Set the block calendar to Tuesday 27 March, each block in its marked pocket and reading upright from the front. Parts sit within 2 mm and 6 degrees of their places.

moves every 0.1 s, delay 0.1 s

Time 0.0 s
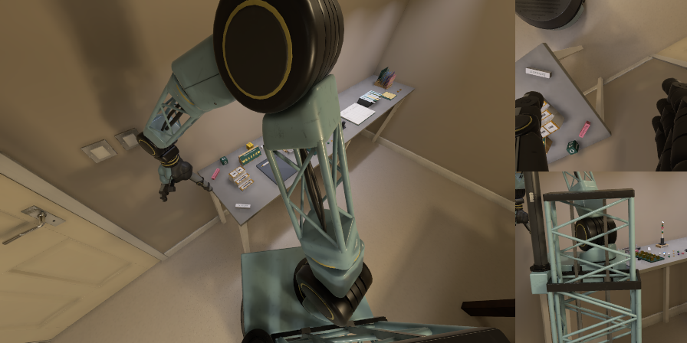C550 R418654353500600500401500488152t500408676i530590678m500590678r470590678e501516310

hold
B500500498
B500500492
B500500484
B500500475
R501500501 B500500467
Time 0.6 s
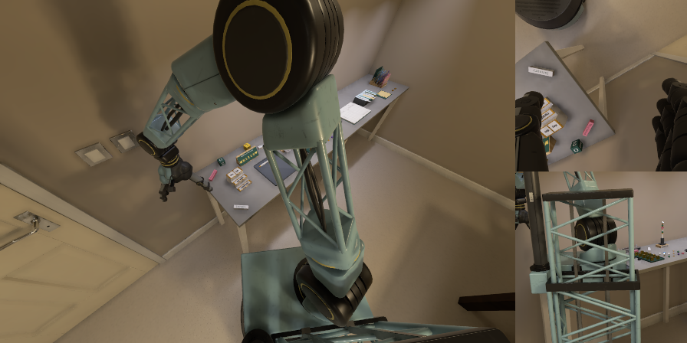C550 R418654353500600500401500488152t500408676i530590678m500590678r470590678e501516310

B500500460
R501500501 B500500454
B500500447
B500500441
B500500435
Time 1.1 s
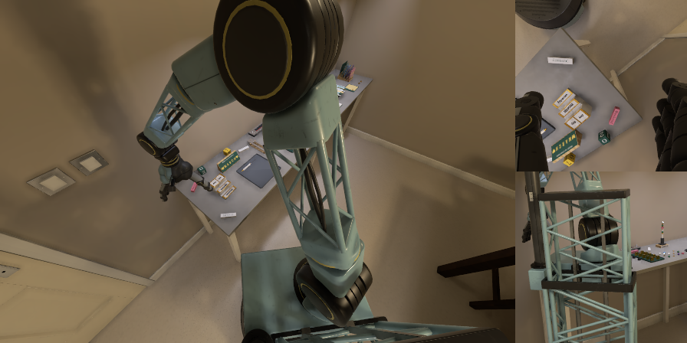C550 R419654353500600500401500488152t500408676i530590678m500590678r470590678e501516310

R501499501 B500500431
B500500427
R501500500 B500500424
B500500422
B500500420
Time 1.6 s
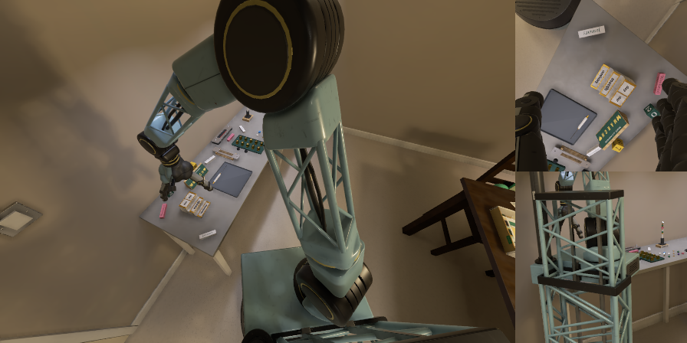C550 R419654353500600500401500488152t500408676i530590678m500590678r470590678e501516310

B500500420
B500500420
B500500422
B500500424
B500500427
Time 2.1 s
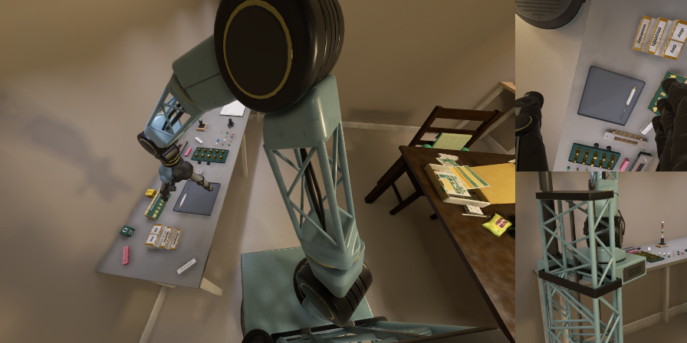C550 R419654353500600500401500488152t500408676i530590678m500590678r470590678e501516310

B500500430
B500500434
B500500440
B500500446
B500500452
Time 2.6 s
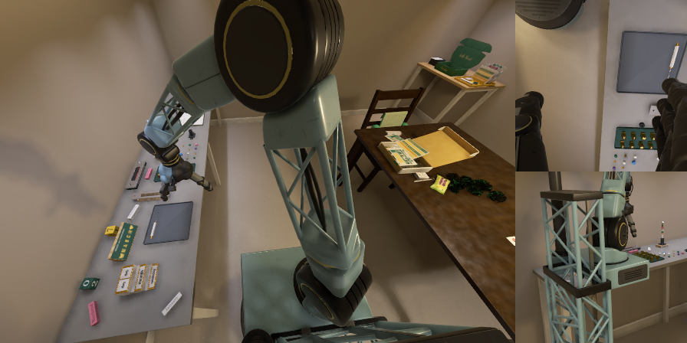C550 R419654353500600500401500488152t500408676i530590678m500590678r470590678e501516311

B500500459
R500499499 B500500467
B500500475
R499500499 B500500482
R499500499 B500500490
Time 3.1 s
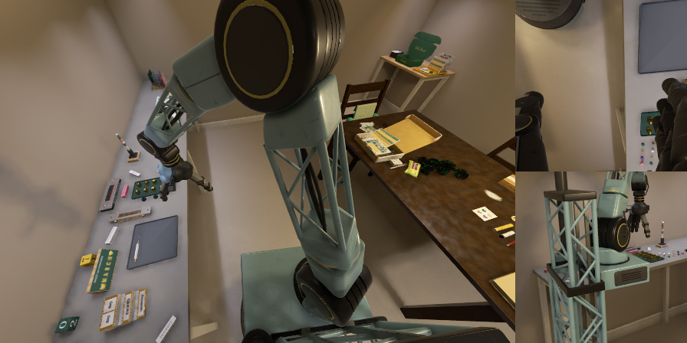C550 R419654353500600500401500488152t500408676i530590678m500590678r470590678e501516310

B502500497
B509500501
B519500501
B529500501
B538500500
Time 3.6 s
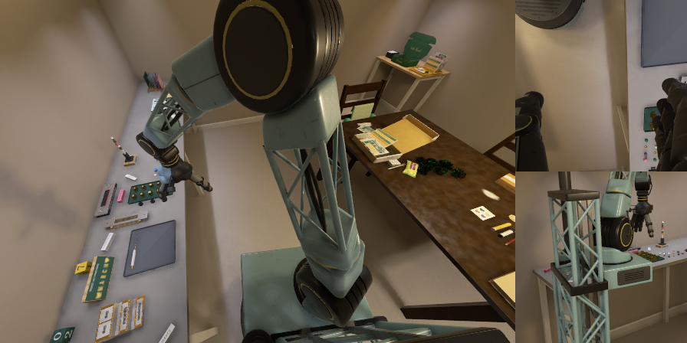C550 R418654353500600500401500488152t500408676i530590678m500590678r470590678e501515310

B547500500
B554500500
B560500500
B565500500
R500500500 B568500501
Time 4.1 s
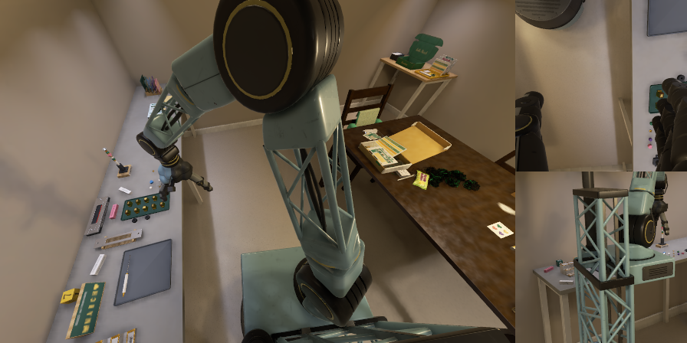C550 R418654353500600500401500488152t500408676i530590678m500590678r470590678e501516311

B570500501
B570500500
B569500500
B566500500
B561500500
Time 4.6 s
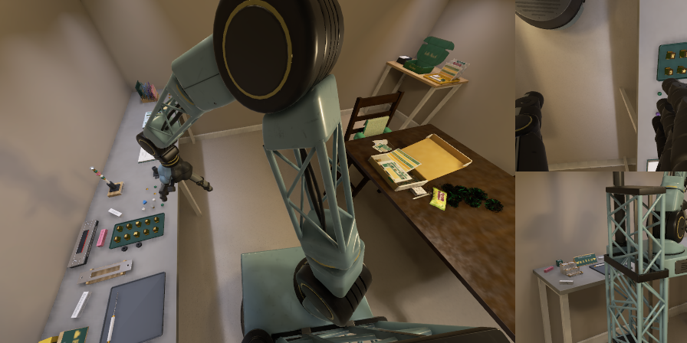C550 R418654353500600500401500488152t500408676i530590678m500590678r470590678e501516310

B555500500
B549500500
B541500500
B532500500
B522500500
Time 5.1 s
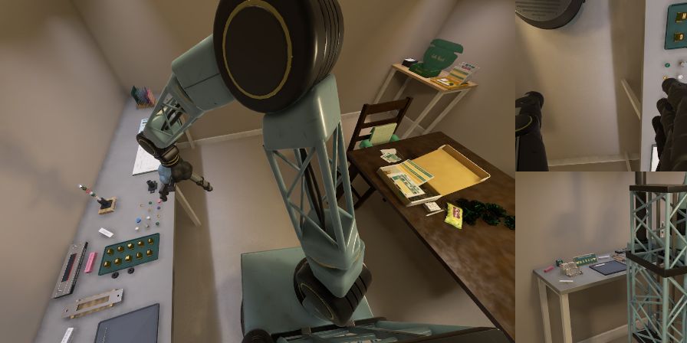C550 R418654353500600500401500488152t500408676i530590678m500590678r470590678e501516310

B512500500
hold
hold
hold
hold
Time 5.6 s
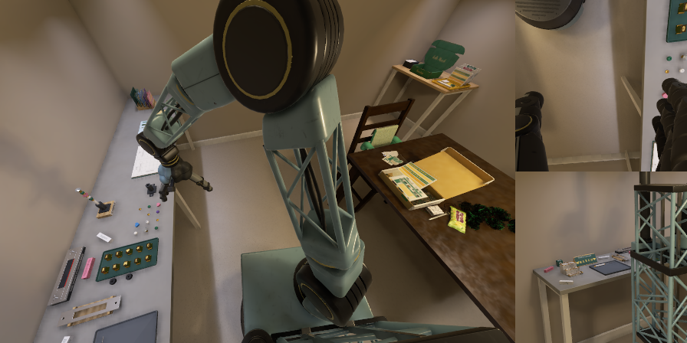C550 R418654353500600500401500488152t500408676i530590678m500590678r470590678e501516310

hold
B500500503
B500500509
B500500516
B500500522
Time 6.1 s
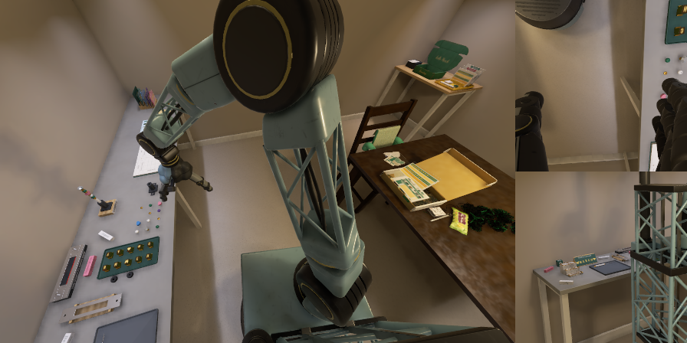C550 R418654353500600500401500488152t500408676i530590678m500590678r470590678e501516310

R500500499 B500500528
B500500534
R499500499 B500500540
B500500546
B500500551
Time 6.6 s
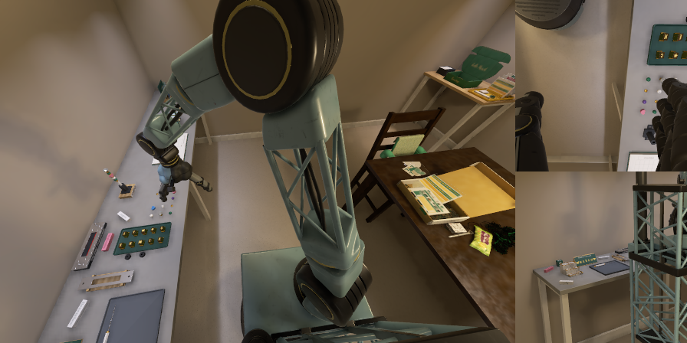C550 R418654352500600500401500488152t500408676i530590678m500590678r470590678e501516310

B500500556
R500499499 B500500560
B500500565
B500500568
B500500572
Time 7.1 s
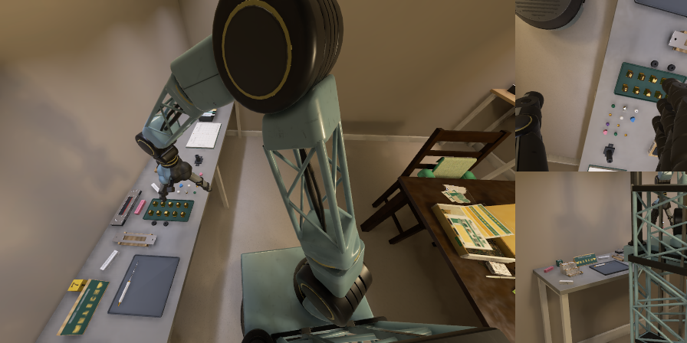C550 R418654352500600500401500488152t500408676i530590678m500590678r470590678e501516310

B500500575
B500500577
B500500579
B500500581
B500500582
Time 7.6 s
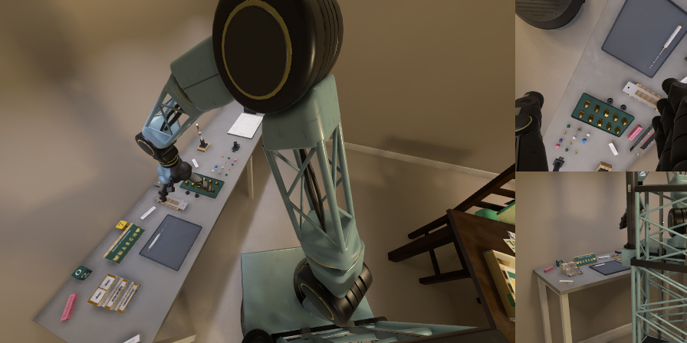C550 R418654352500600500401500488152t500408676i530590678m500590678r470590678e501516310

R500500499 B500500582
B500500581
B500500581
B500500580
B500500579
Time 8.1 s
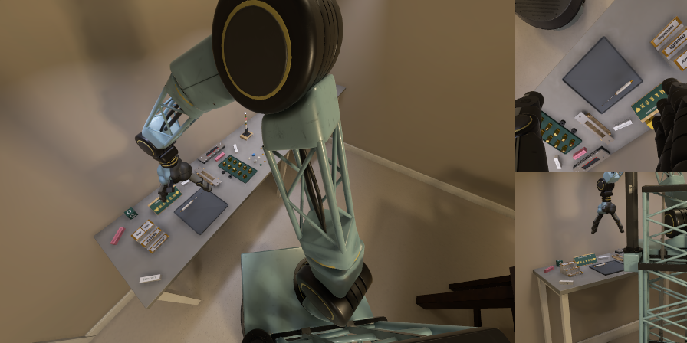C550 R418654352500600500401500488152t500408676i530590678m500590678r470590678e501516310

B500500576
B500500574
B500500571
B500500567
R501500501 B500500563
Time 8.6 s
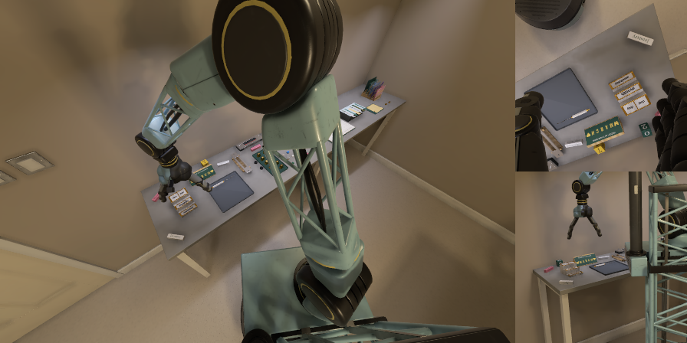C550 R418654352501600500401501488152t500408676i530590678m500590678r470590678e501516310

B500500559
B500500554
B500500549
B500500543
B500500538
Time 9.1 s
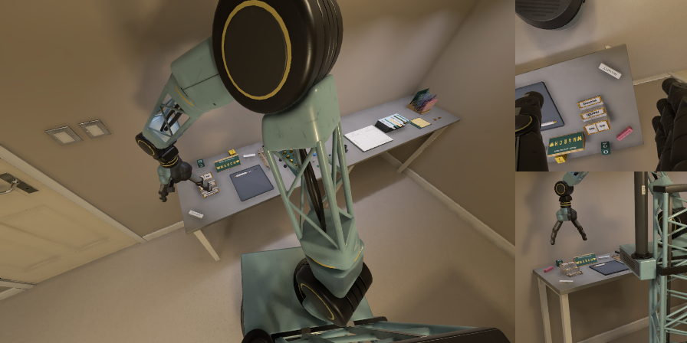C550 R418654352500600500401500488152t500408676i530590678m500590678r470590678e501516310

R501499501 B500500532
B500500526
B500500519
B500500513
R501500501 B500500507
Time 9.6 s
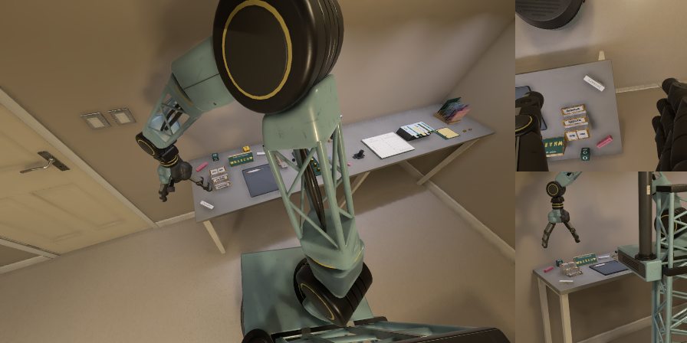C550 R418654353500600500401500488152t500408676i530590678m500590678r470590678e501516310

hold
hold
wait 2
Ri500503499r500503499
Ri500513494r500513494
Ri500520490r500520490
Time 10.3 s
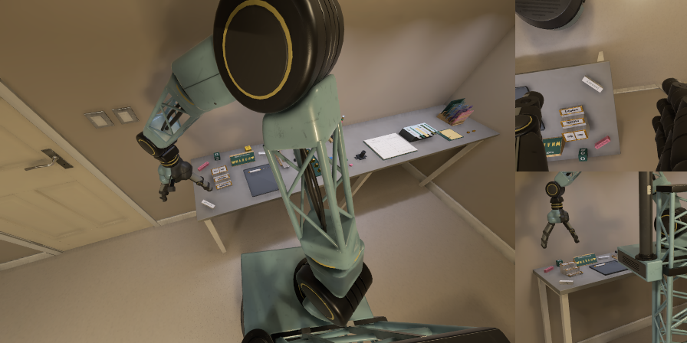C550 R418654353500600500401500488152t500408676i530592678m500590678r470592678e501516310

Ri500528483r500528483
Ri500521485r500521485
Ri500511491r500511491
Ri500505496r500505496
hold
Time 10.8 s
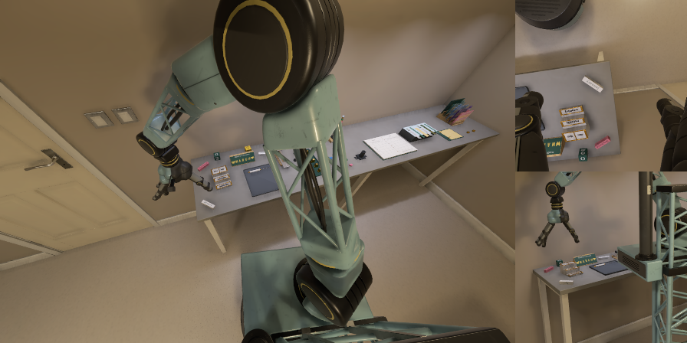C550 R418654353500600500401500488152t500407676i530618663m500590678r470618663e501516310

Ri500507494r500507494
R501502504t500504500m500496500
R501504511501500501500t500507500m500493500
R501510524502499502500t500510500m500491500
R502515537502499502500t500510499m500490499
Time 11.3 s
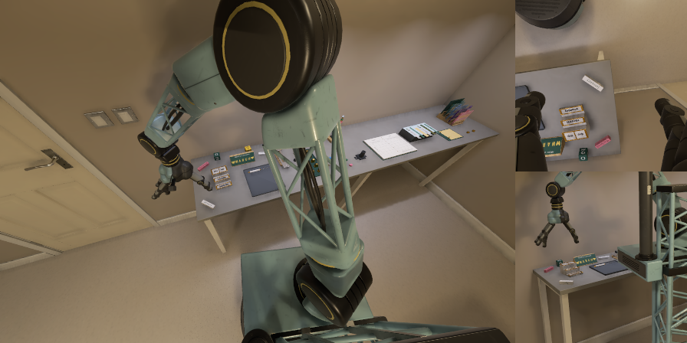C550 R418656356499600501401500488148t500413676i530624657m500584679r470624657e500517313

R503521549503499503500t500510499m500490499
R503524557504498504500t500508500m500490500
R504525559504498504500t500507500m500490500
R504525560504498504500t500506500m500489500
R504525561505498505500t500507500m500489500
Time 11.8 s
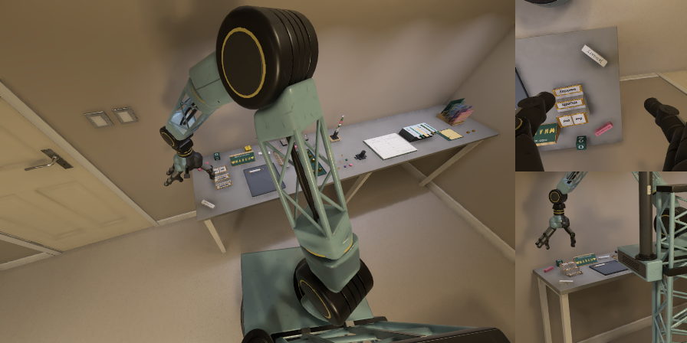C550 R419667384494600506401495485119t500426676i530625657m500568678r470625657e497527330

R504525561505498505500t500507500m500489500
R504525561505498505500t500508499m500489500
R504526561504498505500t500508499m500488500
R504526561504498505500t500509500m500488500
R504525561505498504500t500509500m500488500
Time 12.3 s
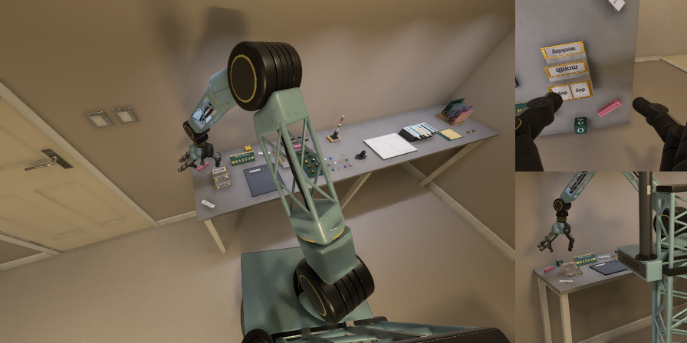C550 R421681416486598512403488481092t500436676i530625657m500551678r470625657e498542350

R503525561505498505500t500509500m500489500
R503525561505498505500t500509500m500495500
R504524561505498505500t500509500m500496500
R503522559504498505500t500510500
R503519553504498504500t500511500
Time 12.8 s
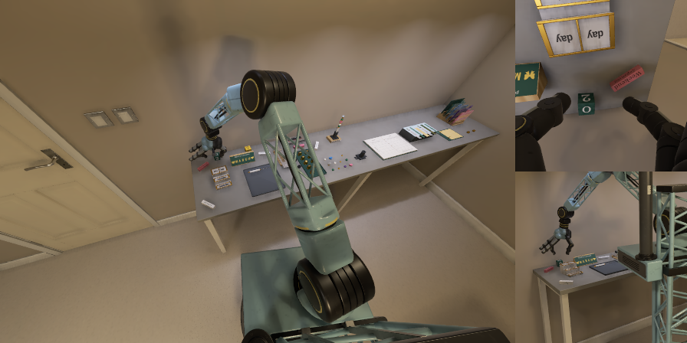C550 R423694448478596517404483476068t500448676i530625657m500540678r470625657e502563369

R502515544503498503500t500501500m500498500
R500511529503499502500t500505499i500498501m500489498r500498501
R500507516t500502500i500500499m500499500r500500499
R500504506t500505500i500501499r500501499
Rt500502500m500501500
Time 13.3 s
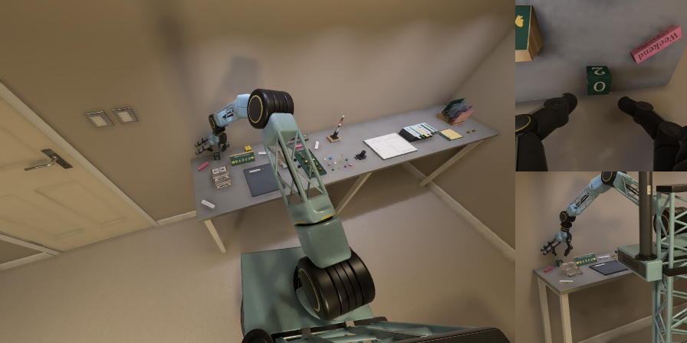C550 R423701466475595520406480473055t500456676i530623658m500534677r470623658e504574376

Rt500503500m500503500
hold
hold
hold
R499500499
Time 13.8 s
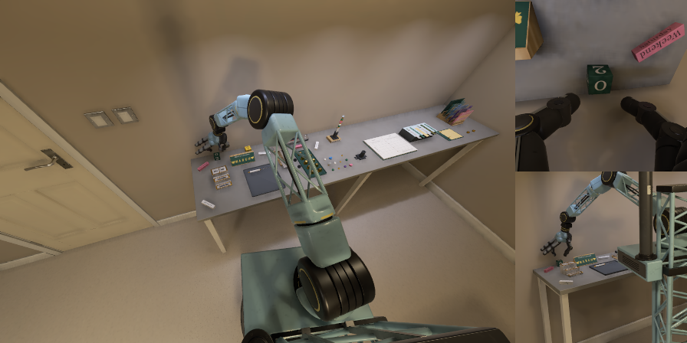C550 R423701466474594521406480473056t500459676i530625657m500538678r470625657e504574376

R498499499
hold
hold
R501501500
R500505500
R499511499
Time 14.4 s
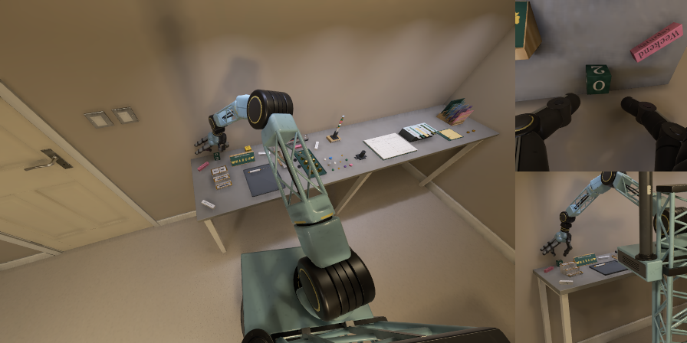C550 R423701465474594521406480473056t500459676i530625657m500538678r470625657e503575376

R498518499500499500500
R497522499
R498522500
R499519500500500501500
R501513500
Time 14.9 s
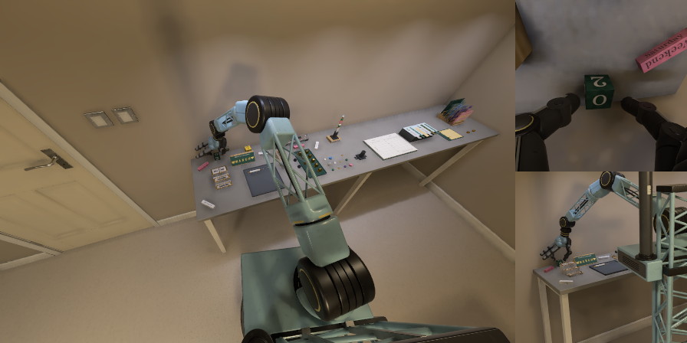C550 R422711465474594520406480472056t500459676i530625657m500538678r470625657e502581378

R501509500
hold
hold
hold
hold
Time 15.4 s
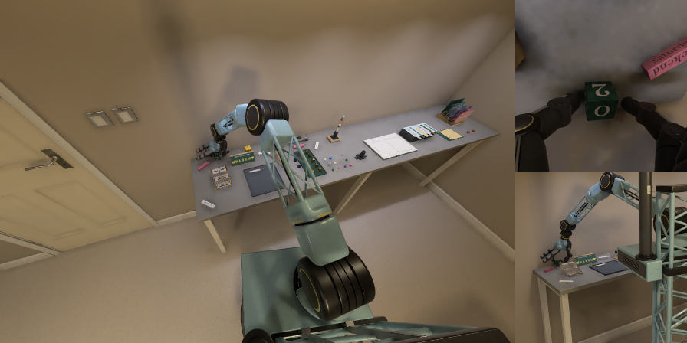C550 R422715465473594520406479473056t500459676i530625657m500538678r470625657e502583379

Rt500502500m500499500
Rt500505500m500495500
Rt500508500m500492500
Rt500511500m500490500
Rt500501500m500499500
Rt500504499i500497503m500495499r500497503
Rt500505499i500493506m500491498r500493506
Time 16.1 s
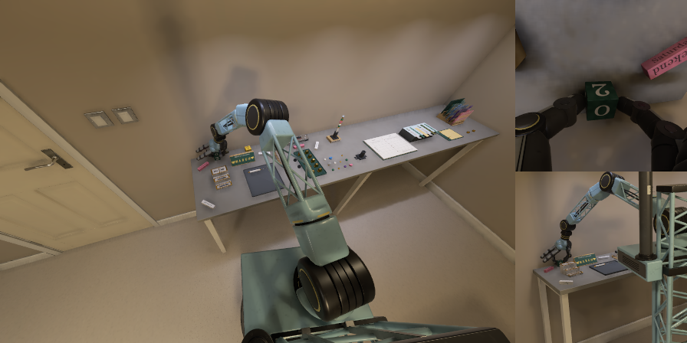C550 R422715465473594520406479473041t500467676i530625657m500531678r470625657e502583379

R500495500t500506499i500493506r500493506
R501489499t500506499i500492506r500492506
R501477495i500492506r500492506
R502466490499499500500t500506499i500492506r500492506
R503458481498497501500i500492505r500492505
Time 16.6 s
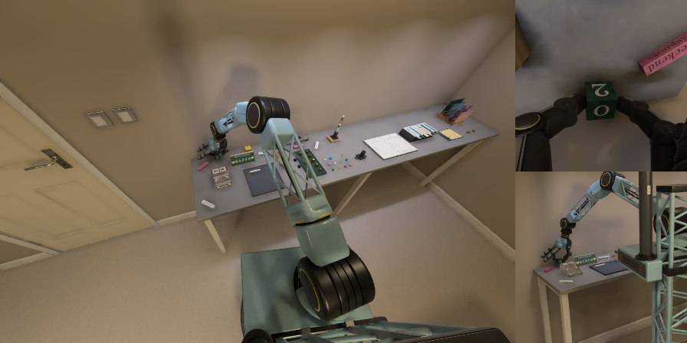C550 R422708464473594520406479472037t500468676i530614666m500528677r470614666e504576376

R505458471497496501500i500492505r500492505
R507466459496495502500i500492505m500492498r500492505
R508477450495494502500i500492505r500492505
R509490444495494502500
R509499443495493502500e519476488
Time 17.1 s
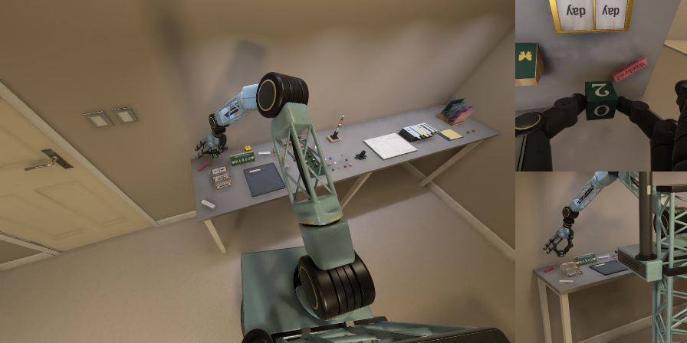C550 R425691444469594513409475466037t500468676i530602674m500528677r470602674e515556368

R508505451495494502500
R506508463496496501500
R504509479
R500507490
R500504497
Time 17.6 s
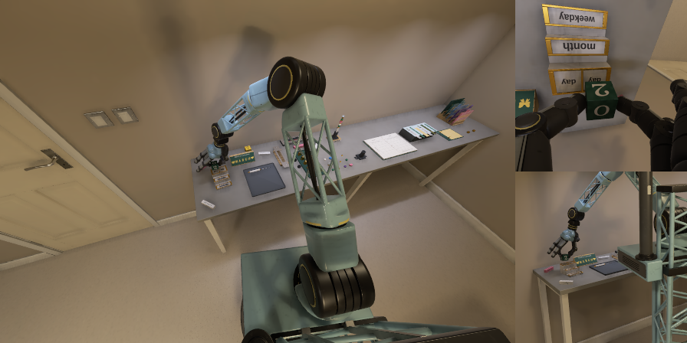C550 R428694424466594506413471461037t500468676i530600675m500528677r470600675e519551366

R501501499499500500500
hold
R500500500
hold
hold
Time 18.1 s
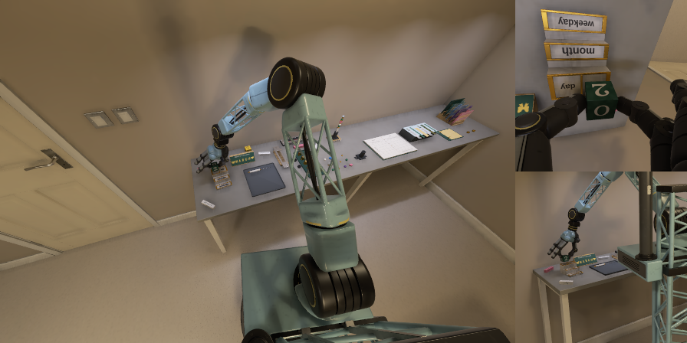C550 R428694424467594505412471461037t500468676i530600675m500528677r470600675e519552366

R500502499
R500505498501500500500
R500507498
R500507498502501499500
R501506499
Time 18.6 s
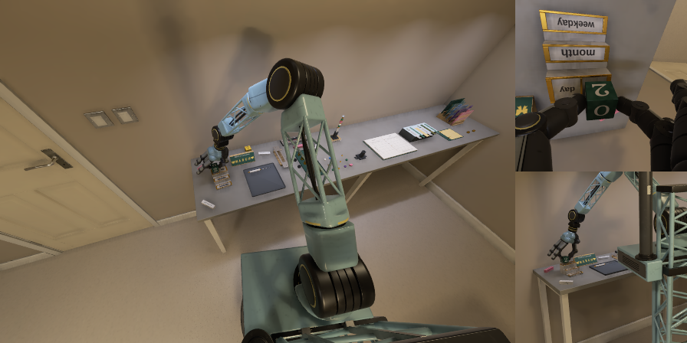C550 R428697423467594506412471461037t500468676i530600675m500528677r470600675e517552366

R500504500
hold
R501501502
R501500502
R501500502
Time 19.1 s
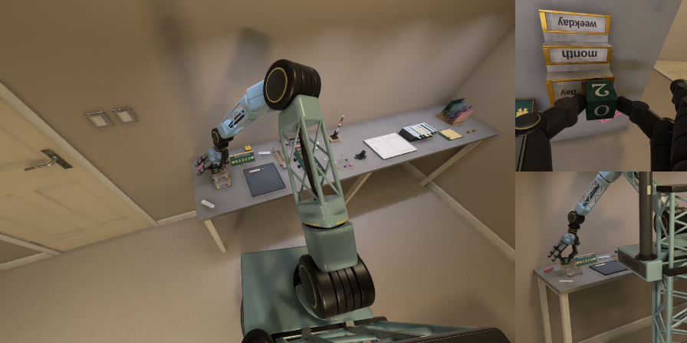C550 R428698424467594507412473461037t500468676i530599675m500528677r470599675e517553367

R500501500504500498500
R499502498507500497500
R499502496508500497500
R500502496506500498500
hold
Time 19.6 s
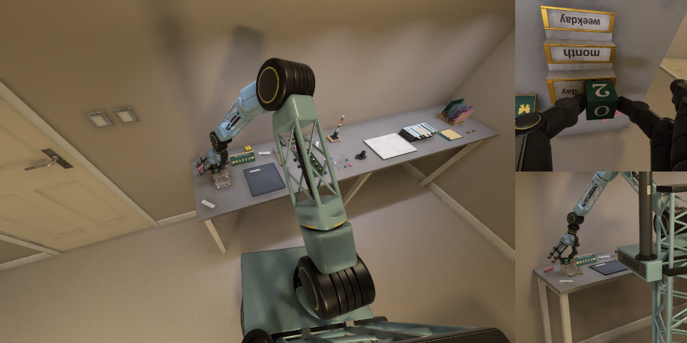C550 R428699423471594516411479459036t500469676i530599675m500528677r470599675e509549361

R500500499502500500500
hold
R499500499500500500500
R499500500
hold
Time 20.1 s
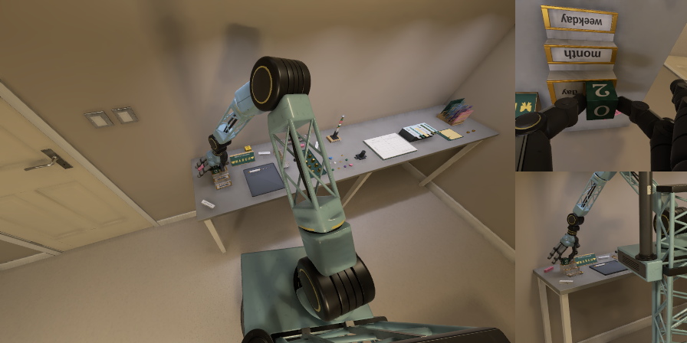C550 R428700423471594518411480459036t500469676i530599675m500528677r470599675e507548360

Rt500504499m500494499
Rt500501500m500498500
Rt500499500m500501500
hold
R501500501t500499500
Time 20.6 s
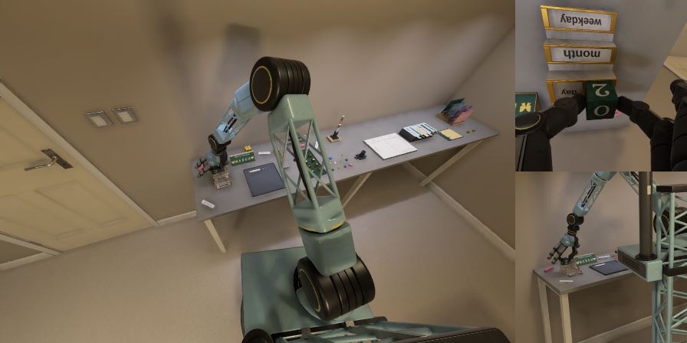C550 R428699423471594517411480459039t500467676i530599675m500530678r470599675e507548360

Rt500499500m500501500
R501500500t500497500m500503500
Rt500493500i500508495m500508500r500508495
Ri500514491r500514491
Ri500519487r500519487
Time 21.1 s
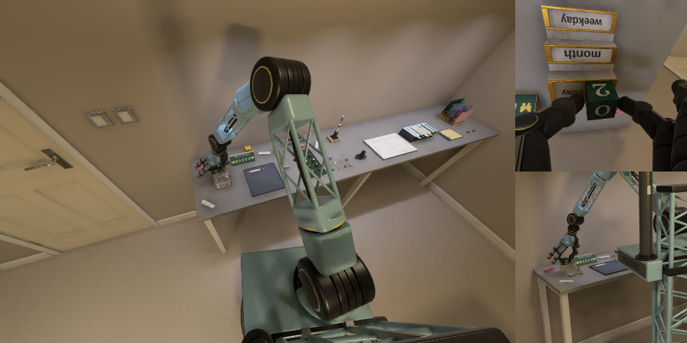C550 R428699423471594517411480459050t500462676i530606671m500536678r470606671e508548360

Ri500515490r500515490
Ri500511491r500511491
R500499500t500499500i500506494r500506495
R500496500i500504496r500504496
R500491500i500505496
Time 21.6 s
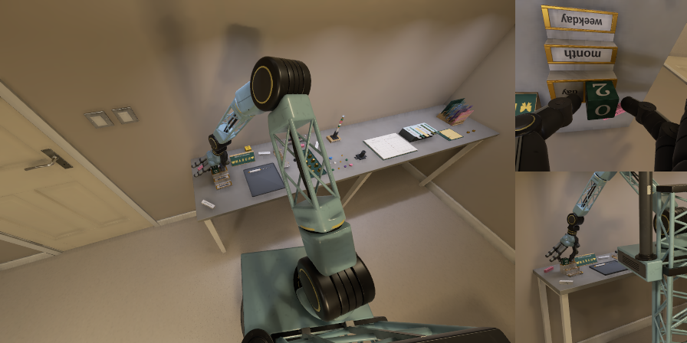C550 R428699423471594517411480459055t500460676i530619662m500538678r470621660e508548360

R502484502r500504496
R505479505500501500500i500505496r500503497
R512479514500502500500
R520482524499503500500
R529490535499504500500r500503497
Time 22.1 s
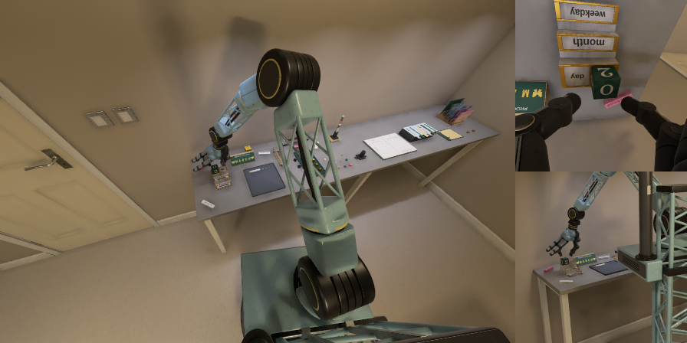C550 R433689429471594518410480461055t500460676i530623658m500538678r470620661e514544359

R535496542499505500500i500502498
R539499546500505500500
R539500548500506500500r500503497
R540501548500506500500
R539500548500506500500r500503497
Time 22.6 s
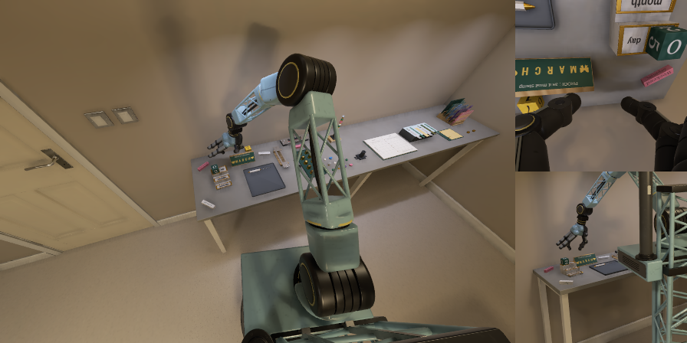C550 R453688453473594520407480471055t500460676i530623659m500538678r470618663e527551367

R540501547500506500500r500507494
R538504545500506500500
R535513542500505500500r500508493
R530520537500504500500r500503497
R524525528501503500500
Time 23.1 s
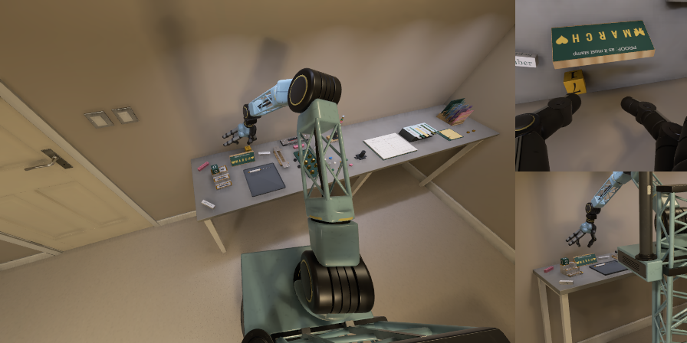C550 R472693476475595521404480480055t500460676i530623659m500538678r470625657e536564377

R516525519
R508520510501501500500
R504512505
R501505501
hold
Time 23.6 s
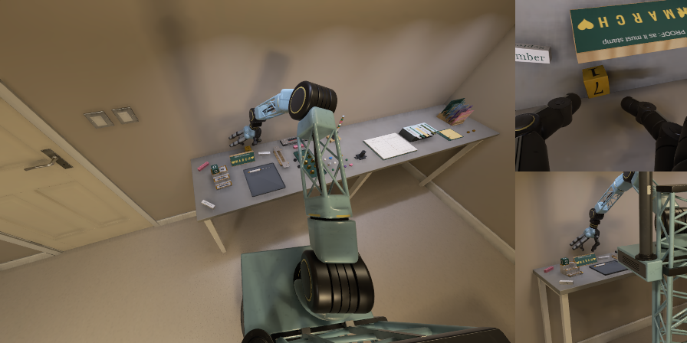C550 R477702482476594522404479481055t500460676i530623659m500538678r470625657e537572381

hold
hold
R500504500
R499510501
R498517501
R498521501
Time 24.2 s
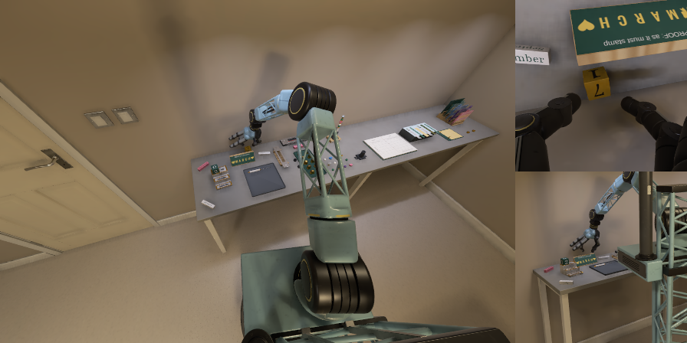C550 R476705482476594522404480481055t500460676i530623659m500538678r470625657e537574382

R499521500
R500518500
R500513500
R500507500
R500503500
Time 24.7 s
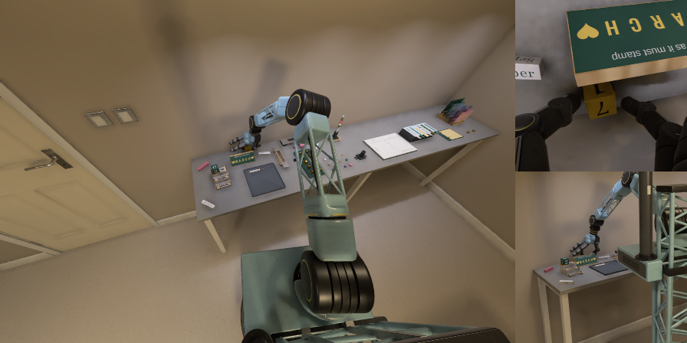C550 R476714482476594522404480481055t500460676i530623659m500538678r470625657e536580384

hold
hold
hold
Rt500502500i500502498m500499500
Rt500506500m500495500
Rt500509500m500492500
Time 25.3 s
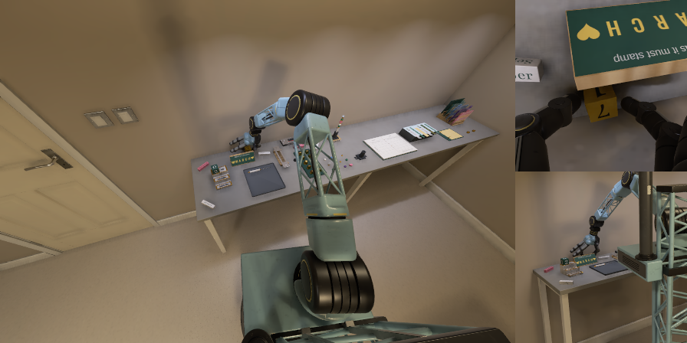C550 R476715482476594522404480481052t500462676i530622659m500537678r470625657e536580384

Rt500511500m500489500
Rt500505500m500490500
Rt500501500m500499500
Rt500503499i500502498m500496499r500498502
Rt500506498i500498502m500492497r500493506
R500499500i500493505r500493506
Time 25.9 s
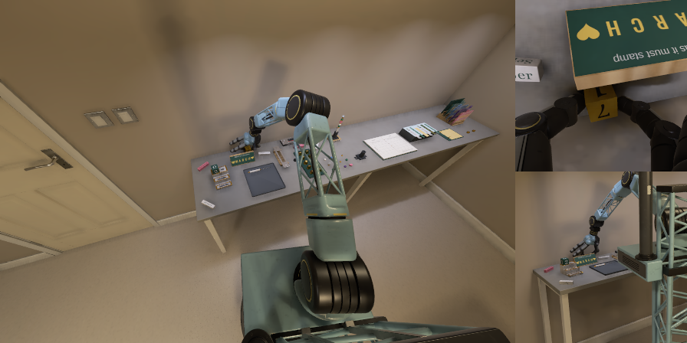C550 R476715482476594522404480481039t500468676i530621660m500530678r470624658e536580384

R500495500t500507498i500491507m500491497r500492506
R500490500i500492506m500491498r500492506
R500481500i500496502r500492506
R500473499i500499501r500492505
R500467496500499500500r500492505
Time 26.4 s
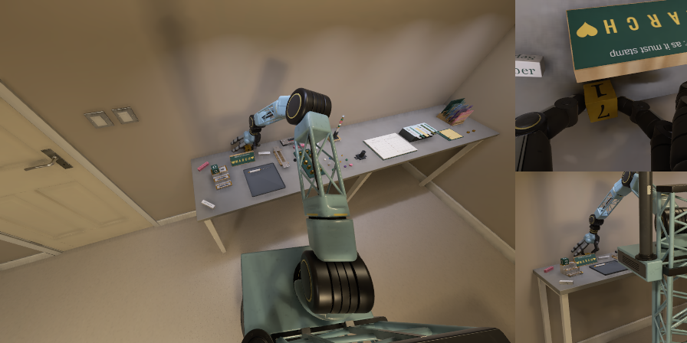C550 R476709482476594522404480481037t500469676i530606671m500529678r470612667e536575382

R499466489500497500500i500502498r500492505
R498470478500494500500r500492505
R495475466500491500500r500492504e508468483
R493484453499488500500
R492492444499485500500
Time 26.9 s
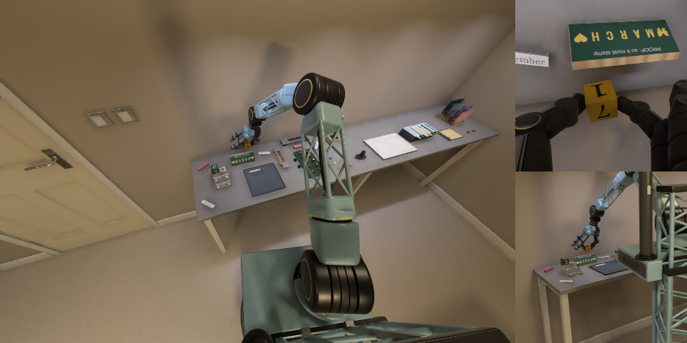C550 R474694471473594520406480471037t500469676i530602674m500529678r470599675e541559374

R492497439500483500500r500496501
R491499438500483500500
R490500437499483500500
R491501438498483500500
R491501438499483500500
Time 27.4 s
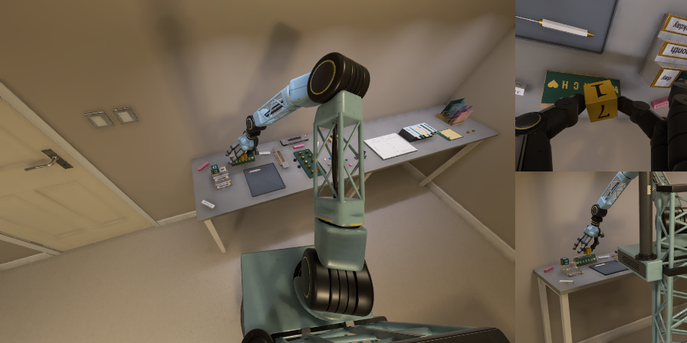C550 R470693438469594512419480444037t500469676i530602674m500529678r470594676e548547365

R491502438499483500500
R490505439499483500500
R492511444499485500500
R493521451499488500500
R493530458499491500500
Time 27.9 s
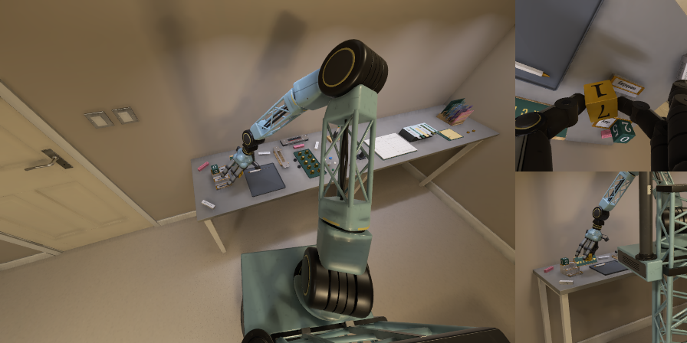C550 R465696407467594503438481424037t500469676i530602674m500529678r470594676e549543361

R495534470499494500500
R497532480499496500500
R499524489
R499517495500499500500
R500512498
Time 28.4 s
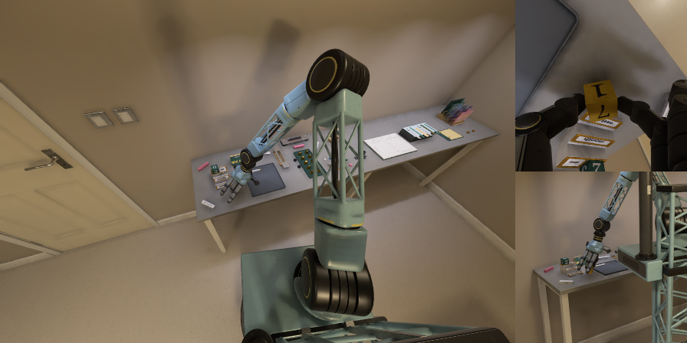C550 R463711394467594499445480419037t500469676i530602674m500529678r470594676e543549367

R500509499
R500506500
R500503501
hold
R500501500
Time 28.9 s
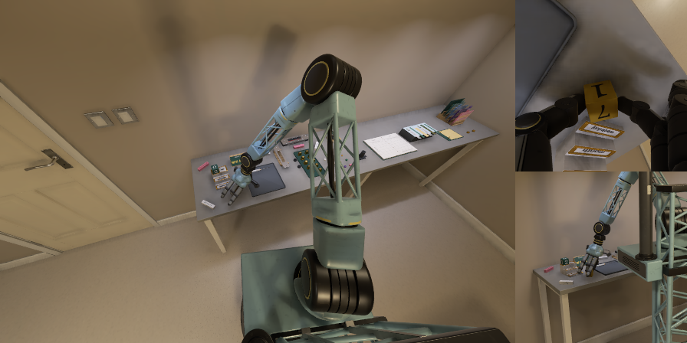C550 R463715394467594499445480419037t500469676i530602674m500530678r470594676e542551369

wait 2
Rt500504499i500505497m500493498
Rt500501500i500502499m500498500
Rt500499500i500501500m500501500
hold
Rt500499500m500501500
Rt500499500i500498501
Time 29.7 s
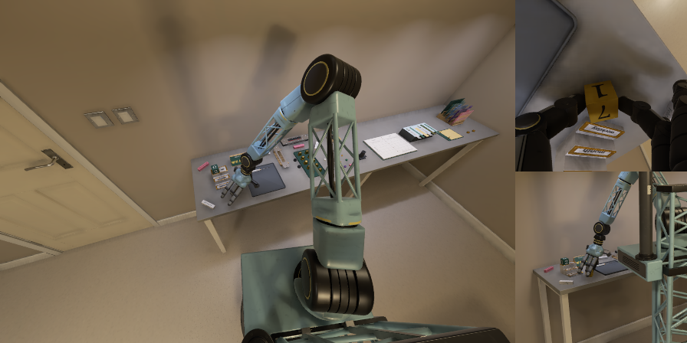C550 R463715394467594499445480419040t500468676i530602674m500531678r470594676e542551369

Rt500496500i500503499m500503500r500506498
Rt500492500i500510494m500507500r500513494
Ri500516489m500506500r500520489
Ri500511492r500518489
Ri500506495r500516489
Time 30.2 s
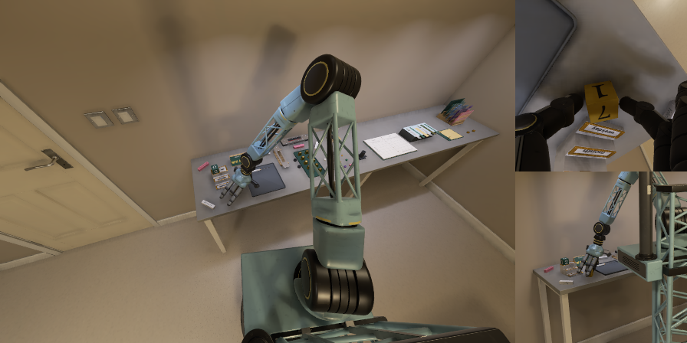C550 R463715394467594499445480419053t500461676i530613667m500537678r470610668e542551369

Ri500506495r500510492
Ri500509493r500507494
R500500500498499497500
R499499501497499494500
R497499501495498489500r500501499e469497496
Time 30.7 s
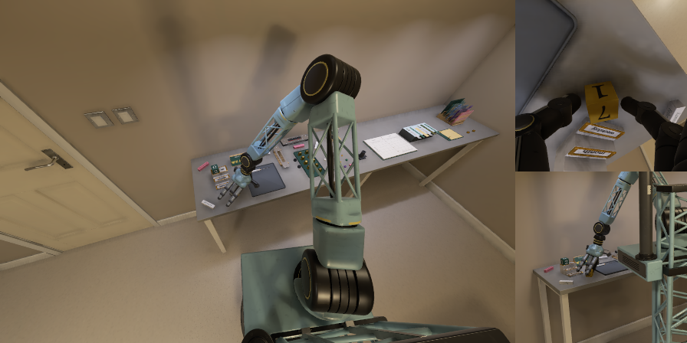C550 R463715394470595497445480419055t500460676i530623658m500538678r470624658e539551368

R495498501493497483500i500502498
R493498501491496478500
R493498502490495475500
R493498502489494473500
R493499502489493472500
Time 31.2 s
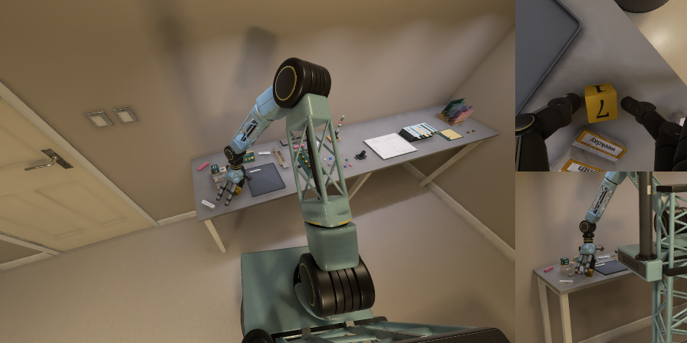C550 R462715395504598482445487417055t500460676i530623659m500538678r470624657e514555368

R493501501490492472500
R492502500491491472500
R493502500492492474500
R494502500494493477500
R497502501496494483500
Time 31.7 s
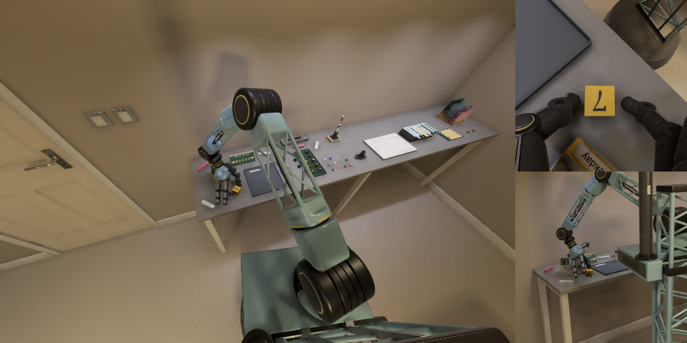C550 R460714395551581470453497412055t500460676i530623659m500538678r470624657e487575369

R498501500497496489500
Ri500503497
R501500500500499498500
hold
hold
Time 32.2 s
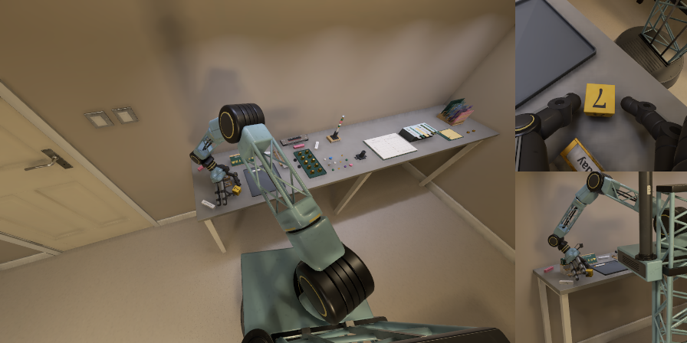C550 R459715395563572471458500409055t500460676i530623659m500538678r470624657e481581368

R500501501500501500500t500501500i500502498m500498500
R500501502500502500500t500505500m500495500
Rt500508500m500492500
Rt500511500m500490500
R500500500t500501500m500498500
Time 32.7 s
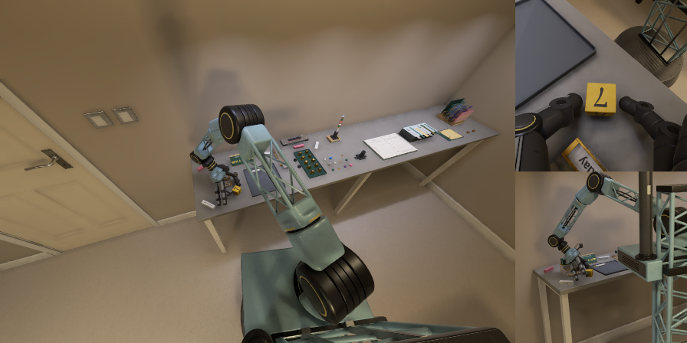C550 R459715396562572470456500410044t500465676i530622660m500532678r470624657e481582369

Rt500504499i500501499m500493498r500497503
Rt500505498i500496503m500491497r500493506
Rt500506499i500493506m500490498r500493506
Rt500506499i500492506m500492498r500492506
Ri500494504r500492506
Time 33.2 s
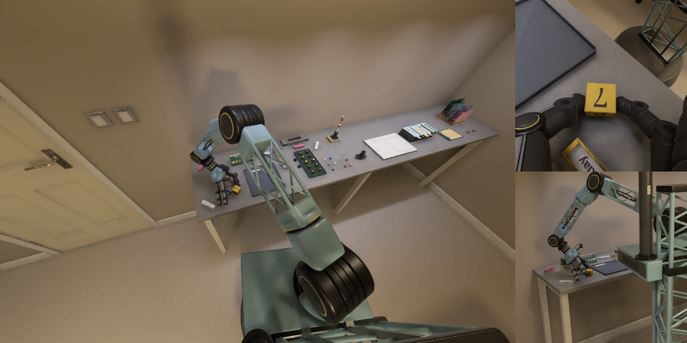C550 R459715396562572470456500410036t500468675i530615666m500527677r470618663e481582369

Rr500492506
Ri500495503r500492505
Ri500494504r500492505
Ri500493504r500493504
Rr500493504
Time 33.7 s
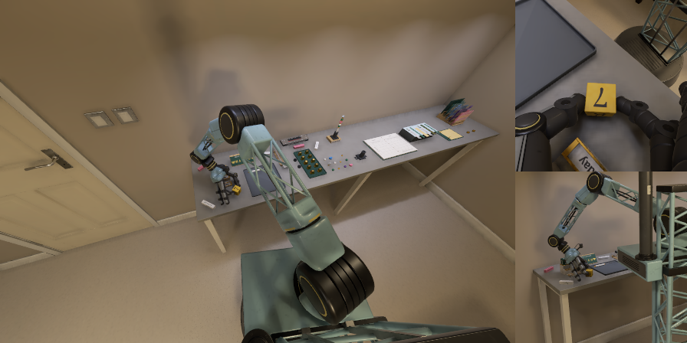C550 R459715396562572470456500410036t500469675i530606671m500527678r470606671e481582369

hold
Ri500497501r500495503
Ri500497502r500496502
R500497500500500501500i500496502
R501494499501500503500
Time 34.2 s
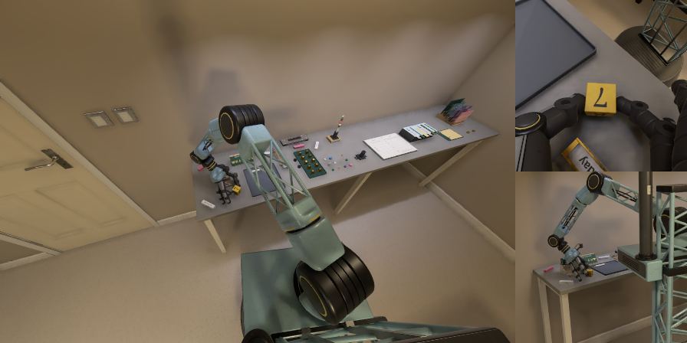C550 R459715396562572470456500410036t500469675i530600674m500527678r470599675e482581369

R502491499504500509500
R504490499507500514500i500499500r500499500
R506490498510501520500
R506492497512501524500i500498500r500498500
R506493497513500526500
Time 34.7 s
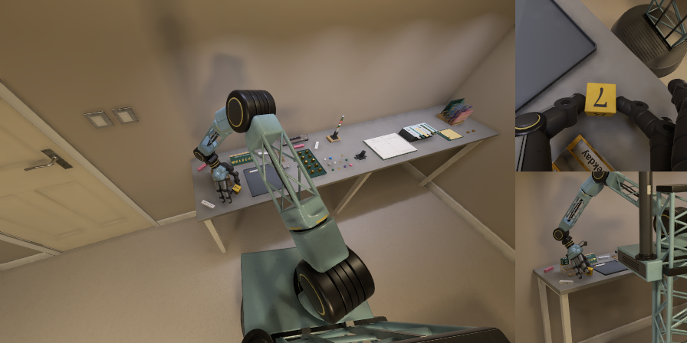C550 R460711395543588479456500410036t500469675i530596676m500527678r470596676e496561365

R505495497513500526500
R505496497512500526500
R506496498512500526500
R507497498512500525500
R506497498511500524500
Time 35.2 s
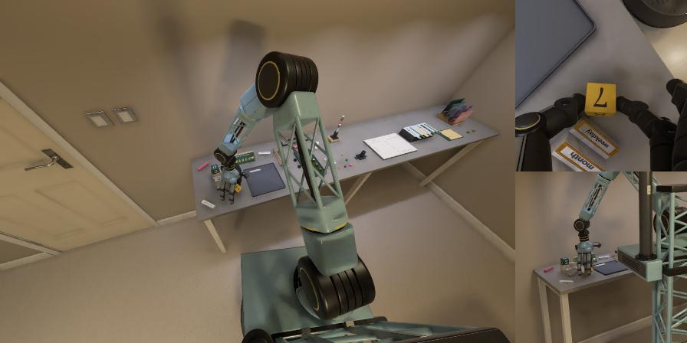C550 R462709394499600501456501410036t500469675i530595676m500527678r470595676e516542357

R505498498510500523500
R505498498510500522500
R505498497511500522500
R506499497511500522500e524506509
R507501498510499521500e530515518
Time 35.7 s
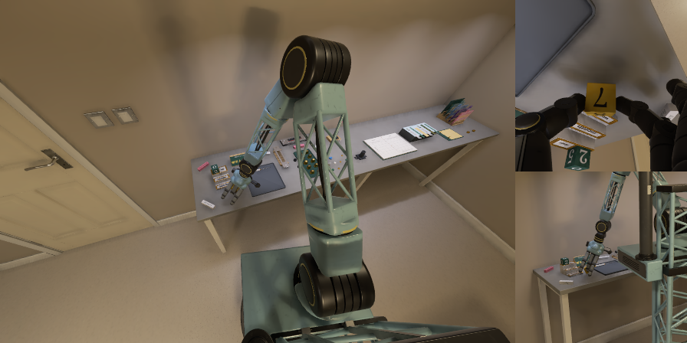C550 R463708393460589520456500410036t500469675i530595676m500527678r470595676e528539357

R507504499509500518500e527520522
R504506499506500513500
R502509499504500507500
R502511500
R500512500
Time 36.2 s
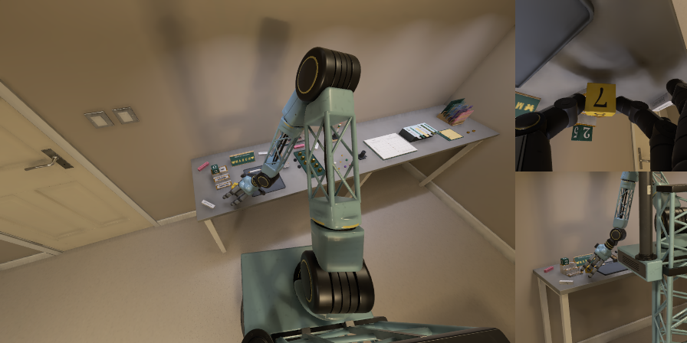C550 R465710393440575529456500410036t500469675i530595676m500527678r470595676e535547365

R500511500500500501500
R501509500
R501506500
hold
R500501500
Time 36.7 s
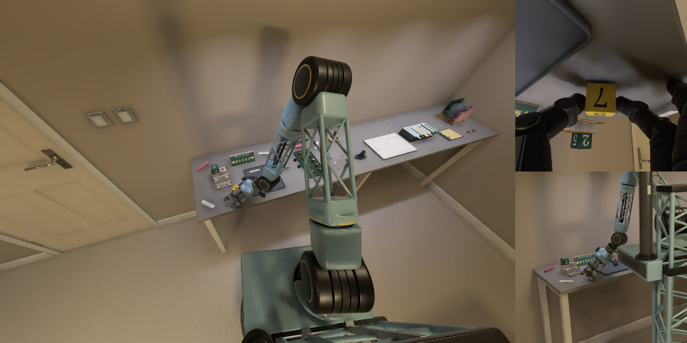C550 R465715393439574529456500410036t500469675i530595676m500527678r470595676e535551368

hold
hold
Rt500504499m500495499
Rt500501500m500499500
Rt500499500m500501500
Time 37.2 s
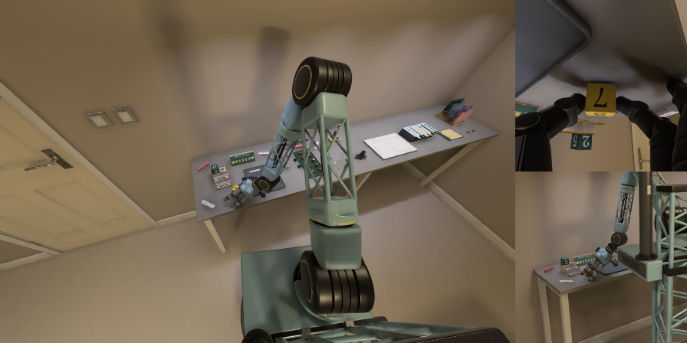C550 R465715393439574529456499410036t500469675i530595676m500528678r470595676e535551368

hold
Rt500499500
Rt500498500m500501500
Rt500495500i500502499m500504500r500502499
Rt500492500i500511495m500509500r500513493
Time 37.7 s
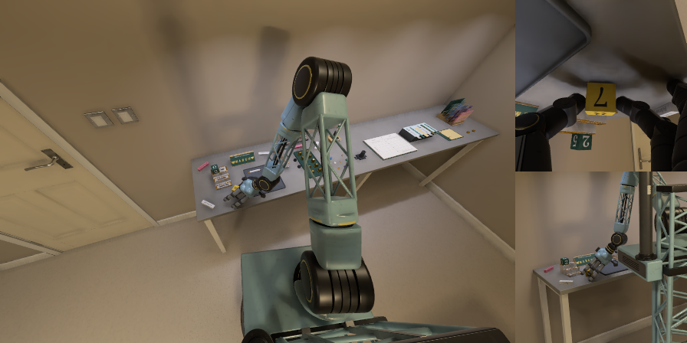C550 R465715393439574529456499410041t500466676i530595676m500530678r470595676e535551368

Rt500494500i500524486r500517491
Ri500519488m500505500r500521487
Ri500516488r500517489
Ri500509493r500511492
R500498500i500507495r500507495
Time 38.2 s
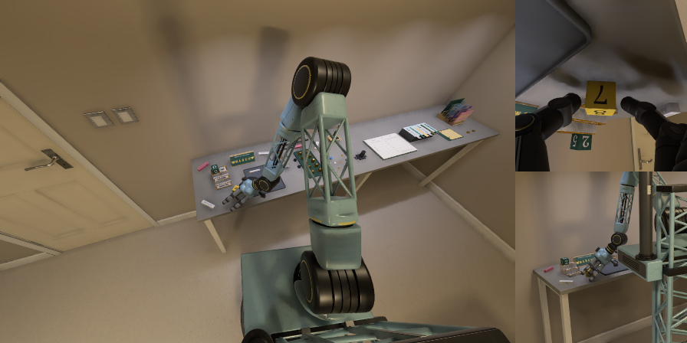C550 R465715393440574529456500410054t500460676i530621660m500538678r470621660e535551368

R500494500r500503497
R500489500i500501499r500502498
R500482500499502499500r500502498
R499477499498505498500
R498477499496510496500i500503497
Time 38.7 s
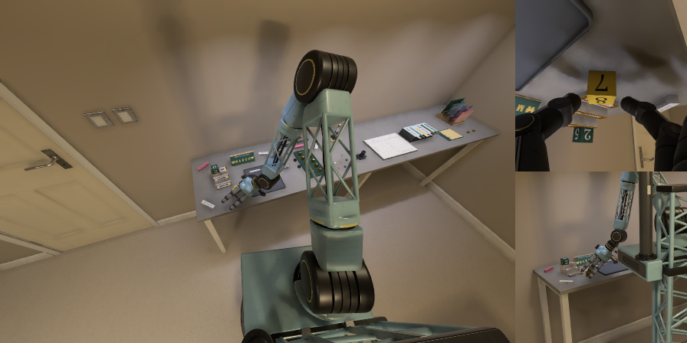C550 R465708393442575531453499412054t500460676i530621660m500538678r470622659e535544362

R498482500494515494500i500505496
R497489500492520493500
R497495499491522493500i500503497
R497497500489524494500
R497497501488525494500
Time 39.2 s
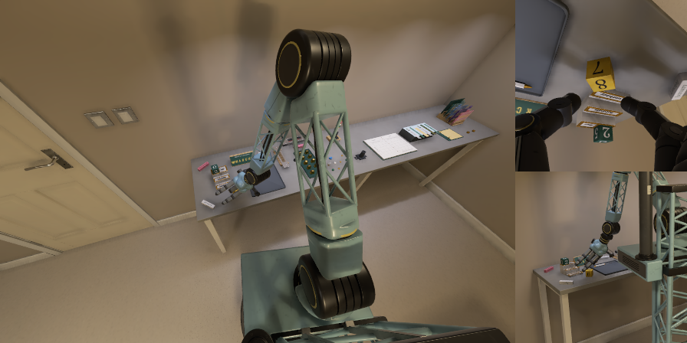C550 R465703393462586535425494434055t500460676i530625657m500538678r470623659e518533348

R497496501487526495500
R497496500487527496500
R497497501486528498500
R497497501486528500500
R498498501486527501500
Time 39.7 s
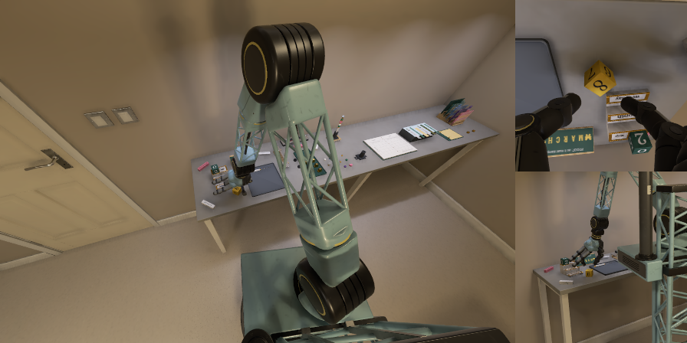C550 R464701393482595526403487481055t500460676i530625656m500538678r470623659e503529337

R499498501486527503500
R499497502487527504500
R499497503488527505500e497502501
R499500501490523506500
R500503501493518505500
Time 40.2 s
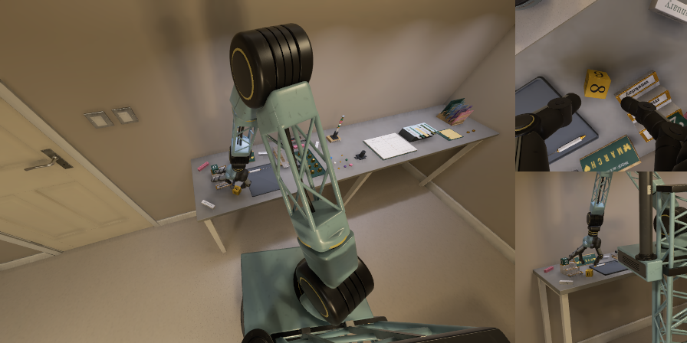C550 R463700393484598512407481532055t500460676i530625656m500538678r470623659e501530337

R502505501495511504500
R500505500497505502500
R500504500499502501500
hold
hold
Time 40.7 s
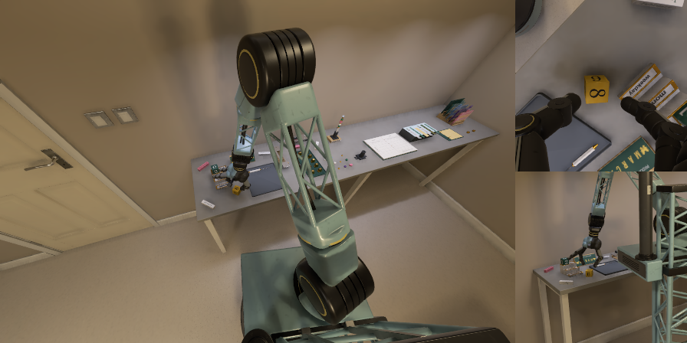C550 R463702393481598509412479544055t500460676i530625656m500538678r470623659e502532340

hold
hold
hold
R500504501
R499510501
R498516501
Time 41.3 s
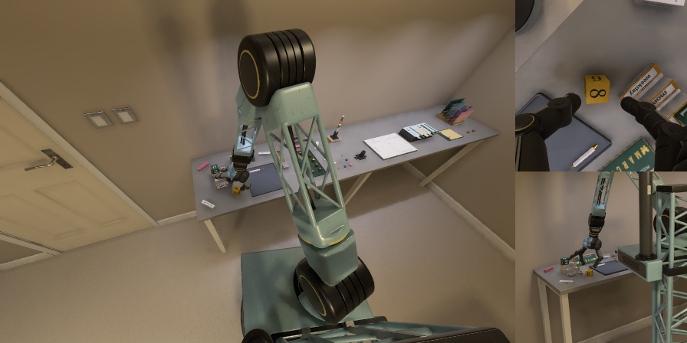C550 R463704394481598509412479544055t500460676i530625656m500538678r470623659e502533342

R498520501500499500500
R499520501
R501518500
R501512500
R500507499
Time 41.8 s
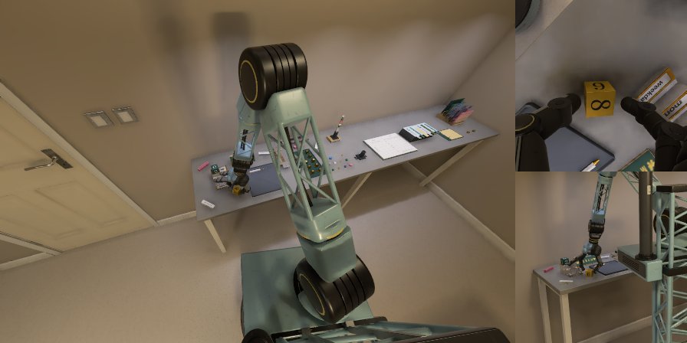C550 R462714394481598509412479543055t500460676i530625656m500538678r470623659e502540349

R500503500
hold
hold
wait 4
R501500501
hold
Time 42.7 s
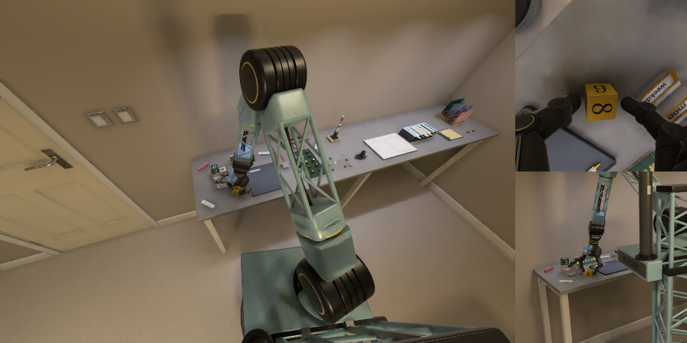C550 R463714394481598509412479543055t500460676i530625656m500538678r470623659e502540350

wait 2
Rt500501500m500498500r500502498
Rt500505500m500495500
Rt500508500m500492500
Rt500511500m500490500
Rt500501500i500499501m500498500
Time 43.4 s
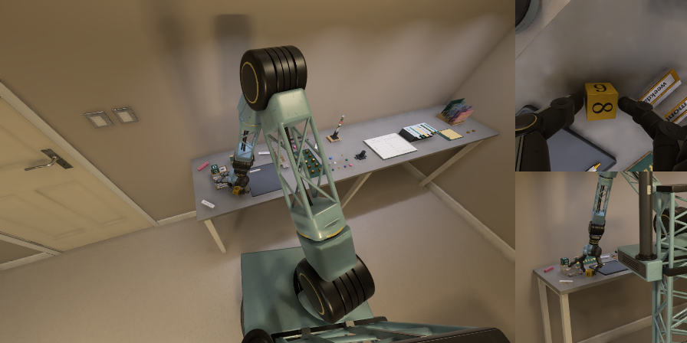C550 R463714394481598509412479543041t500467676i530625656m500531678r470622659e502540350

Rt500504499i500495504m500493498r500500499
R500499500t500505499i500493506m500491498r500495504
R500496500i500493506r500492506
R500491500t500506499i500492506r500493505
R499481502500502500500t500507498i500492506m500492498r500496503e494488484
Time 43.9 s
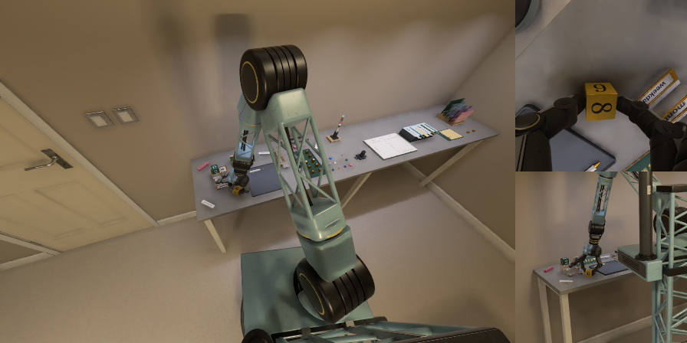C550 R463713394481598509412479543037t500468676i530617663m500528678r470610669e502539349

R496472506500504500500i500492506r500499500e492483477
R491464511500507501500i500492505r500501499e491481472
R489461517499511502500t500506499i500492505e489483471
R485465524499516503500i500492505r500503498
R481473529500521503500i500492505
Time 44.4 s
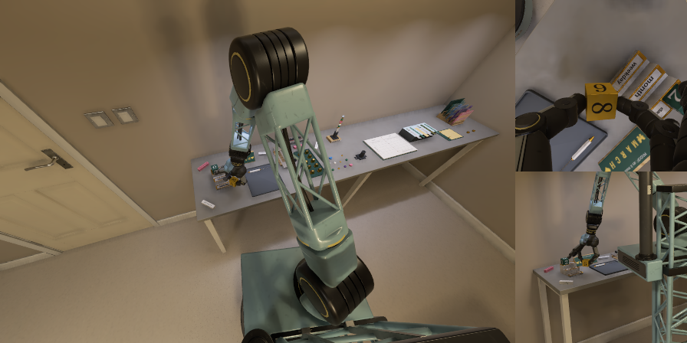C550 R458695402480597512421477557036t500468676i530605671m500528678r470604673e497531336

R478484534500524503500
R475493536500526504500
R475500537501525504500
R477503536502522504500
R481505530502516503500
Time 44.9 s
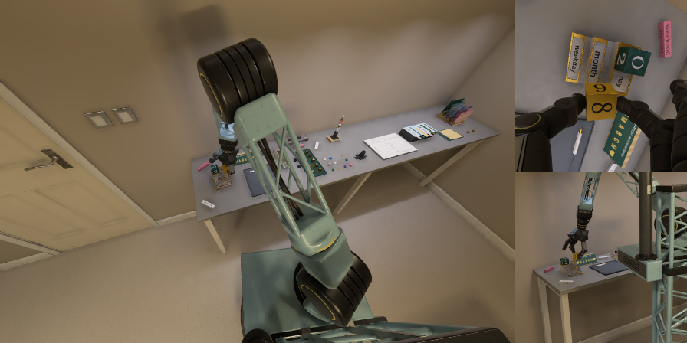C550 R445691421481596520456473586036t500468676i530599675m500528678r470604673e482538334

R486507522501511502500
R492507512501506501500
R496506505
hold
hold
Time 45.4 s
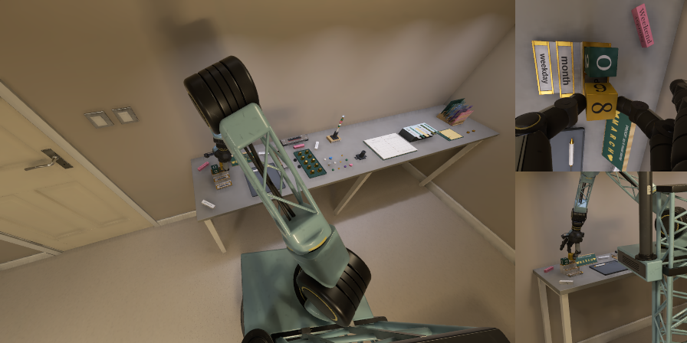C550 R441694427482596523465472589036t500468676i530599675m500528678r470604673e477543336

R501500500
hold
R500500500
R497503500
R494506500499500500500
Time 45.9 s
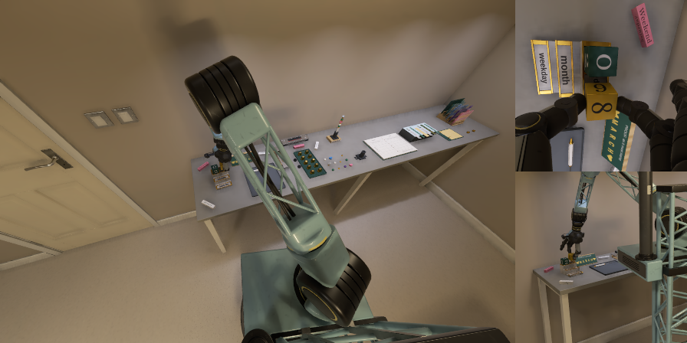C550 R441695427482595523465471589036t500468676i530599675m500528678r470604673e477543337

R493508501
R495507501499500500500
R497505500
R500504499
hold
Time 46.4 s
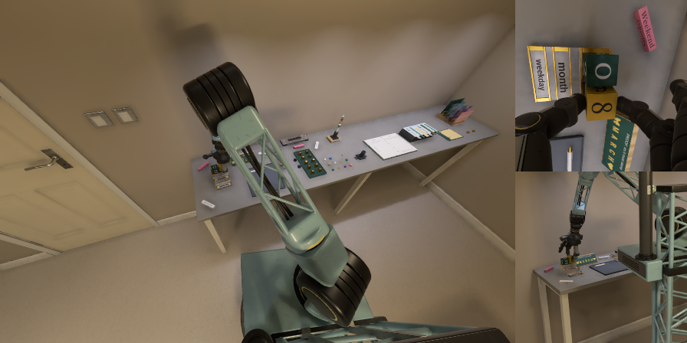C550 R438698427482596522465473590036t500468676i530599675m500528678r470604673e475546338

R503501499e500500500
R503500499e500500499
R502500499499500500500e498501499
R500501500498500497500e487506494
R498502501497500493500e475513490
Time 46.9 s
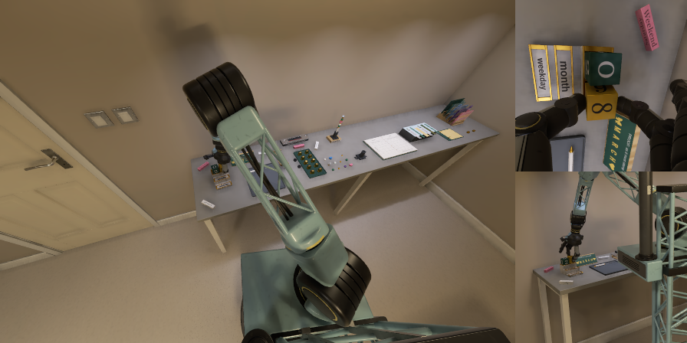C550 R439699427483596521465474590036t500469676i530599675m500528678r470604673e473547337

R496503500497500492500
R496503500498500493500
hold
hold
hold
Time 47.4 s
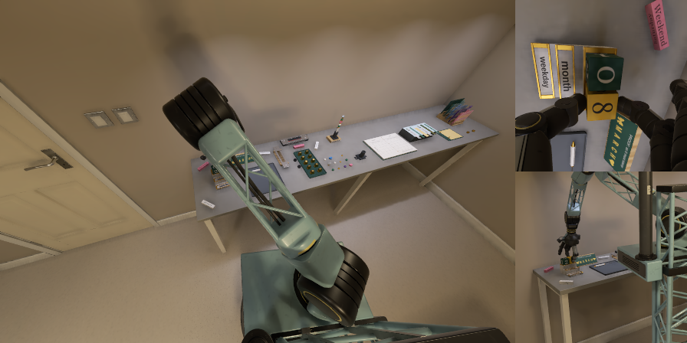C550 R438700427492598518463480591036t500469676i530599675m500529678r470604673e465552334

R500500500t500504499m500493499r500503498
Rt500501500m500498500r500501499
Rt500499500m500501500r500501500
hold
Rt500499500r500502499
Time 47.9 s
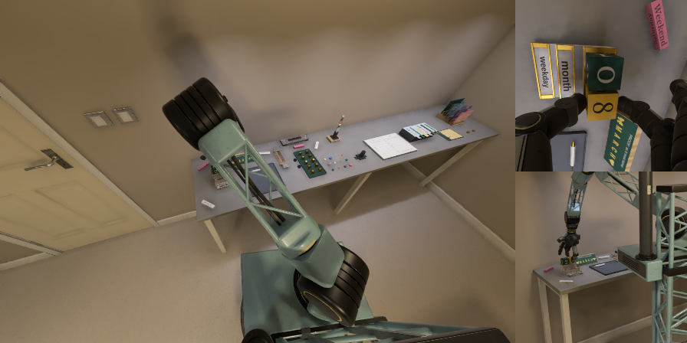C550 R438700427492598518463480591039t500468676i530599675m500531678r470604673e464552334

Rt500498500m500500499
Rt500496500i500502499m500503500r500501500
Rt500493500i500510494m500507500r500507495
Rt500493500i500515491m500507500r500509494
Ri500519487r500515489
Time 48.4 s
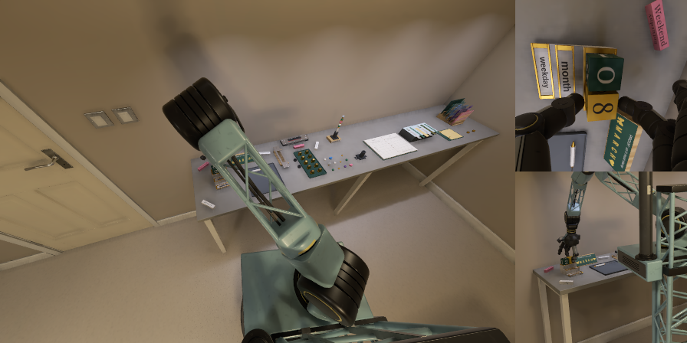C550 R438700427492598518463480591050t500462676i530608670m500536678r470608671e464552334

Ri500512491
Ri500506495r500507495
Ri500505496r500505495
Rr500506495
hold
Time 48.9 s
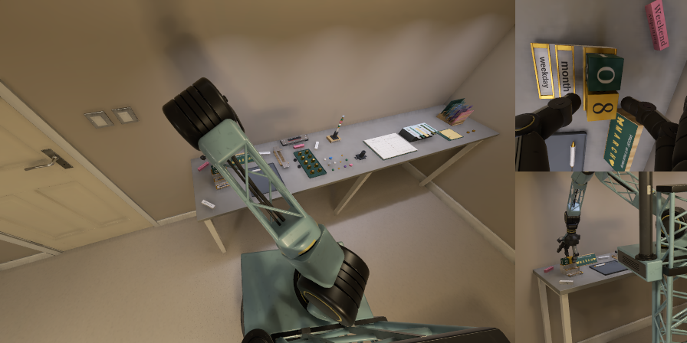C550 R438700427492598518463480591055t500460676i530620662m500538678r470621660e464552334

Ri500505496
hold
Rt500498500i500503497m500502500
R501496500t500495500m500505500
R501491500t500491500m500508500
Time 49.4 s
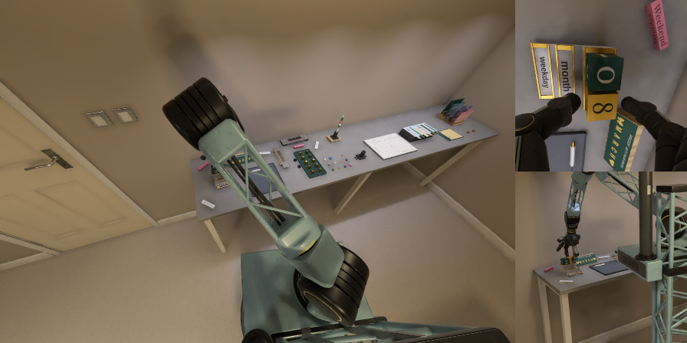C550 R438699427492598518463480591058t500458676i530624657m500540678r470625657e465552333

R500483497500499501500t500489500m500511500
R498478492499497502500t500488500m500512500
R496478483496493505500t500488500m500512500
R493483473492489507500t500488500m500511500
R491491462488484510500
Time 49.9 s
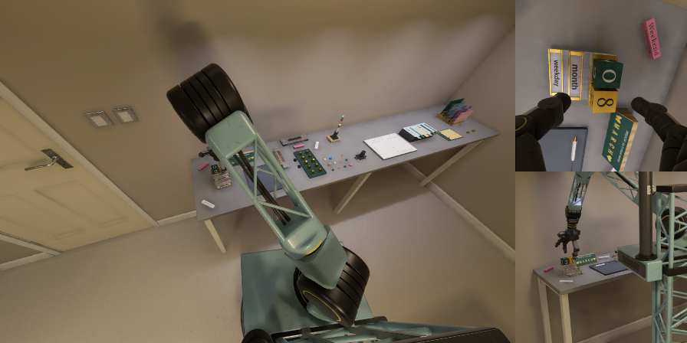C550 R436690420484598512455482588090t500443676i530625657m500556678r470625657e473543332

R488497453485479512500e536488518
R486499449483477513500e530496521
R485500449481476512500
R486504451481476510500
R487510453482477508500
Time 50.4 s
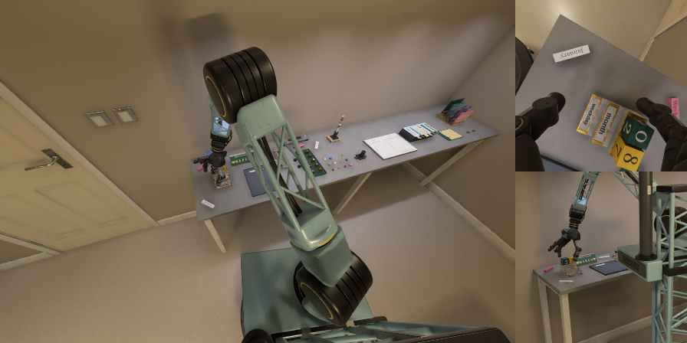C550 R429689394469591474426494567099t500438676i530625657m500560678r470625657e487541342

R487519456483481506500
R488528462486485505500
R492534471490489503500e487531521
R494533480494493502500e487527516
R496524488497497501500e492519511
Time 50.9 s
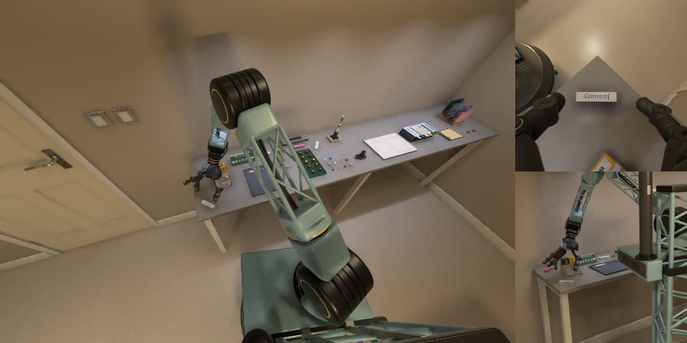C550 R424703375473581448411500546099t500438676i530625657m500560678r470625657e482555353

R499515495498499501500e497511506
Re499505503
R500502499500500500500
hold
hold
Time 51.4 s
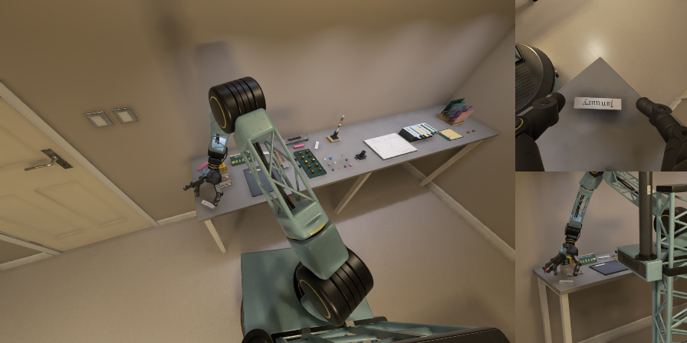C550 R423707374473580447411500545099t500438676i530625657m500560678r470625657e481558354

R501503500
R502508500
R502515500
R502519500
R502519500500499500500
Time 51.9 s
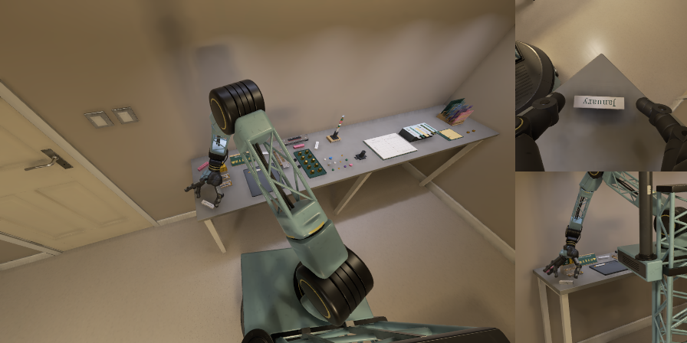C550 R424712374473580446411500545099t500438676i530625657m500560678r470625657e481562357

R501516501
R501512501
R501508500
hold
hold
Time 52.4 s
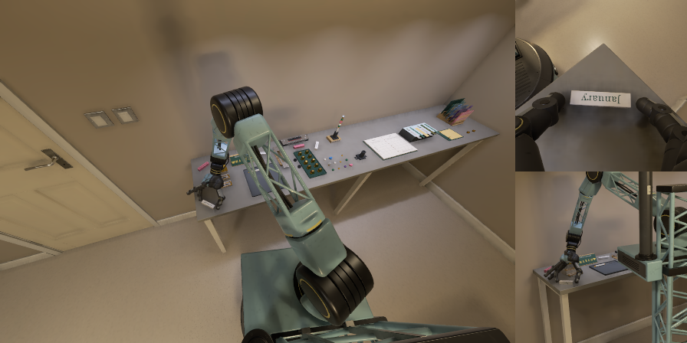C550 R424718374473580446410500544099t500438676i530625657m500560678r470625657e480566359

hold
Rt500505500m500496500
Rt500509500m500493500
Rt500512500m500490500
Rm500490500
Rt500506500m500495500
Rt500497500m500495500
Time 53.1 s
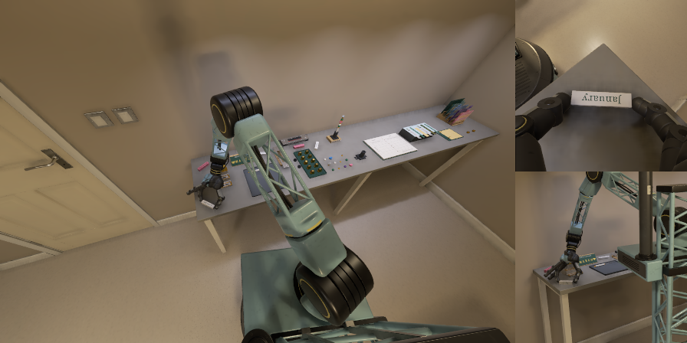C550 R424718374473580446410500545081t500447676i530625657m500552678r470625657e480566359

Rt500499500i500495504m500491500r500497503
Rt500501500i500493506r500493506
R500498500t500504500i500493506r500492506
R500494500i500492506m500493499r500492506
R500489499502502499500i500492506r500492506
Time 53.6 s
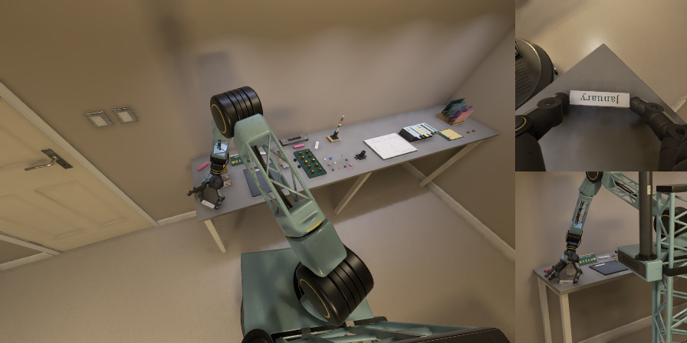C550 R424717374473580446410500545080t500445676i530618662m500549678r470617663e480565359

R500485499505504498500i500492506r500492505
R499484498509506495500i500492505r500492505
R499487497513509492500i500494504r500494504
R498491495517512488500i500495503r500494503
R498495495519514486500i500496502e482471455
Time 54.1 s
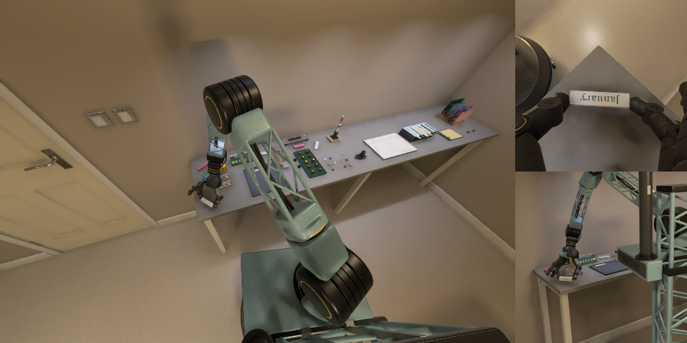C550 R424711373475589462416500555080t500445676i530607670m500548678r470607670e476551344

R497498495519514485500e482478459
R497499497516512486500e477487460
R496500496514511486500e470494458
R496500496513511486500e466500456
R497500497513510486500e464505456
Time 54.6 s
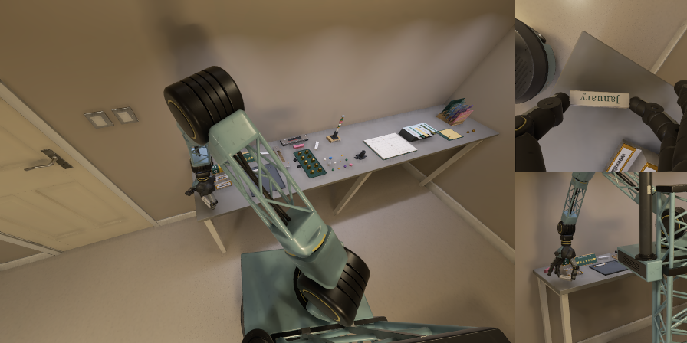C550 R423710372494600494432501573080t500445676i530603672m500548678r470603672e464545324

R497500497512510486500e464509456
R496501497511510485500e463515457
R496501497512512483500e461522458
R496502497513513480500e460530461
R495502498512514478500
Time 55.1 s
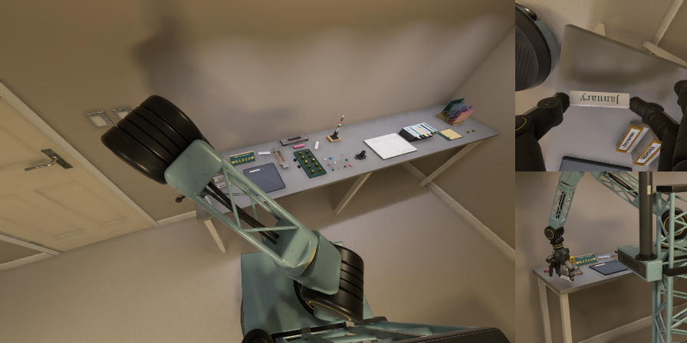C550 R422710371522597513449500586080t500445676i530603672m500548678r470603672e446553303

R495503498511514478500
R496504498509511481500
R497506498506508485500
R498509499503504491500
R499511500502502496500
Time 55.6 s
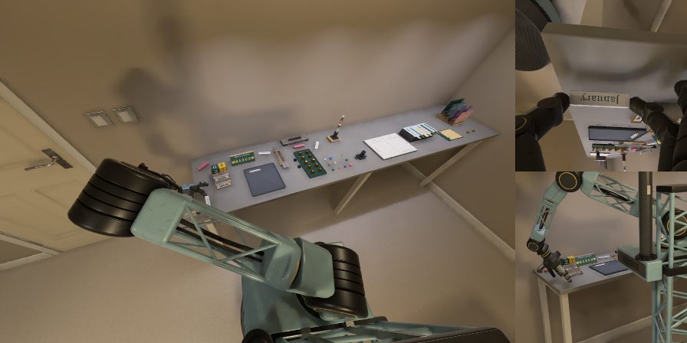C550 R421712371554582518468500595080t500445676i530603672m500548678r470603672e431573293

R500510500
R501508500
R501506501
R501504500
hold
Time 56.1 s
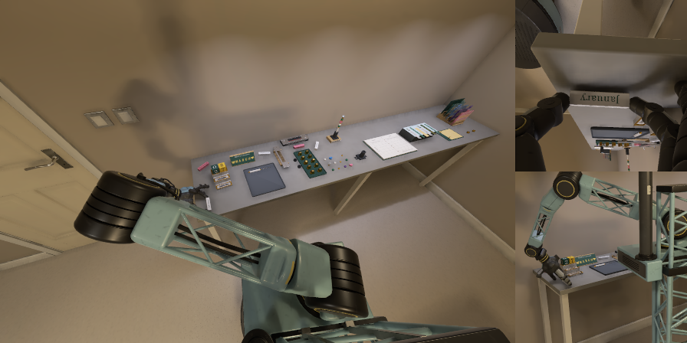C550 R421717371556581519469499595080t500445676i530603672m500548678r470603672e429577293

hold
Ri500499501
Rt500502500i500499500m500497500
Rt500499500i500500499m500501500
Ri500500499
Rt500499500i500501500
Rt500499500i500498501m500501500
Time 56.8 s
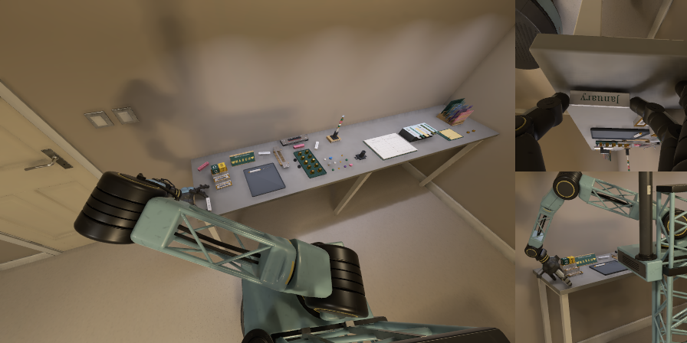C550 R421717371555581519469499595083t500444676i530604671m500550678r470603672e429577293

Rt500498500i500499501m500502500
Rt500494500i500501500m500506500r500503499
Rt500492500i500507496m500510500r500511493
Rt500494500i500514491m500508500r500516490
Rt500498500i500516489r500516489
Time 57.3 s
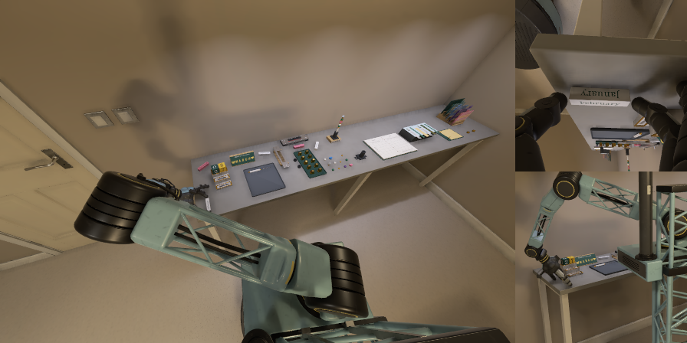C550 R421717371555581519469499595096t500438676i530608669m500557678r470609668e429577293

Ri500513490
Ri500508494r500506495
R500500500499500502500
R501499500498500504500
R502498501497500509500r500502498
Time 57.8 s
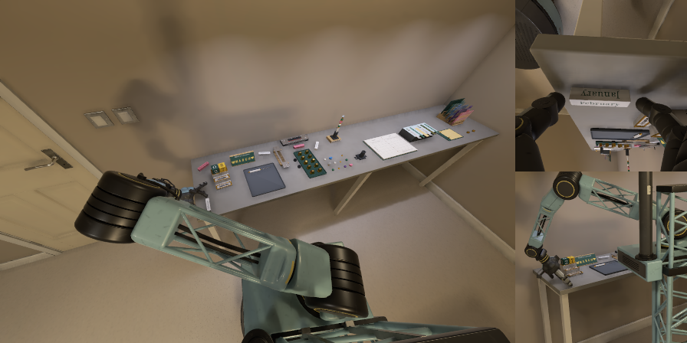C550 R421717371554582518468499595099t500438676i530624657m500560678r470623658e430575294

R503497501495500515500r500501499
R504497502493500521500
R505498501492500526500e539455535
R504498501492500526500e539461534
R504498501492501523500e536470533
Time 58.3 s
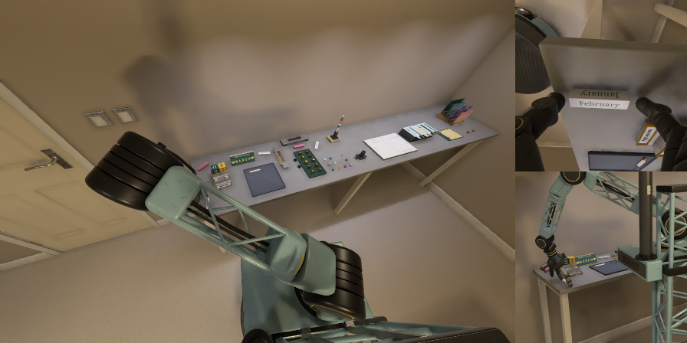C550 R422717370524597509468499595099t500438676i530625657m500560678r470624657e445556308

R503499501493501521500e536477537
R503500502494500519500e537482539
R504500502494500516500e537487541
R504501501494500515500e537491541
R502501501495500512500e534494537
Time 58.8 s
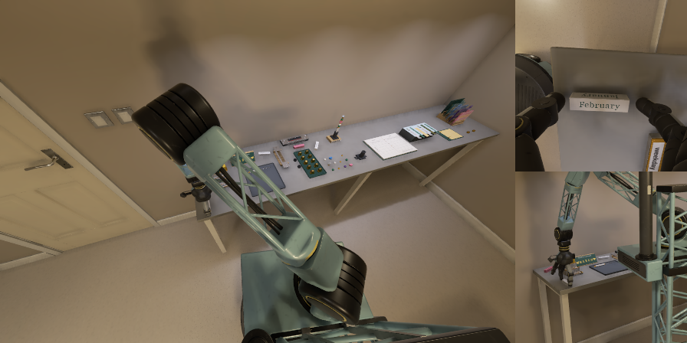C550 R422717371491600497468500595099t500438676i530625657m500560678r470624657e463547326

R502500501497500509500
hold
R501500500499500502500
hold
hold
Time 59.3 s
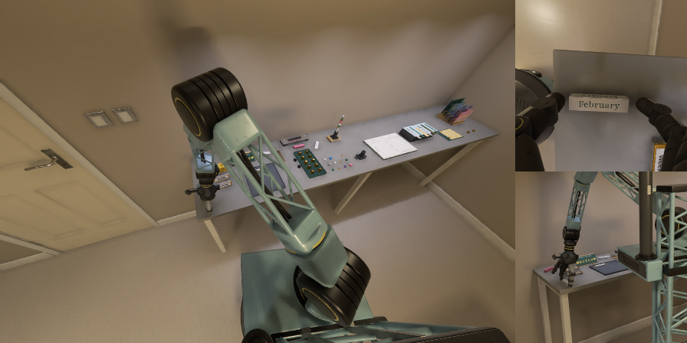C550 R423717371481598494468500595099t500438676i530625657m500560678r470624657e471546334

R501501500t500502500m500498500
R502502500t500505500m500495500
Rt500508500m500491500
Rt500511500m500489500
Rm500495500
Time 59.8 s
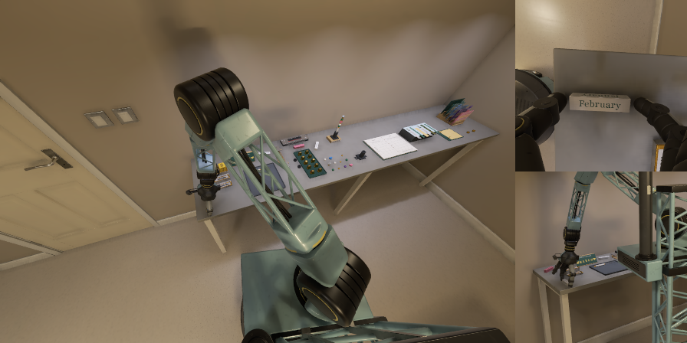C550 R423717371481598493468500595087t500443676i530625657m500553678r470624657e471547335

Rt500507500m500495500
Rt500495500i500499501r500499501
Rt500497500i500495504m500491500r500494505
Ri500493506r500493506
Rt500504499i500493506m500493499r500492506
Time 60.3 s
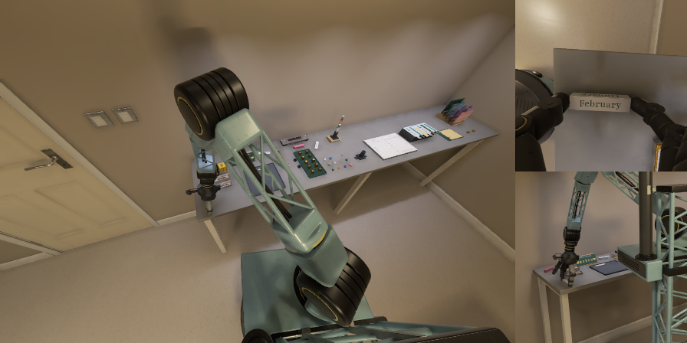C550 R423717371481598493468500595081t500443676i530622660m500548678r470621660e471547335

Rt500506499i500492506m500494499r500492506
Ri500492506r500492506
Rr500492505
Ri500494504r500493505
Rt500504500r500494503
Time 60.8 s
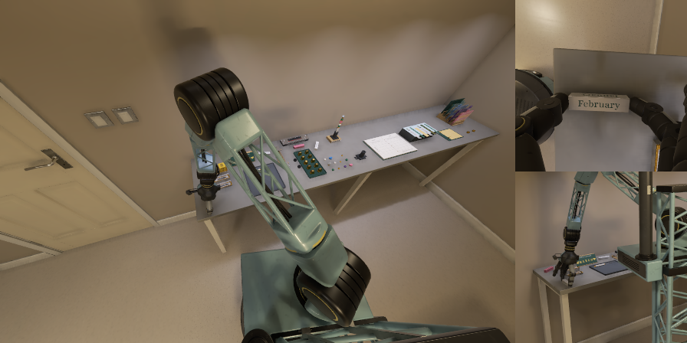C550 R423717371481598493468500595080t500445676i530611668m500548678r470609669e471547335

Rr500495503
Ri500497501
hold
R500496500i500497502r500499501
R500490500500501500500i500497502
R501480503500504500500
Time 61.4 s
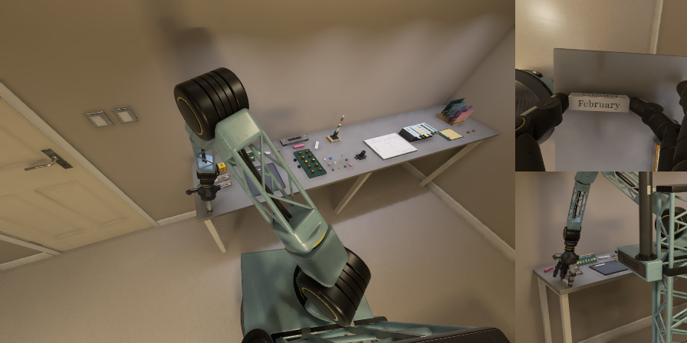C550 R423716371481598493468500595080t500444676i530605671m500548678r470603672e472545334

R503471507500507500500
R504461512500512499500
R506454517501518498500
R506455521501522497500e495480462
R507461523501525496500
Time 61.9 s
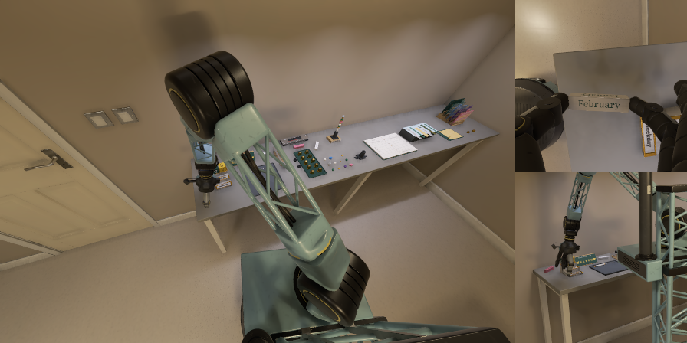C550 R425698377481598499490499600080t500444676i530603672m500548678r470603673e474534320

R507472525500527496500
R507483525500529496500
R507493525500529496500
R506498524500529496500
R507500524499529496500
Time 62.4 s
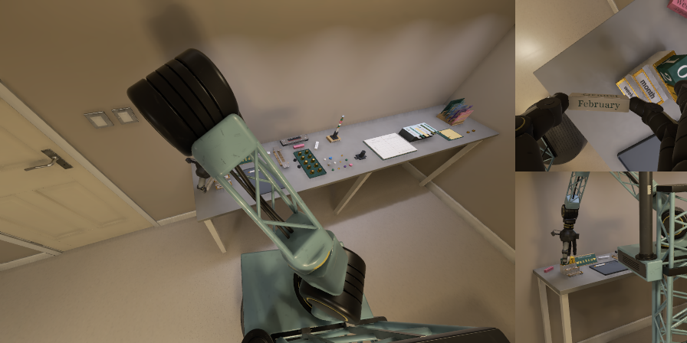C550 R429687390489599506541499591080t500444676i530603672m500548678r470603673e465536311

R507501525499529496500
R507505527499528496500
R508510528498527497500e475529507
R509518530498525498500e477534514
R509525530499522498500e481536520
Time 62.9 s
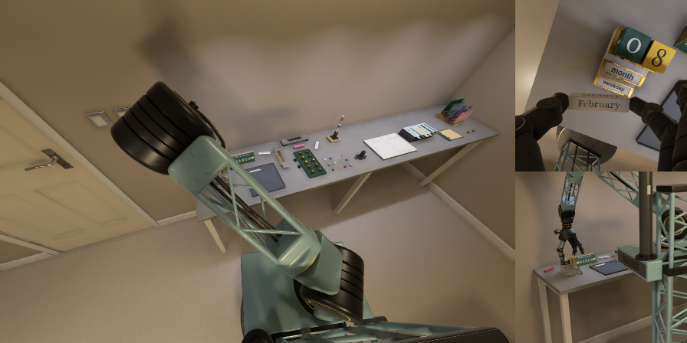C550 R433690405499600506581498558080t500444676i530603672m500548678r470603673e453551314

R508528525499517498500
R506526519499512499500
R503519511500507500500
R502511505
R501504501
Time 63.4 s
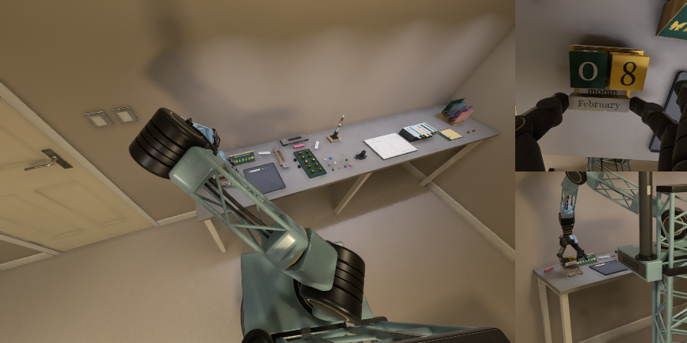C550 R436702415503600503593496537080t500444676i530603672m500548678r470603673e448563322

R501501500500500500500
hold
hold
R502502500
R503506500
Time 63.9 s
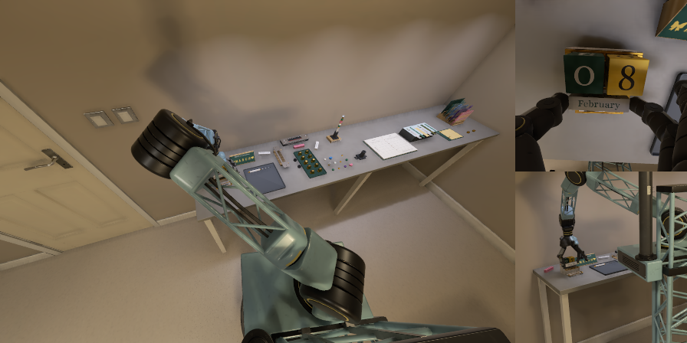C550 R437703415503600504593496537080t500444676i530603672m500548678r470603673e448563323

R504508500
R503507501500501500500
R502505501
R500504500
R499503500
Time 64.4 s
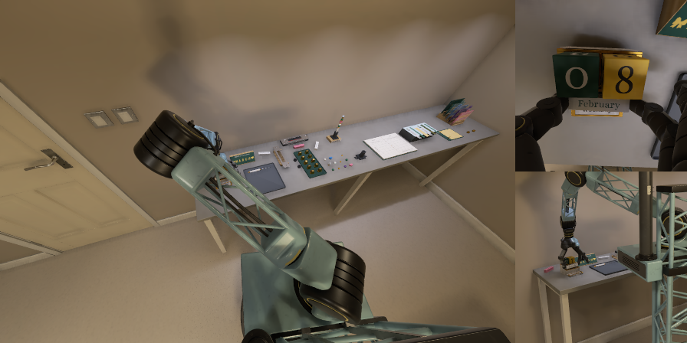C550 R438707415503600503593496536080t500444676i530603672m500548678r470603673e448565324

R499501501
R498500502
hold
R500501499504500503500
R501502497509499506500
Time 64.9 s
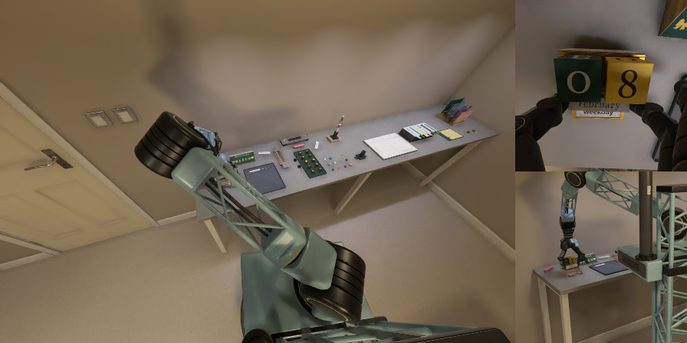C550 R437707416502600504593496536080t500445676i530603672m500548678r470603673e448564324

R503502496511500507500
R503502496509500506500
R501501497505500503500
hold
R500500499
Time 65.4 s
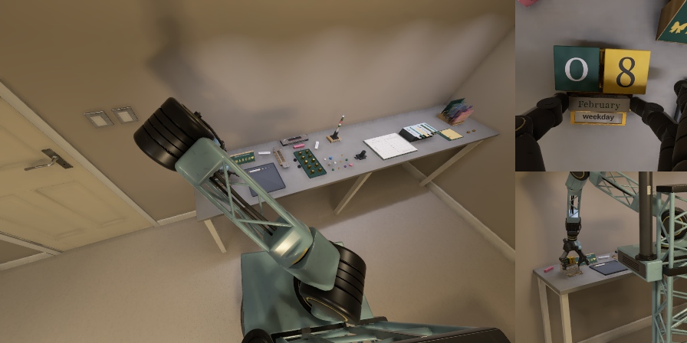C550 R438708414493598518593500537080t500445676i530603672m500548678r470603673e452557323

hold
Rt500503500m500494499
Rt500501500m500498500
Rt500499500m500501500
hold
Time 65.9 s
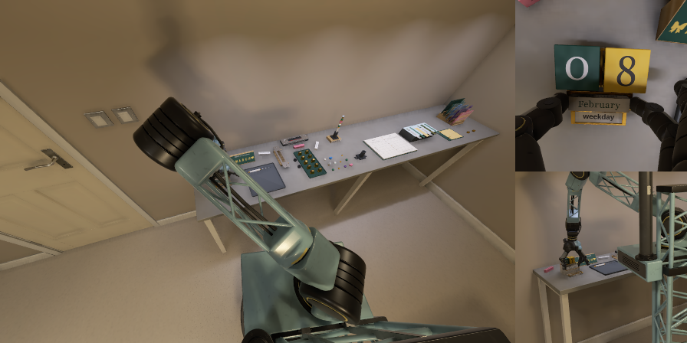C550 R438708414493598518593500536081t500444676i530603672m500549678r470603673e453557323

Rt500499500m500501500
Rt500499500m500501500
Rt500496500m500503500
Rt500493500i500507496m500509500r500507496
Rt500493500i500514491m500510500r500514491
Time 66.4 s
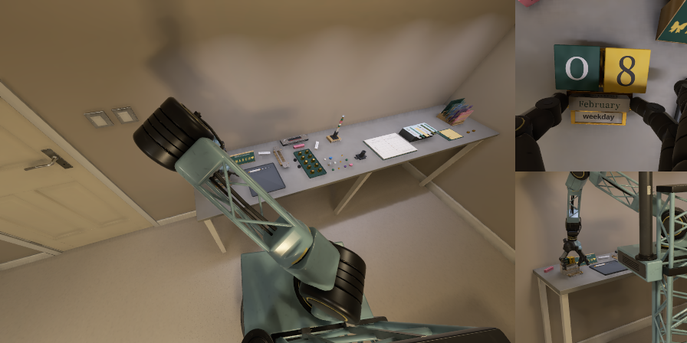C550 R438708414493598518593500536086t500442676i530603672m500551678r470603673e452557323

Rt500496500i500516489r500514490
Rt500499500i500513490r500510492
Ri500509493m500501500r500508493
R500499500r500507494
R500496500i500503497
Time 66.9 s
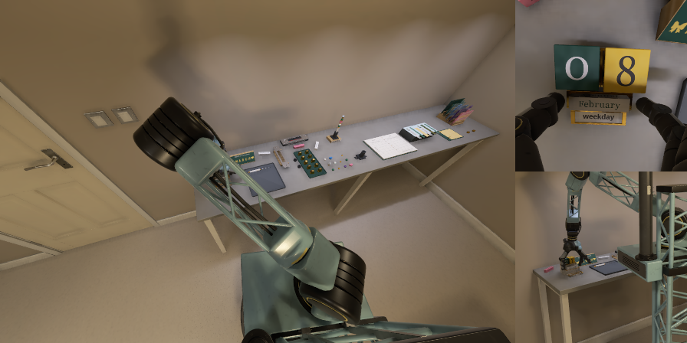C550 R438708414493598518593500536099t500438676i530623659m500560678r470620660e453557323

R500491500r500503497
R503483501500499500500i500501499
R507478504499496500500
R515479509498491499500e513488505
R524483515496485498500e518491515
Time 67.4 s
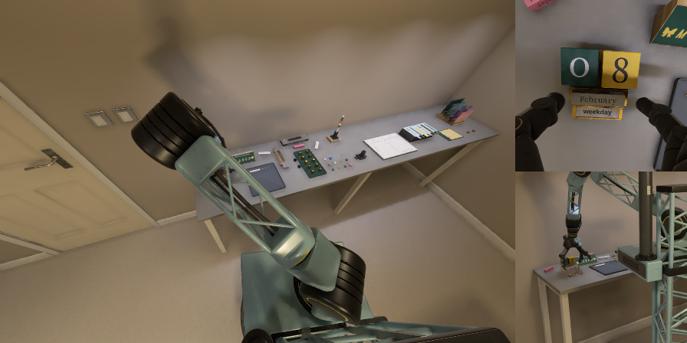C550 R440701416493598517591500540099t500438676i530625657m500560678r470624657e456552322

R534490520495478496500
R541495524494474496500
R543499526494472495500
R543500526494471494500
R543500525495471494500
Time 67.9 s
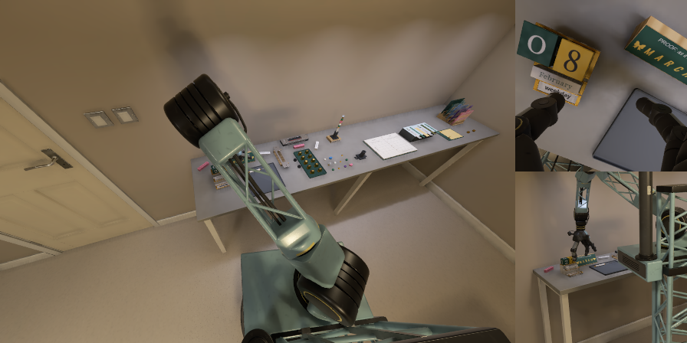C550 R459697427496600505565499576099t500438676i530625657m500560678r470624657e469552339

R545500526496471493500e518510527
R545500526497471492500e514511524
R544500525497471492500e514510521
R544500524498471492500
R544501525500471492500
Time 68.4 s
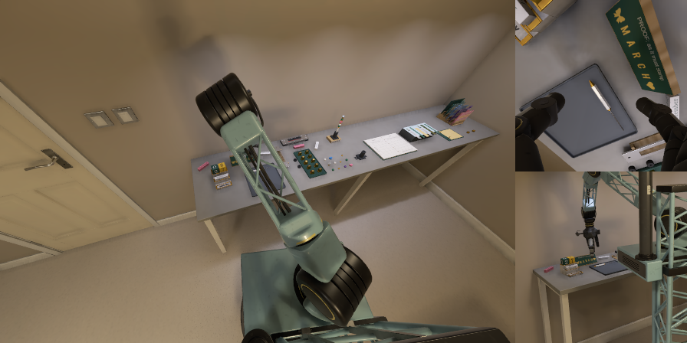C550 R483697440509600498516500599099t500438676i530625657m500560678r470624657e479557352

R543500525501471492500
R543500524502471491500
R544500523503472491500
R544500523503472492500
R544499524504471493500
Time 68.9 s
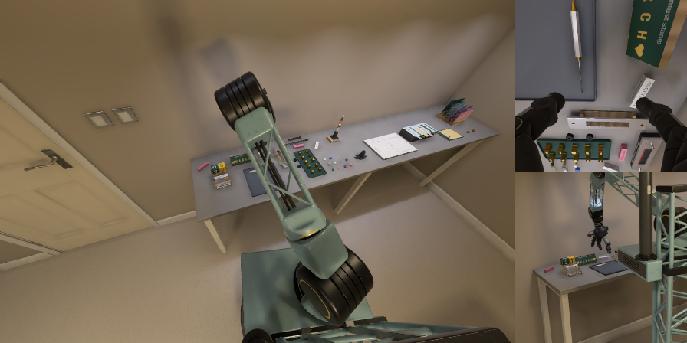C550 R506698454522597509462500593099t500438676i530625657m500560678r470624657e489557358

R545500524505471493500
R545500523506471493500
R543501522506471494500
R542500522507473495500
R541499521507474496500e543491509
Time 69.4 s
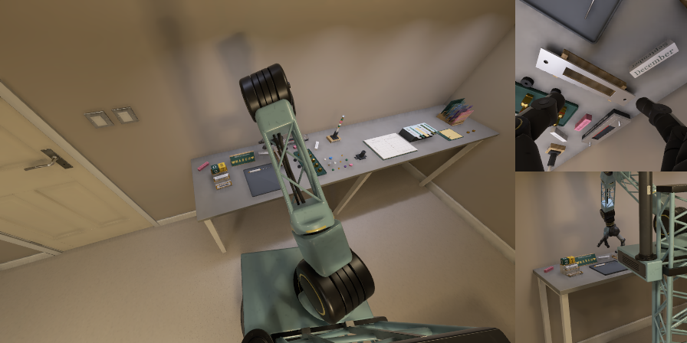C550 R530698467522593529420500560099t500438676i530625657m500560678r470624657e506553364

R537500518506477497500e544493508
R532501515506481498500e544495507
R528500513505483499500e546496506
R526499512505484499500e549497505
R524500511505486500500e551499504
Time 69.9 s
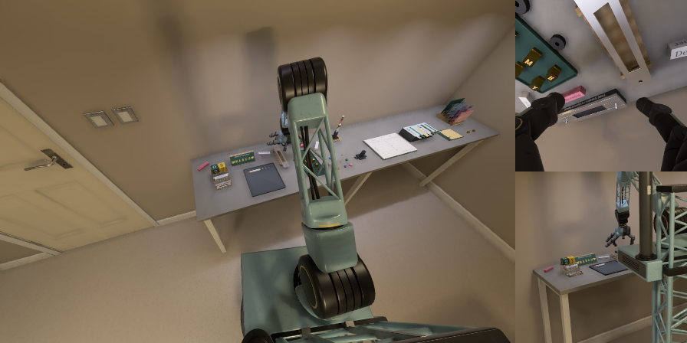C550 R547698476512588545403501525099t500438676i530625657m500560678r470624657e530551368

R521501510504487500500e553501503
R520500510504487500500e554502502
R521500511504487501500e556505501
R521502510503488501500e559509500
R521504511503488501500e561513499
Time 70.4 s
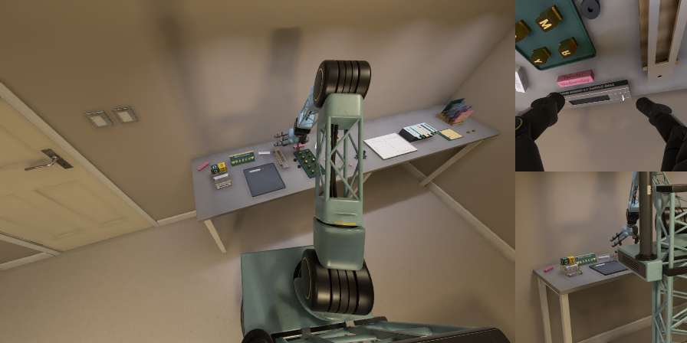C550 R558698482501585553400500501099t500438676i530625657m500560678r470624657e557553369

R522505511504488501500e560516498
R522506511504488501500
R522507512504488501500
R524512512503488502500
R522515511503490502500
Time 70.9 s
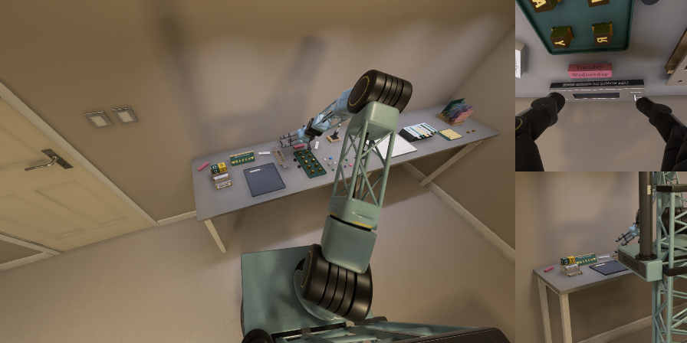C550 R569701489488581557402501479099t500438676i530625657m500560678r470624657e586564367

R514513507
R505508503501498501500
hold
hold
hold
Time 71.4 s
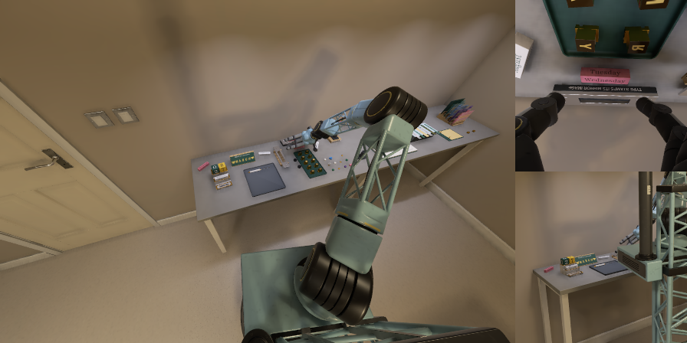C550 R574705491483580558404500472099t500438676i530625657m500560678r470624657e595571367

hold
hold
R499500500
R498500500
hold
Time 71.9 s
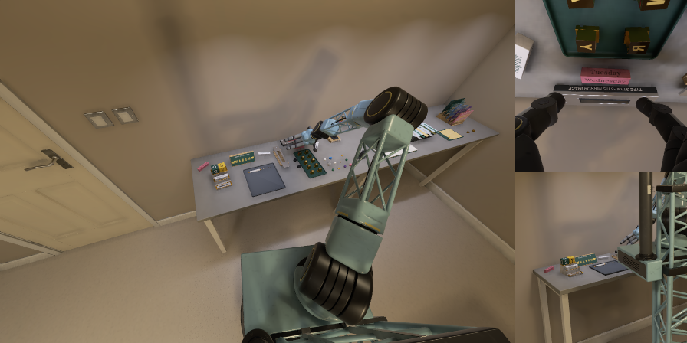C550 R573705491483580558404500472099t500438676i530625657m500560678r470624657e595571367

hold
R500500500
hold
R501501500
R499504501
R496508502500499500500
R495515503
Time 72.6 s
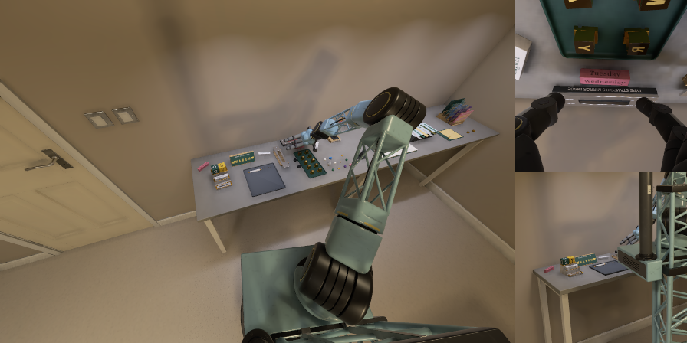C550 R572707492483580557404500471099t500438676i530625657m500560678r470624657e595573368

R496521502
R498523501
R499520500
R500515499
R500509500
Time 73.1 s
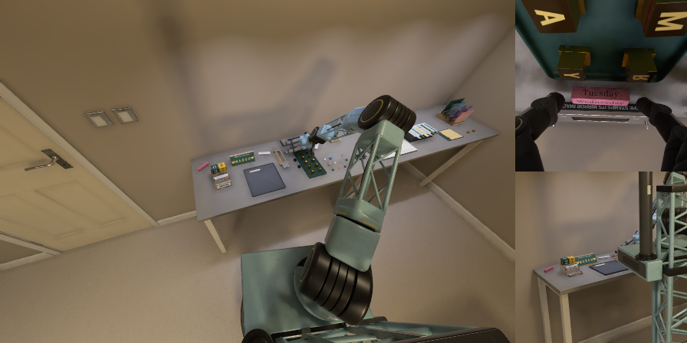C550 R571718492482580557404500471099t500438676i530625657m500560678r470624657e596580371

R500504500
hold
R500500500
hold
Rt500502500m500498500
Rt500505500m500495500
Rt500508500m500491500
Rt500511500m500489500
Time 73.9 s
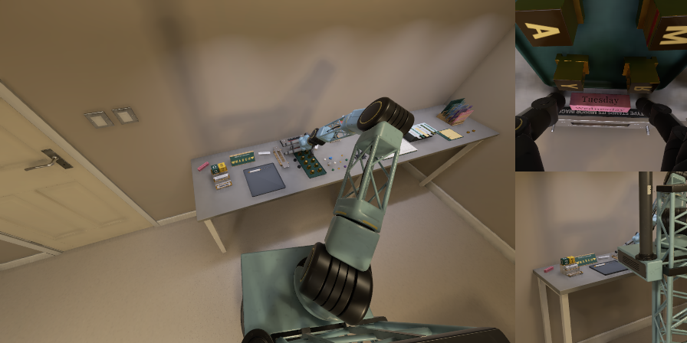C550 R571719493482580557404500471094t500440676i530625657m500558678r470624657e596581372

Rm500495500
Rt500507500m500495500
Rt500495500r500500501
Rt500498500i500495505m500491500r500497503
Ri500493506m500492500r500493506
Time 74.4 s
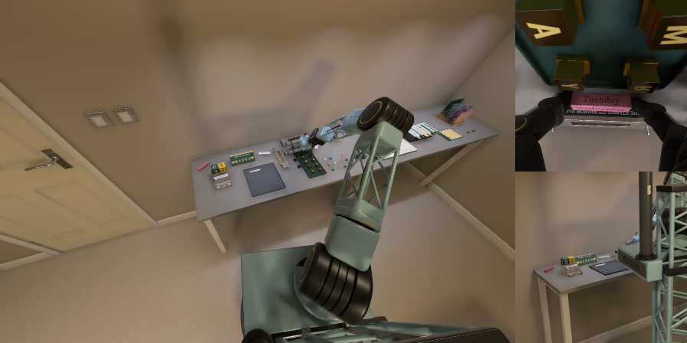C550 R571719493482580557404500471082t500445676i530624657m500551678r470625657e596581372

R500496500t500504500i500493506m500492500r500493506
R500491499t500506500i500492506r500492506
R496481497499502499500i500492506r500492506
R492473493498505499500i500493505r500492506
R483470488496509499500i500493505m500493499r500492505
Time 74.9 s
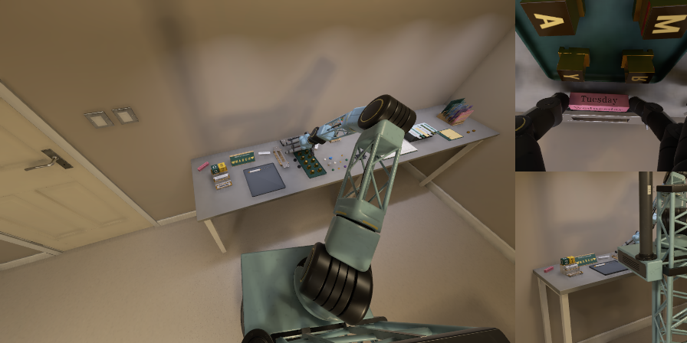C550 R570713492484580557404500473080t500444676i530613666m500548678r470613666e590573370

R480473484495512499500r500493505
R477477483494513499500
R477484482494514499500r500495502e437469499
R478490482494514499500r500499500e439477499
R477493480493515499500r500499500
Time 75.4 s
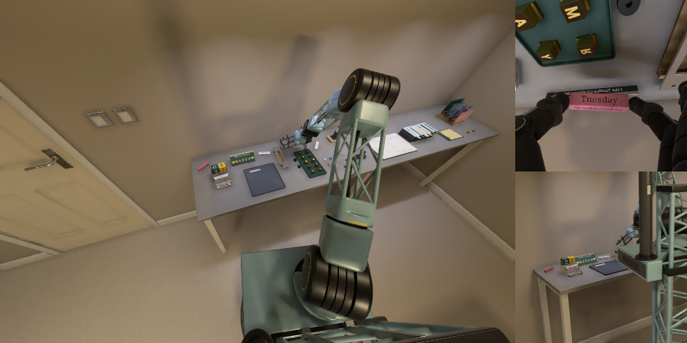C550 R561702483496585552400499494080t500445676i530607670m500548678r470604672e562556370

R474494480493515500500t500504500r500499500
R474496480493516500500e442490496
R473499478492517501500e446493495
R469499476492518501500e449495494
R464500471491522502500e451496492
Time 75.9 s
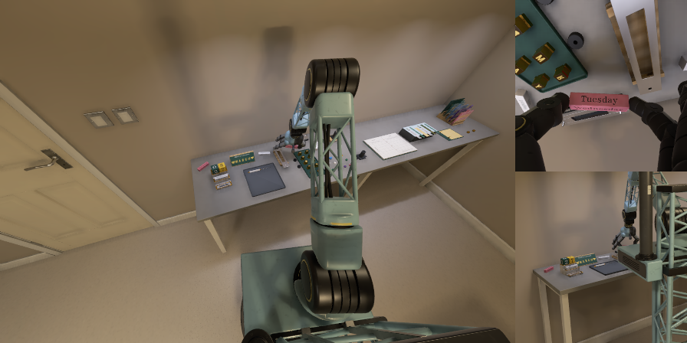C550 R548700471508591540403498524080t500444676i530607670m500548678r470602672e533549367

R460500467489525503500e451497491
R457500465489527505500e454498490
R457500464489528506500
R457500462490528508500
R457500462491528509500
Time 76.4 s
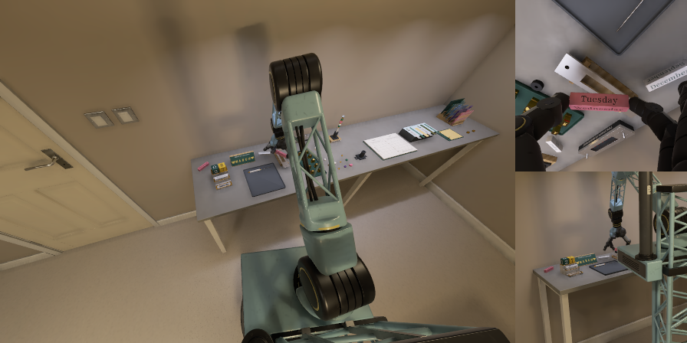C550 R527700453514597518425499566080t500444676i530607670m500548678r470602672e513547361

R457500462491528509500
R456501463492528510500
R456501462494528511500
R459500462495528512500
R459500462496527513500
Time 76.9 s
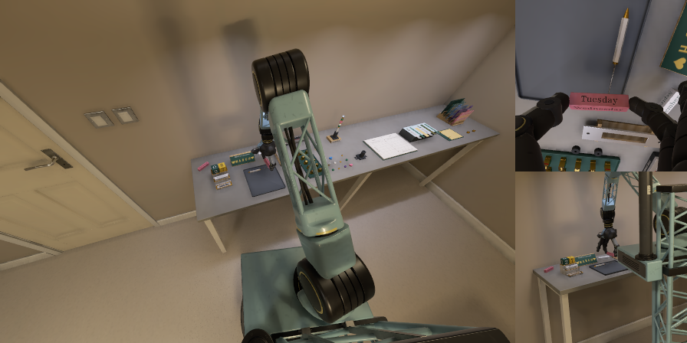C550 R504700432501600502468499595080t500444676i530607670m500548678r470602672e506543355

R458500462497527513500
R458500460499528513500e503484484
R458500460500528513500
R458501460501528513500
R461500464502526512500
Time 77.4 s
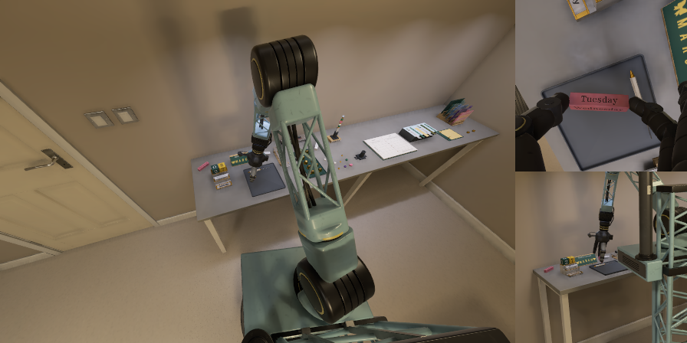C550 R482700412480598505519499598080t500444676i530607670m500548678r470602672e509534347

R472500472502519509500
R482500482502512506500
R487500488502509504500
R487500488501508504500
R487500487501508504500
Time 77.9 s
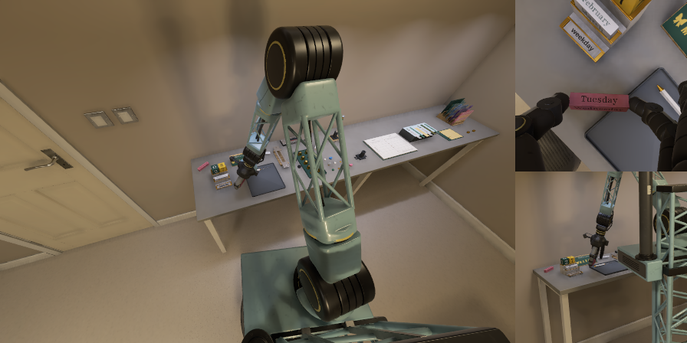C550 R469700400471594516547499588080t500444676i530607670m500548678r470602672e518531346

R488501487501508504500
R488501487502508503500
R487500486502509503500e538512519
R485499487502509504500e533514518
R485499487503509504500e524514517
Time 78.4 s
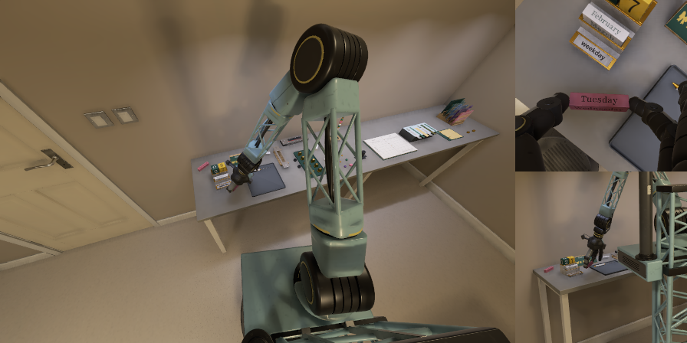C550 R462701393469592524561499579080t500444676i530607670m500548678r470602672e534535354

R485500487503509504500e516514515
R484501485503510504500e511515516
R479503479504514504500e504522521
R471503473505518505500
R466507469507520506500
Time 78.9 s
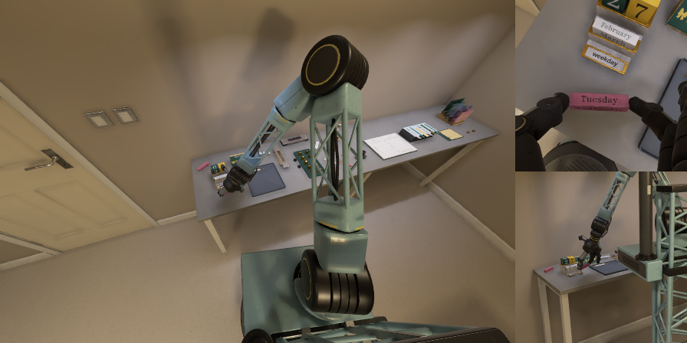C550 R452701384470588537577499564080t500444676i530607670m500548678r470602672e537545363

R465514468507519505500
R469521471506516504500
R476525478505512502500
R484524485504507501500
R492520492502503501500
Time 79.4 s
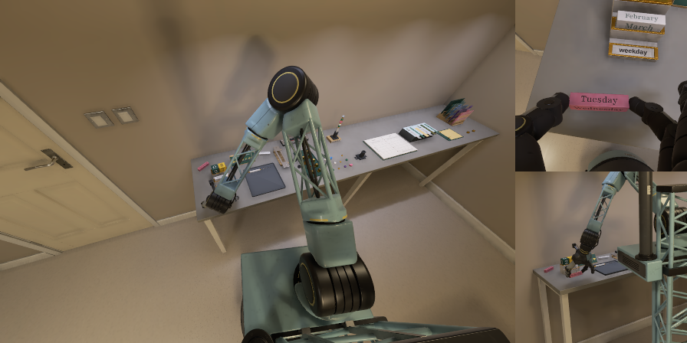C550 R437710370477582553592500539080t500444676i530607670m500548678r470602672e514565374

R497515496
R500511499500500500500
R500508499
R500505500
R500503500
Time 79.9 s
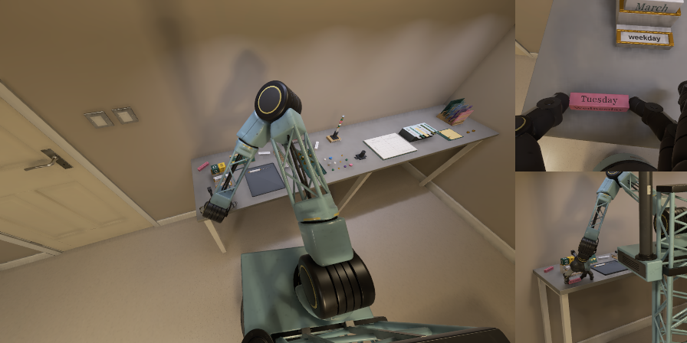C550 R436716369478581555593500538080t500444676i530607670m500548678r470603672e510571376

R501502500
hold
hold
Rt500503500m500496500
Rt500501500m500499500r500500501
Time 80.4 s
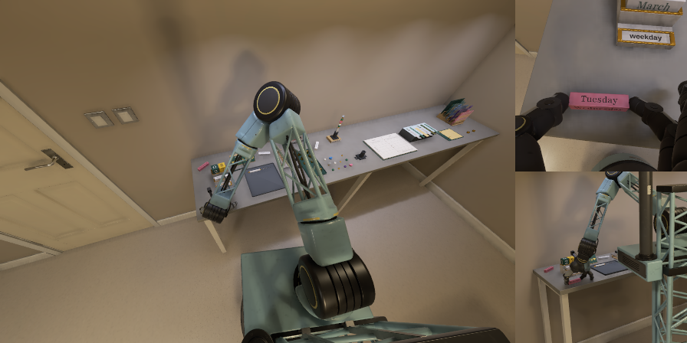C550 R435717369478581555592499538080t500444676i530607670m500548678r470603671e510571376

Rt500499500m500501500r500501500
Rr500500499
Rt500498500m500501500r500501499
Rm500501500r500499500
R501501501t500495500m500504500
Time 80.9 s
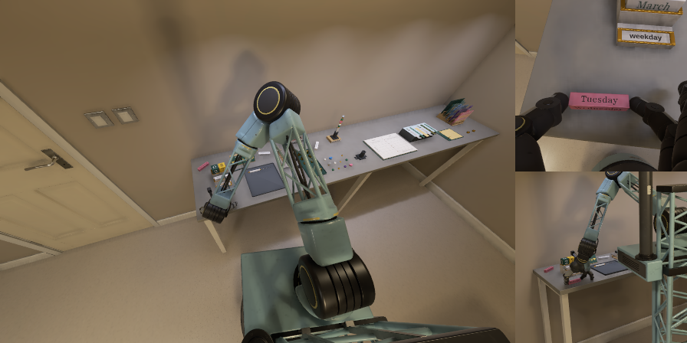C550 R436717369478581555592499538084t500443676i530607670m500550678r470605671e510571376

Rt500492500i500508495m500510500r500506497
Rt500494500i500512491r500514492
Rt500497500i500511492r500513492
Rt500501500i500510492r500515488
Rt500501500i500507494r500508493
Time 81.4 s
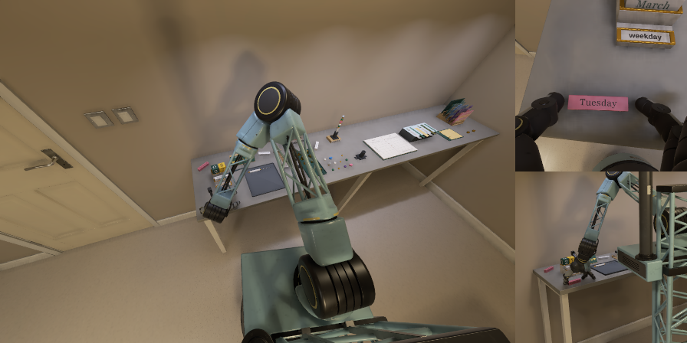C550 R436717369478581554593500538099t500437676i530620661m500559678r470619662e510571377

R500500500499500499500
R499500500496500498500m500501500
R499499501492500497500i500503497
R500498503487500495500i500503497e514485496
R499498503482500493500
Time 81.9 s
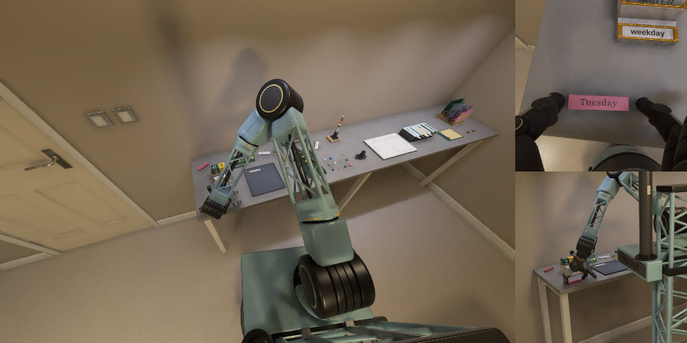C550 R436717370482587545593500538099t500438676i530622659m500560678r470624657e513568375

R498498504480500492500e518490499
R497498504481500493500e526509510
R498498504480500493500e534528521
R499499504479499492500e531535523
R498500504478499492500e521537520
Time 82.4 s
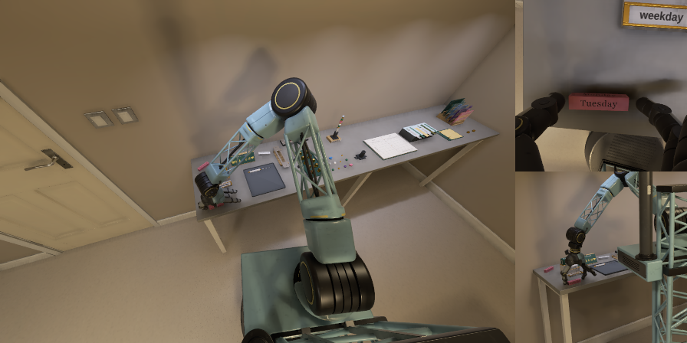C550 R435717371496599512593499538099t500438676i530622659m500560678r470624657e526574381

R497501504476500491500e513542519
R497501505474500490500e507551519
R498502505472500489500e499555517
R498503505472500489500
R497503504474500490500
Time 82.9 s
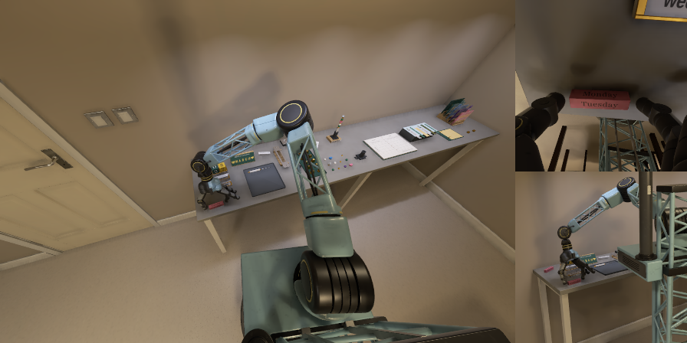C550 R434717372514593466593500538099t500438676i530622659m500560678r470624657e528599390

R498503503478500491500
R500503502484500493500
R500503501490500496500
R500502501495499498500
R500500500498499499500
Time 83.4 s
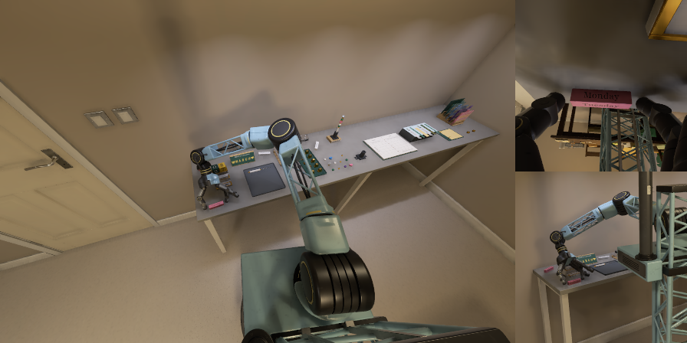C550 R434717373522579443592501538099t500438676i530622659m500560678r470624657e522614391

hold
R501500500
hold
hold
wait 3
R500502501t500503500i500503497m500498500
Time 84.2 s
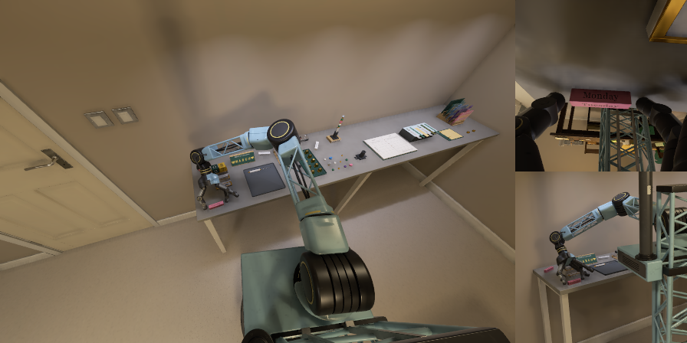C550 R434717373523579443592501538099t500438676i530622659m500560678r470624657e522614391

R500503503t500506500m500494500
R500502502500500499500t500510500m500491500
R500501501t500510500m500489500
Rt500508500m500495500
Rt500506500m500495500
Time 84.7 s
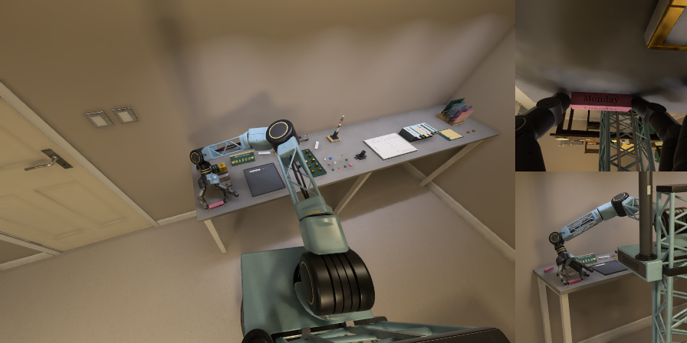C550 R434718374524579443592500538081t500446676i530622659m500551678r470624657e521615391

Rt500496500i500502498r500499501
Rt500498500i500499501m500492499r500493506
Ri500495504
Rt500504500i500494505m500492500r500492506
Rt500506500i500493506m500494500r500492506
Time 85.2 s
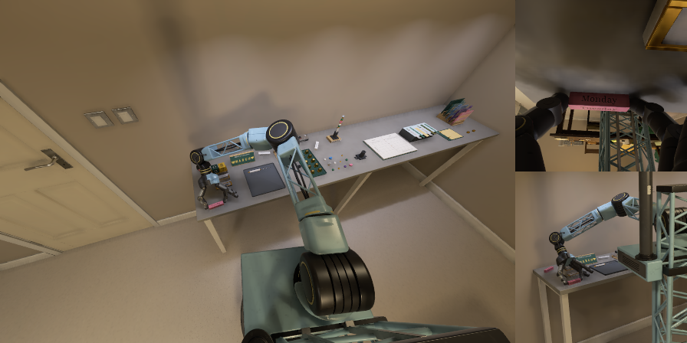C550 R434718374524579443592499538081t500444676i530620661m500548678r470618663e520615391

Ri500493506m500494500r500492506
Rr500492505
Ri500494505r500493505
hold
Rt500504499r500495503
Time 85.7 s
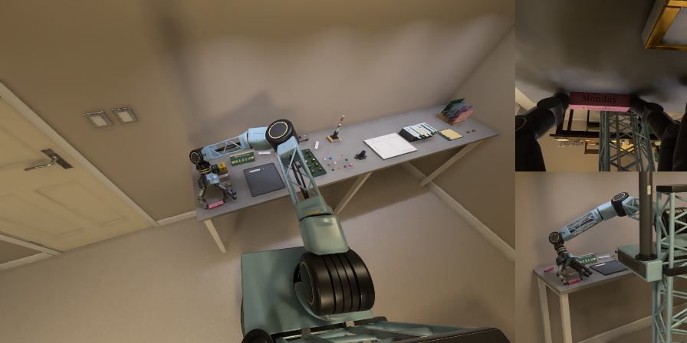C550 R434718374525579444592499538080t500445676i530618663m500548678r470607670e520614391

Rr500499501
R500500499
R500497499t500505500r500500499
R500492499500500502500r500502499
R501486502502500503500i500497502r500501499
R502481505506500504500r500499500
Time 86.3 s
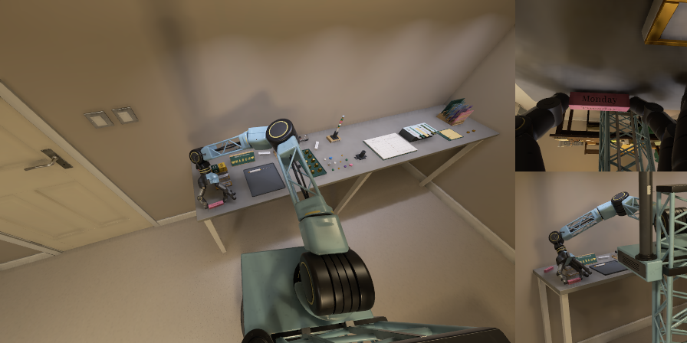C550 R434716374524580444592499538080t500445676i530612667m500548678r470607671e522612391

R504479510513500506500r500501499
R505480513518499507500m500493499r500499500
R506483515523499509500r500497501
R506489516526499510500
R507493516528500510500
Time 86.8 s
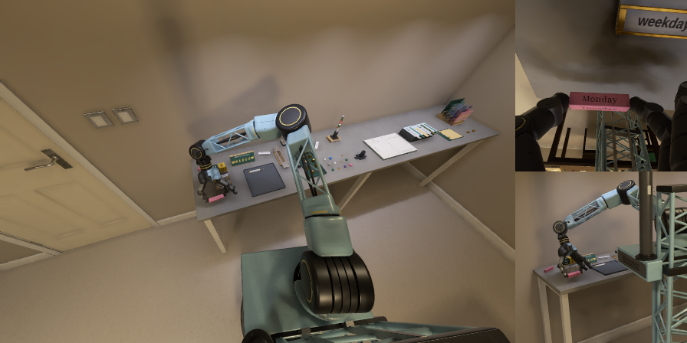C550 R436707381513595471592499539080t500445676i530608670m500548678r470604672e532589387

R507496516528500510500
R506498515527500510500
R506499513525500510500
R506500512523500509500
R505500512520500508500e483468480
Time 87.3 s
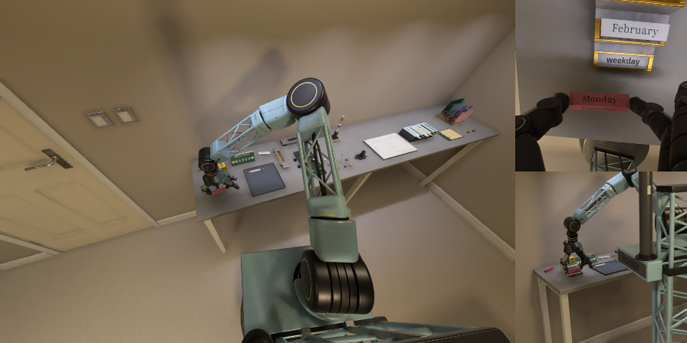C550 R438706390495598518592497539080t500445676i530608670m500548678r470602672e534566378

R504500512519500507500e476469479
R505501513519500506500e475477482
R506503514518501506500e484494494
R506504516517501507500
R505506517516500506500
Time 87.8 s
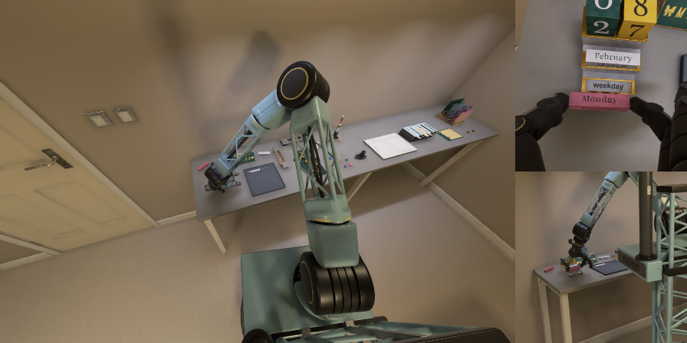C550 R441706397483585549593496538080t500445676i530608670m500548678r470602672e526558373

R505508515514500505500
R502508510509501504500
R501507505505501502500
hold
R501501501
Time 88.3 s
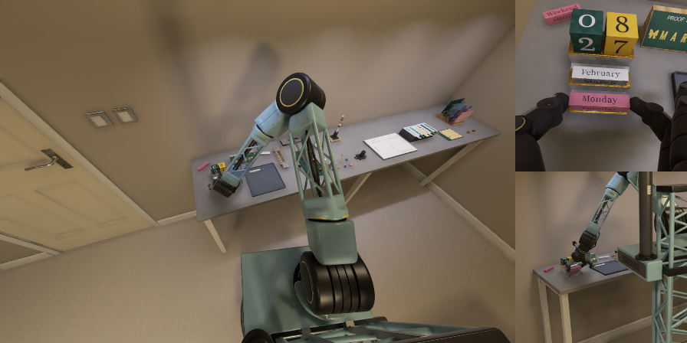C550 R442710403478575563593497537080t500445676i530608670m500548678r470602672e526566377

hold
hold
R500503500
R500506500
R501507500
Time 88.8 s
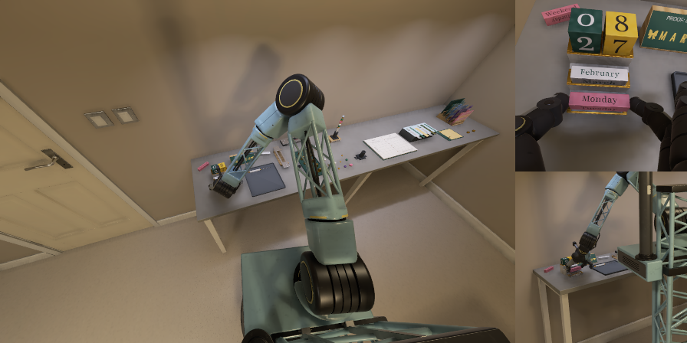C550 R442711403478574563593496537080t500445676i530608670m500548678r470602672e526568378

R501507500499499500500
R500506500
R500504500
R499502500
R498500501
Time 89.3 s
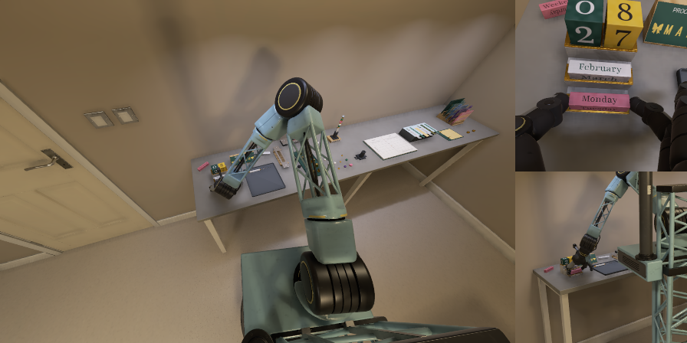C550 R442714403477575562593497538080t500445676i530608670m500548678r470602672e526570379

R498499502
R498500501
R499502500503500502500
R501503499506500505500
R502503499504500505500
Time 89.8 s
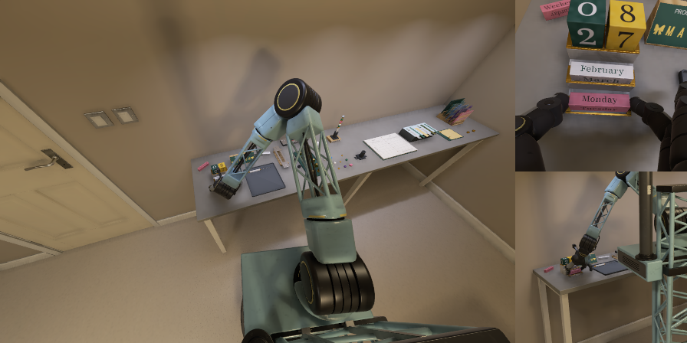C550 R441714404476573564593497538080t500445676i530608670m500548678r470602672e527573381

hold
R500501500
R500501500
hold
hold
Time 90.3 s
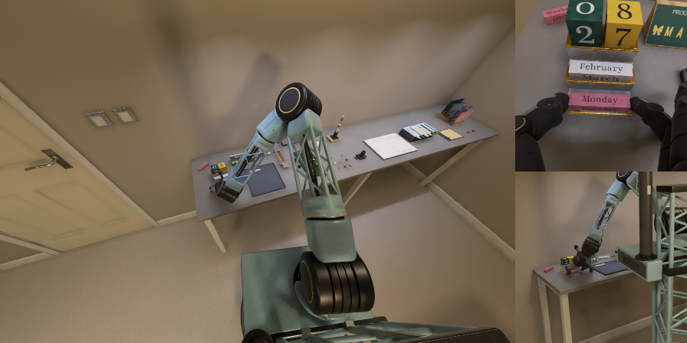C550 R442715403474570566593500537080t500445676i530608670m500548678r470602672e528574381

Rt500503500i500503498m500495500
Rt500501500i500501499m500498500
Rt500499500i500501500m500501500
hold
Rt500499500i500501499m500501500
Rt500499500i500500501m500501500
Rt500496500i500501500m500503500
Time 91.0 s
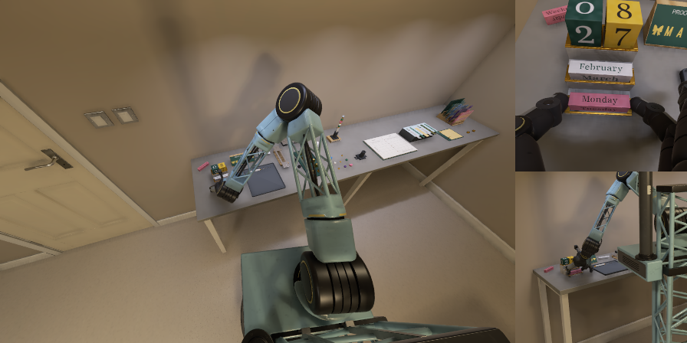C550 R442715403474570566593500537083t500444676i530608670m500550678r470602672e528574381

Rt500493500i500505496m500508500r500507496
Rt500491500i500509493m500511500r500513492
Ri500507495m500510500r500514491
Rt500497500i500514489r500512491
Ri500511491r500510492
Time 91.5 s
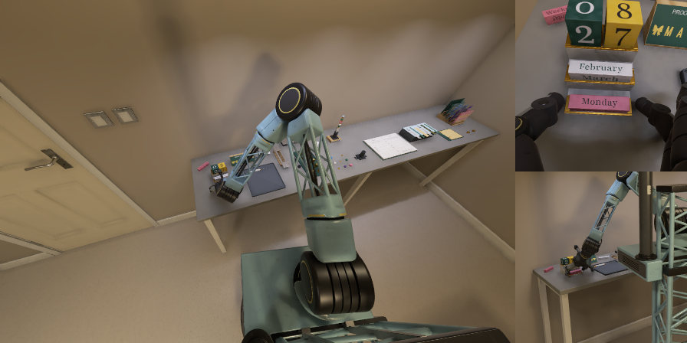C550 R442715403474570566593500538102t500435676i530613667m500561678r470615664e528574381

Ri500509493r500507494
hold
Ri500505496r500503498
R500496500
R500490499
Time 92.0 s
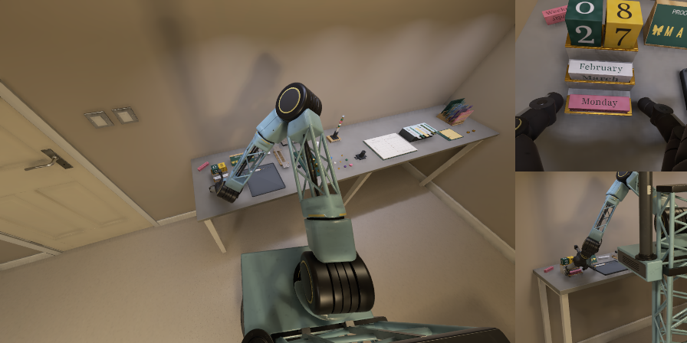C550 R442715403474570566593500538103t500436676i530624658m500562678r470625657e528574381

R501481498i500501499
R502471497
R503461492
R504454487
R506454485
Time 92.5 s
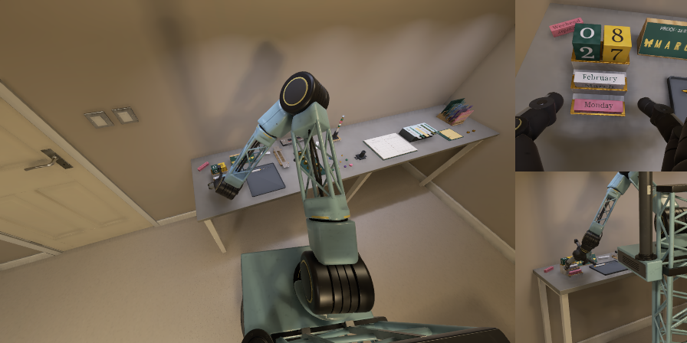C550 R443700401473570566593500538104t500435676i530623659m500562678r470625657e531557372

R506459486e512462473
R505471489500500500500e509473480
R503482493e505483486
R500491497
hold
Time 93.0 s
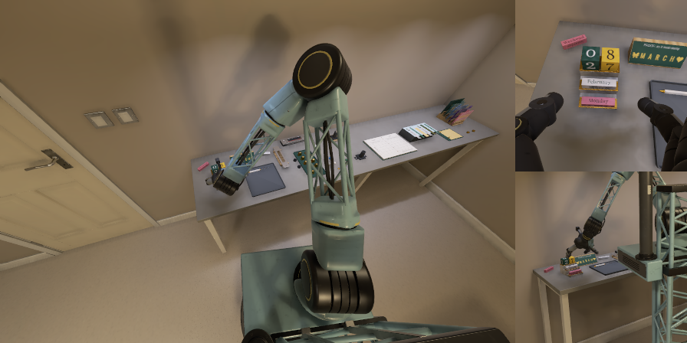C550 R445684395473570566593500538104t500435676i530623659m500562678r470625657e535544362

hold
hold
hold
hold
hold
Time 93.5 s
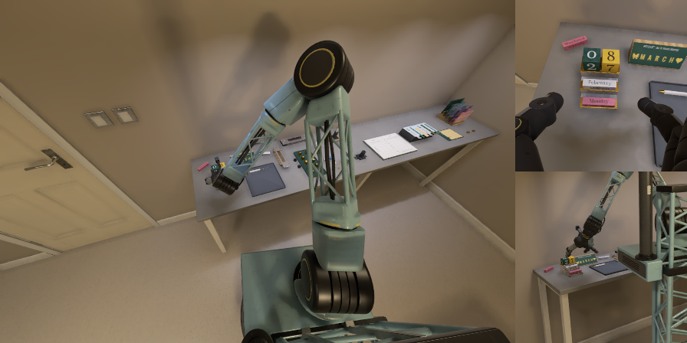C550 R445684395473570566593500537104t500435676i530623659m500562678r470625657e535544362

hold
hold
hold
hold
hold
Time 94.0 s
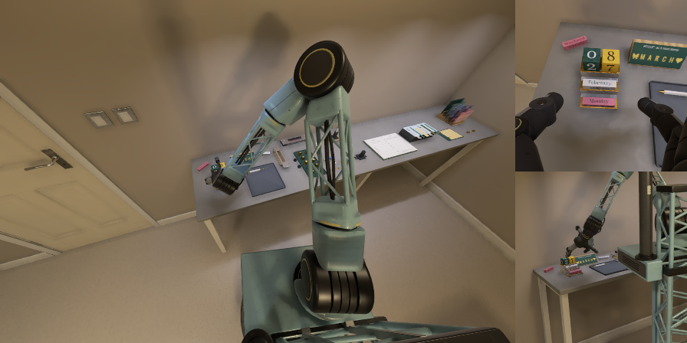C550 R445684395473570566593500537104t500435676i530623659m500562678r470625657e535544362

done
